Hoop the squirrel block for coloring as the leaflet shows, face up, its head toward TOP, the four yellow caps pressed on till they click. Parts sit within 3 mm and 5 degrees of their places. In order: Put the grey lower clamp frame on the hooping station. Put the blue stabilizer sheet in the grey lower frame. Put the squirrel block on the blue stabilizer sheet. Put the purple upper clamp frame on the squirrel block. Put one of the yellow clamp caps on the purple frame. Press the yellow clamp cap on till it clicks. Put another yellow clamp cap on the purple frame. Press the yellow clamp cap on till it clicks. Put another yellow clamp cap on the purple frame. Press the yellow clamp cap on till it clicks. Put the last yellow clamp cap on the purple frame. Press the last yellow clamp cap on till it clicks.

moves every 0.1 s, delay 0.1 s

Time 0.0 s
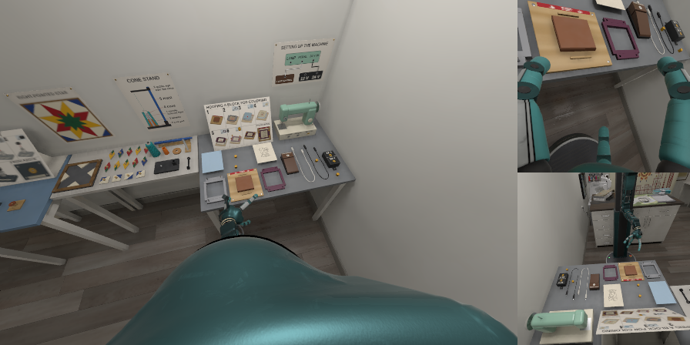C555 R482692333537561571590497456148t500416653i573542653m427542653e504647225 E486555

hold
Rt500498499i502501499m498501499
Rt500491495i508505495m492505495
Rt500483489i515509490m485509490
Rt500480486i519511487m481511487
Rt500484488i515509489m485509489
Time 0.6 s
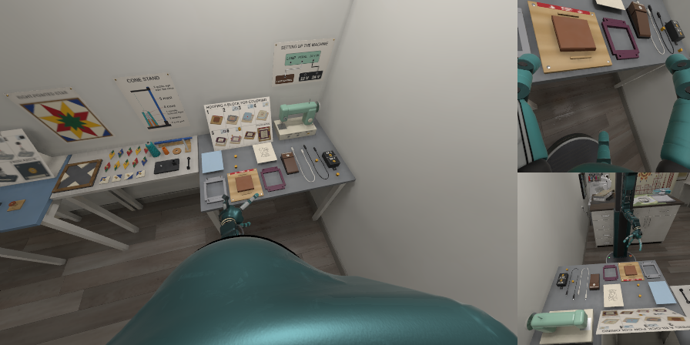C555 R482692333537561571590497456148t500400643i586550644m414550644e504647225 E486555

hold
Rt500497497
hold
hold
B502500497
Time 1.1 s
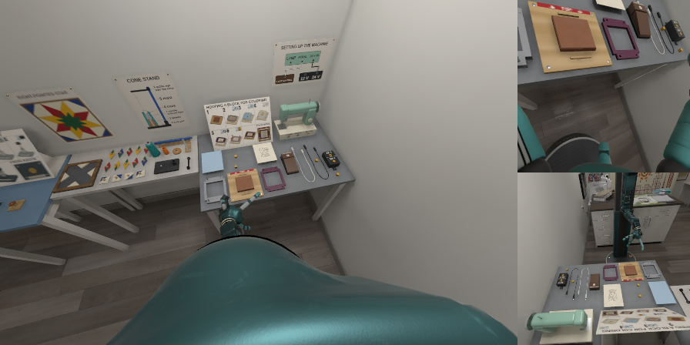C555 R482692333537561571590497456148t500391635i595555638m405555638e504647225 E486555

B505500489
B511500478
B516500466
B521499456
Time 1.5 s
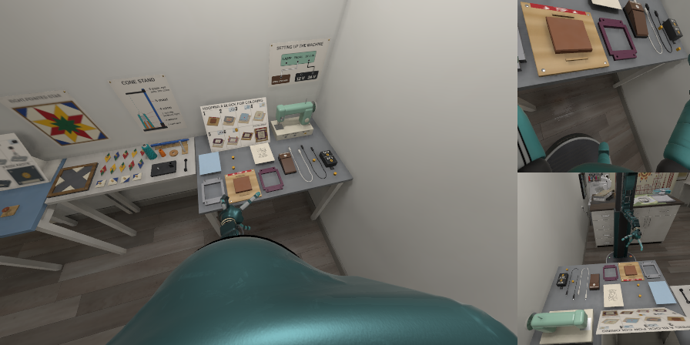C555 R482692334537560571590497456148t500391635i595555638m405555638e503647227 E486555

R501501502 B526499447
B530498440
B533498433
B536498429
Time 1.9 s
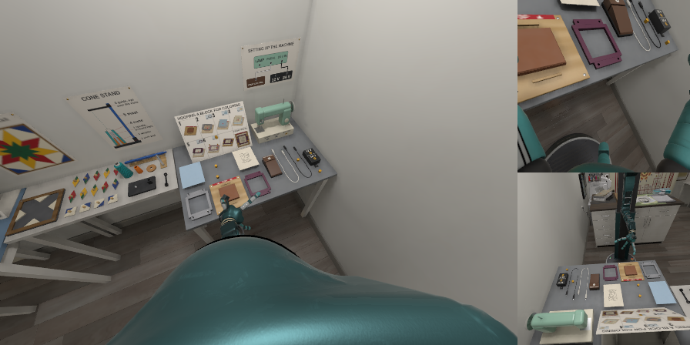C555 R482692333537561571590497456148t500391635i595555638m405555638e504647225 E486555

B538497425
R501500501 B538497421
B539497422
R501500500 B538497425
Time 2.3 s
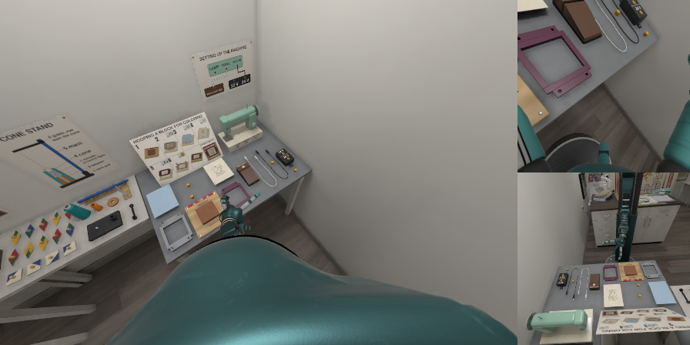C555 R482692333537561571590497456148t500391635i595555638m405555638e504646227 E486555

B537497427
B535498431
B532498437
B528498443
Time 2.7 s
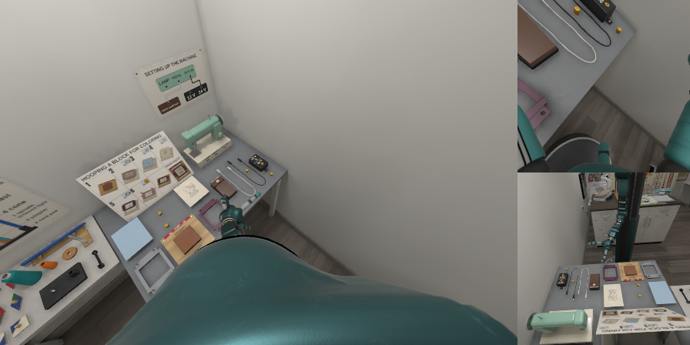C556 R482692333537561571590497456148t500391635i595555638m405555638e504646225 E486555

B523498452
B519499463
R500499498 B514499473
B509499482
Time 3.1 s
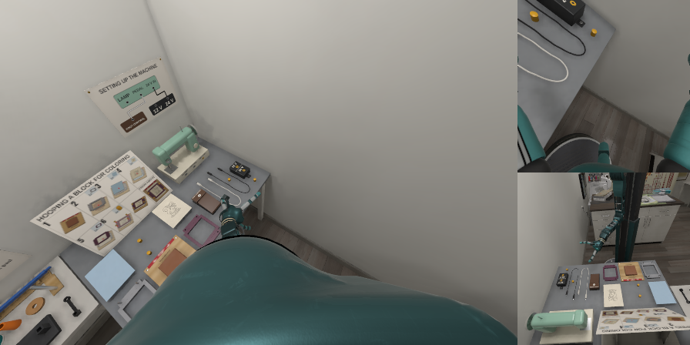C556 R482692333536561570590497456148t500391635i595555638m405555638e504646225 E486555

R499499499
hold
hold
R500500499
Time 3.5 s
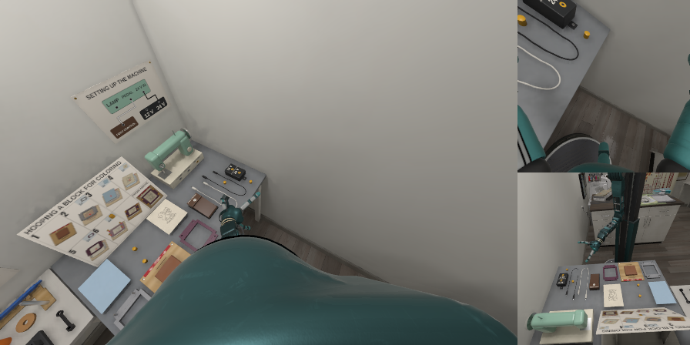C555 R482692333537561571590497456148t500391635i595555638m405555638e504647225 E486555

hold
hold
hold
hold
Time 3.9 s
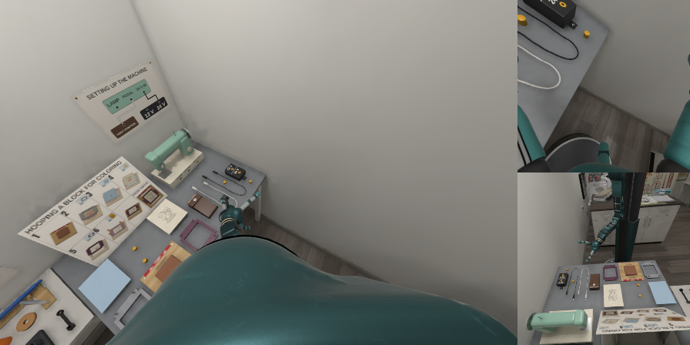C556 R482692333537561571590497456148t500391635i595555638m405555638e504646225 E486555

hold
E507500
E527500
E556500
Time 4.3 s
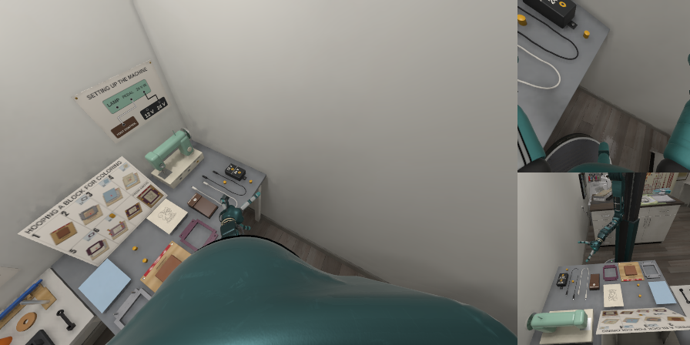C555 R485692334539561569588497453148t500391635i595555638m405555638e504647225 E488555

E589500
E617500
E638500
E648500
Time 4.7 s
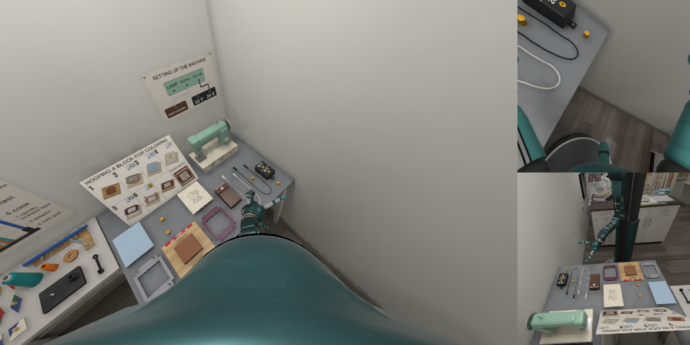C555 R525692332562561550565497424148t500391635i595555638m405555638e502647224 E509555

E647500
E635500
E613500
E582500
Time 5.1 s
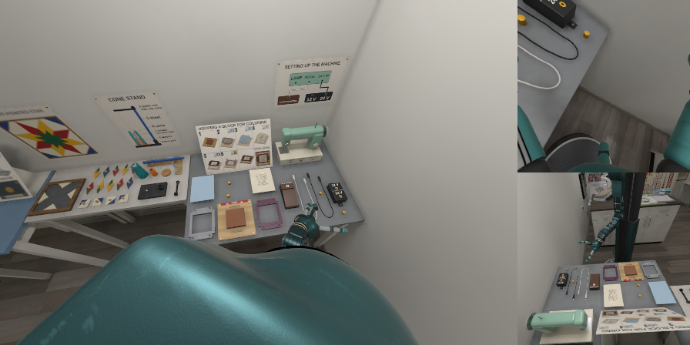C555 R580692297579561505508497400148t500391635i595555638m405555638e498647223 E545555

E547500
hold
hold
hold
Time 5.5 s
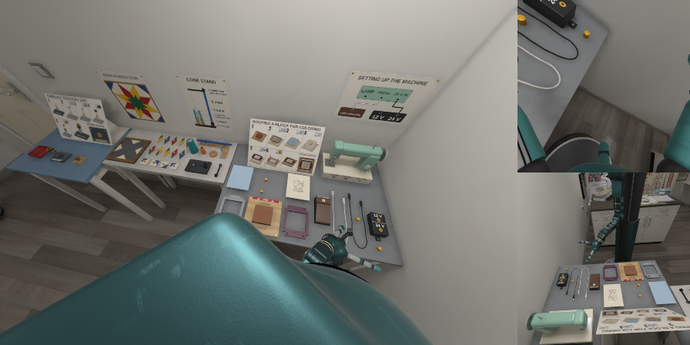C555 R593692278579561488486497401148t500391635i595555638m405555638e497647224 E558555

hold
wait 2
R502494506494495497500t500506505i497498502m503498502
R503487513488490494500t500511509i491495505m509495505
R504482519485486492500t500513510i489494507m511494507
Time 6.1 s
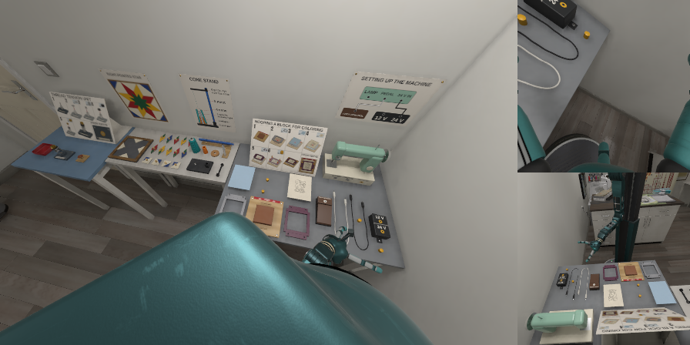C555 R594690280581557488491491401148t500395638i593554639m407554639e499647224 E558555

R504480523482483490500t500505504i491495507m509495507
R502480527480481488500t500503502i497498502m503498502
R499479531480480488500t500499500i499499501m501499501
R497479534480480487500t500504502i493496504m507496504
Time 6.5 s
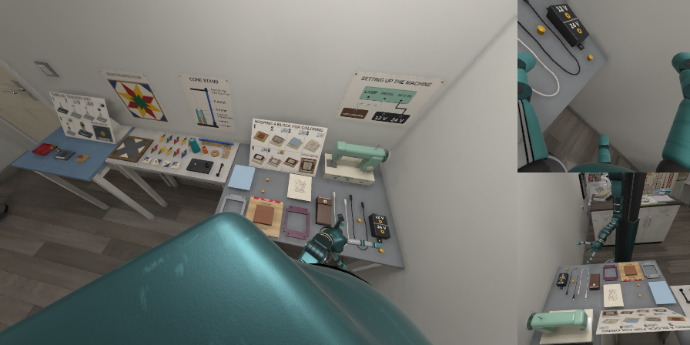C555 R595680293592539498515460410148t500403645i584548645m416548645e503647226 E558555

R495480536480479487500t500501501i498499502m502499502
R491482538480479487500t500504502i495497503m505497503
R488483539480479487500t500501500i501501499m499501499
R485485539481478486500
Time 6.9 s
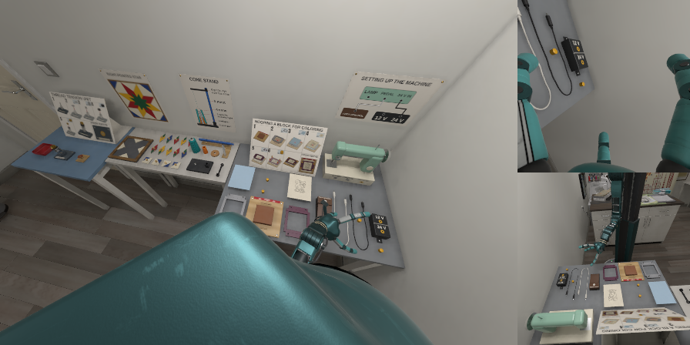C555 R592672308596524516528434431148t500406647i580546648m420546648e507648231 E558555

R483487540482477486500t500499500
R479489541482478486500
R476490541482478486500
R473493540482477486500
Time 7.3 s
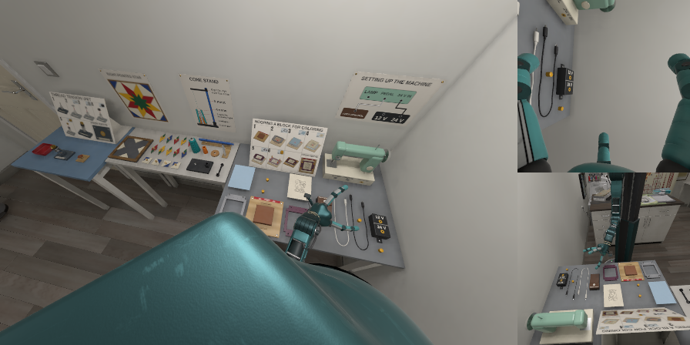C555 R582666329588511546528410467148t500406647i581547647m419547647e510648236 E558555

R470495539483477486500
R467497538484477486500
R465498536484476486500
R462501534484476485500
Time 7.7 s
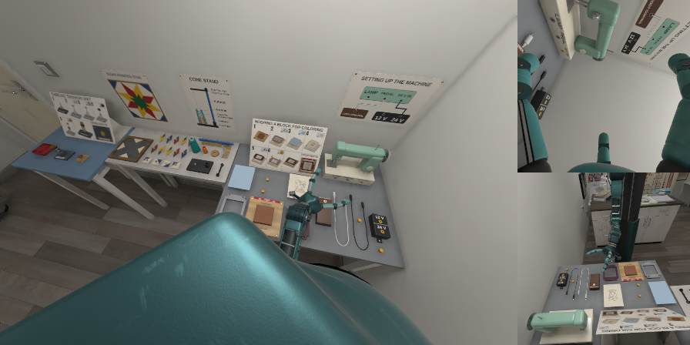C555 R569664344572508569516401496148t500406647i581547646m419547646e512648241 E558555

R460503532484476485500
R458505530484476485500
R457507527484476485500
R456509524485476485500
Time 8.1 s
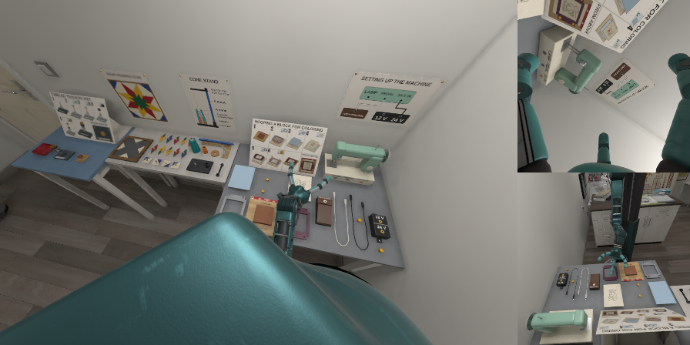C555 R550666358545514588489403521148t500406647i581547646m419547646e512647247 E558555

R455511521485476486500
R455512518485476485500
R454513514486476485500
R454515510486475485500
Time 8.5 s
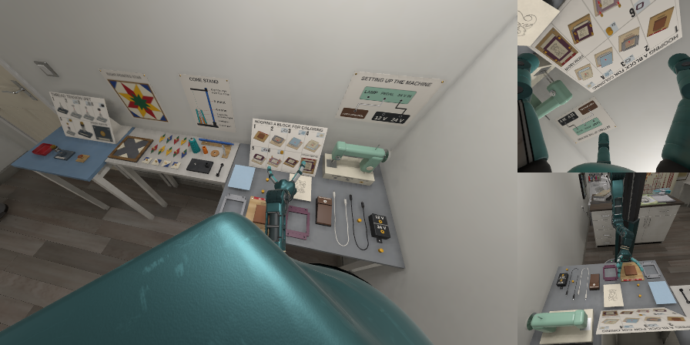C555 R530672367517528594458415533148t500406647i581547646m419547646e510646253 E558555

R455516507486475485500
R456517504486476485500
R457518501486476485500
R459518498486475485500
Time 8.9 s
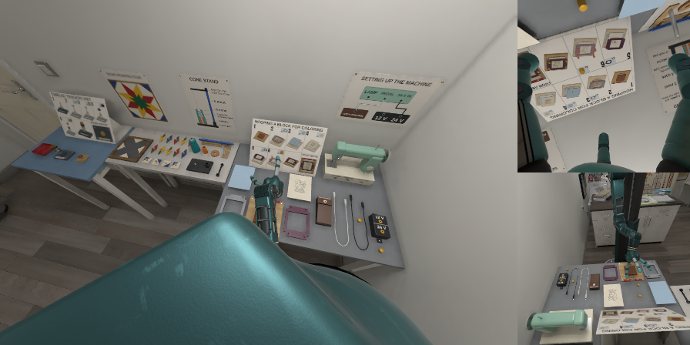C555 R509679370491547588429435527148t500406647i581547646m419547646e507645259 E558555

R460519496486475484500
R462519492486475484500
R464519489487475485500
R468519487487475485500
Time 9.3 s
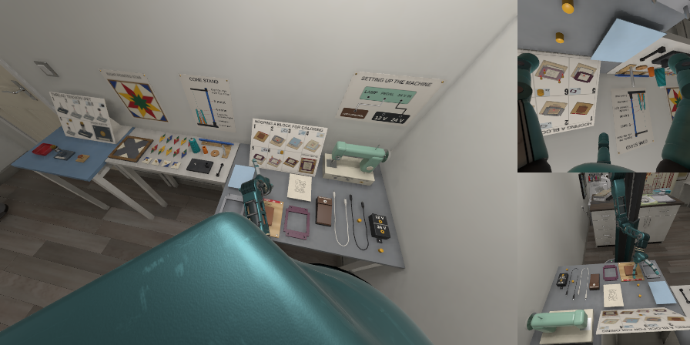C555 R491688367475568569409459507148t500406647i581547646m419547646e503643264 E558555

R470519485487475484500
R472518483487476484500
R474518481487476484500
R478517480487475484500
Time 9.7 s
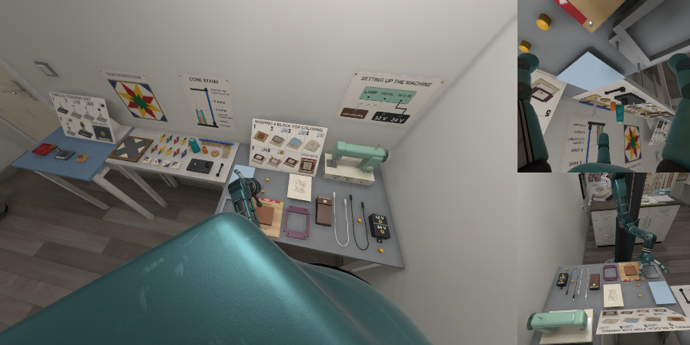C555 R478697359473586543404481478148t500406647i581547646m419547646e498641268 E558555

R481516479487476484500
R484515479487476484500
R486514479487477485500
R490511482490480487500
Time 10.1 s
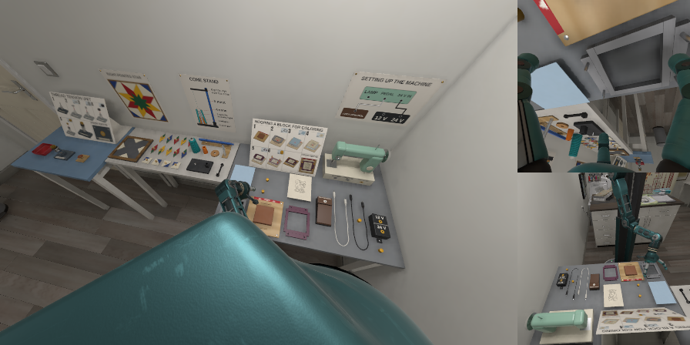C555 R470706348487598513418497442148t500406647i581547646m419547646e492638272 E558555

R493509484492484489500
R495506487493487491500
R496505490494489492500
R498503494496493495500
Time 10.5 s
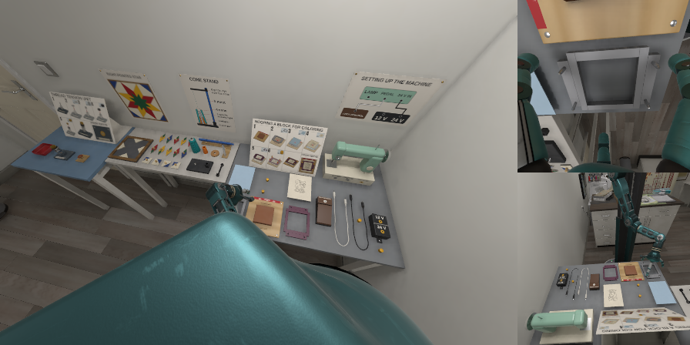C555 R468709342500600501432501426148t500406647i581547646m419547646e488637273 E558555

hold
hold
R501507501500501501500
R502514501
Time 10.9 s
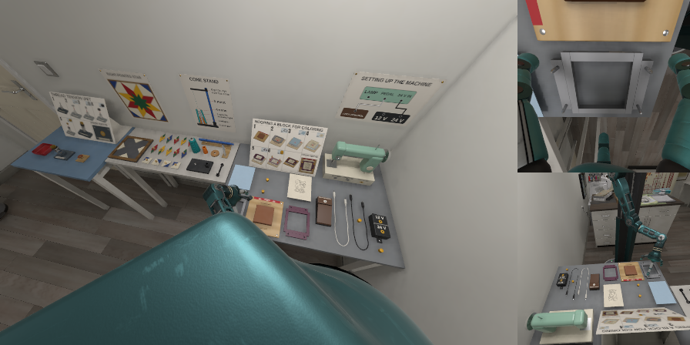C555 R468710341501600499434501425148t500406647i581547646m419547646e488636273 E558555

R501517502
R501517502
R500514501
R500512500
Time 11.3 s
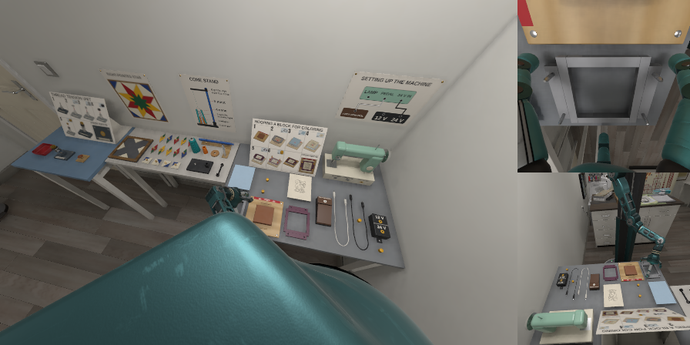C555 R468717342501600499434500425148t500406647i581547646m419547646e486634276 E558555

R500510499
R500507500
R500504500
hold
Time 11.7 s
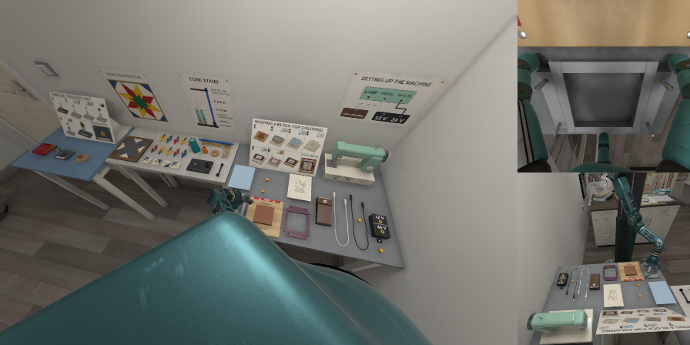C555 R468721342501600499434500425148t500406647i581547646m419547646e485633278 E558555

hold
Rt500505502i499499501m501499501
Rt500510506i494496505m506496505
Rt500513505i491495506m509495506
Ri490494505m510494505
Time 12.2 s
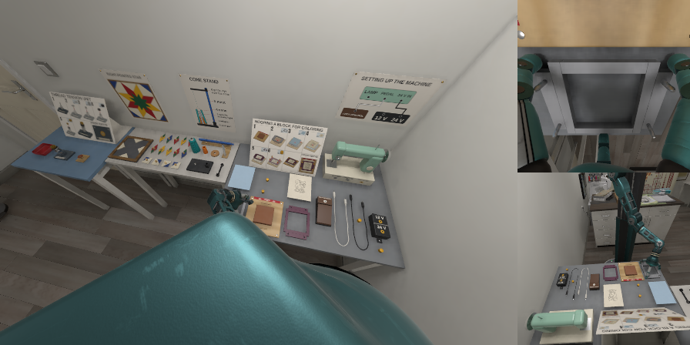C555 R468721342501600500434500425148t500415652i577544650m423545650e485633278 E558555

Ri489494502m501500500
Rt500496499i497498502m506497503
Rt500505501i489494504m518489506
Rt500514503i479488506m530482508
Rt500517504i472484506m531482508
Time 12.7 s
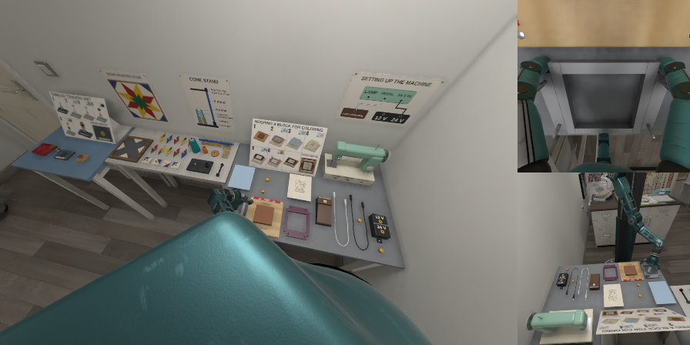C555 R468721342501600499434500425148t500419652i570541653m425544651e485633278 E558555

hold
R500499500m531482507
R500493500500502501500
R501486500500505501500
R504483499500510502500
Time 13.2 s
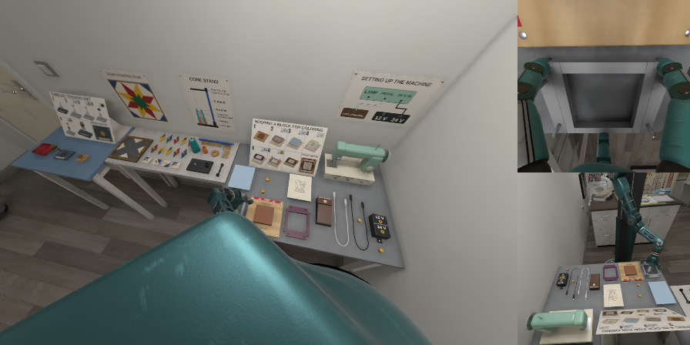C556 R468718341500600499431500428148t500419652i570540653m425544651e486634276 E558555

R506483498500515502500
R509486497500517502500
R511487496500518502500t500516504i478487504m505497501
R513489495500518502500
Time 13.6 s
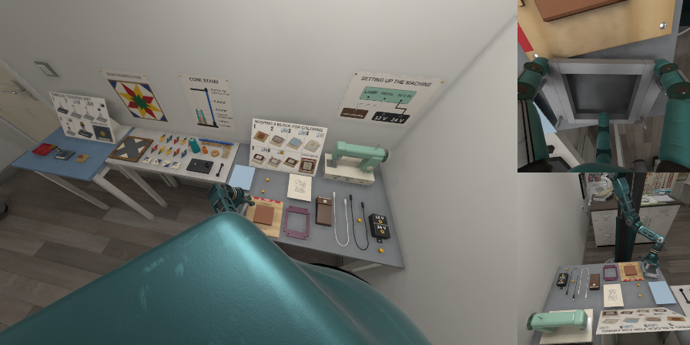C555 R472711340496600500414497450125t500417652i567539654m455526658e489636275 E558555

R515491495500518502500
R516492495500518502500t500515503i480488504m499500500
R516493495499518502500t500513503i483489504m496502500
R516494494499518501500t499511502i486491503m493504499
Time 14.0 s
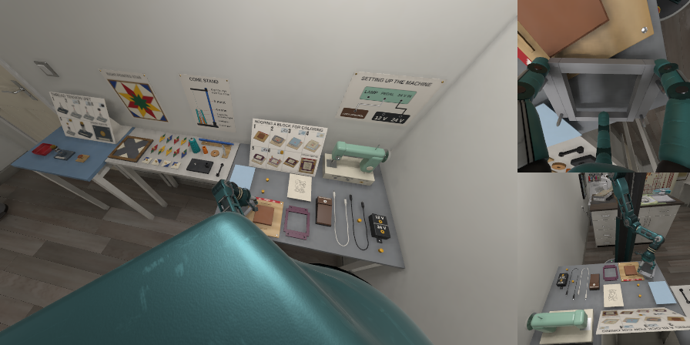C555 R479707338494600501403494476126t500417652i568539654m454527658e492637274 E558555

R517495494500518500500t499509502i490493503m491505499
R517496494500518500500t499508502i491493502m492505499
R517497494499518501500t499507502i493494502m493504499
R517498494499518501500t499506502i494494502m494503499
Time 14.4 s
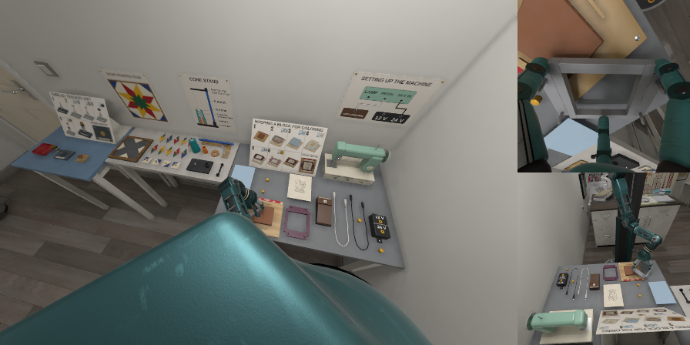C555 R486706336493600503400493500133t500417651i568539654m446531657e496638273 E558555

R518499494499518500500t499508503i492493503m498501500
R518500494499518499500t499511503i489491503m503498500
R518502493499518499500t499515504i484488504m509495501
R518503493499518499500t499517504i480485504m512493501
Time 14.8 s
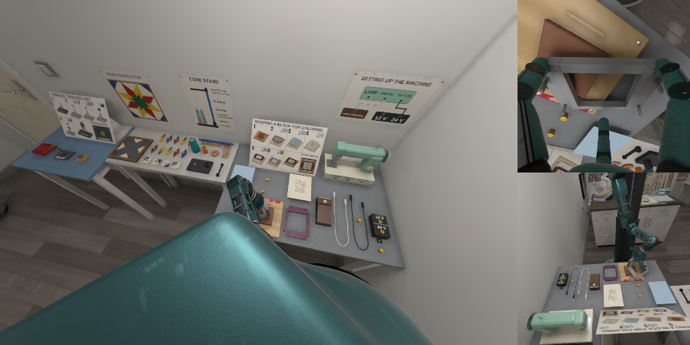C555 R495706332495600504405494531130t500418652i569540654m449530657e499639273 E558555

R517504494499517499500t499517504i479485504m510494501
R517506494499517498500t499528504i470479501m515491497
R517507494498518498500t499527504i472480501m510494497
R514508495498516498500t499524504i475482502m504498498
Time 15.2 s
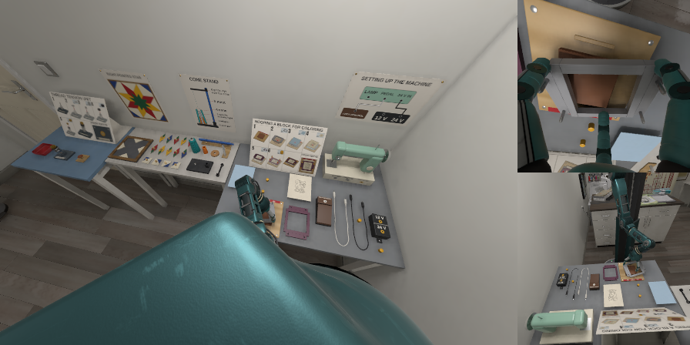C555 R502709330498600503417497555118t500420652i569540652m463521655e501639274 E558555

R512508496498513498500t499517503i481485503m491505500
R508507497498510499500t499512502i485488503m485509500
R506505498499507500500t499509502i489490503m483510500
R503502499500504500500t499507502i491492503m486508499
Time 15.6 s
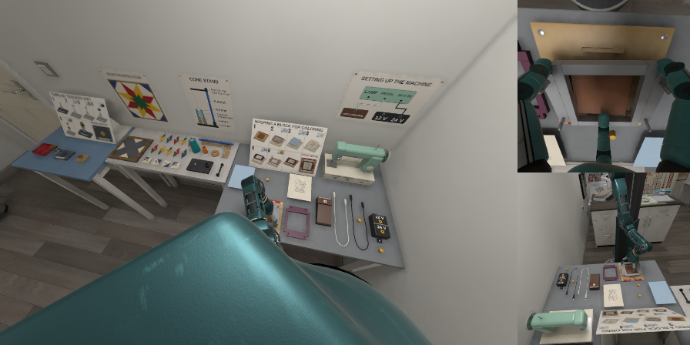C555 R506712329500600501425499566131t500419652i570540651m448530656e503637277 E558555

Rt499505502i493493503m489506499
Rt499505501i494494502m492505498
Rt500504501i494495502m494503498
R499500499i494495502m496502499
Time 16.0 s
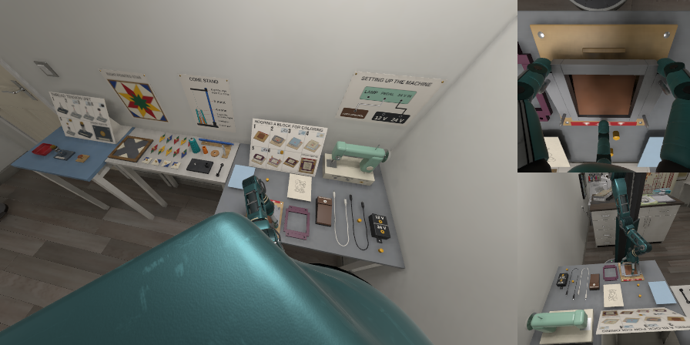C555 R505712329500600501425499566139t500419652i570540651m439535654e503637277 E558555

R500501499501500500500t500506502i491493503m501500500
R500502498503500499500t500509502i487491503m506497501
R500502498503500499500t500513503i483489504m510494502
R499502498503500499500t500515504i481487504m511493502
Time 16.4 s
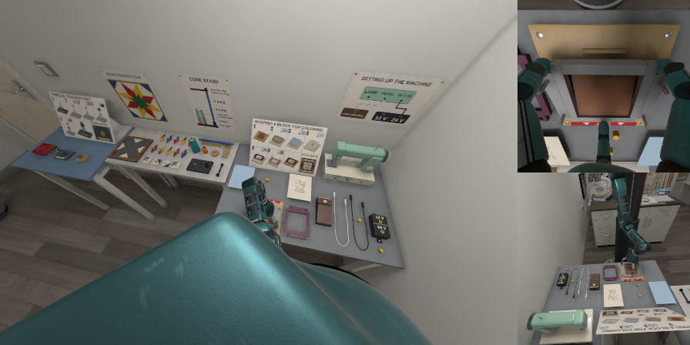C555 R505713329501600505425498566134t500419652i569540652m444532655e503639275 E558555

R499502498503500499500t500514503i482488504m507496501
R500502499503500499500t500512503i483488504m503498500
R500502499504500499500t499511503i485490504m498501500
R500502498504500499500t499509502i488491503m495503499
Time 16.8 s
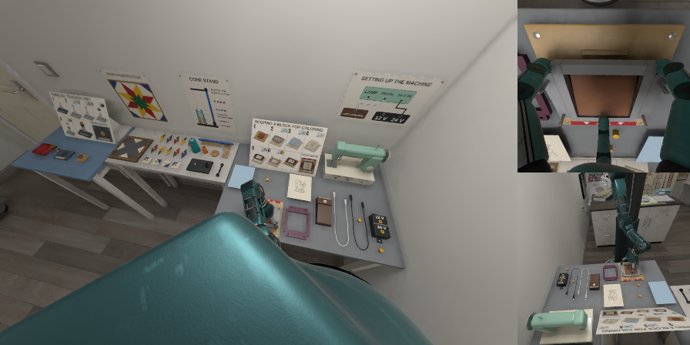C555 R505714328503599510425496566130t500419652i569540652m449530655e503640271 E558555

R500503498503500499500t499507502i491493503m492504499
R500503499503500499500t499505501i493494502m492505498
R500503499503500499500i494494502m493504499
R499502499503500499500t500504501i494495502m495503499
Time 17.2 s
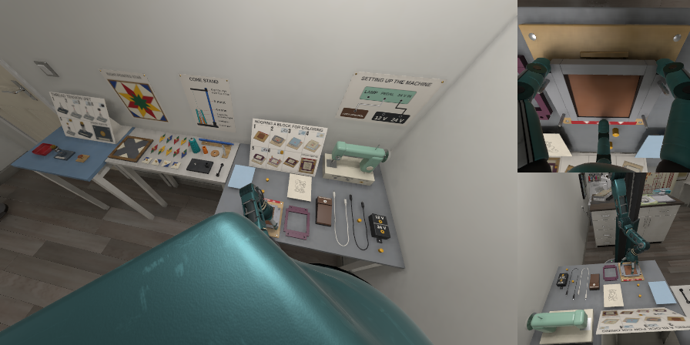C555 R505715328505599515425494565137t500418652i569540652m440535654e503641268 E558555

R499502499503500499500i494495501m496502499
R500502499503501499500t500507502i491493502m501499500
Rt500511503i487490503m507496501
R500500499t500513503i485489504m509495502
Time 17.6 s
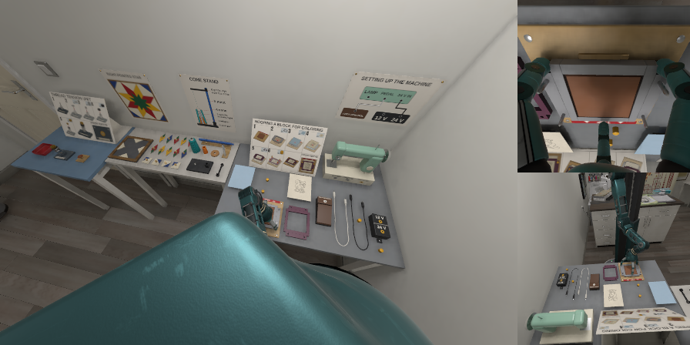C555 R505716328506598518425492566137t500418652i569540651m440535654e503642266 E558555

Rt499511503i485489504
Ri485489504
Rt500508502i489492503m501500500
Rt500503501i497498501m499501500
Rt500499500i501500500m498501500
Rt500499500i501501500m497502500
Rt500498500i501501500m497502500
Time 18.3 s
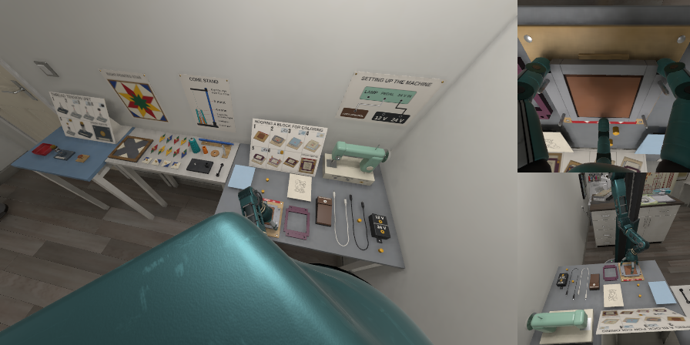C555 R505716328506598518425492566138t500416652i571541651m443533655e503642266 E558555

Rt500498500i502501500m497502500
Rt500496499i504502500m492505500
Rt500492496i507504498m483510496
Rt500488493i510506495m479512492
Rt500492496i507504496m484509492
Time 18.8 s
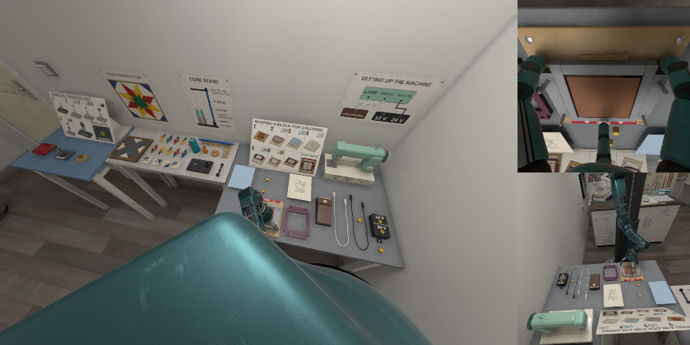C555 R505716328506598518425492566148t500405647i580546648m425543651e503642266 E558555

Rt500497498
Rt500501500m496503497
hold
hold
hold
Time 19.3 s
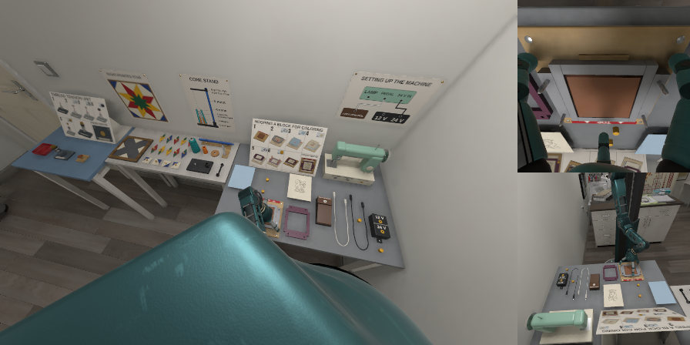C555 R505716328506598518425492566148t500405646i582547647m418547647e503642266 E558555

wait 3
R500491500t500503502i497498502m502499501
R500481500501500501500t500506503i492496504m506496503
R499475502507503503500t500502501i498499501m501499501
R498472505512508506500t500503501i495497502m504498502
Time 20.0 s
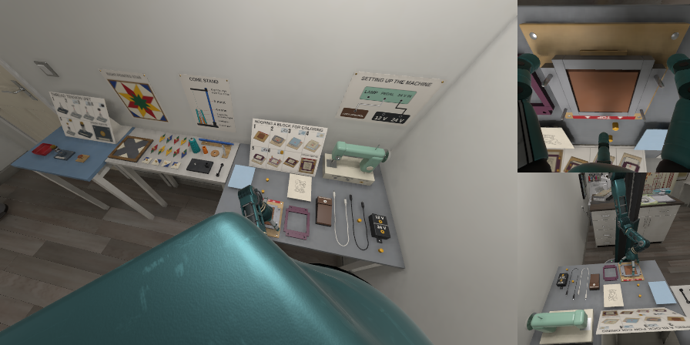C555 R505709328504597523426488567148t500409648i577545649m422545648e504644263 E558555

R496471510515511508500t500499500i502501499m499501500
R493472515517512509500t500501500i498499501m502499501
R491474519517513510500t500504502i494496503m506496503
R490476521516514511500t500499500i502501499m499501500
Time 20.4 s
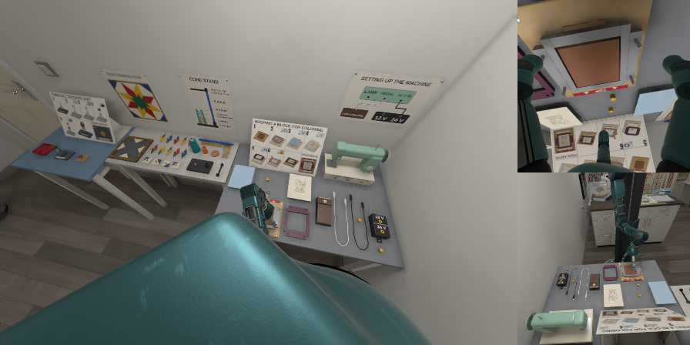C555 R502698334499590543440465572148t500410648i577544649m422545649e506645258 E558555

R490479523514514511500
R490481524514514511500
R489482524513515512500
R489483524512515513500
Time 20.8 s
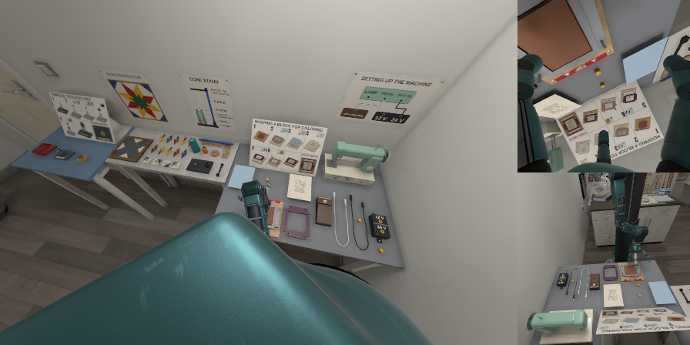C555 R497687346496577564468439572148t500408648i579545648m421546649e506645258 E558555

R489483526512515514500
R488485526511515514500
R488487525510516514500
R488487526509516514500
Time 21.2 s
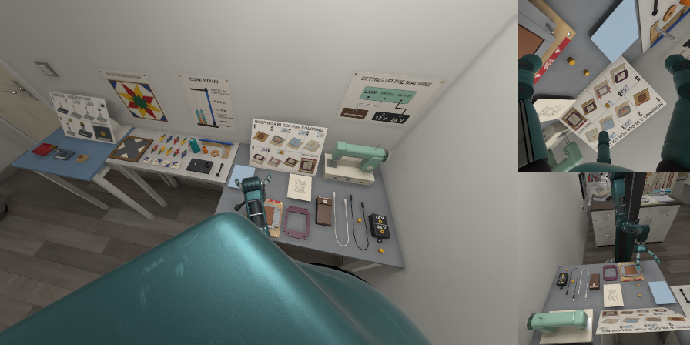C555 R493681356498566575495425566148t500408648i579545648m421546649e505644262 E558555

R488488526508515515500
R488489526508515515500
R488490526507516516500
R487491527506515516500
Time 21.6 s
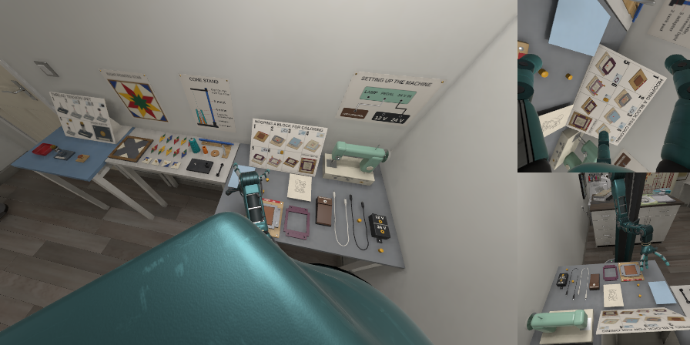C555 R488676368504556582528420553148t500408648i579546648m421546649e503642267 E558555

R487493527506515516500
R488494527505515517500
R488495526504515518500
R488496526504514517500
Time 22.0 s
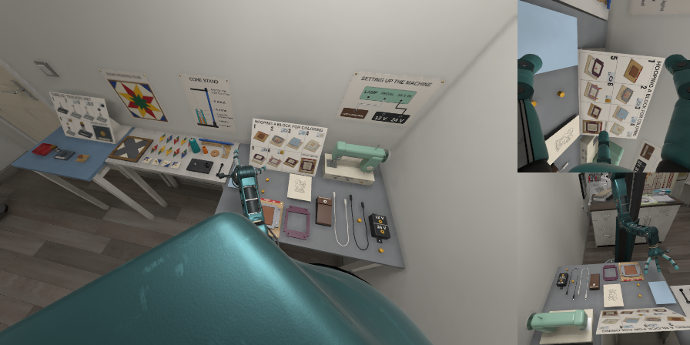C555 R482672380510552585558428537148t500408648i579546648m421546649e501638275 E558555

R488499527503514517500
R488501526502513518500
R490503522502511516500
R492504518501510513500
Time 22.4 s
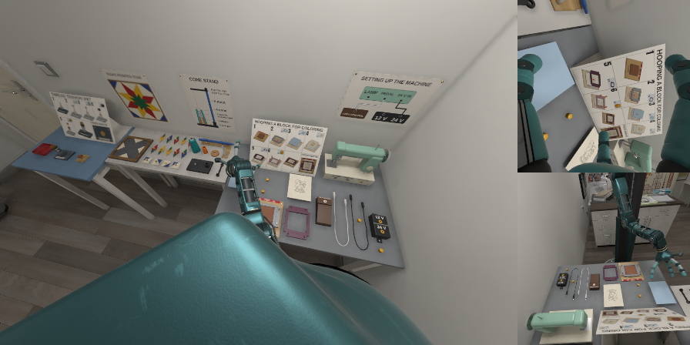C555 R477672392515552584582445519148t500408648i579546648m421546649e498633283 E558555

R494505514501507510500
R495504510501505508500
hold
hold
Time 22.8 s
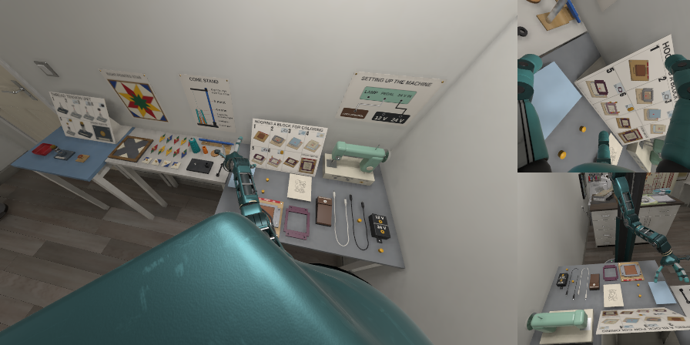C555 R475674397517553583590457509148t500408648i579546648m421546649e497630287 E558555

R500500500
hold
hold
hold
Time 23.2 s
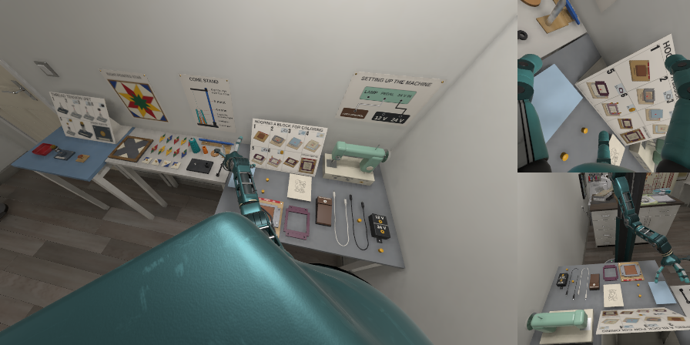C555 R475674398516553583590457509148t500408648i579546648m421546649e497630287 E558555

R500504499e500505500
R500511499e500512500
R500519500e500518500
R500524500e500520501
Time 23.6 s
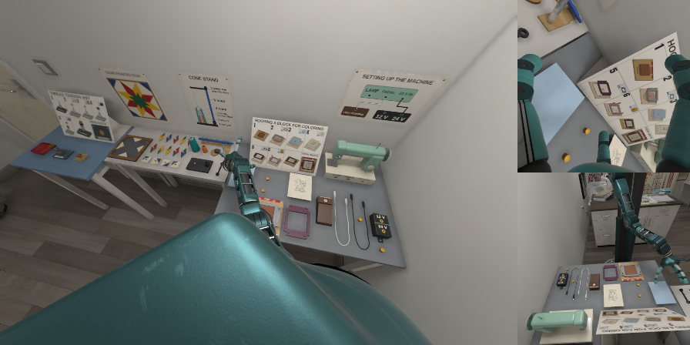C555 R475674397516553583590457510148t500408648i579546648m421546649e497630287 E558555

R501525500e500520500
R500522500e500520500
R500520500e500520500
R500519500e500520500
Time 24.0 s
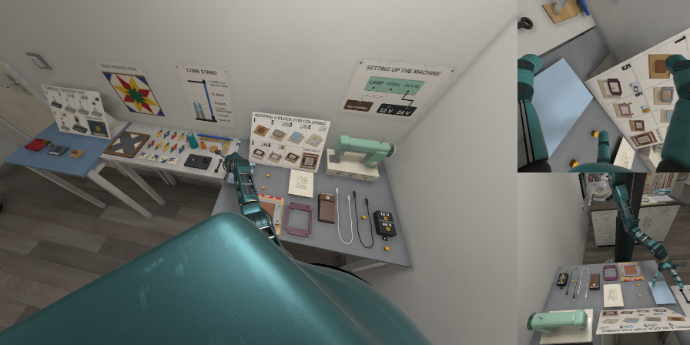C555 R475676397516553583590457510148t500408648i579546648m421546649e497630287 E558555

R500519500e500520500
R500519500e500520500
R500519500e500520500
R500517500e500520500
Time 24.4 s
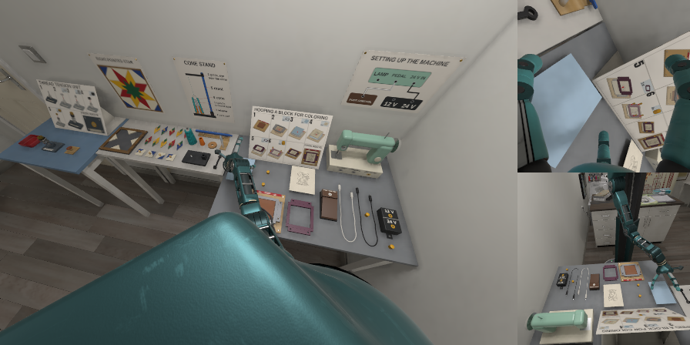C555 R475676397516553583590457510148t500408648i579546648m421546649e497630287 E558555

R500512500e500519499
hold
hold
hold
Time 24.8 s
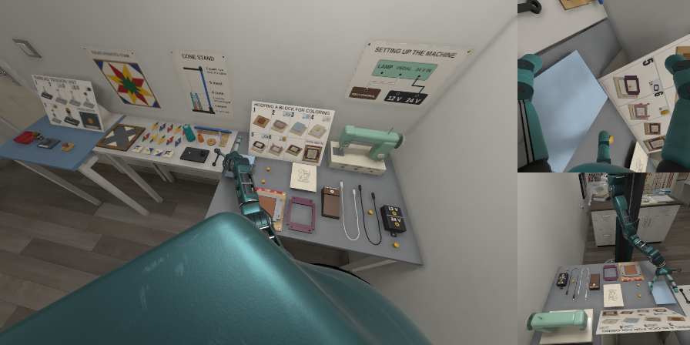C555 R475674397516553583590457510148t500408648i579546648m421546649e497630287 E558555

hold
hold
R501508500500501501500
R501515500
R501516500
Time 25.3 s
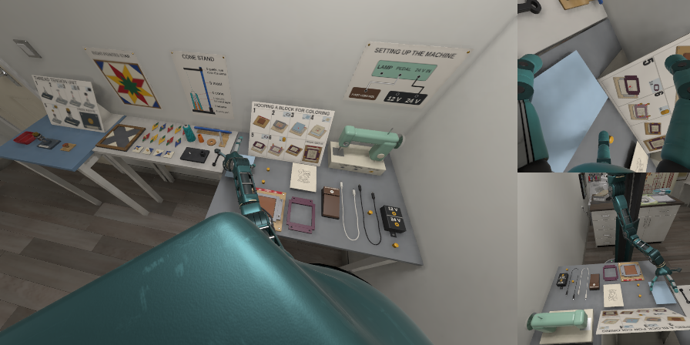C555 R475676397517553583590458509148t500408648i579546648m421546649e497629288 E558555

R500514500
R500512500
R500509500
R500505500
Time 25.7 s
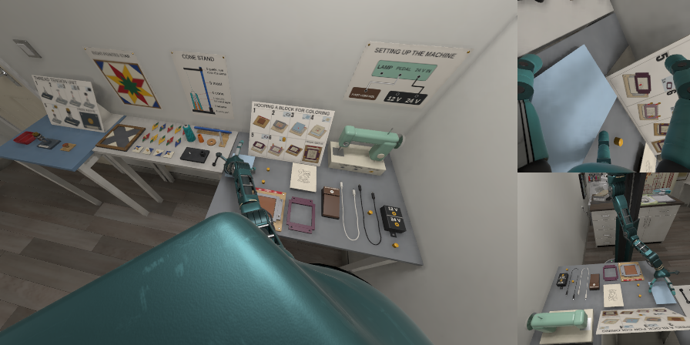C555 R475682398517553583590458509148t500408648i579546648m421546649e497628289 E558555

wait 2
R500500499
hold
Rt500504502m505497502
hold
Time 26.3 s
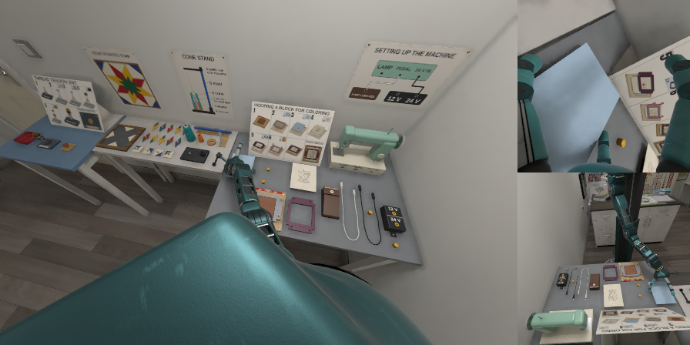C555 R475683397517553583590458509148t500410649i579546648m423544650e497628289 E558555

Rt500504502m505497502
Rm505497502
Rm505497502
hold
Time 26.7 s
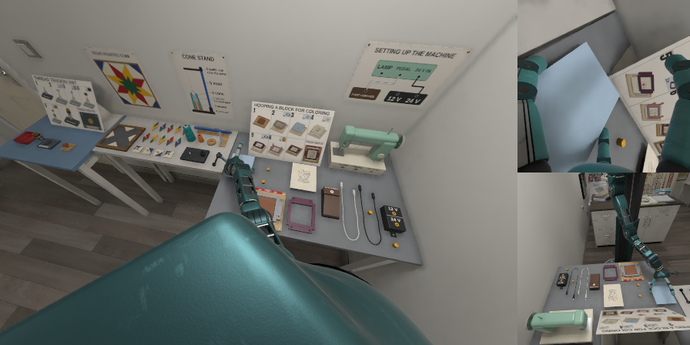C555 R475683397517553583590458509148t500413651i579546648m428541652e497628289 E558555

Rm504498502
Rm505497502
hold
Rt500502501
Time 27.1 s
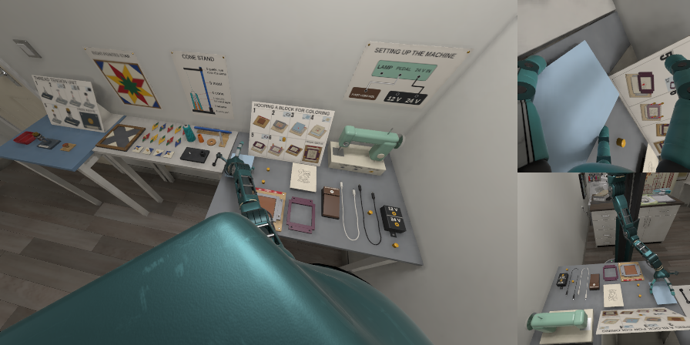C555 R475683397517553583590458509148t500412650i579546648m430540653e497628289 E558555

Rt500503501
hold
hold
Rt500504502m500500499
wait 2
Rm502499501
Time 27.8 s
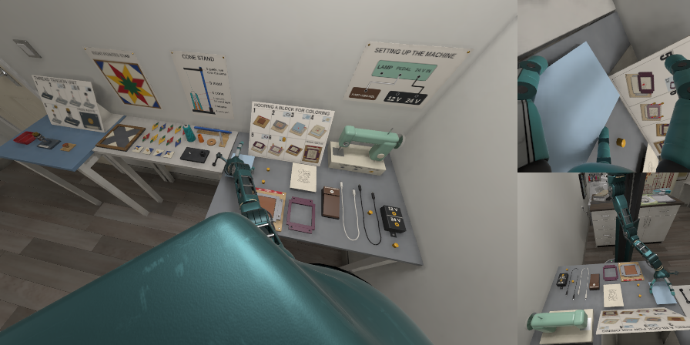C555 R475683397517553583590458509148t500414652i579546648m428542651e497628289 E558555

hold
Rt500503501m502499501
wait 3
R501491498
R504483494499500500500
R511480482498500500500
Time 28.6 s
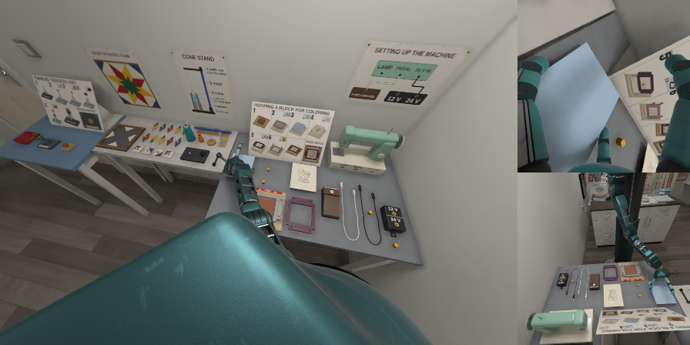C555 R475680397516553583590458509148t500415652i579546648m428542651e498630287 E558555

R518481469497500500500
R523483461496501501500
R525485458496501501500
R526488457496500501500
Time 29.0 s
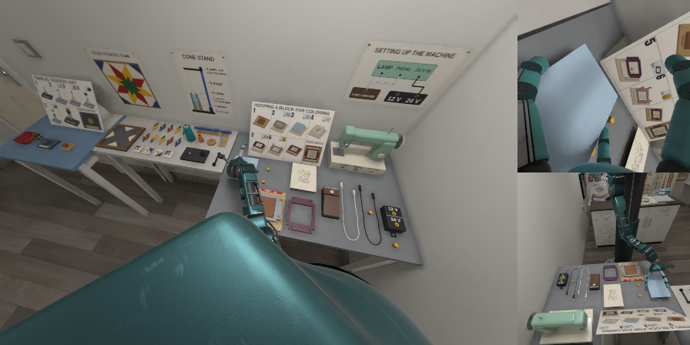C555 R484672381516558580591460511148t500415652i579546648m428542651e503640272 E558555

R526491456496500501500
R526494456495501501500
R526496456495501501500
R526498455495500501500
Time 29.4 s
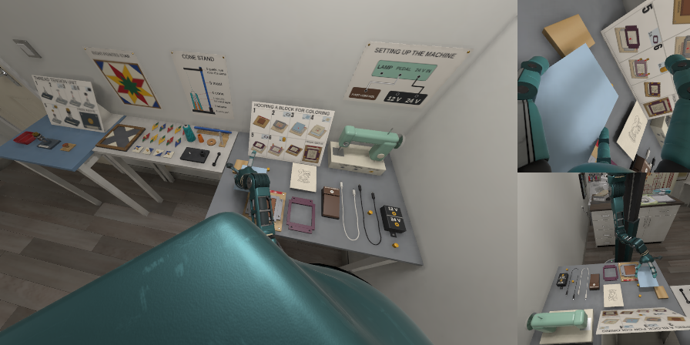C555 R496669361515564576592463514148t500415652i579546648m428542651e508646257 E558555

R525502456496500500500
R523506461496500500500
R519509467497500500500
R514509476498501500500
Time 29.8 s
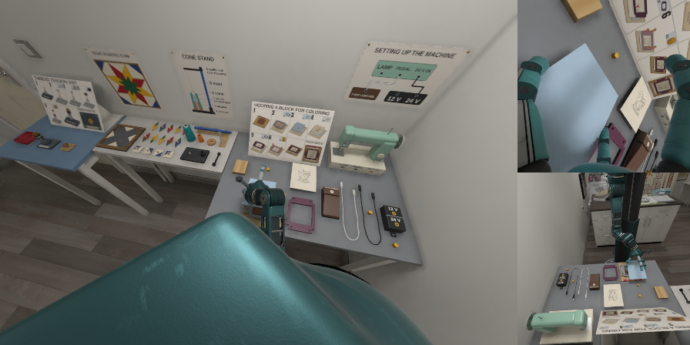C555 R505671344514568572592464516148t500415652i579546648m428542651e510648243 E558555

R509508485
R504505493499500500500
hold
hold
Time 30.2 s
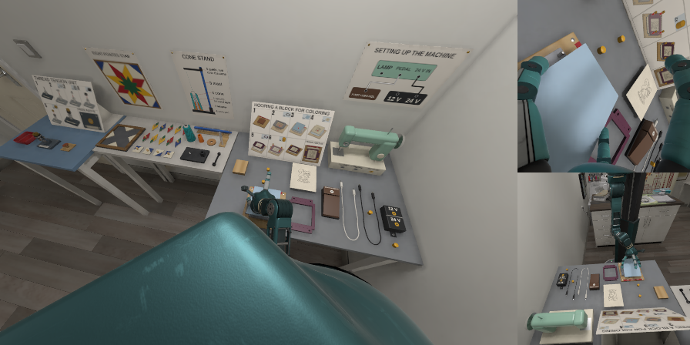C555 R508673339514569572592464517148t500415652i579546648m428542651e510648239 E558555

R500505499502501500500
R500509498504501499500
R500511497503500499500
R500511498502500500500
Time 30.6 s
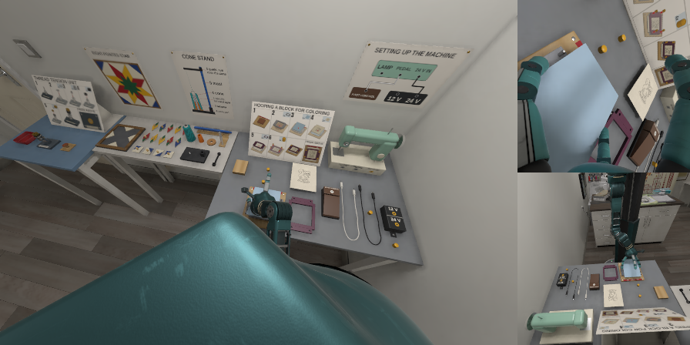C555 R508675339515566574592463515148t500415652i579546648m428542651e510648235 E558555

R500511499501500500500
R500509500
R500505500
hold
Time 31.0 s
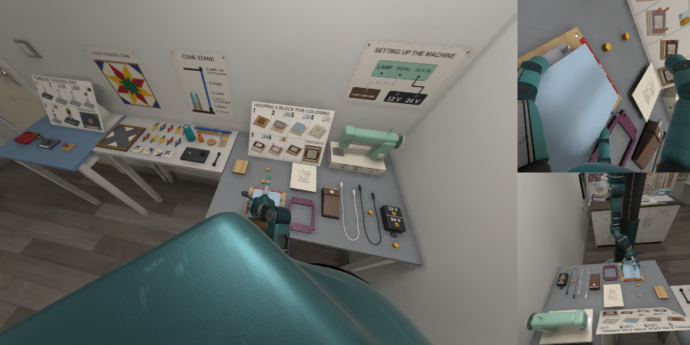C555 R508680339515565574592463514148t500415652i579546648m428542651e510648234 E558555

hold
hold
Rt500501501m501499501
Rt500501500m500500501
Rt500499499i501501499m499500500
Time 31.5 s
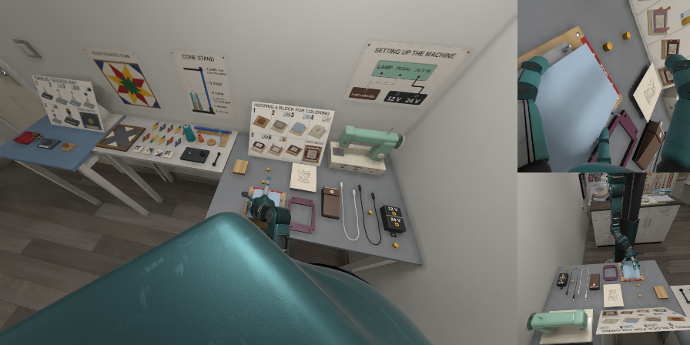C555 R508680339515565574592463514148t500414652i579546648m427542651e510648234 E558555

Rt500498499i502501499m499501500
Rt500497499i503502498m498501500
Rt500497498i503502497
Rt500497498i502501498m495503497
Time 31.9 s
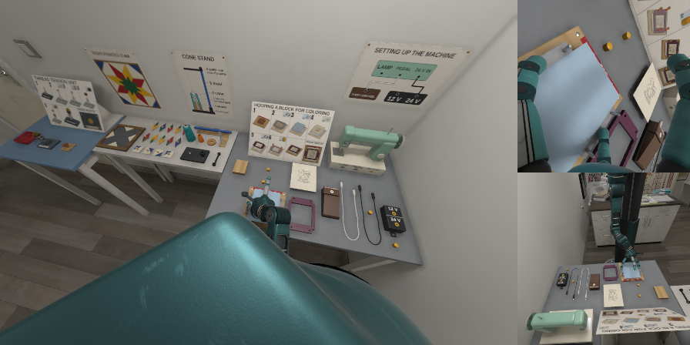C555 R508680339515565574592463514148t500412650i581547647m425544651e510648234 E558555

Ri501500500m495503497
Rt500498499i498499502
Ri497498503
Ri496498503m500500499
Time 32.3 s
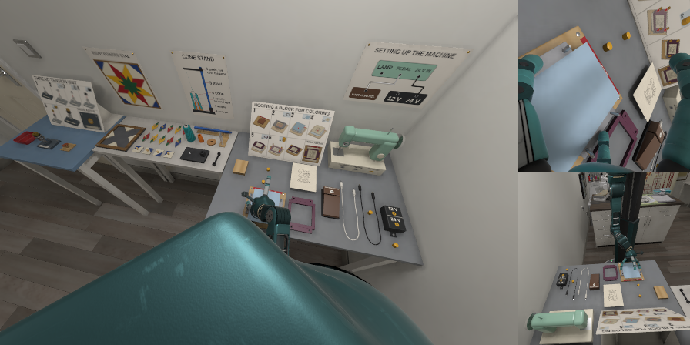C555 R508680339515565574592463514148t500409648i580546648m420546648e510648234 E558555

Rm501500500
hold
hold
R500491500i501500499
R502482502
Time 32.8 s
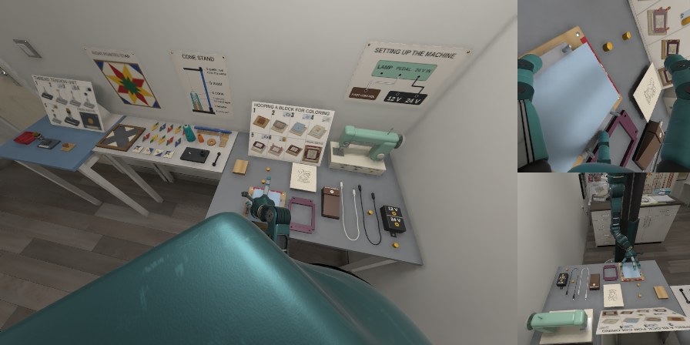C555 R508678339515565574592463514148t500409648i578545649m421546648e510648234 E558555

R511482509501500500500
R523488518
R533494527
R539499532
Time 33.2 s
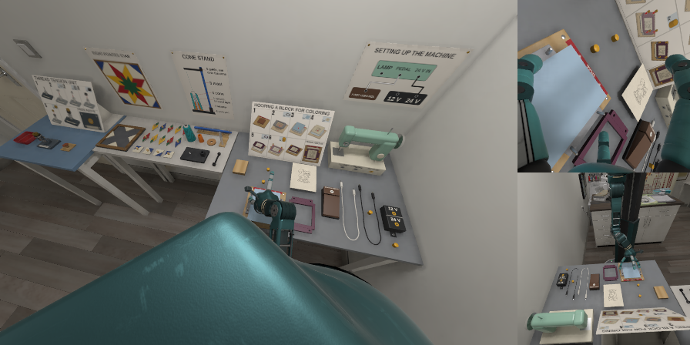C555 R515673344515564575592463514148t500409648i579546648m421546648e512648243 E558555

R542501534501500499500
R542502533
R542502533
R542502533501500500500
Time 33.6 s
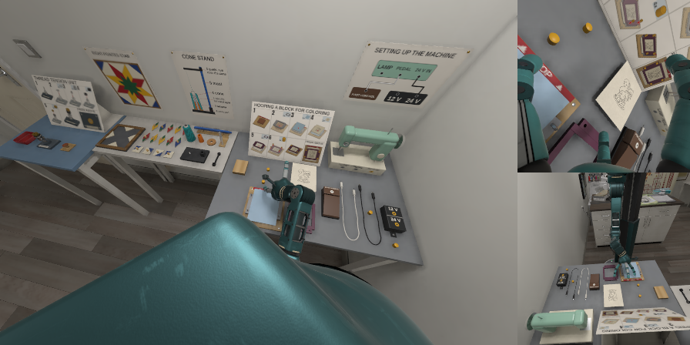C555 R533673359515564576591462514148t500409648i579546648m421546648e519644259 E558555

R542502533
R541503532501501499500
R537502529
R532502525
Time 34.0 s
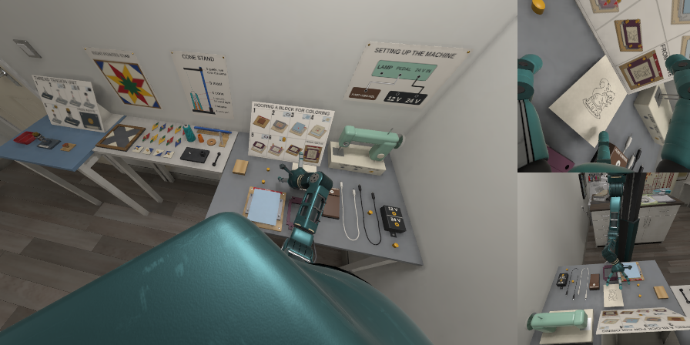C555 R553675375515562577591461513148t500409648i579546648m421546648e530636274 E558555

R524501519
R516500512
R508499506501500500500
hold
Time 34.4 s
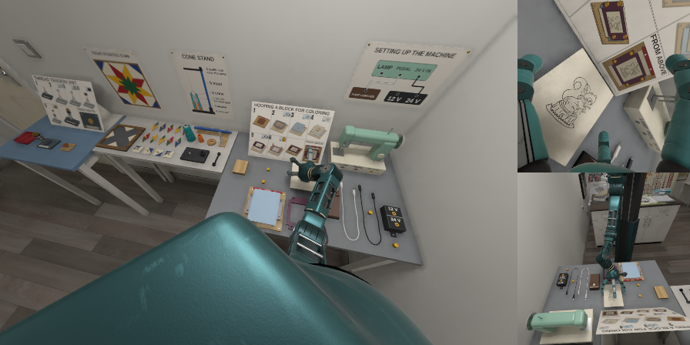C555 R561675381516562577591461513148t500409648i579546648m421546648e536631281 E558555

hold
hold
hold
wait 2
R499501500
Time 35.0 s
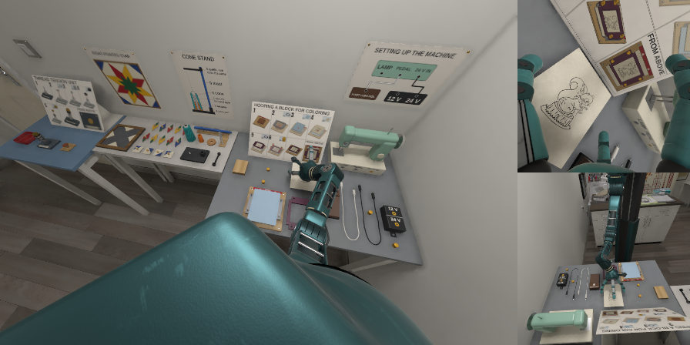C555 R561675381516562577591461513148t500409648i579546648m421546648e536631281 E558555

hold
R500500500
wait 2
R501507500
R501514500499500499500
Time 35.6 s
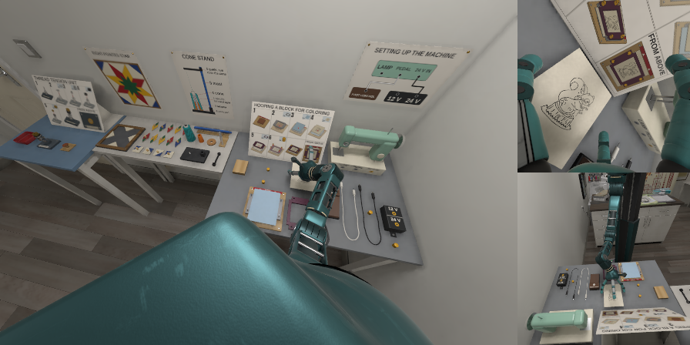C555 R561676381515562577591461513148t500409648i579546648m421546648e536631281 E558555

R501515500
R500514500
R500512500
R500509500
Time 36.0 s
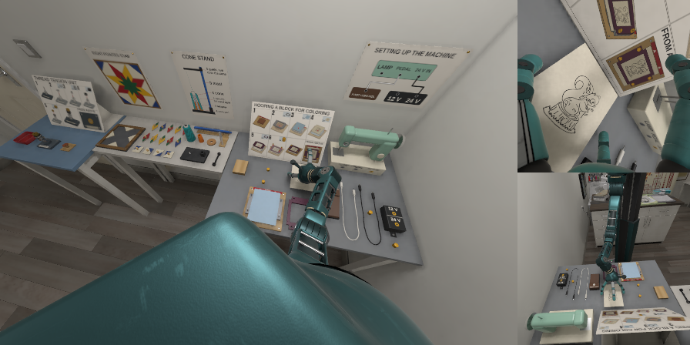C555 R561682381516562577591460513148t500409648i579546648m421546648e536630282 E558555

hold
hold
hold
hold
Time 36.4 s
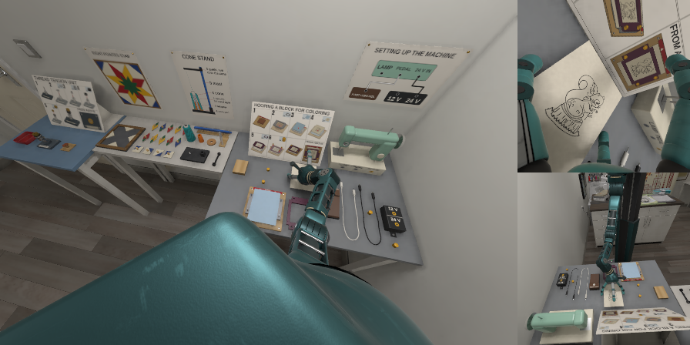C555 R561683381516562577591460513148t500409648i579546648m421546648e536630282 E558555

Rt500504502m505497502
hold
Rm505497502
Rt500502501m504497502
Rm504498502
hold
Rt500501500m503498501
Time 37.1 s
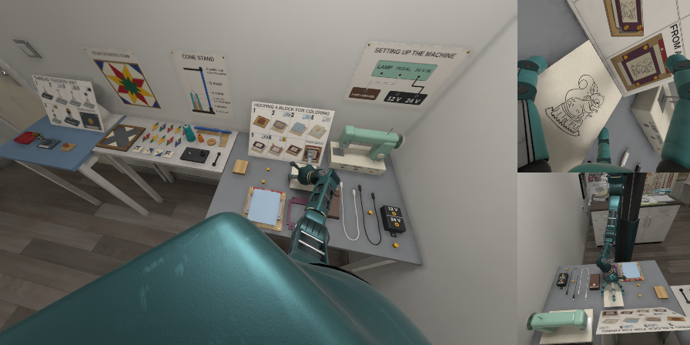C555 R561683381516562577591460513148t500413651i579546648m428542651e536630282 E558555

Rm504498501
Rm504498502
Rt500504501
Rt500506502
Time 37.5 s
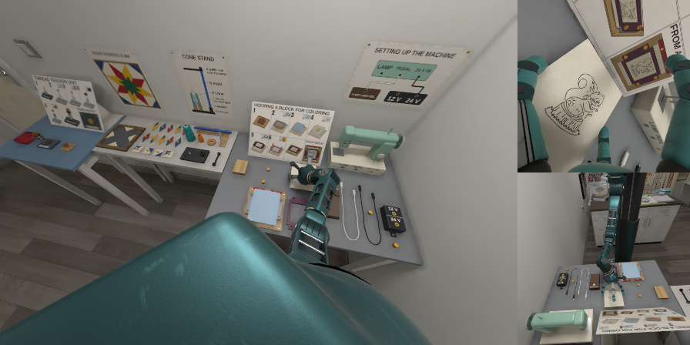C555 R561683381516562577591460513148t500413650i579546648m429541652e536630282 E558555

hold
R500499500t500505502m504498501
R498492498
R494484495
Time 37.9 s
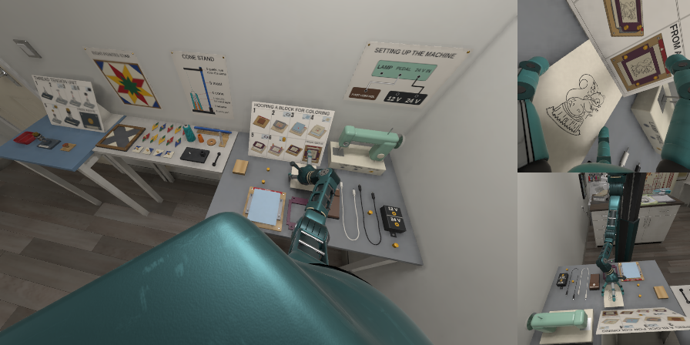C555 R561683381516562577591460513148t500415651i579546648m428541652e536630281 E558555

R483480487499500500500
R472480479498500500500
R464483472497500501500
R461486470497500501500
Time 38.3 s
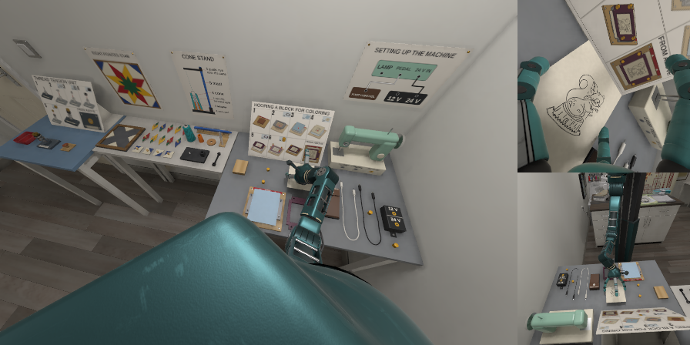C555 R550674372516564575591461514148t500416651i579546648m428542652e528638273 E558555

R460489469497500501500
R460491469497500501500
R459493469497500501500
R459495469497500501500
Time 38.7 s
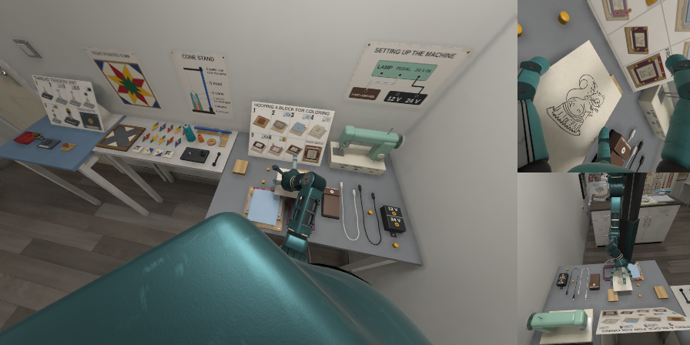C555 R532669358515568572592463516148t500416651i579546648m428542652e519644260 E558555

R459498468497500501500
R460501469497500501500
R464506472497499501500
R469509477498499501500
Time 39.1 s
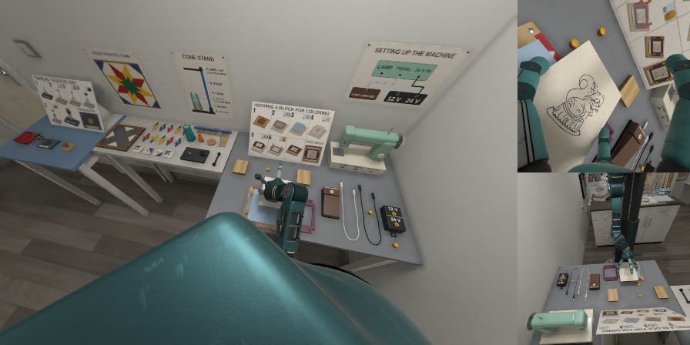C555 R515670345514571569592465517148t500416651i579546648m428542652e512647248 E558555

R479509483
R486507489
R493504495
hold
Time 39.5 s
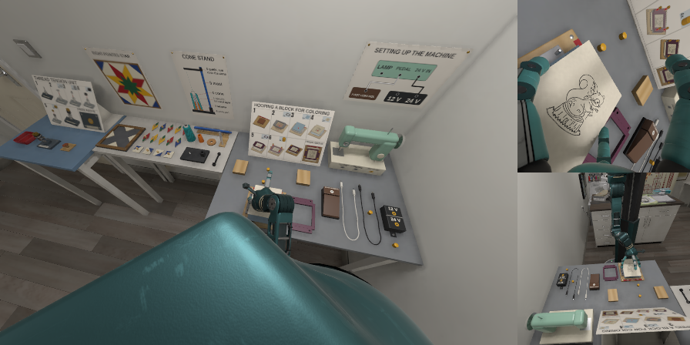C555 R508673340514572568592465518148t500416651i579546648m428542652e511648242 E558555

hold
R500506499
R500511499501500499500
R500512499
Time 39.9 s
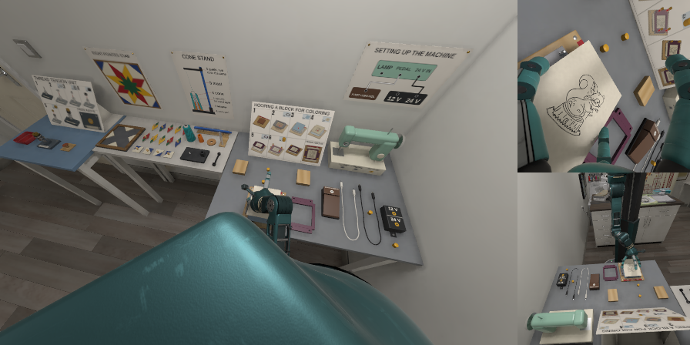C555 R508675339514572568592465518148t500416651i579546648m428542652e510648240 E558555

R500511499
R500509500
R500508500
hold
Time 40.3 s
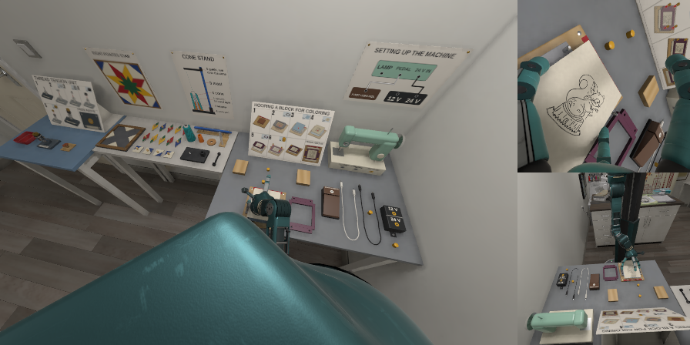C555 R508679339515571569592464517148t500416651i579546648m428542652e510648239 E558555

R500501500
hold
hold
Rt500502501m501499501
Rt500501500m500500501
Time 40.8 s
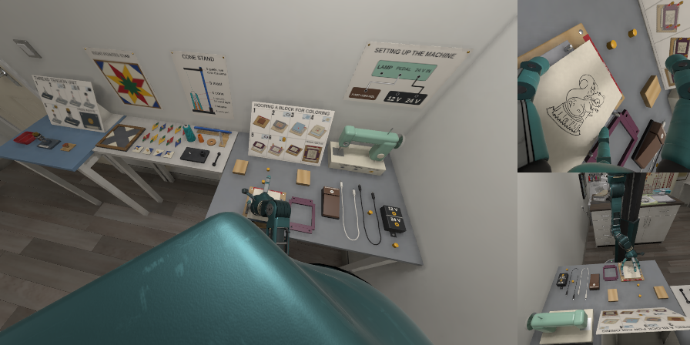C555 R508680339515571569592464517148t500415651i579546648m428542652e510648239 E558555

Rt500499500i501501499m499500500
Rt500498499i502501498m499500500
Rt500497499i503502498m499501500
Rt500497499i503502498m498501500
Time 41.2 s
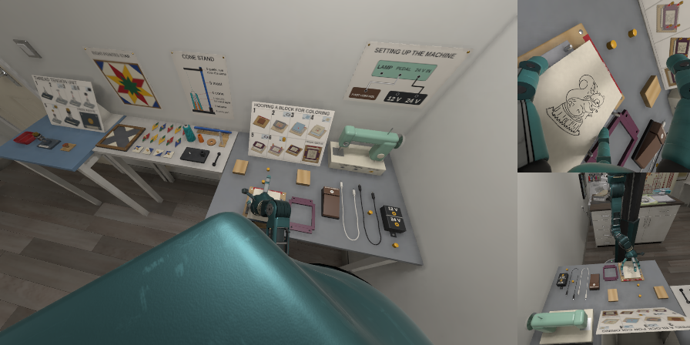C555 R508680339515571569592464517148t500413650i581547646m425543651e510648239 E558555

Rt500494497i503502497m494503496
Rt500496498i501501499m496503497
Ri500500501
Ri498499502
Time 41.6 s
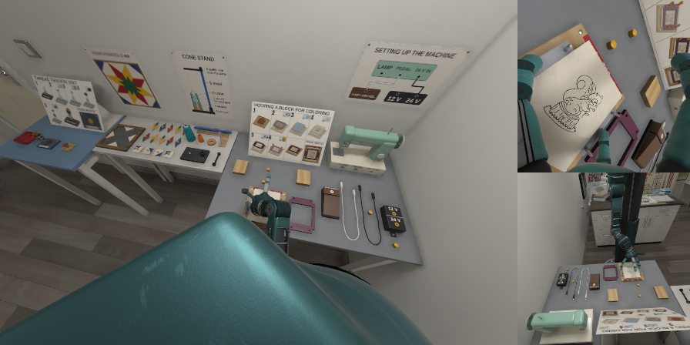C555 R508680339515571569592464517148t500408648i583548645m421545649e510648239 E558555

Ri497498503
Ri496498503
hold
hold
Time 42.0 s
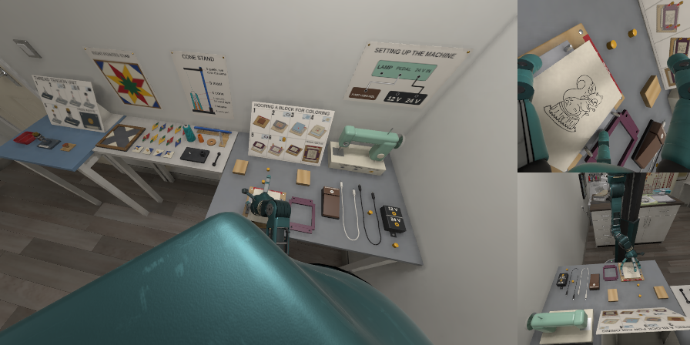C555 R508680339515571569592464517148t500408648i580546648m421546649e510648239 E558555

hold
R500491500i500500499
R500482500501500498500
R501480500503495492500
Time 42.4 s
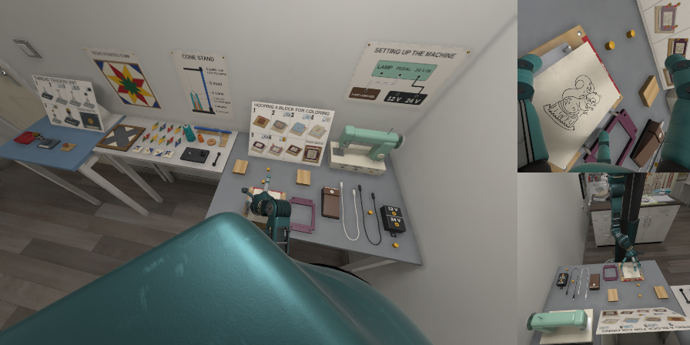C555 R508676339515571569591463517148t500409648i579546648m421546649e510648239 E558555

R502482499505488485500t500499500
R503482498506484480500
R506482497506482478500
R510483496505481478500
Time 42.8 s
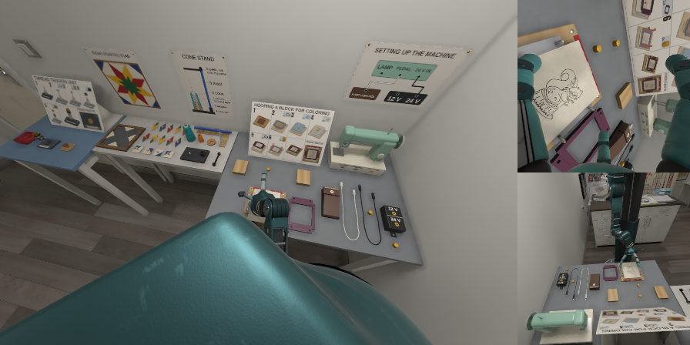C555 R509668339517560578572438532148t500408648i579546648m421546649e510648238 E558555

R513485495503481478500
R515487494501481479500
R517490494500480479500
R518493494500479479500
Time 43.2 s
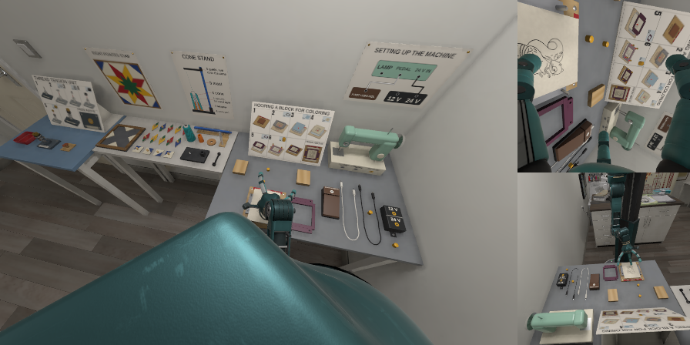C555 R517661336508553585531418548148t500408648i579546648m421546649e510648238 E558555

R519495494498479479500
R520499493496479480500
R521501493495479480500
R520504493494479481500
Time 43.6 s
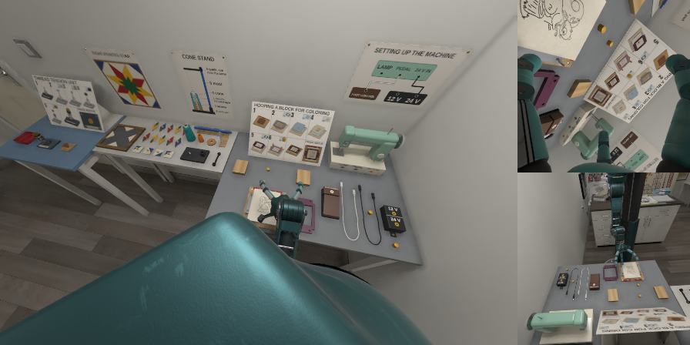C555 R525661333497556583488418556148t500408648i579546648m421546649e511648240 E558555

R519506494492479481500
R518508494491479482500
R518510495489479483500
R517512495488479483500
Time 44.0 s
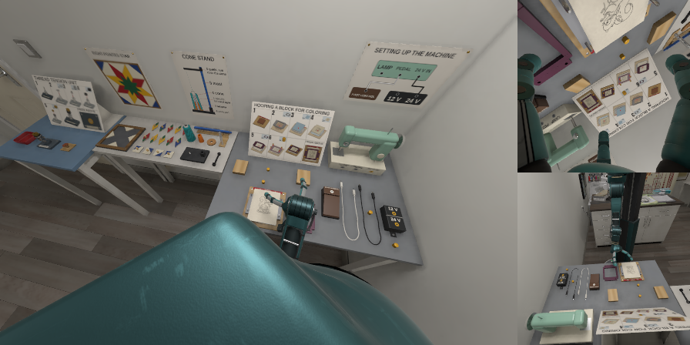C555 R533665330489570571450434557148t500408648i579546648m421546649e513648245 E558555

R516513495487479484500
R514514496485479485500
R513516497484480485500
R511517497483481486500
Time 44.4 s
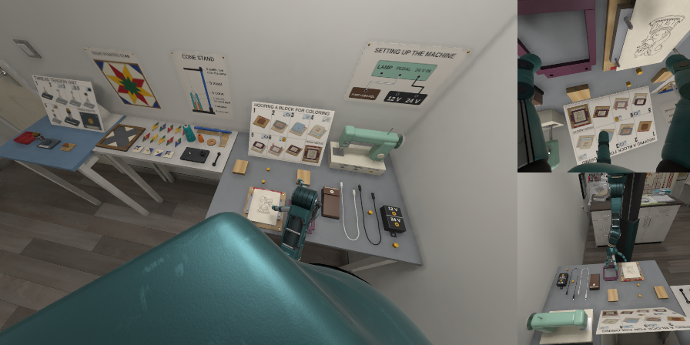C555 R539673328487586549421461548148t500408648i579546648m421546649e515647251 E558555

R510518498482481487500
R510518498480482489500
R509519498480483490500
R507517499482485491500
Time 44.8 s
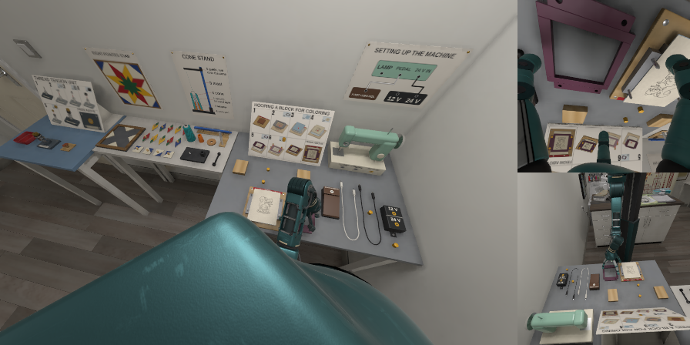C555 R543680326492597522407484533148t500408648i579546648m421546649e516645259 E558555

R505515500484488493500
R503511500487491495500
R502508500491494497500
R501504500496497498500
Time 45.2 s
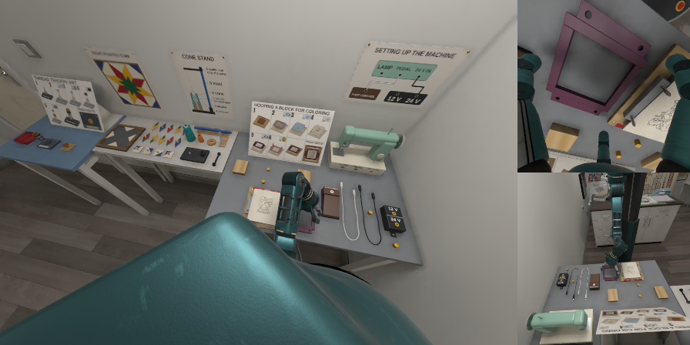C555 R545686325498600500402498520148t500408648i579546648m421546649e516643265 E558555

R500501500499499499500
hold
hold
R501507500
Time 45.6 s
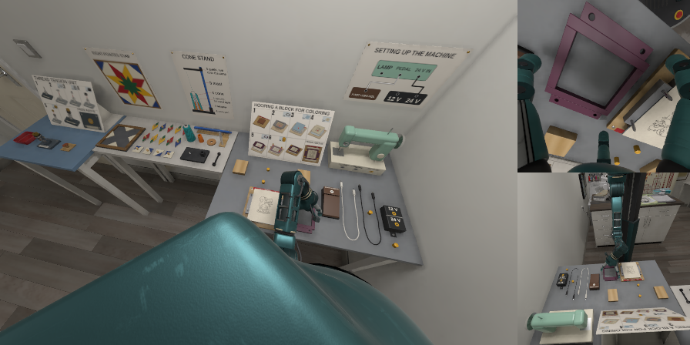C555 R545686325499600500402499520148t500408648i579546648m421546649e516643266 E558555

R501514500
R500515500
R500513500
R500511499
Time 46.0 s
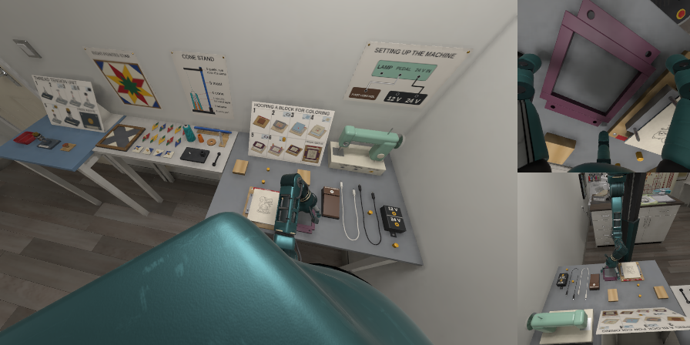C555 R546692325499600500402499520148t500408648i579546648m421546649e516643265 E558555

R500509499
hold
hold
R500500500
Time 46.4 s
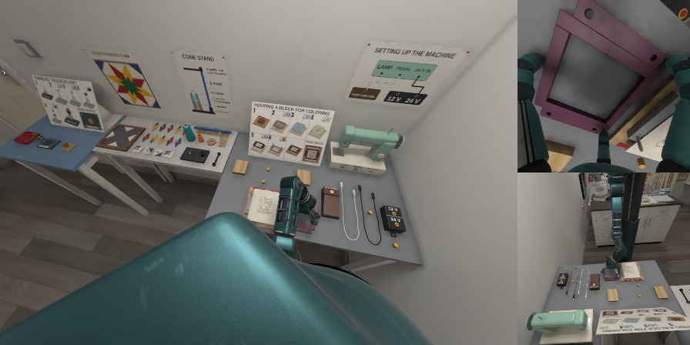C555 R546694325499600500402499520148t500408648i579546648m421546649e516643264 E558555

hold
Rt500505502i500500501m503499502
Rt500510504i495497504m507496504
Rt500513504i491495505m511494504
Ri489494504m511494502
Rt500496498i490494502m499501499
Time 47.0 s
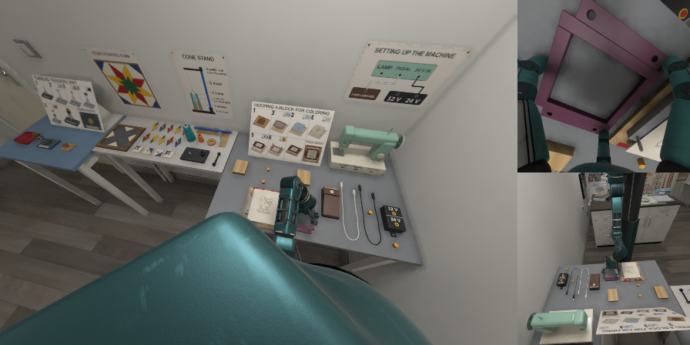C555 R546694325499600500402499520148t500413650i573542651m427542651e516643264 E558555

hold
Rt500500501i497499501m505497502
Rt500511504i491495503m518490505
Rt500520506i481489505m528484506
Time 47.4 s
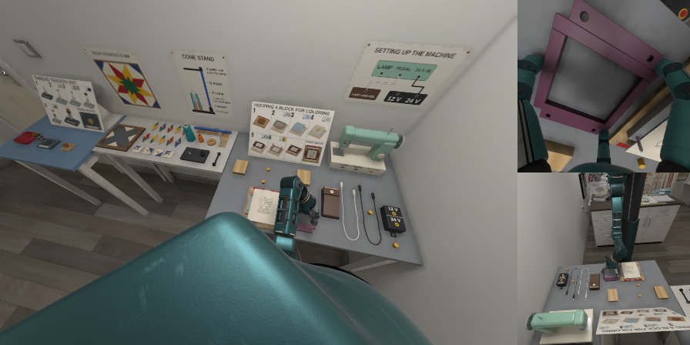C555 R546694325499600500402499520148t500412650i568539653m429541651e516643264 E558555

Rt500525507i472483505m532481505
Ri473483505m531481505
Rt500524506i474483504m531480505
Ri474483504m531480505
Ri475482504m531480505
Rt500523506i475482504m530479505
R500499500i475482504m530479505
R500492500i475482504m530479505
R500483500t500524506i476481504m530478505
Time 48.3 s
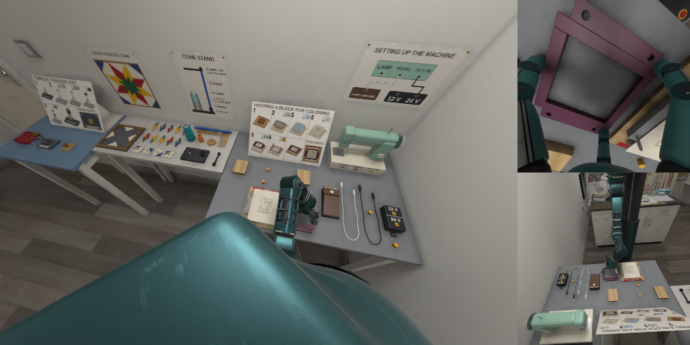C555 R545692325499600500402499520148t500412651i568539653m429541651e516643264 E558555

R499479501500496501500i476481504m529478505
R497479501500492503500i476481504m529478505
R493480500499488504500i476480504m529477505
R490481501499484504500i477480504m529477505
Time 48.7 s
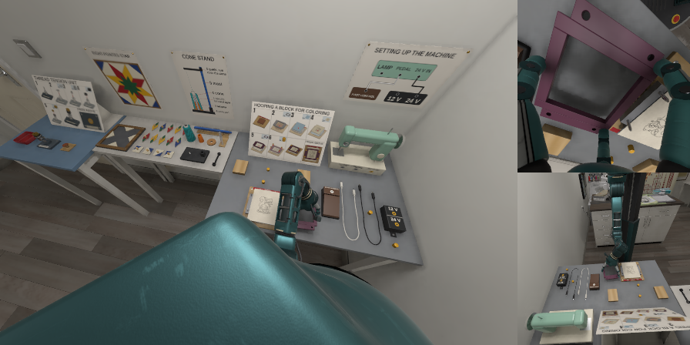C555 R544684325495600499401495509148t500413651i568539653m429541651e516643265 E558555

R488482501499483503500i477480504m529476505
R486483501500483503500i477479504m528476505
R485484501500482503500i477479504m528476505
R485485501499482503500i478479504m528476505
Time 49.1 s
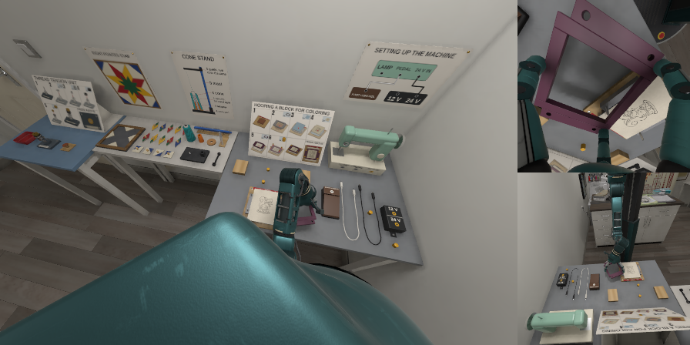C555 R537675326491599496403490479148t500413651i568539653m429541651e515643265 E558555

R484486501500483503500t500525506i478479504m528476505
R483486502500483502500i478479504m527476505
R483487501500483502500i479479504m527476505
R482488501500482502500t500524506i479479504m527475505
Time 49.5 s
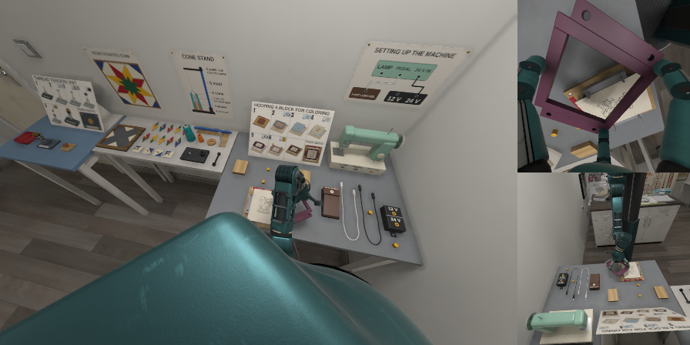C555 R530670326489599494410488457148t500413651i568539653m429541651e514643265 E558555

R480490501501482501500i479479504m527475505
R480492502501483500500i479479504m527475505
R479494502501483500500t500525506i480479504m526475505
R478497502502482500500i480479504m526475505
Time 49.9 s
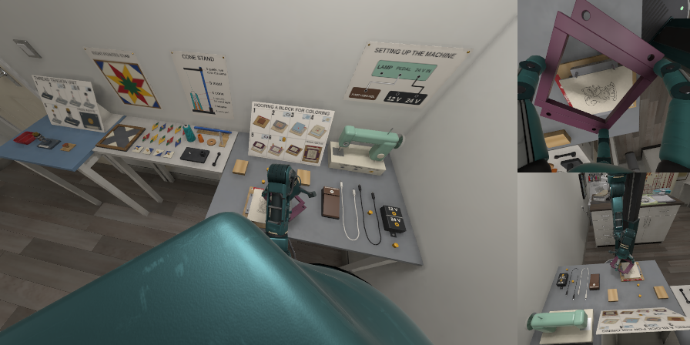C555 R522666327491599492425488435148t500413651i568539653m429541651e511643265 E558555

R479502501502482500500i480479504m526475505
R480505501502483500500i481479504m526475505
R481509501503483499500i481479504m526475505
R483513500503483498500i481479504m525475505
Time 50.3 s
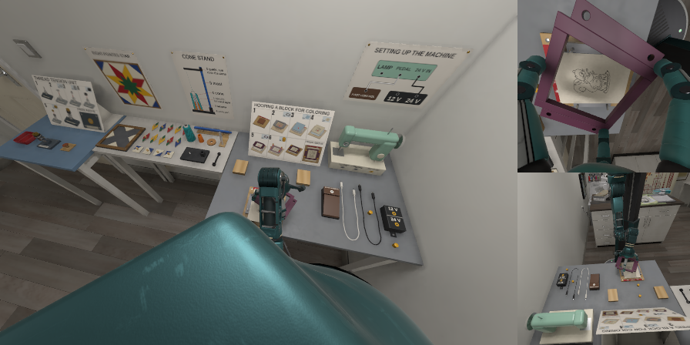C555 R513669328494600493446491417148t500413651i568539653m429541651e509644261 E558555

R485516500503483498500i482479504m525475505
R488517501503483499500i482479504m525474505
R491517500504485499500i482479504m525474505
R493515500504488499500i482478504m524474505
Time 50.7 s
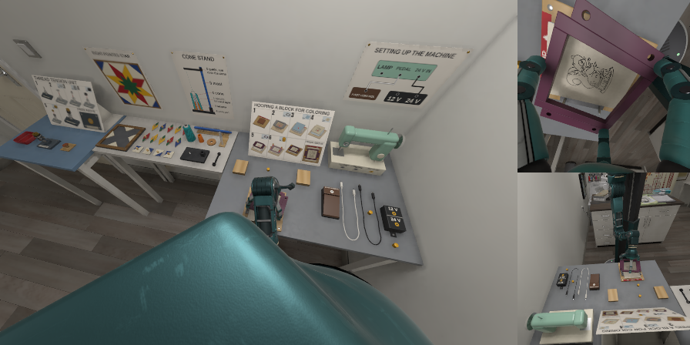C555 R507677328499600497470497405148t500413651i568539653m429541651e508646254 E558555

R496511500503491499500i483478504m524474505
R498507500502494499500i483478504m524474505
R498504500501497499500i483478503m524474504
R499501500i484478503m524474504
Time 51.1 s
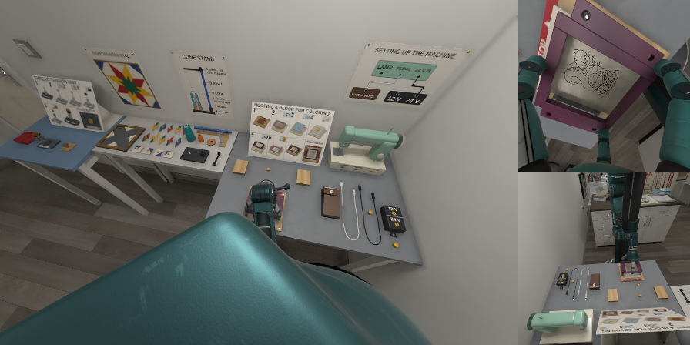C555 R506680328500600500478500402148t500413651i568539653m429541651e508647250 E558555

Ri484478503m523474504
Ri484478504m523474505
Ri484478504m523474505
Ri485478504m522474505
R501502500i485478504m522474505
R501505500i485478504m522474505
R501506500500499500500i485478504m522474505
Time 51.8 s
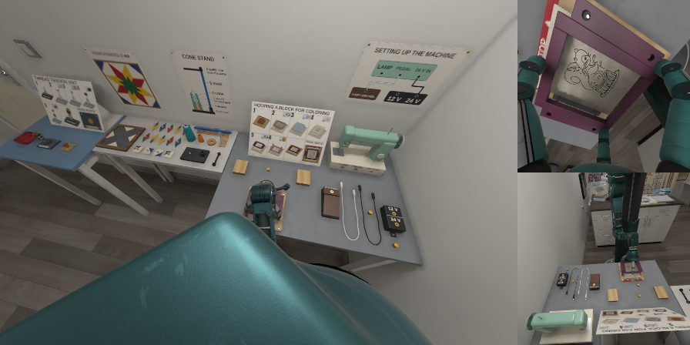C555 R506681328500600500478500403148t500413651i568539653m429541651e509647250 E558555

R501506500i485478504m522474505
R501508500i485478504m522474505
R500510500i485478504m522474505
R500510500i485478504m522474505
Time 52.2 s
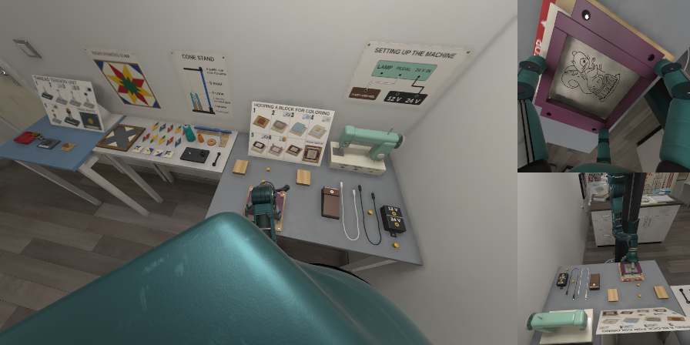C555 R506684328500600500479500402148t500413651i568539653m429541651e509647249 E558555

R500508500501500500500i485478504m522474505
R500506500i485478504m522474505
Ri485478504m522474505
Rt500526506i485478504m522474505
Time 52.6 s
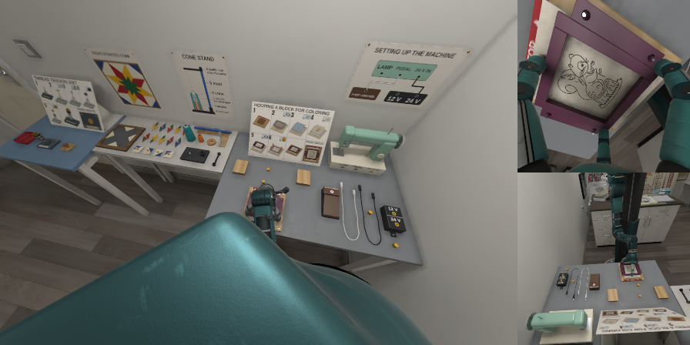C555 R506687328500600500479501402148t500412651i568539653m428541651e509647248 E558555

Ri485478504m522474505
Rt500525506i485478504m522474505
Rt500512504i491491503m512489504
Rt500499500i500500501m500500501
Ri501500500m499500500
Rt500499500i501501500m499501500
Rt500499500i502501500m499501500
Rt500498499i502501500m498501500
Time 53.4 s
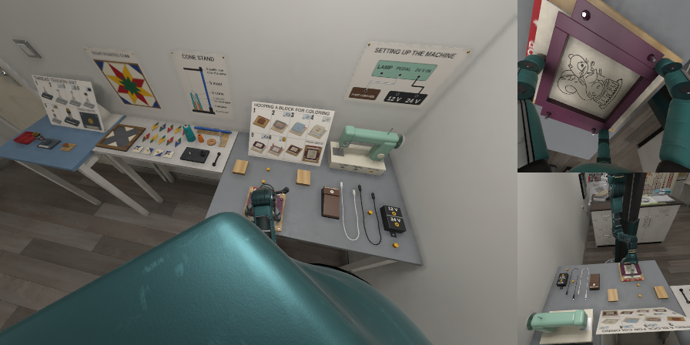C555 R506687328500600500479501402148t500410650i570541653m426543651e509647247 E558555

Rt500494496i509505496m493504496
Rt500493495i511506494m491505495
Rt500497497m493504495
Rm497502498
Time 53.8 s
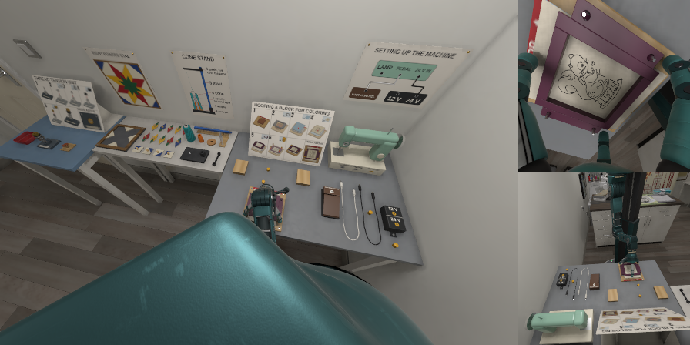C555 R506687328500600501479501402148t500404646i581547647m418547646e509647247 E558555

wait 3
Rt500501501
hold
hold
R500490500t500506504i494497504m506497504
R502481499500502502500t500511506i489494506m510494506
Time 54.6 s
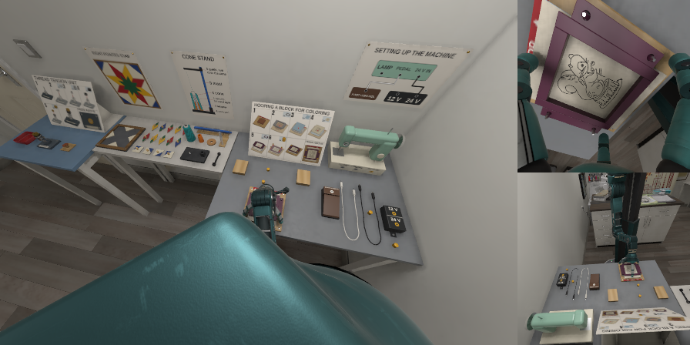C555 R506687328500600500479500402148t500406647i582547647m418547646e509647248 E558555

R512483497499509507500t500512505i488493505m511494505
R523489493498518513500t500509503i490494503m510494503
R529492490499523517500t500506501i491495501m509495502
R532494489499525519500i489494500m510494501
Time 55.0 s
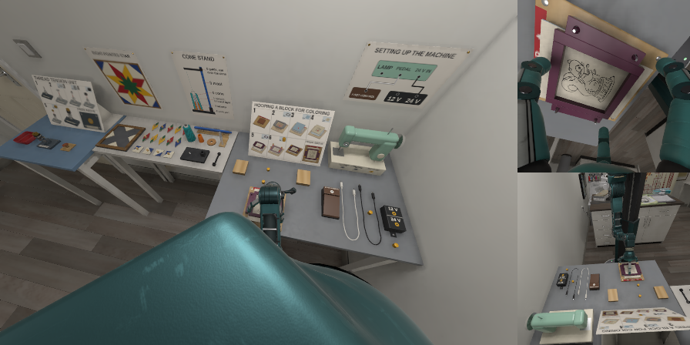C555 R514680325483598501457494410141t500420653i567539653m432539652e511647248 E558555

R533496489499526519500t500504500i490494500m511494500
R533497489499526518500t500507500i490494500m510494500
R533498488499526518500t500510500i490494500m510494500
R533498488499526517500t500509499i490494500m510494500
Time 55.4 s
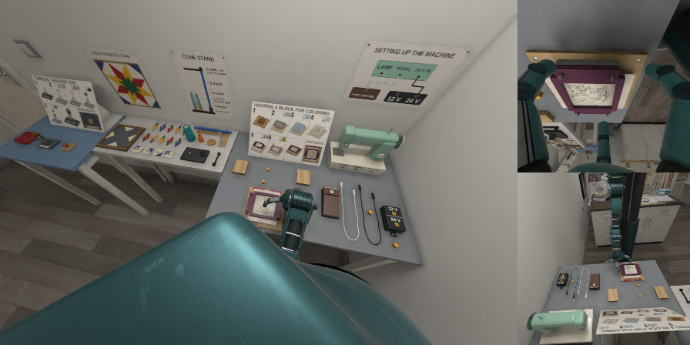C555 R526678321460591511432478430120t500426653i556532653m443533653e515647246 E558555

R532499488500527517500t500508499i490494500m510494500
R532499488500527517500t500508500i490494500m510494500
R532499487500527517500t500509500i490494500m510494500
R532499487500526517500t500510500i490494500m510494500
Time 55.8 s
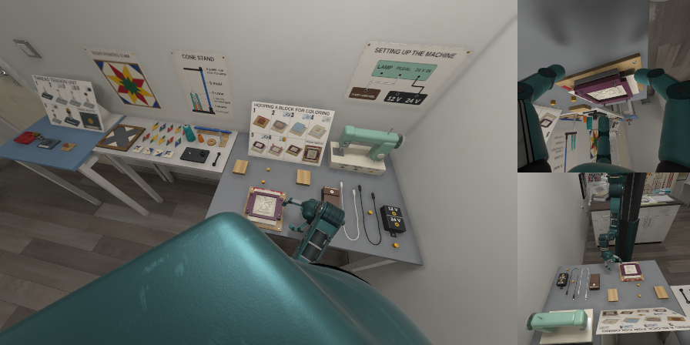C555 R540677317445578531418458461094t500437653i544525653m455526653e518647244 E558555

R531500488500526517500t500510500i490494500m510494500
R531500488500527516500t500510500i490494500m510494500
R531500488500527516500t500510500i489494500m511494500
R531500488500527516500t500512500i489494500m511494500
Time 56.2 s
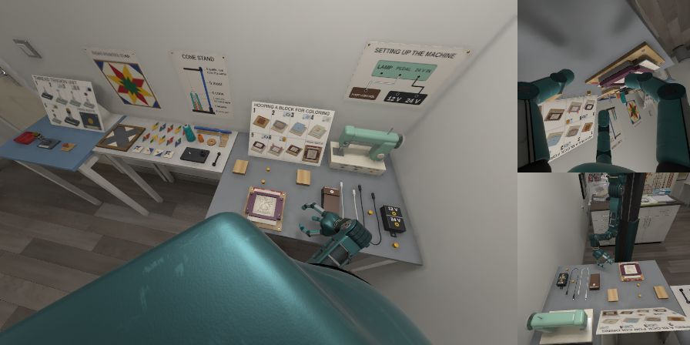C555 R556676311445561557425434498063t500452652i530518653m468518653e521647243 E558555

R530500488500527516500t500512500i490494500m511494500
R529501488501527516500t500512500i495497500m505497500
R530501488501527517500t500512500i496498500m505497500
R530501488501527517500t500512500
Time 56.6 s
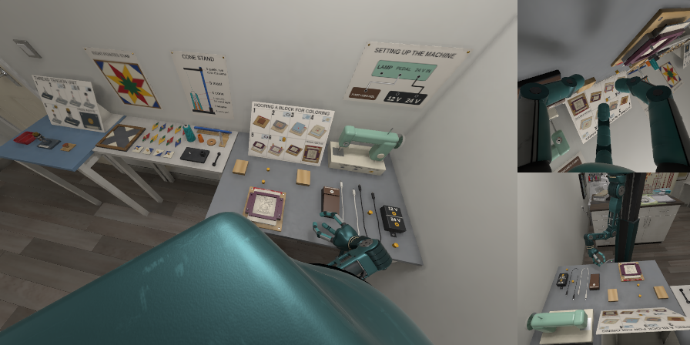C555 R567676307457549576445419521041t500465653i522513653m477513653e524647241 E558555

R529501489500527516500t500502500i496497499m505497499
R529500489500527516500t500504498i492495497m508495497
R530500489501528517500t500504500i501500500m500500499
R529501489502528517500t500505499i498499499m502499499
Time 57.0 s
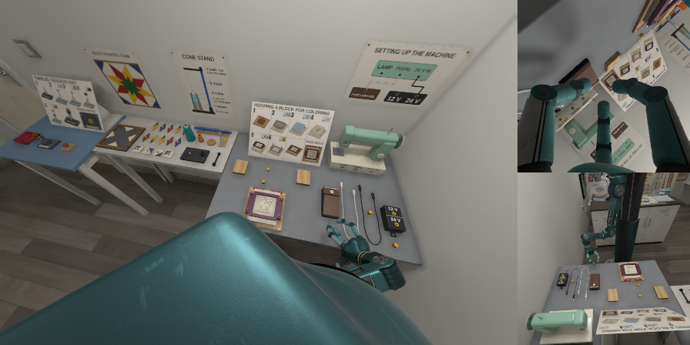C555 R581676302481540590480409536027t500473652i516509651m483510651e526647240 E558555

R529502489502527517500t500506499i496498498m504498498
R529502489501527517500t500499500i502501501m498501501
R529501490501527517500t500499501i504502502m496502502
R530501490502527517500i505503502
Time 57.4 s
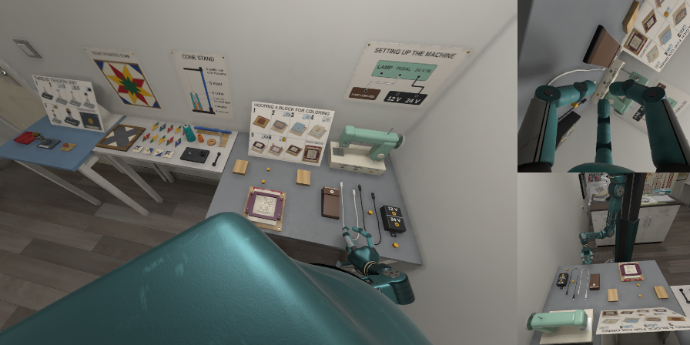C555 R597677297513536592524409532026t500476652i518510652m482510652e529646239 E558555

R530502490502527518500
R530502489502527518500
R530502490503526518500
R530503490503526518500
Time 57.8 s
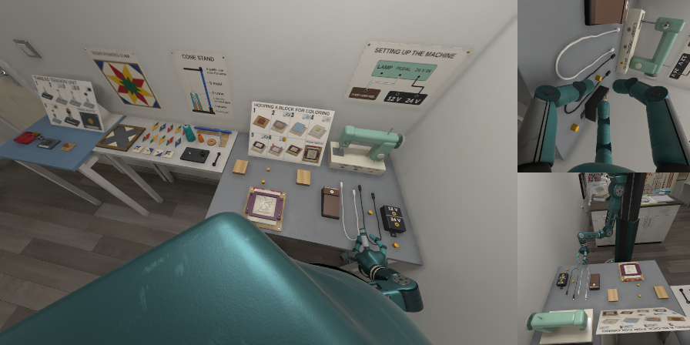C555 R609677293536539584554417515030t500476652i520512653m480511653e533645238 E558555

R530503490503527518500
R530504490503527518500
R530504491503526518500
R529505491504524518500
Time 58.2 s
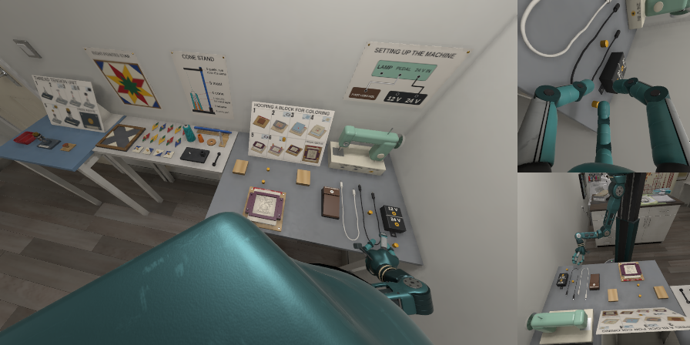C555 R625679288557550565576438481030t500476652i520512653m480511653e540643239 E558555

R526505492504521516500
R522505493503518514500
R518504494503515511500
R514503496502511508500
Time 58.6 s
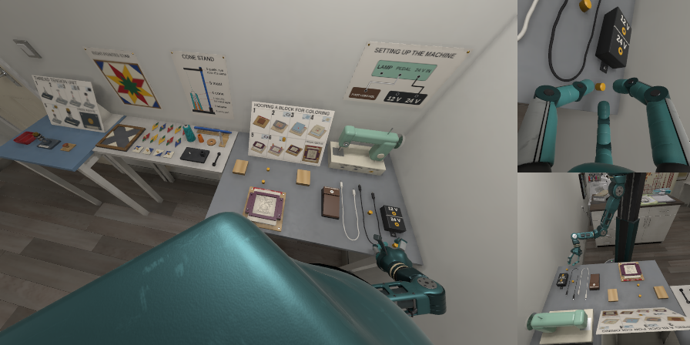C555 R634682285561559553579455458030t500476652i520512653m480511653e548639240 E558555

R507501497501506505500
R502500499
hold
hold
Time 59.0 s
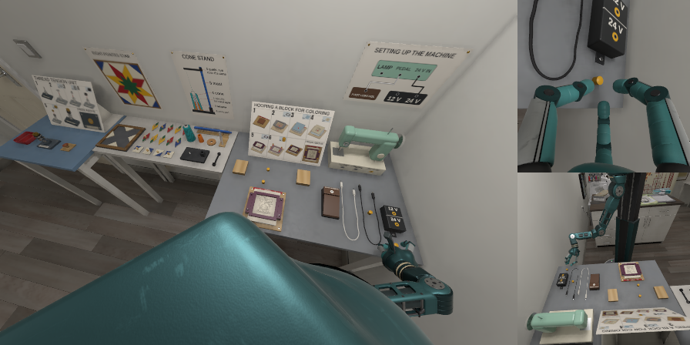C555 R637682283561562549578461451030t500476652i520512653m480511653e550638240 E558555

R505505504500500499500i499500500m501500500
R510510508t500501500
R512512510
R512512509t500501500
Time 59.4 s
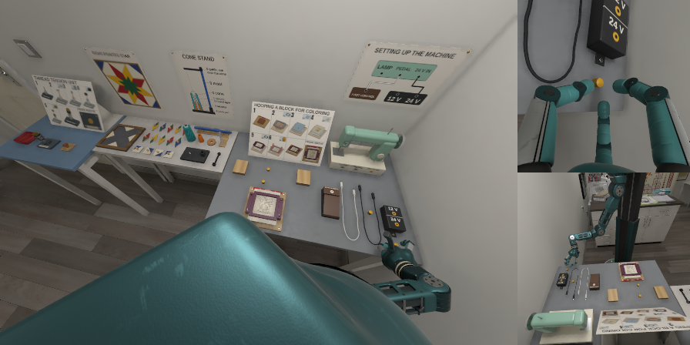C555 R640686286562562549578461451029t500477652i520511653m481511653e553636241 E558555

R510510507
R508508506
R507507505
R506506504
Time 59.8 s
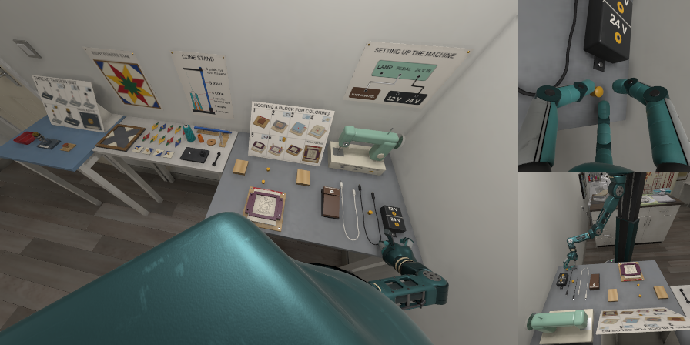C555 R644690289562562549578460451028t500477652i520511652m481511653e559633243 E558555

hold
hold
hold
Rt500502501m502499500
Rt500503500m504498499
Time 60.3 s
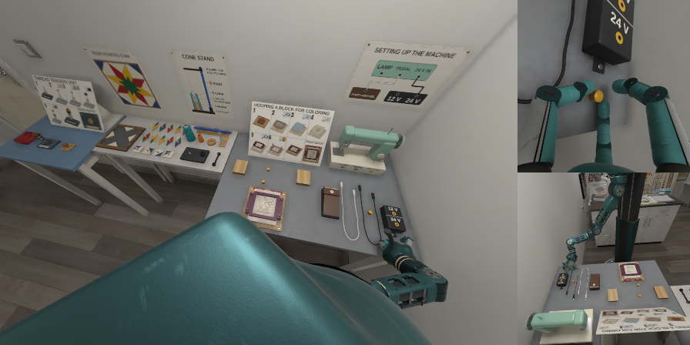C555 R645691289562562549578460451027t500478653i520511652m482511653e560632243 E558555

Rt500503500
Rt500503500m504498499
Rt500503500m504498499
Rt500503500
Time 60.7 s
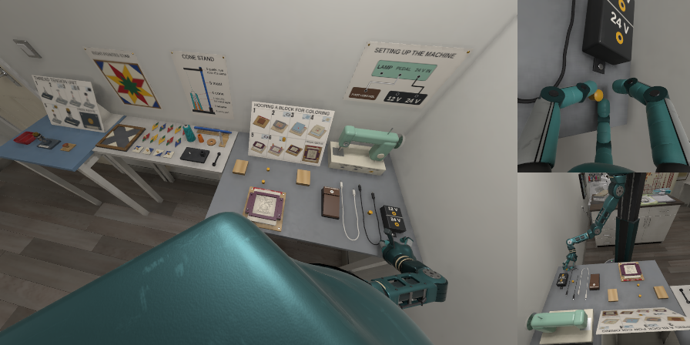C555 R645691289562562549578460451023t500481653i520511652m485509652e560632243 E558555

Rt500503500m504498498
Rt500503500
Rt500503500
hold
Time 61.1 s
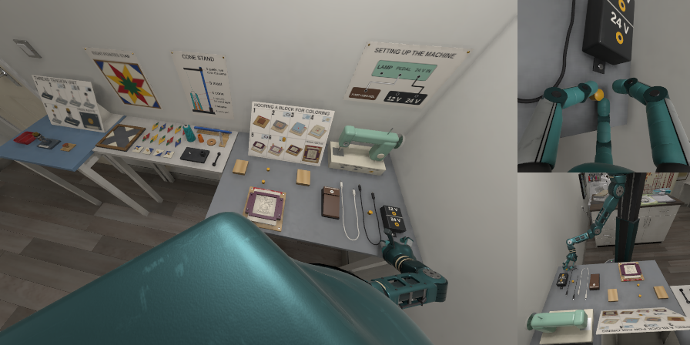C555 R645691289562562549578460451021t500482654i520511652m486508651e560632243 E558555

Rt500504500
Rt500505499
hold
hold
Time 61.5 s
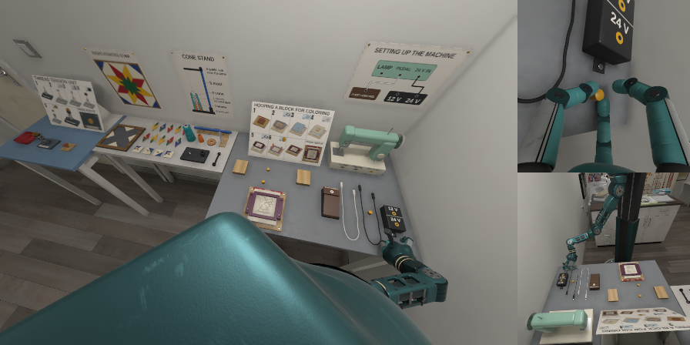C555 R645691289562562549578460451021t500483655i520511652m485508651e560632243 E558555

R501500500
hold
R501500500
hold
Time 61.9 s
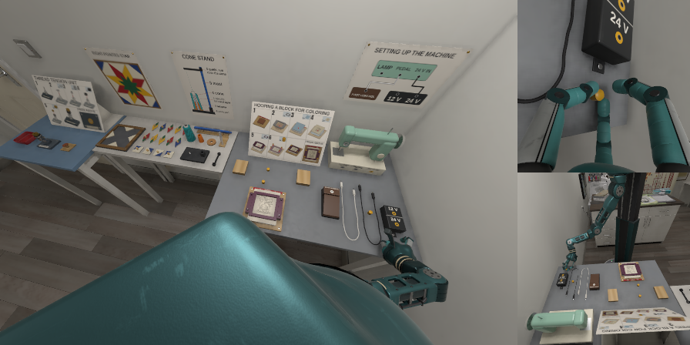C555 R645691289562562549578460451021t500483654i520511652m485508651e560632243 E558555

hold
hold
R496492502
R490485504
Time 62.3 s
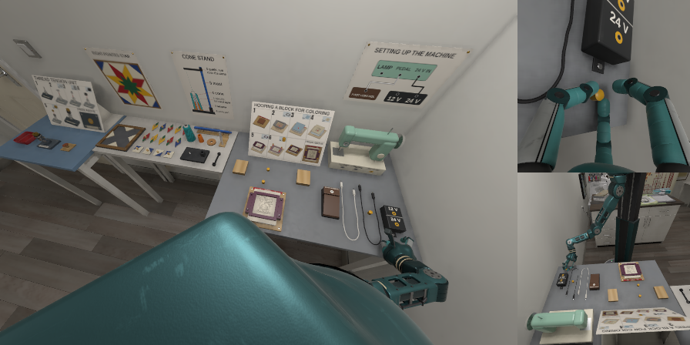C555 R644689290562562549578460451021t500483654i520511652m485508651e559632243 E558555

R477484509
R465486515500499499500
R456489519500498499500
R453491520501498500500
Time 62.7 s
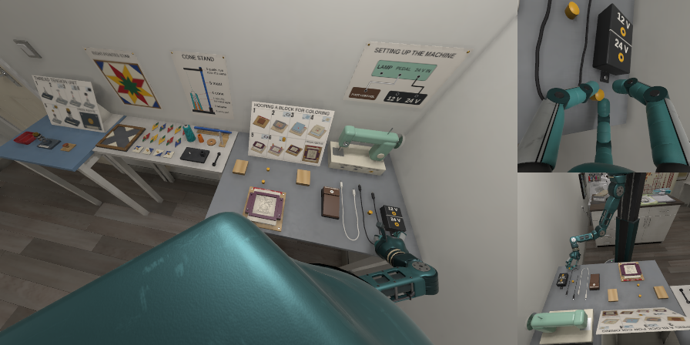C555 R631683296561562549578460453021t500483654i520511652m485508651e545640244 E558555

R452492520501498500500
R452493520500497500500
R451494520500497500500
R451494520501497500500
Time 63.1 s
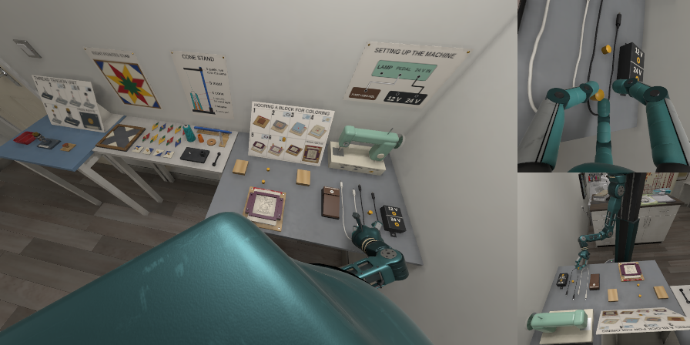C555 R607680305559562552580460456021t500483654i520511652m485508651e528646243 E558555

R452494520501497500500
R452495520
R452496520500498500500
R452496520500497500500
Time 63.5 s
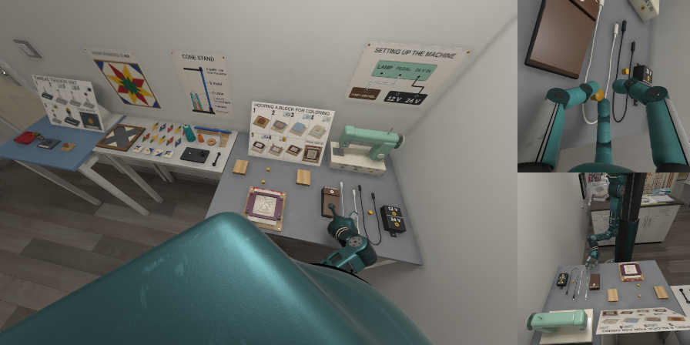C555 R585678314558562553581460458021t500483654i520511652m485508651e515648239 E558555

R452496520500497501500
R451496520501497501500
R451497520501497500500
R452498520500497500500
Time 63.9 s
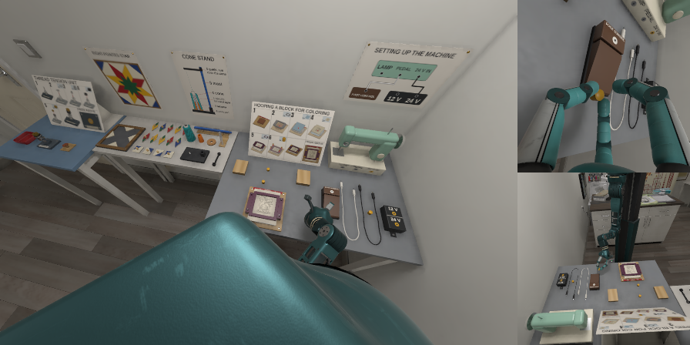C555 R567676322556562555583460461021t500483654i520511652m485508651e508648233 E558555

R452498520500497500500
R452498520500497500500
R451500520500497501500
R452501519501497501500
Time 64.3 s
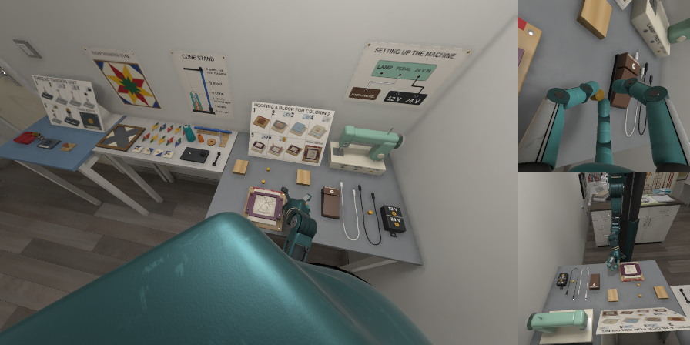C555 R545676331554562557584460464021t500483654i520511652m485508651e508648231 E558555

R457502517
R464503515
R473502512
R481502508500499501500
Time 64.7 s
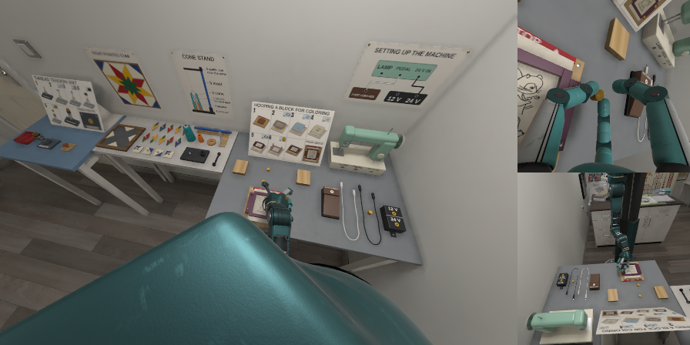C555 R529676338553561558585460464021t500483654i520511652m485508651e510648233 E558555

R490501504
R497500501500499500500
hold
hold
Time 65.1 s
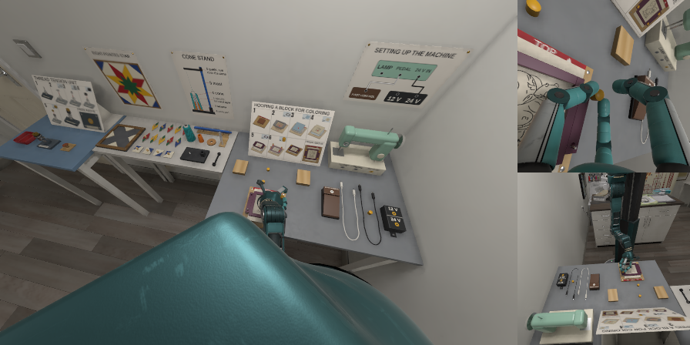C555 R526677339552562559585461465021t500483654i520511652m485508651e510648234 E558555

R500503499501499499500
R500506499503499498500
R500506499
R500504499
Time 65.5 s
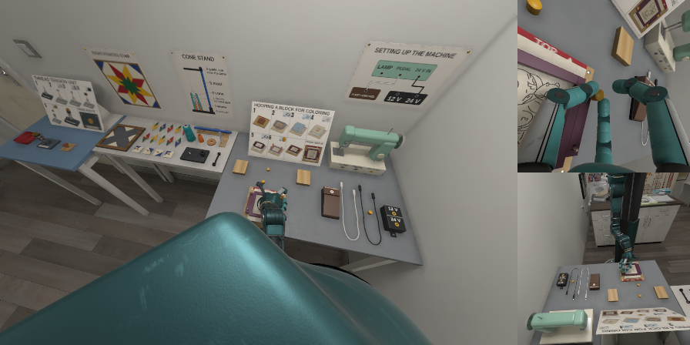C555 R526679338553559561585460465021t500483654i520511652m485508651e510648232 E558555

R500503500
R500504500
R500506500
R500508500
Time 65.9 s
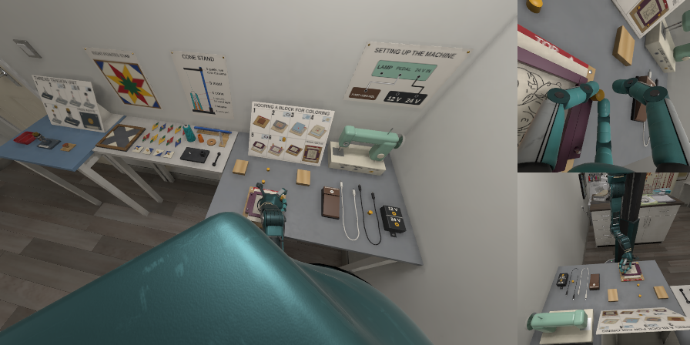C555 R526680338553559561585460465020t500484654i520511652m485508651e510648232 E558555

R500507500
hold
hold
hold
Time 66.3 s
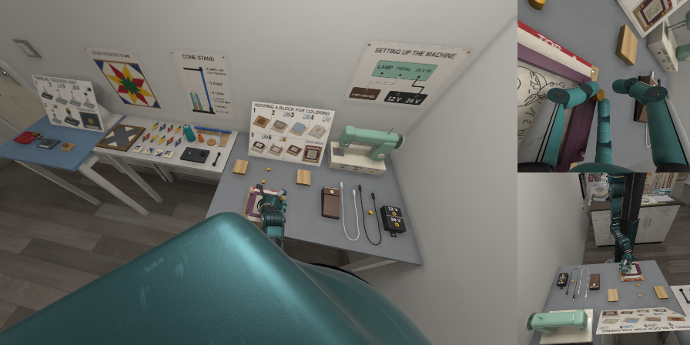C555 R526682338553559561585460465021t500483654i520511652m485509651e510648232 E558555

Rt500498500m498501500
hold
Rt500498500
Rt500497499m498501499
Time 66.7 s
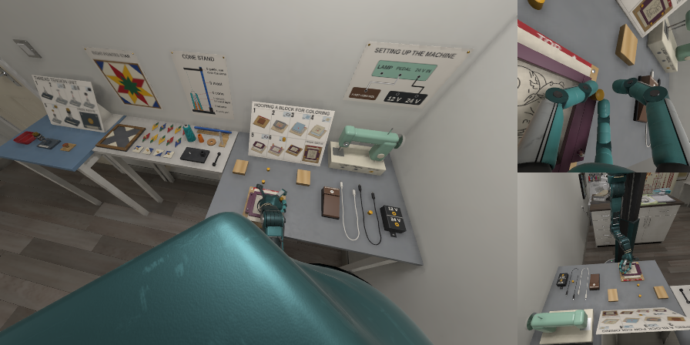C555 R526682338553559561585460465024t500481655i520511652m484509651e510648232 E558555

hold
Rt500497499m498501500
Rm496502501
Rt500498499m496502501
Rt500498499m497502501
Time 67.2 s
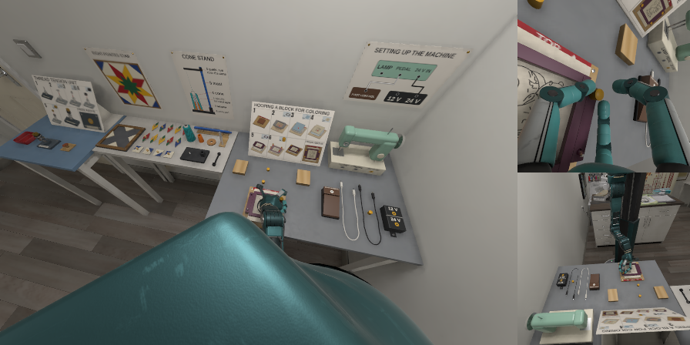C555 R526682338553559561585460465029t500477653i520511652m480511651e510648232 E558555

Rt500497499m498501501
hold
hold
R499496500498498498500t500502500i501500500m501499500
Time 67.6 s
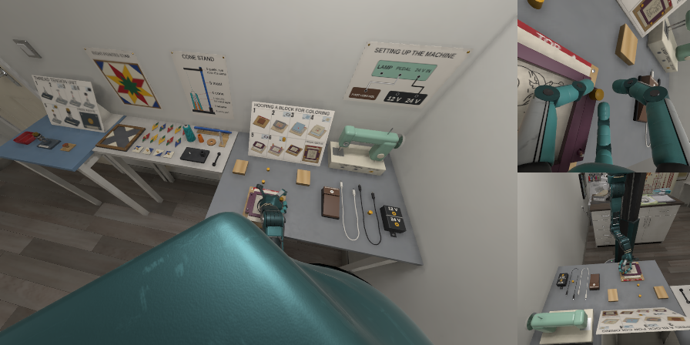C555 R526682338553559561585460465032t500475652i520511652m478512652e510648232 E558555

R498491501496496496500t500503499i497498498m504498499
R496489504495494493500t500501500i501500500m501499500
R493491507493492492500
R491496508492492491500t500500501
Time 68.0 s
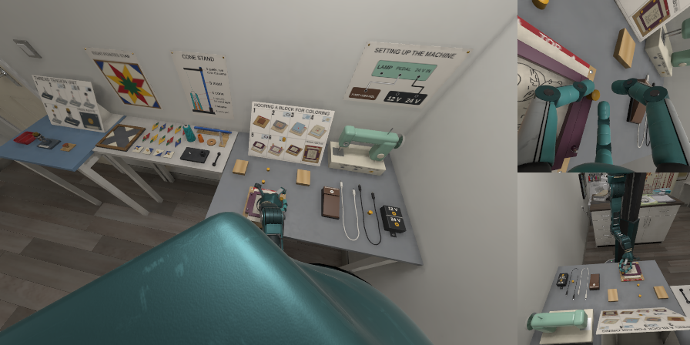C555 R525678340553559561583450476029t500476652i519511652m480511652e510648236 E558555

R491500507492492492500
R494503505494493493500
R497505502495495495500
R499506500497497497500
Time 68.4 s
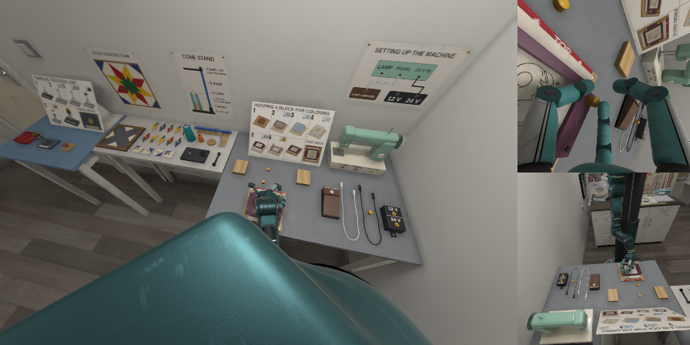C555 R522679342553559561579439490030t500477653i520512652m480512652e510648241 E558555

R501508499
R501509499
R501511498499500500500
R500510498m497502502
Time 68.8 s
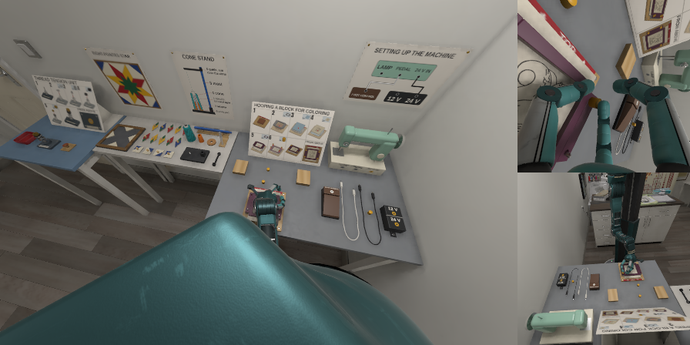C555 R522681343554558561578438491028t500477653i520512652m483510650e510648241 E558555

Rm495503503
hold
Rm493504504
R499508498m492504505
R499501498m492505505
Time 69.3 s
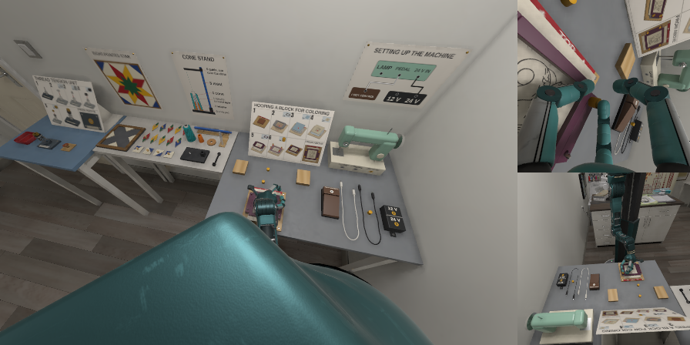C555 R522680343554558561577437491027t500477653i520512652m483510651e510648241 E558555

R500494499m491505505
R499488504500501502500m491505504
R497486511501501503500m496503501
R492493522502501505500m503499498
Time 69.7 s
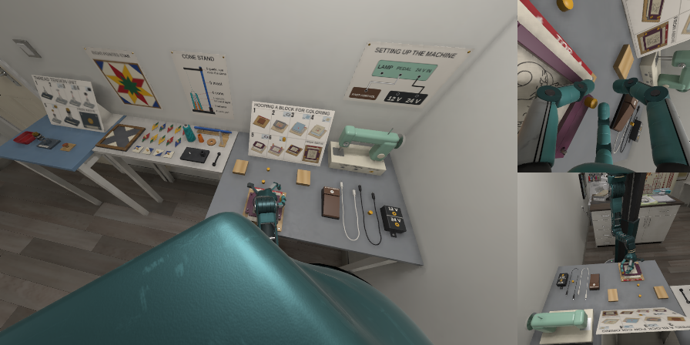C555 R521676344553559561579439491034t500477653i520512652m475515655e509648244 E558555

R487501533504501506500m505497497
R484506541505501507500
R483508543505501509500
R483509543505501509500
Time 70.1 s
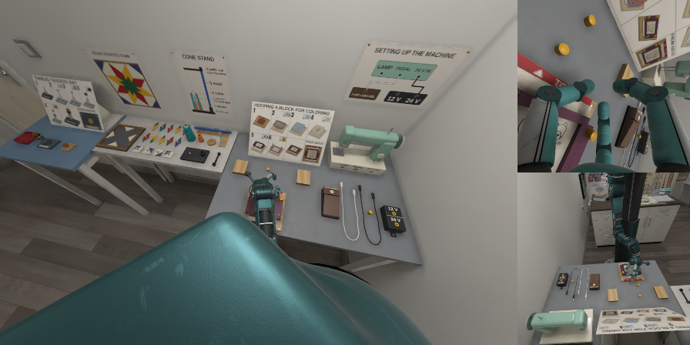C555 R515678360548561563585449486030t500477653i520512652m479512652e508646256 E558555

R483509542505501508500
R485507537504501508500
R488505531503501507500
R491503523502500504500
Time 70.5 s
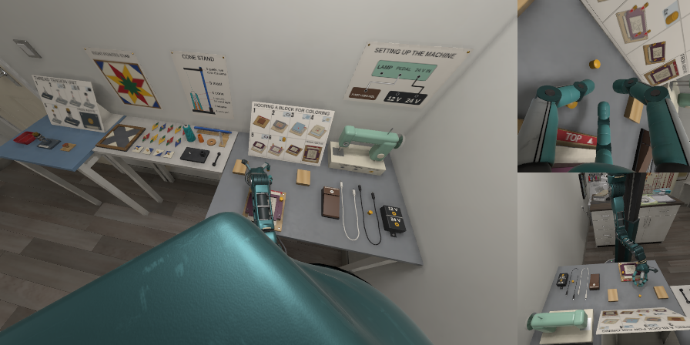C555 R508682377543562566589459481030t500477653i520512652m479512652e506641270 E558555

R494502515
R497500507501499501500
hold
hold
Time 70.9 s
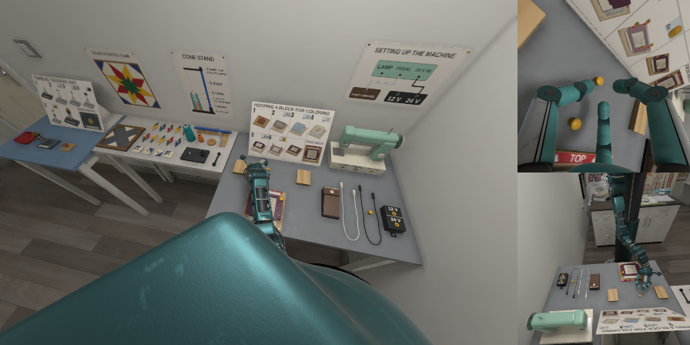C555 R507682381541562567590461481030t500477653i520512652m479512652e506639274 E558555

hold
R504506505
R507512511
R509513513501500499500
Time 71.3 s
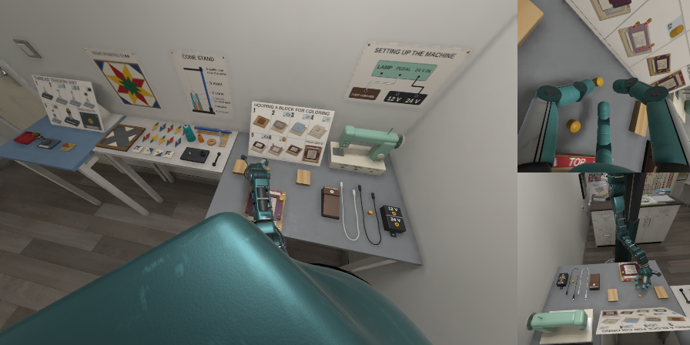C555 R508685384541562567590461481030t500477653i520512652m479512652e506638276 E558555

R509513512
R508511509500500500500
R506508508
R505507506
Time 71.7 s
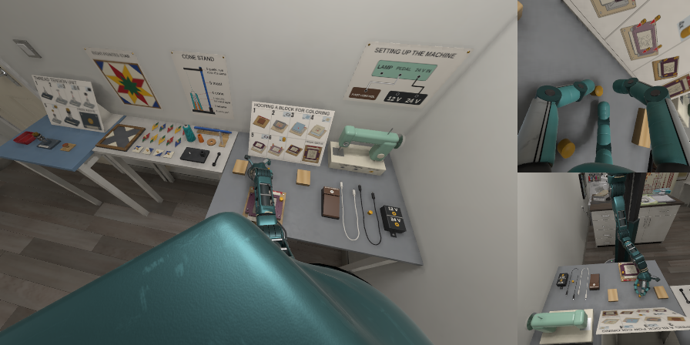C555 R512690388542561567590460481030t500477653i520512652m479512652e507635281 E558555

R504506505
R503504503
hold
hold
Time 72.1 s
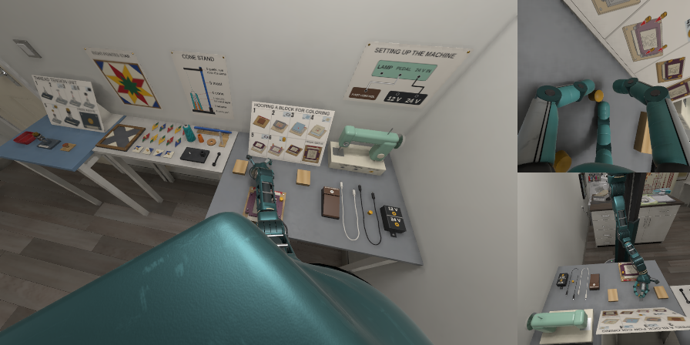C555 R513691390542561567590460481030t500477653i520512652m479512652e508634283 E558555

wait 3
R499500500
hold
R499500500
hold
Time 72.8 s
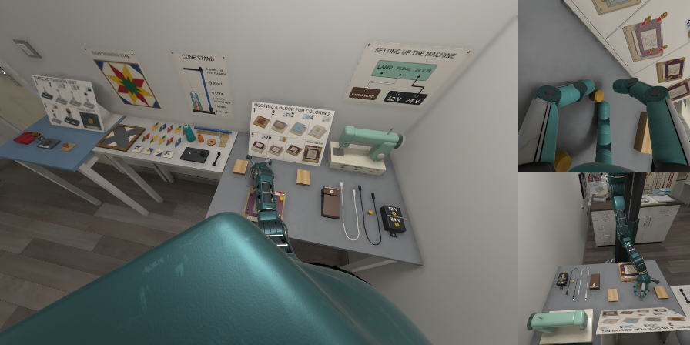C555 R513691390541561567590460481030t500477653i520512652m479512652e508634283 E558555

hold
Rt500502501m502499501
Rt500503500m503498500
Rt500503500
Rt500503500m504498499
Rt500503500m504498499
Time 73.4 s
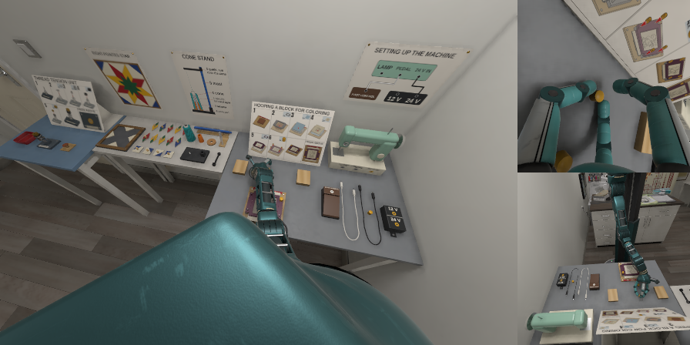C555 R513691390541561567590460481026t500480653i520512652m482510653e508634283 E558555

Rt500504500m504498499
Rt500504499m504498498
Rt500504500m504497498
hold
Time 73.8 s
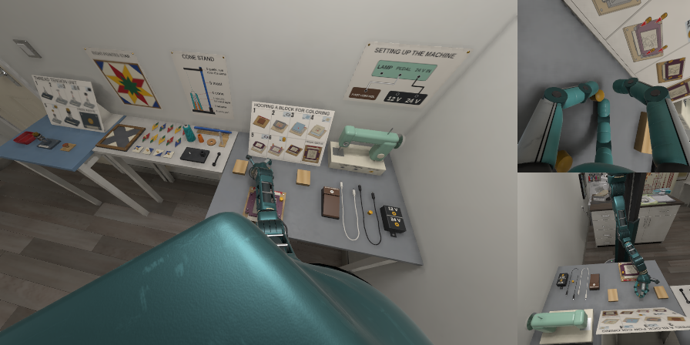C555 R513691390541561567590460481022t500483654i520512652m485509652e508634283 E558555

hold
hold
R500492498
R498485495
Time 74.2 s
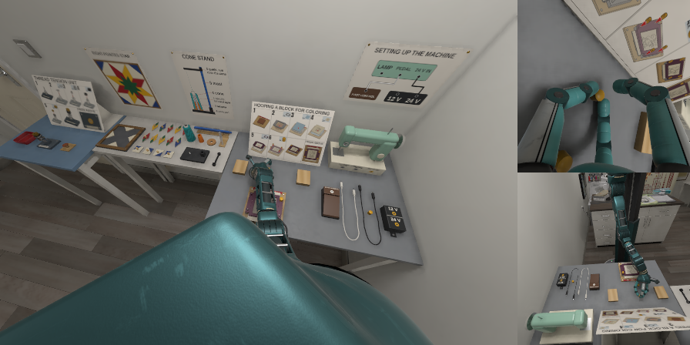C555 R513690389541561567590460481022t500483654i520512652m485509652e508634282 E558555

R493482485500498500500
R487484474500497500500
R483486466500496500500
R481487461500495500500
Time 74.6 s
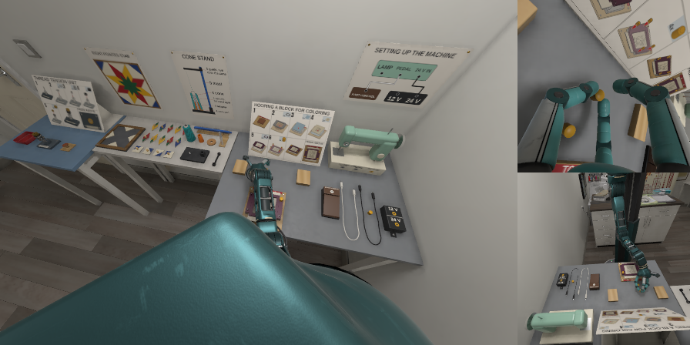C555 R506682377538562569591461486022t500483654i520512652m485509652e507641271 E558555

R479489459500495500500
R479492459500496500500
R479493459500495500500
R480494460500495500500
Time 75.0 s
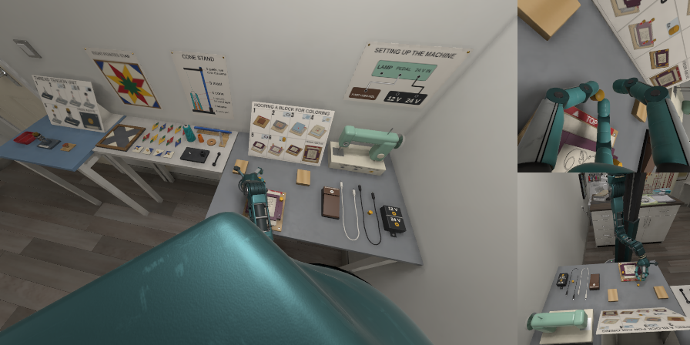C555 R497678359532562572592461493022t500483654i520512652m485509652e507646254 E558555

R482495465500496500500
R485497470500497500500
R489499478
R493500486
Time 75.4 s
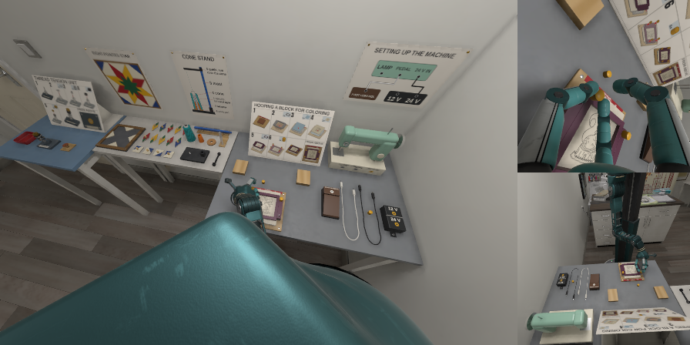C555 R491677348529562573592461496022t500483654i520512652m485509652e508648243 E558555

R497500494
R499500498
R500500500
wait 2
R500503500500499500500
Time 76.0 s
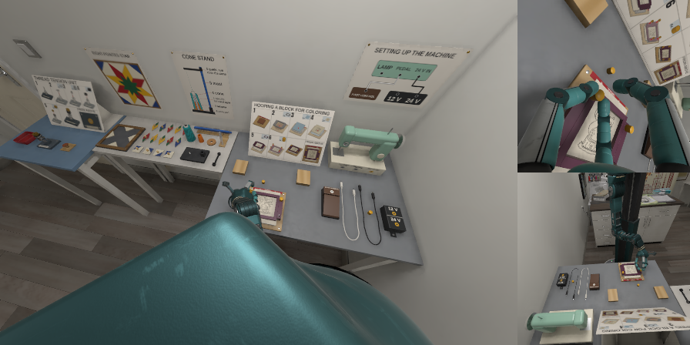C555 R490677346529562573592461496022t500483654i520512652m485509652e508648241 E558555

R500506499499499500500
R501506499
R501505500
R500504500
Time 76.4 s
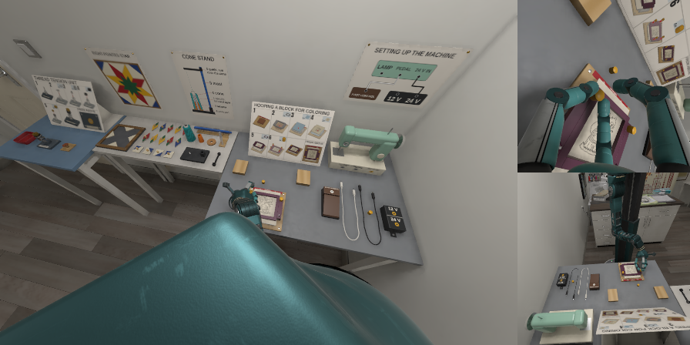C555 R490679346529562573592461497022t500483654i520512652m485509652e508648241 E558555

R500503500
R500505500
R500507500
hold
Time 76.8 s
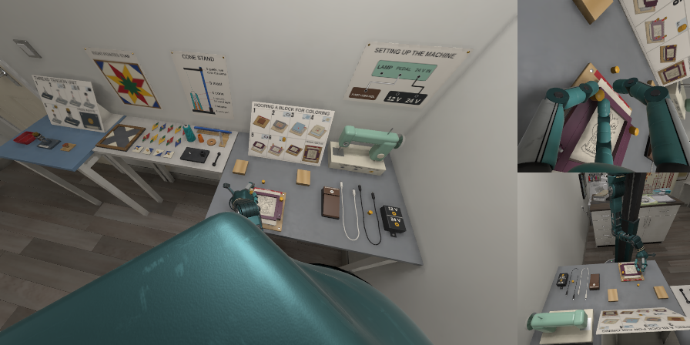C555 R491681346529562573592461497022t500483654i520512652m485509652e509648241 E558555

hold
hold
Rt500498499m498501499
hold
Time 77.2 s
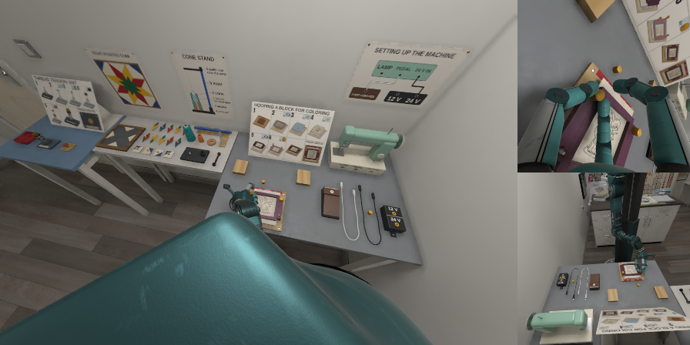C555 R490682346529562573592461497022t500483654i520512652m485509652e509648241 E558555

Rt500498499
Rt500497499m498501499
Rm497502500
R500500500t500497499m496502501
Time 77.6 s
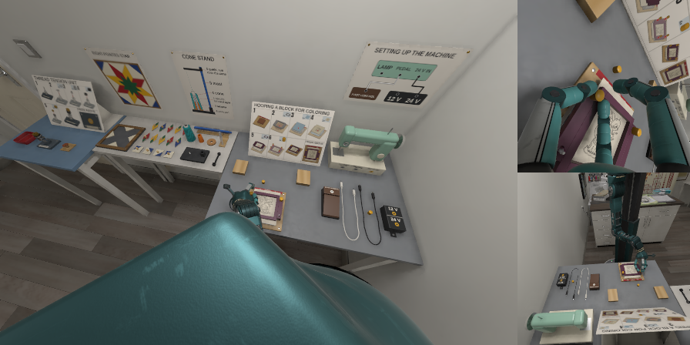C555 R490682346529562573592461497026t500479653i520512652m482510650e509648241 E558555

Rt500496500m496502502
Rt500496500
Rm498501501
hold
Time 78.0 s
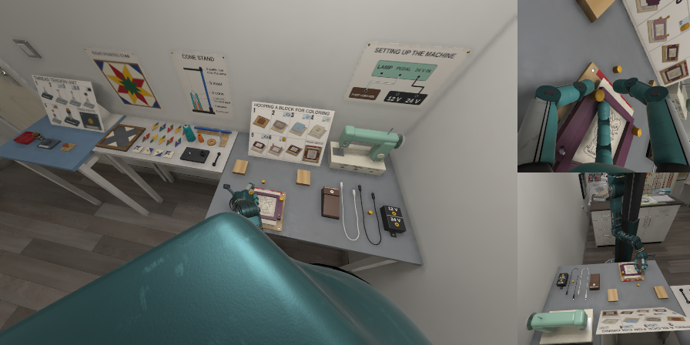C555 R490682346529562573592461497032t500475652i520512652m479512652e509648241 E558555

hold
R499496500499498498500t500502500m501499500
R498492501498495495500t500504499i496498499m504498499
R495490502497493492500t500502500i501500500m501499500
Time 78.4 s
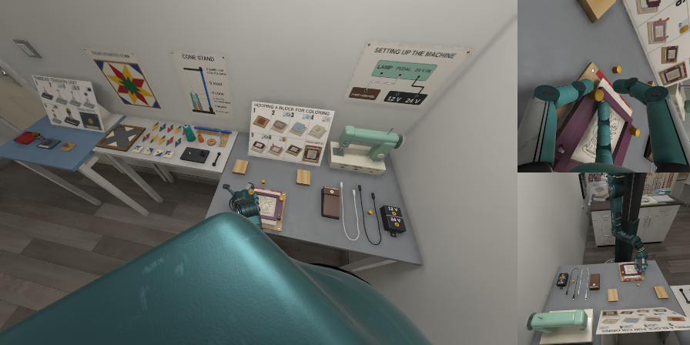C555 R490680346528562573591458501030t500476652i520511652m480512652e508648242 E558555

R492491503496492490500
R490495504496491489500
R490500503496491490500
R493503502497493492500
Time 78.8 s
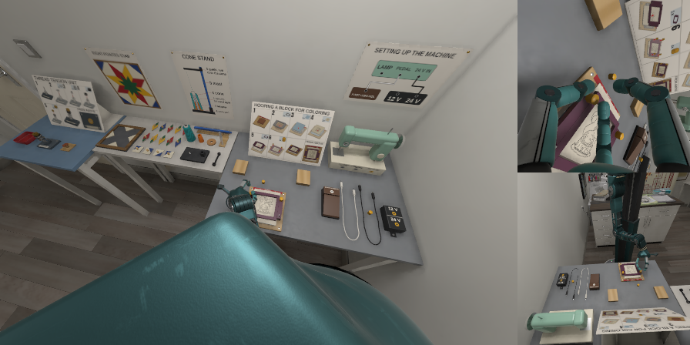C555 R486678347528562573581444517030t500477652i521512652m480512652e506647247 E558555

R496504501497495494500
R499507500498497496500
R501508500
R501510499
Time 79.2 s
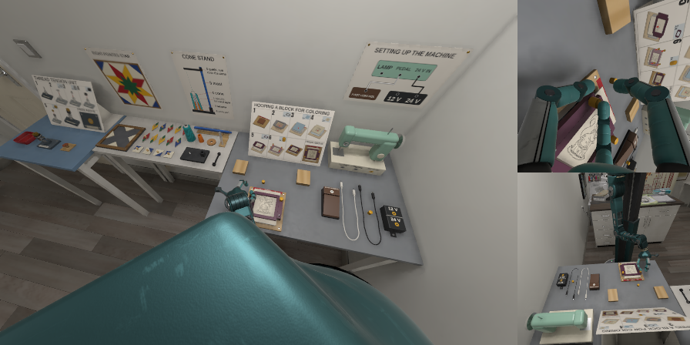C555 R485680348529562573577440520029t500477652i521512652m481511651e505647249 E558555

R502511498
R501511497m497502502
Rm495503503
Rm494504504
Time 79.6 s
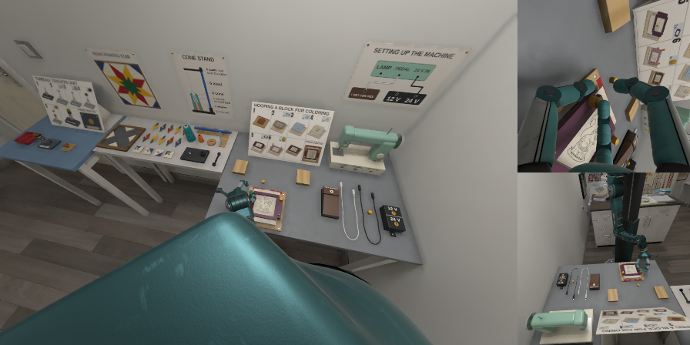C555 R486681349529560574577439520027t500477652i521512652m484510650e505647249 E558555

Rm493504505
R499508499m492505505
R500502499m491505505
R501494499m491505505
R504487501497501503500m491505504
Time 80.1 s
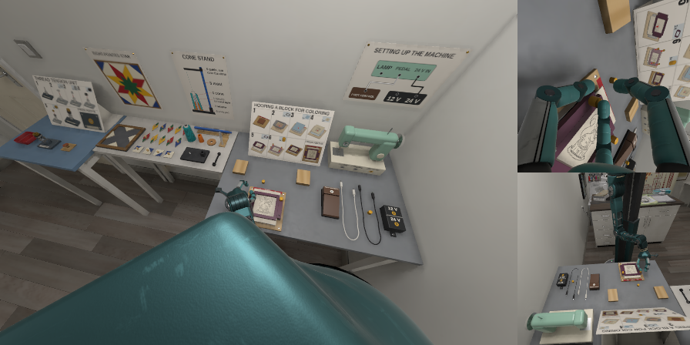C556 R486679347529562573577440521033t500477652i521512652m477513655e505647248 E558555

R507481505497501505500m496503501
R515485511495502508500m503499498
R523492517493503511500m505497497
R526502520492504512500
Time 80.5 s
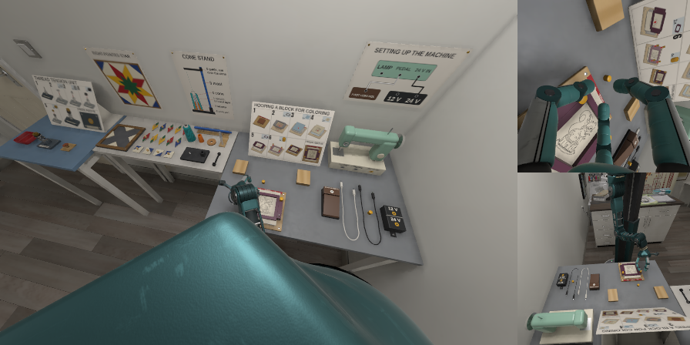C555 R492674352523570567584451523032t500477652i521512652m477513653e506646256 E558555

R526509520492504512500
R521513516492503511500
R516514511494503510500
R511513507496502507500
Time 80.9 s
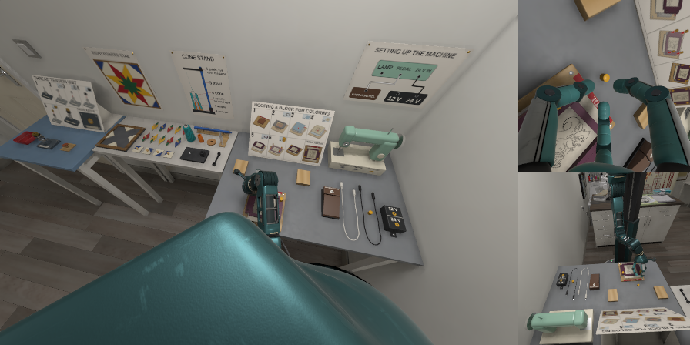C555 R501680359513581557593470523031t500477652i521512652m479512652e510643265 E558555

R507511504498501504500
R503506502499500501500
hold
R500500500
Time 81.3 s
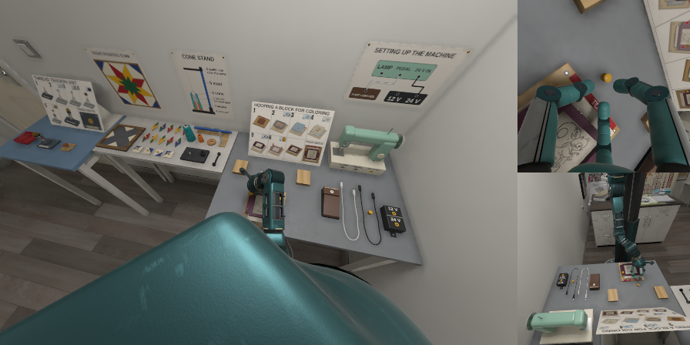C555 R503682360511582556593472523031t500477652i521512652m479512652e511642267 E558555

hold
R500501501
R502506506
R504511512
R505513515
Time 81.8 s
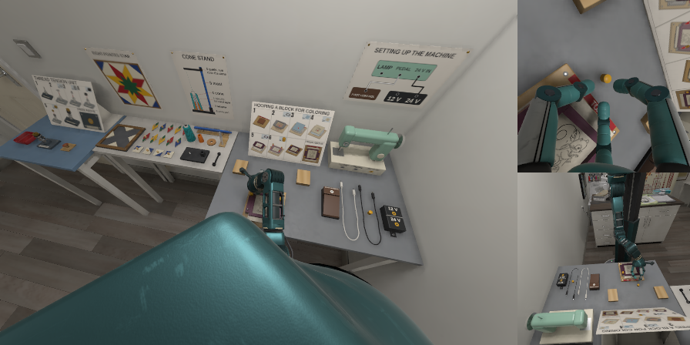C555 R503684362511582556593472523031t500477652i521512652m479512652e511642269 E558555

R505513515
R504511512
R503508509
R502507507
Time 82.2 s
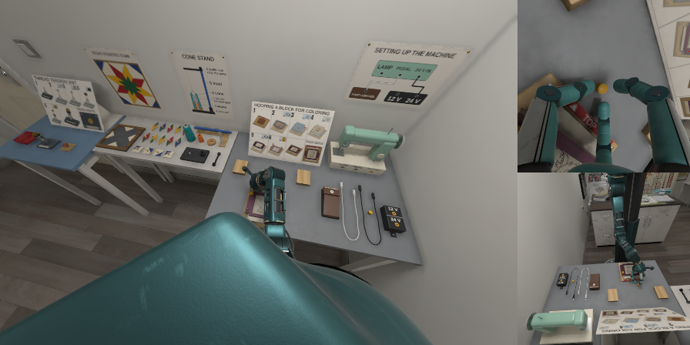C555 R505689367511582556593472523031t500477652i521512652m479512652e512639274 E558555

R502506507
hold
R501501501
hold
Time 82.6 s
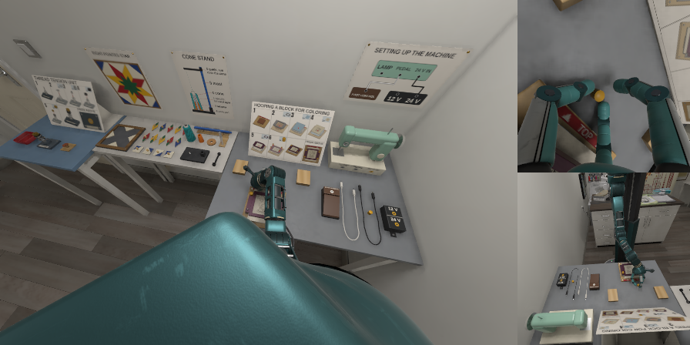C555 R506691370511582556593472523031t500477652i521512652m479512652e512638275 E558555

hold
Rt500502501m502499501
Rt500503500m503498500
Rt500503500
Rt500503500m504498499
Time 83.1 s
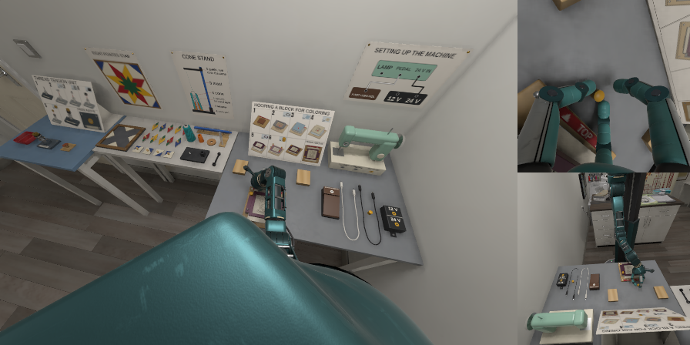C555 R506691370511582556593472523027t500479653i521512652m481511653e512638276 E558555

Rt500503500m504498499
Rt500503500m504498499
Rt500504500m504498499
Rm504498498
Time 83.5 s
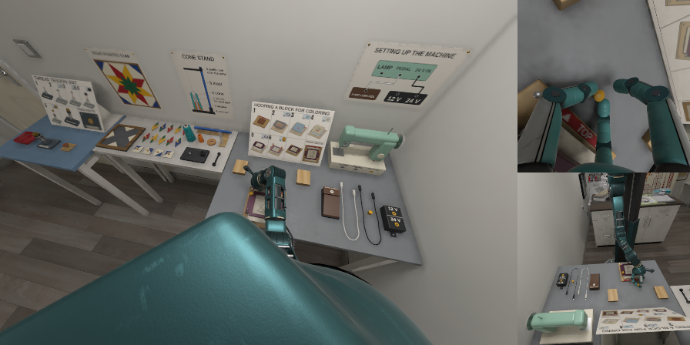C555 R506691370511582556593472523023t500482653i521512652m485509652e512638276 E558555

Rm504498498
Rt500504500
hold
hold
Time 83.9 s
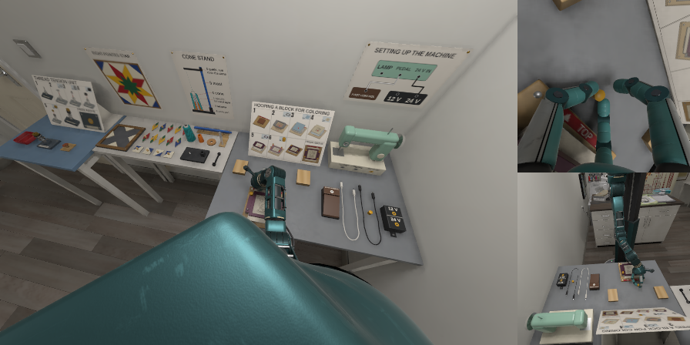C555 R506691370511582556593472523022t500483654i521512652m485509652e512638276 E558555

R500491500
R499481497
R494473488
R489471476
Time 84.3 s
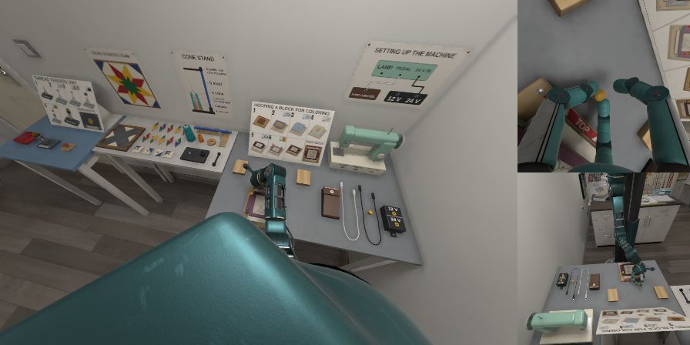C556 R505684367511582556593472523022t500483655i521512652m485509652e512639273 E558555

R485473467
R483478462
R482484459
R481490458
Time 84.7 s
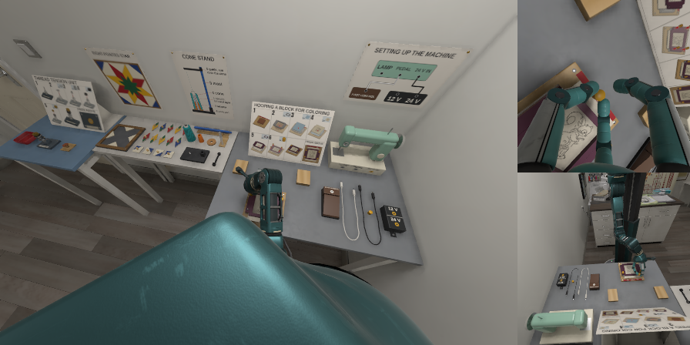C555 R498674352511582556593471523022t500483655i521512652m485509652e509644261 E558555

R481495457
R481500458
R483505463
R486509470
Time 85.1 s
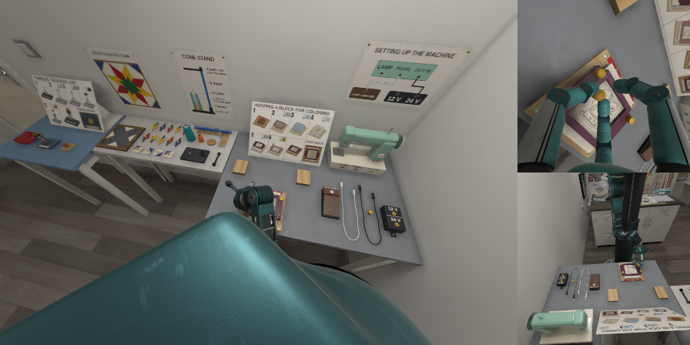C555 R489674332511582556593471523022t500483655i521512652m485509652e509648246 E558555

R491510479
R495508488
R498505495499500501500
R499502498
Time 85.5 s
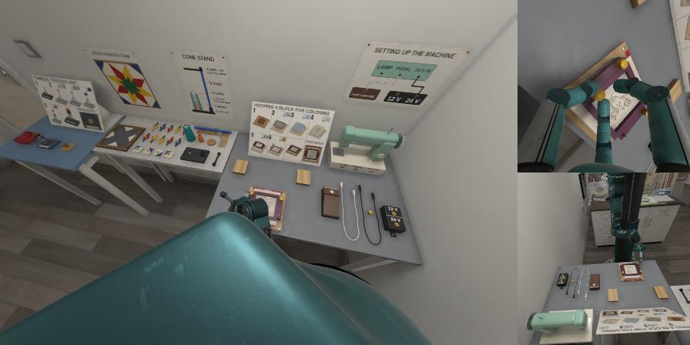C555 R487677327511582556593472523022t500483655i521512652m485509652e509648239 E558555

hold
R500500500
hold
R500502499502500499500
R500504499504500499500
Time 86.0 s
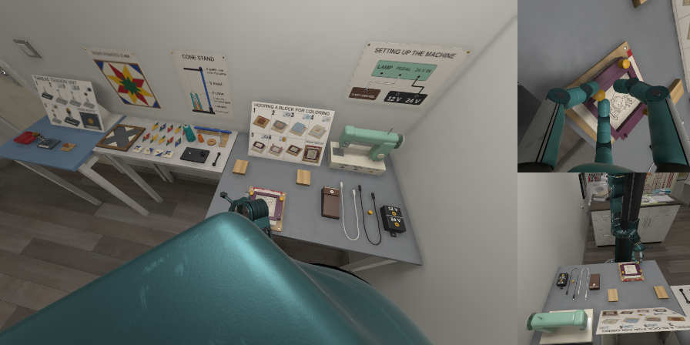C555 R487677327511582556593472523022t500483655i521512652m485509652e510648238 E558555

R500504499
R500504499
R500504499501500500500
R500504500
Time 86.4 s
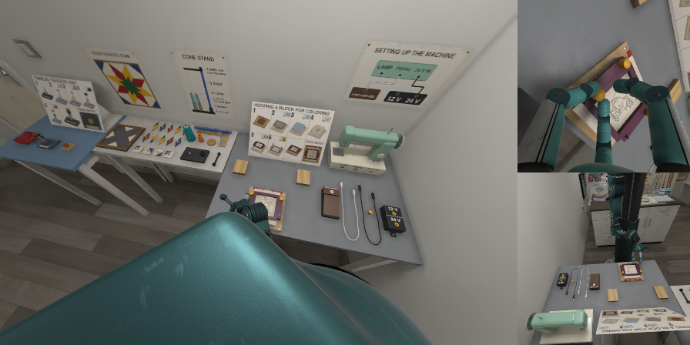C555 R487679327512580559593471522022t500483655i521512652m485509652e510648236 E558555

R500503500
R500503500
R500505500
R500506500
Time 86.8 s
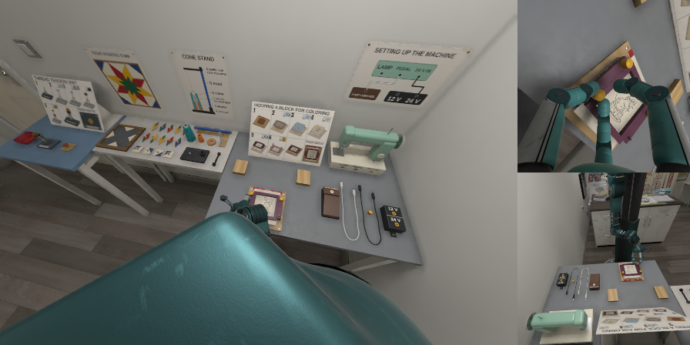C555 R487680327512580559593471522022t500483655i521512652m485509652e510648235 E558555

R501504500
R501502500
hold
hold
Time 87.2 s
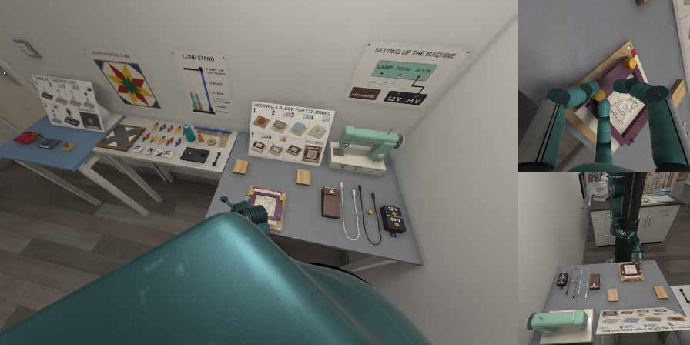C555 R487682327511580559593471522022t500483655i521512652m485509652e510648235 E558555

Rt500498500m498501500
hold
Rt500498500
Rt500497500m498501500
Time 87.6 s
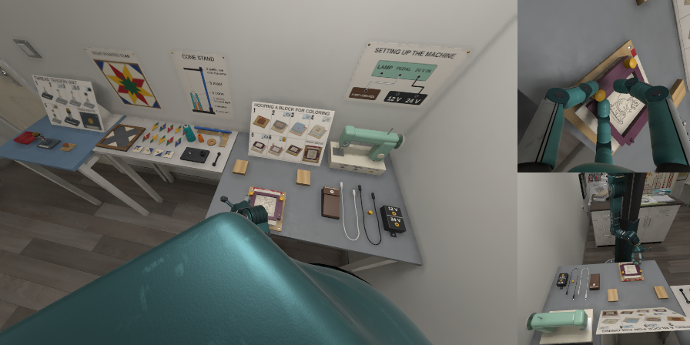C555 R487682327512580559593471522024t500481655i521512652m483510652e510648234 E558555

hold
Rm498501500
Rt500498499m497502500
Rt500498499
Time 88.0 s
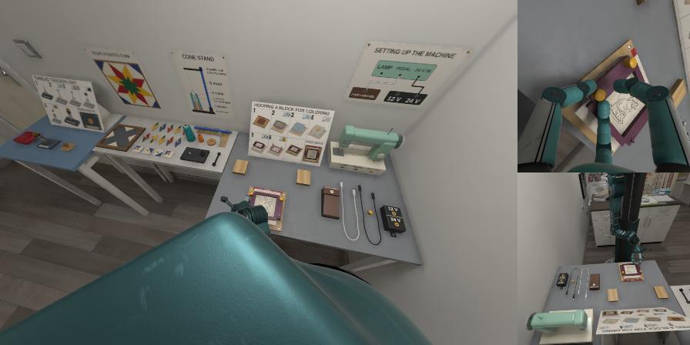C555 R487682327512580559593470522028t500479654i521512652m481511652e510648234 E558555

Rt500498499m497502501
Rt500498499
Rt500498499
Rt500498499
R500499500500499499500t500500499m501499500
R499496500499497498500t500501500
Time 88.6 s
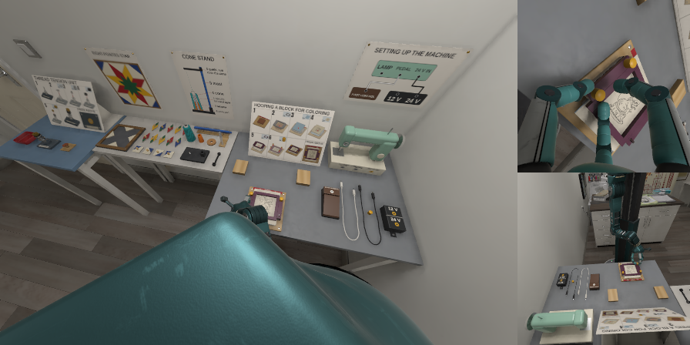C555 R487682327512580559593470522032t500475652i521512652m479512652e510648235 E558555

R498492501499495496500
R494490501499492494500
R491490501498490492500
R489494502498489492500
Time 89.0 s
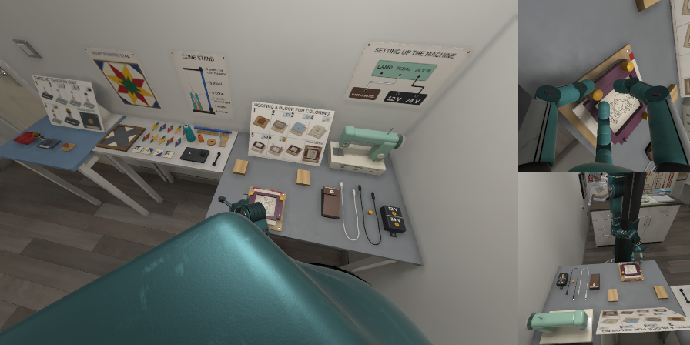C555 R485679327512580559588464531031t500476653i521512652m480512652e509648239 E558555

R490499501498489492500
R493502501498490493500
R496505500499492495500
R499507500500496497500
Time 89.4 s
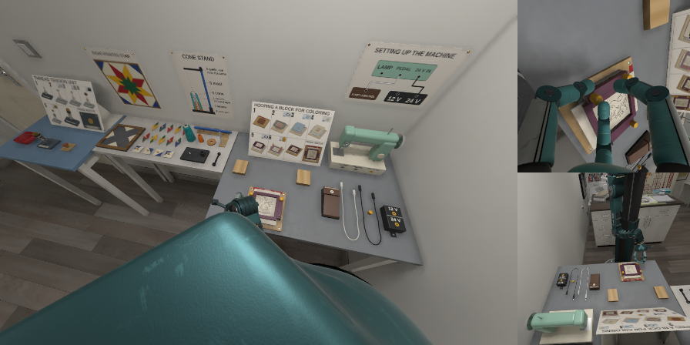C555 R481679328511580559577455546031t500476653i521512652m480512652e508648243 E558555

R501508499
R502510499
R502511499499500500500
Rm495503503
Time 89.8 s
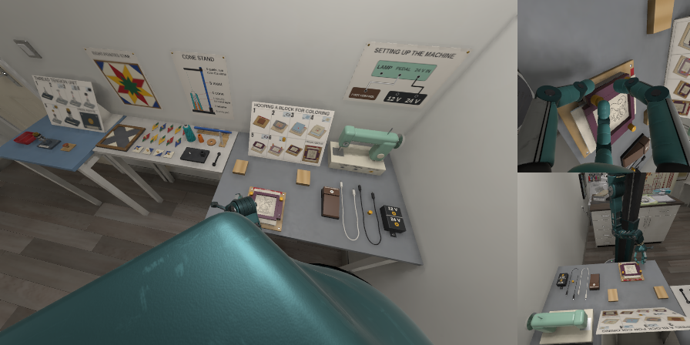C555 R481680328512579560575453546027t500476653i521512652m484509649e507648243 E558555

R500510499
R499509499m492505505
Rm491505506
Rm490506506
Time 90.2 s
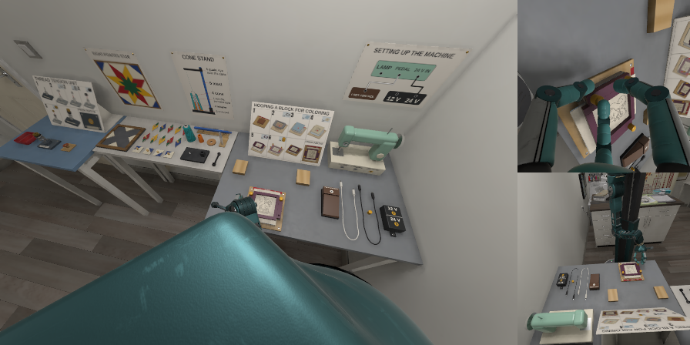C555 R482681328512579560575453546027t500476653i521512652m484509649e507648243 E558555

Rm489506507
R500507499m488507507
R500499499m487507507
R504490500498501501500m486508506
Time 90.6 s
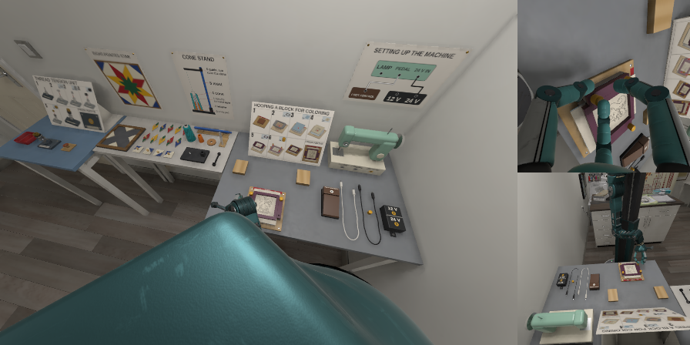C555 R482679328512580559575454547032t500476653i521512652m478512654e508648243 E558555

R514483500500504501500m488507504
R525480500501508501500m499500500
R536484499502513500500m507496497
R543490501503517500500m508495496
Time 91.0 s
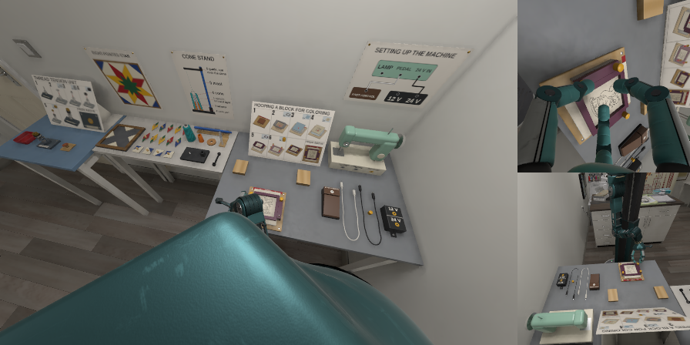C555 R494672328520579558581454535034t500476653i521512652m476514655e508648243 E558555

R545495501503518500500
R546497501503519500500
R546499501503519499500
R546499501503519499500
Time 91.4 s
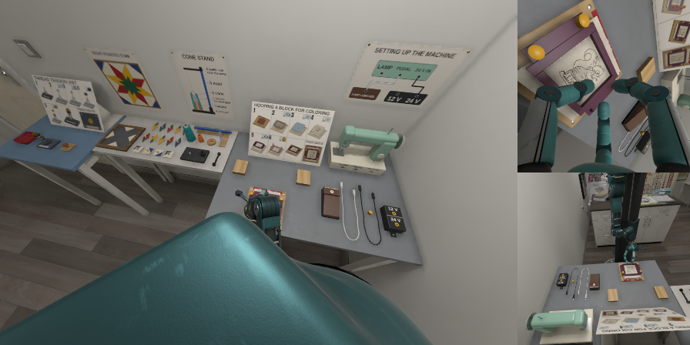C555 R515671328536576554588453509031t500476653i521512652m479512652e510648240 E558555

R546500501504519499500
R546501501504519499500
R545502501503519500500
R545502501503519500500
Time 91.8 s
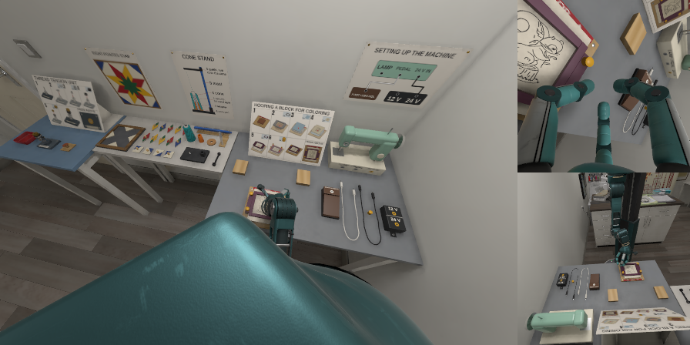C555 R533671328548574546587453484031t500476653i521512652m479512652e511648240 E558555

R546502501503519499500
R546502501503519499500
R546503501503519500500
R546503502503518500500
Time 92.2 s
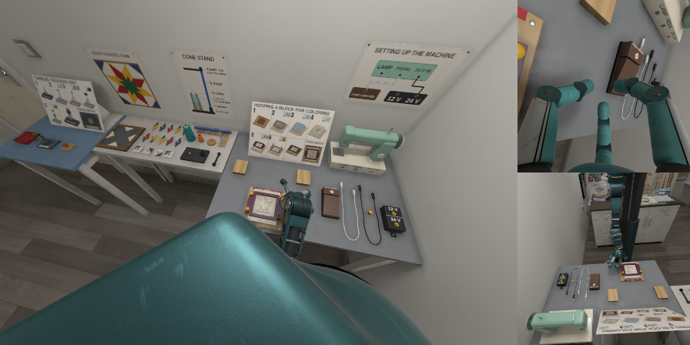C555 R554672328560572534579454458031t500476653i521512652m479512652e513648244 E558555

R545503502503518499500
R545504502503519499500
R546505501504519500500
R546505501504519500500
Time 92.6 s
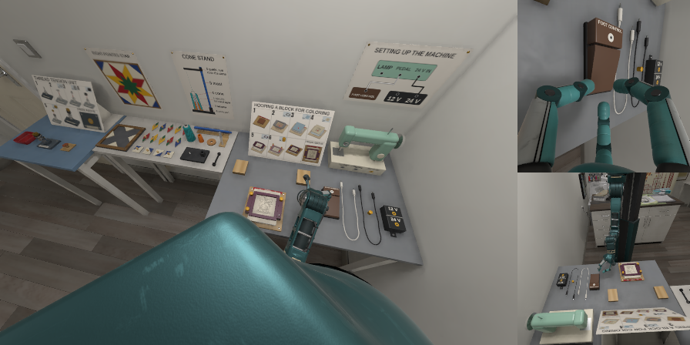C555 R574674328568571519563457436031t500476653i521512652m479512652e518647251 E558555

R546505501503518500500
R546506502503518500500
R546507502503519499500
R546507501503519499500
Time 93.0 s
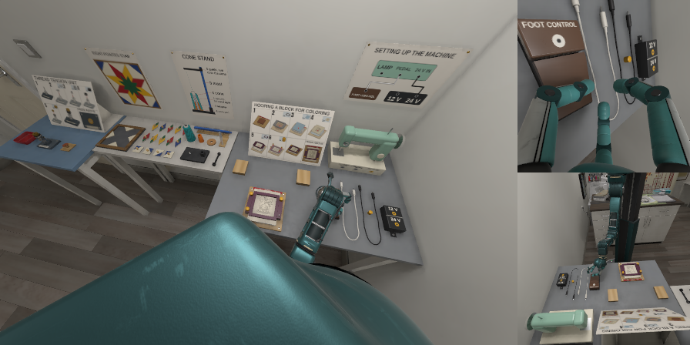C555 R595677329571571502542460418031t500476653i521512652m479512652e526643259 E558555

R546507502503518500500
R544508502503516500500
R540508501503512500500
R534508501502507500500
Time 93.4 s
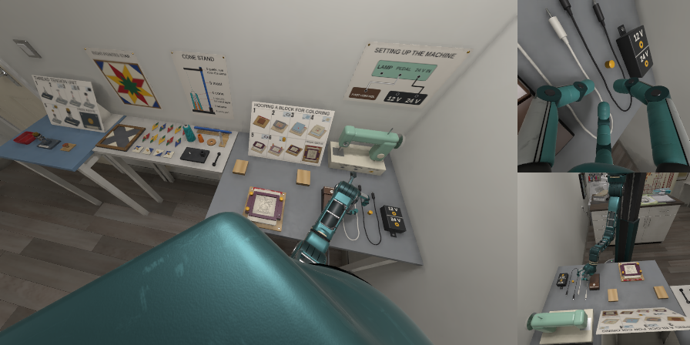C555 R616681328569571487520464409031t500476653i521512652m479512652e537637268 E558555

R525507501501504500500
R517505501
R508502500
hold
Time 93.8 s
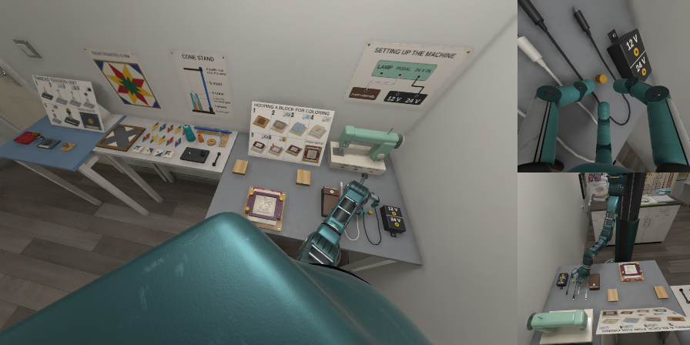C555 R623682329569571485517464408031t500476653i521512652m479512652e542633272 E558555

R499500500
hold
R501502500
R507507498
R512511497500500499500
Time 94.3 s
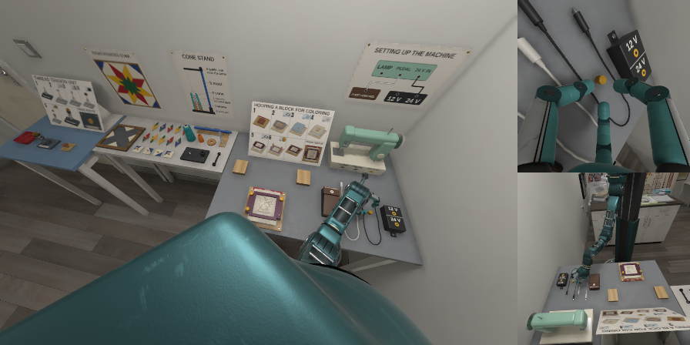C555 R624684328569571486518464408031t500476653i521512652m479512652e543633272 E558555

R514512496
R513512496
R511510497
R509508497
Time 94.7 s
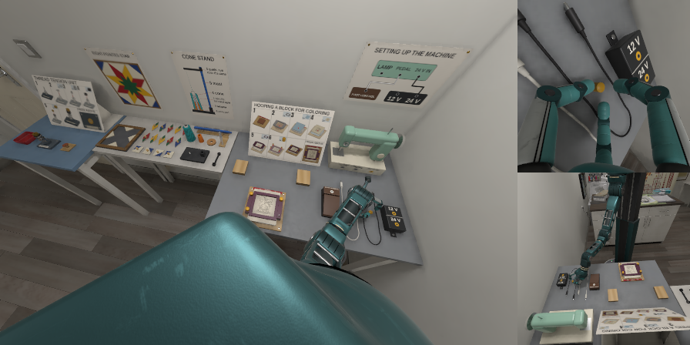C555 R629689327569571486517464408031t500476653i521512652m479512652e547631273 E558555

R508506497
R506505498
R503503499
hold
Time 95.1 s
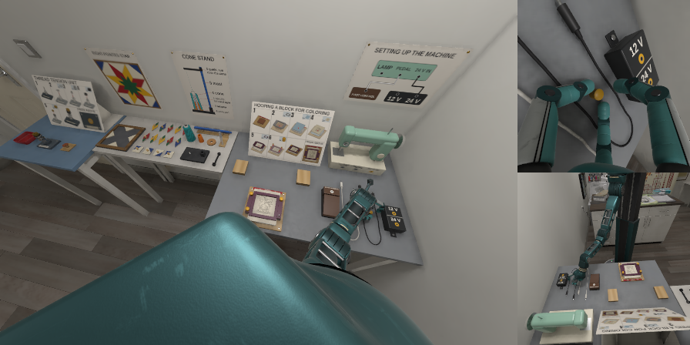C555 R632691326569570486517464408031t500476653i521512652m479512652e549629273 E558555

hold
Rt500504500m502499500
Rm503498500
hold
Rt500503500m503498499
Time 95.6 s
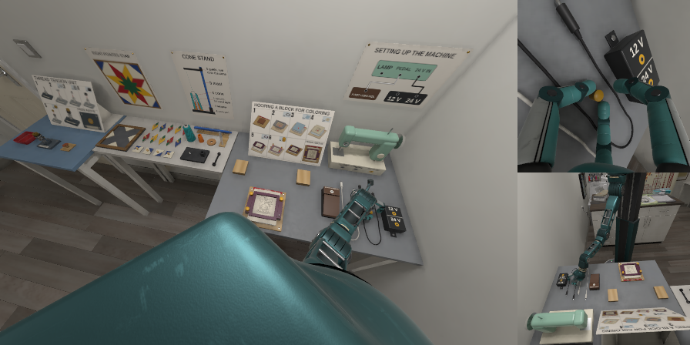C555 R632691326569571486517464408027t500480653i521512652m481511652e549629273 E558555

Rt500503500m503498499
Rt500503500m503498499
Rt500504500m503498500
hold
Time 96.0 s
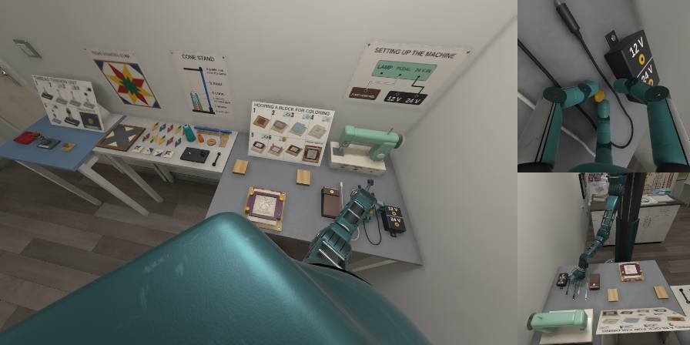C555 R632691326569571486517464408023t500483653i521512652m484509652e549629273 E558555

Rm503498499
Rt500504499m504498498
hold
hold
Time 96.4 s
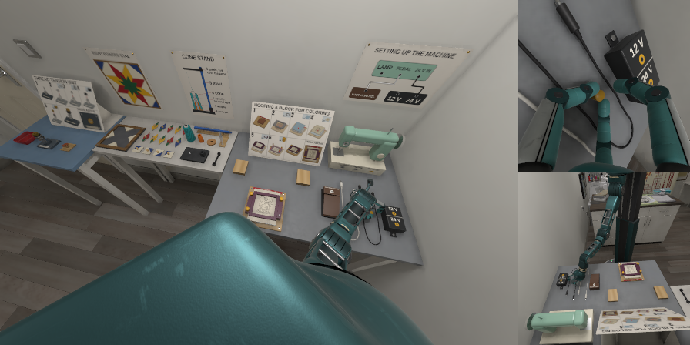C555 R632691326569571486517464408022t500484653i521512652m484509652e549629273 E558555

R497490500
R492481500
R479477499500497500500
R466478497500495500500
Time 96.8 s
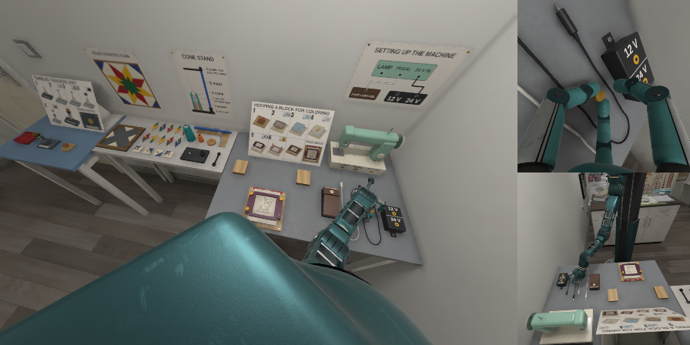C555 R629686326570571486518465408022t500485653i521512652m484509652e544633270 E558555

R457481496500494500500
R452485496500493500500
R450488496499493500500
R450491497499493500500
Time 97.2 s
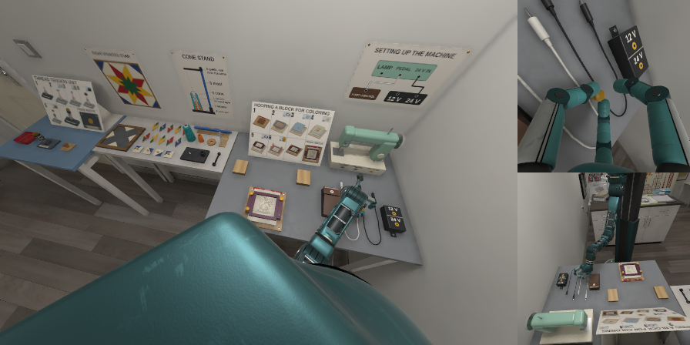C555 R610678325571571494528465410022t500485653i521512652m484509652e531642261 E558555

R450492497500493500500
R450493496500493500500
R450494496499493500500
R450496496499493500500
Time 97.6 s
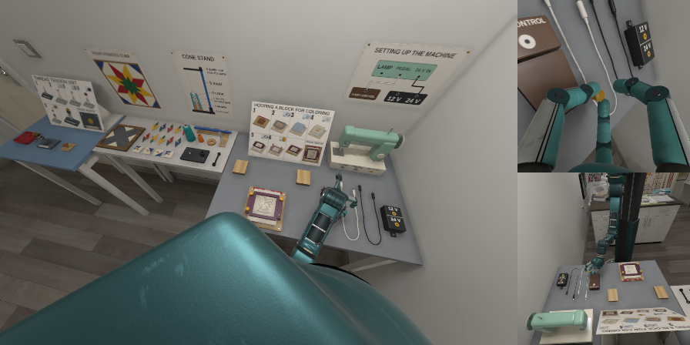C555 R585674323571570503538464415022t500485653i521512652m484509652e520646252 E558555

R450497497500493501500
R450497497500493501500
R449498497499493500500
R449500496500493500500
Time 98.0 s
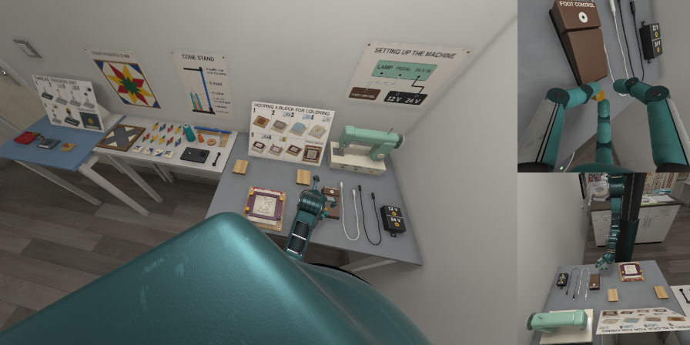C555 R566672322570571509547465419022t500485653i521512652m484509652e512648243 E558555

R449501496500493500500
R450502496500493501500
R451504497500493501500
R452506497500493500500
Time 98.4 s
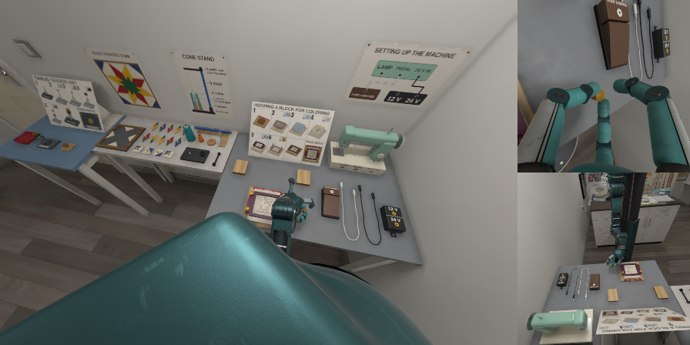C555 R544673321569571517555465424022t500485653i521512652m484509652e510648235 E558555

R457507497499494500500
R463508498499496501500
R473508499500498501500
R482506499
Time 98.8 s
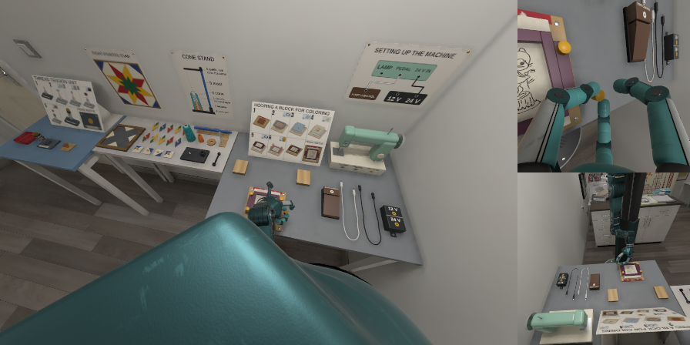C555 R525676320567571522561464429022t500485653i521512652m484509652e511648233 E558555

R491503499
hold
hold
hold
hold
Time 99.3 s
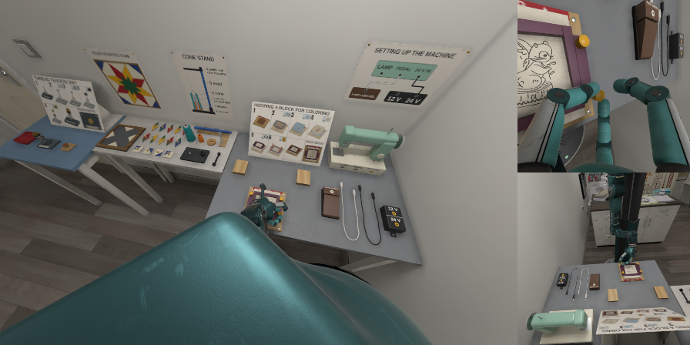C555 R522677319567571522561465429022t500485653i521512652m484509652e511648233 E558555

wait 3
R500503501500499499500
R500505501500499497500
R500505500
R499504500
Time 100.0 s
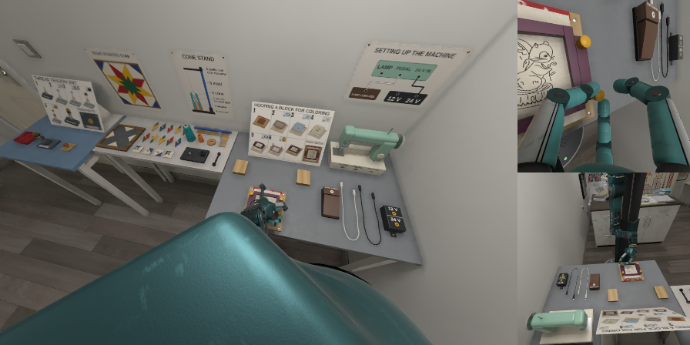C555 R522678320569569523560463429022t500485653i521512652m484509652e511648233 E558555

R500504500
R500504500
R500505500
R500506500
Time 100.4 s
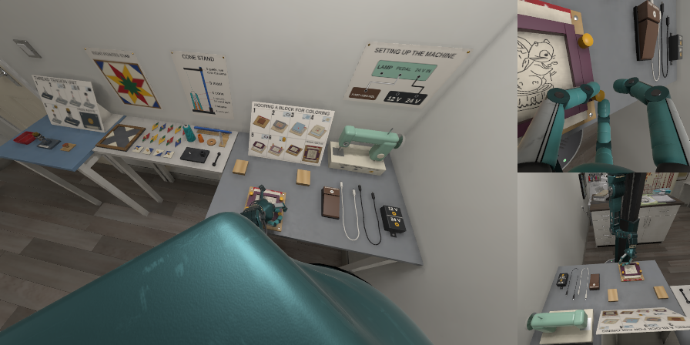C555 R522680320569569523560463429022t500485653i521512652m484509652e511648232 E558555

R500505500
hold
hold
Rt500498500m498501500
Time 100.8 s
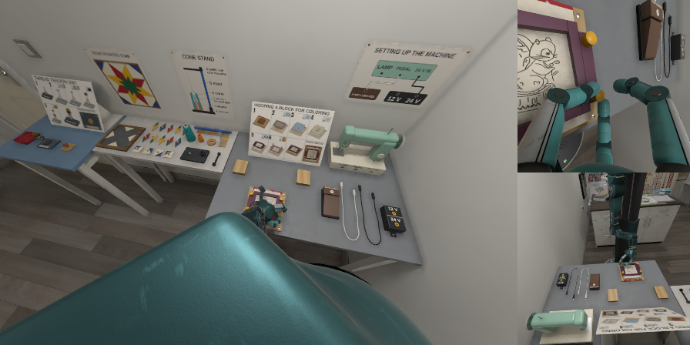C555 R522682320569569523560463430022t500485653i521512652m484509652e511648232 E558555

hold
Rt500498500
Rt500498500m498501500
Rt500497500m498501500
Rt500498499m497501500
Rt500498499m497502500
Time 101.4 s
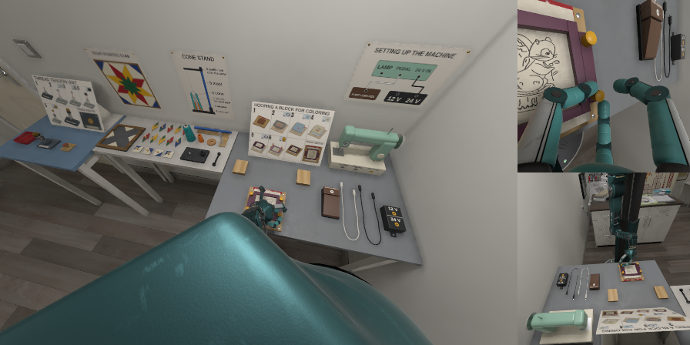C555 R522682320569569523560463430027t500480653i521512652m481511652e511648232 E558555

Rt500498499
Rt500497499
Rt500497500
Rt500496500
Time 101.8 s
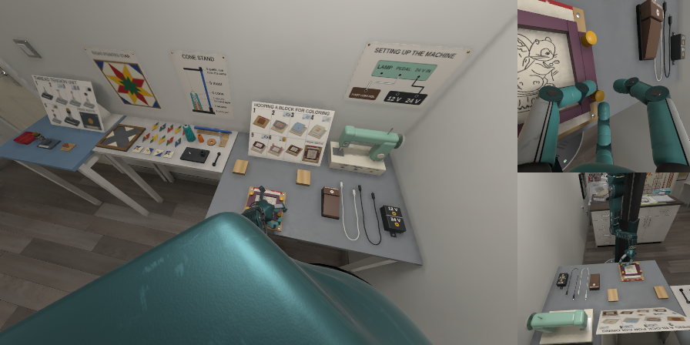C555 R522682320569569523561463430032t500476652i521512652m478513652e511648232 E558555

hold
R500499500t500500501m501499500
R500496501498498499500t500504499i496498498m504498499
R499492502496495499500t500501500i499500500m501499500
R498490505493492498500
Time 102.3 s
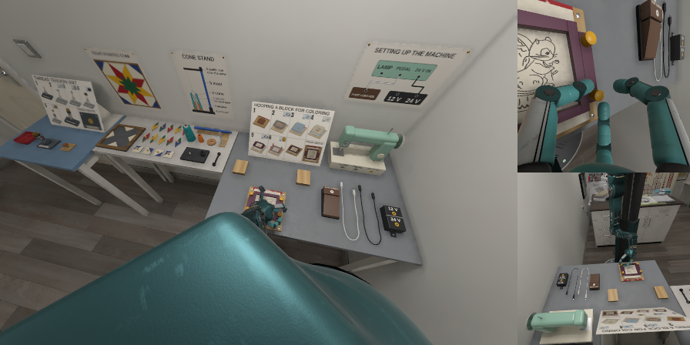C555 R522680320568569523563460433028t500478652i519511651m480511652e511648233 E558555

R497491508491491497500
R496496509490491496500
R496501509490491497500
R497503507491492498500
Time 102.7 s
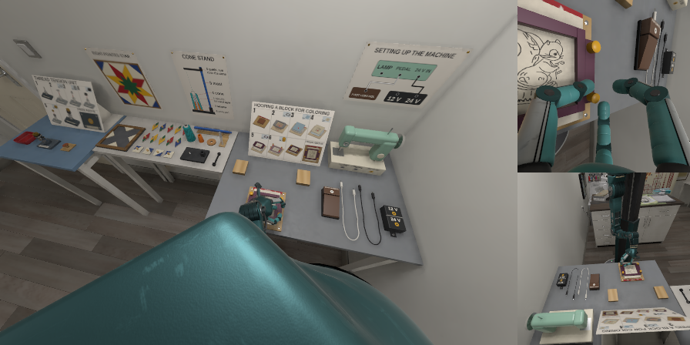C555 R521678324569569523569449449030t500476652i520512652m480512652e509648240 E558555

R499505503494494498500
R500507500496496499500
R500508499
R500510498
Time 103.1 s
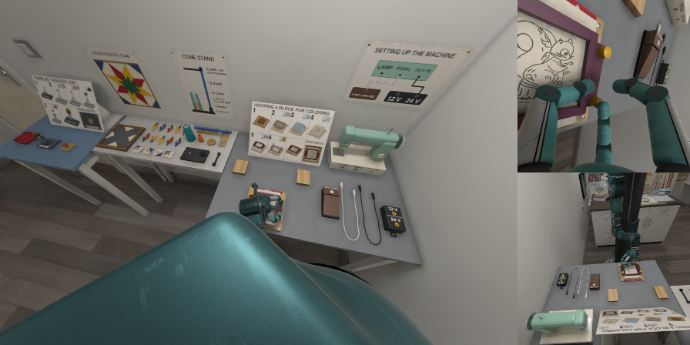C555 R520680325569569523571444457029t500476652i520512652m482511651e508648242 E558555

R500511498500500500500m498501502
R499511499m496502503
Rm494503504
Rm492504505
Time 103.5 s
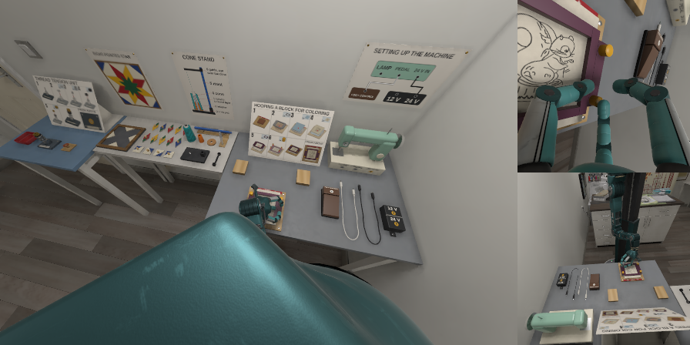C555 R521681325570568523570443457026t500476652i520512652m484509649e508648243 E558555

Rm491505506
Rm490506506
R499507500t500496500i504502500m485508506
R500499500t500490500i509505500m479512506
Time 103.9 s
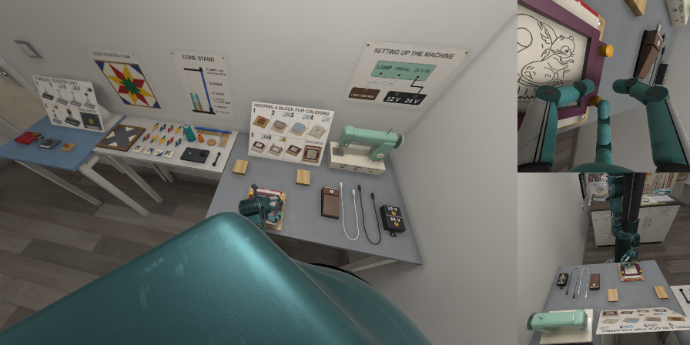C555 R520681325570568523570443457027t500476652i520512652m484509650e509648243 E558555

R498489500t500486500i513508500m471517504
R490479500503500501500t500483500i516509500m465520501
R479473501507498501500t500483500i516509500m480511498
R466473501510497500500t500482500i516509500m491505498
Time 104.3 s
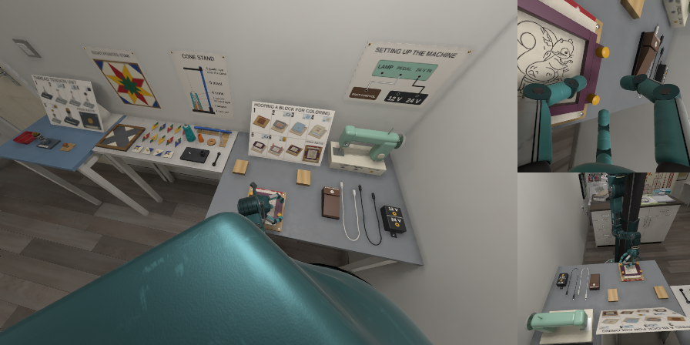C555 R515673324568568527572446456079t500456653i537521653m451528654e508648242 E558555

R457476503512496500500t500482500i516509500m495503499
R452479504512496500500t500482500i516510500m492504500
R452482504511496500500t500483500i517510500m488507500
R456486504511496500500t500482500i516509500m486508500
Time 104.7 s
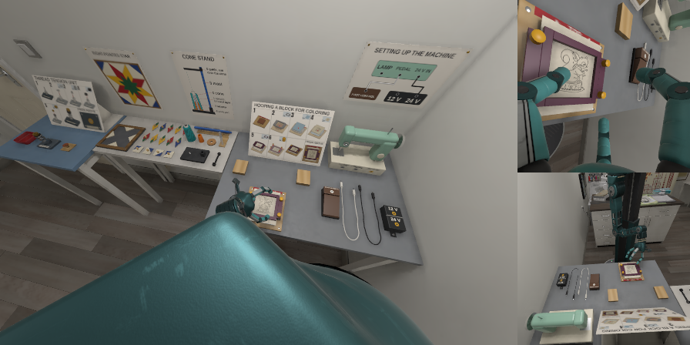C555 R498664326566563541574453452110t500436653i554531653m444532653e504648244 E558555

R463490503509496501500t500482499i516509499m485509499
R473494502505498501500t500490500
R483497501502499500500t500494500
R493500501t500497500i502501500
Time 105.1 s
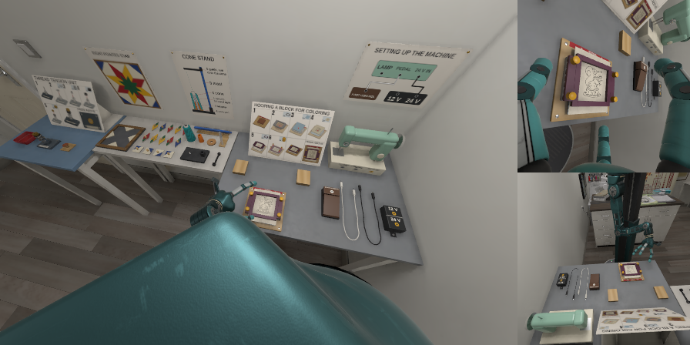C555 R483660328564558550576459450148t500417653i572541652m428542652e500647246 E558555

Rt500499499
R500500500t500501500
Rt500501500
hold
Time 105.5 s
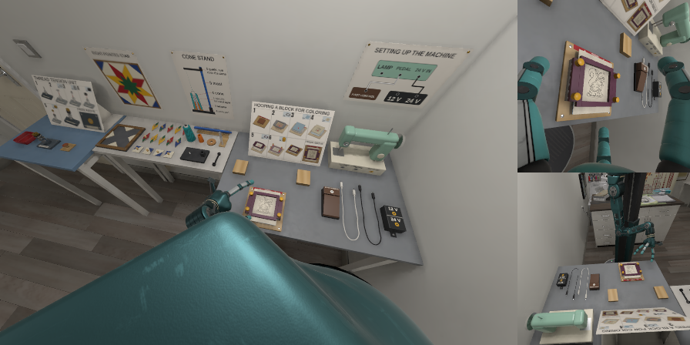C555 R482660328564558551576459450148t500416652i573542652m427542652e500647246 E558555

hold
hold
hold
hold
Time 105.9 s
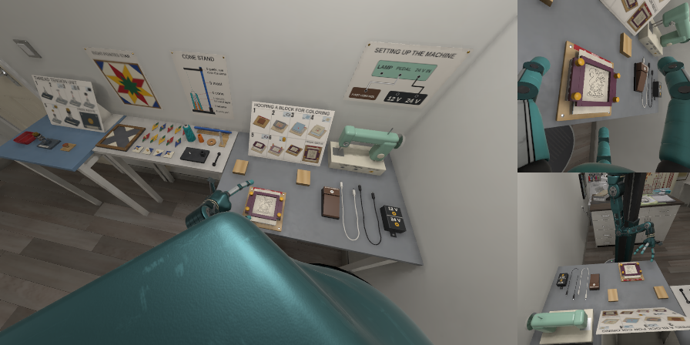C555 R482660328564558551576459450148t500416652i573542652m427542652e500647246 E558555

hold
hold
hold
hold
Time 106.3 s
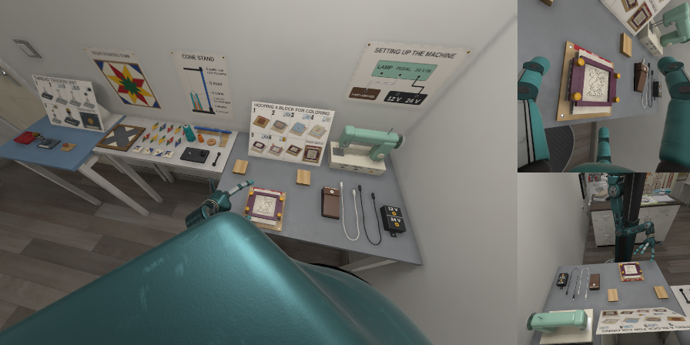C555 R482660328564558551576459450148t500416652i573542652m427542652e500647246 E558555

done
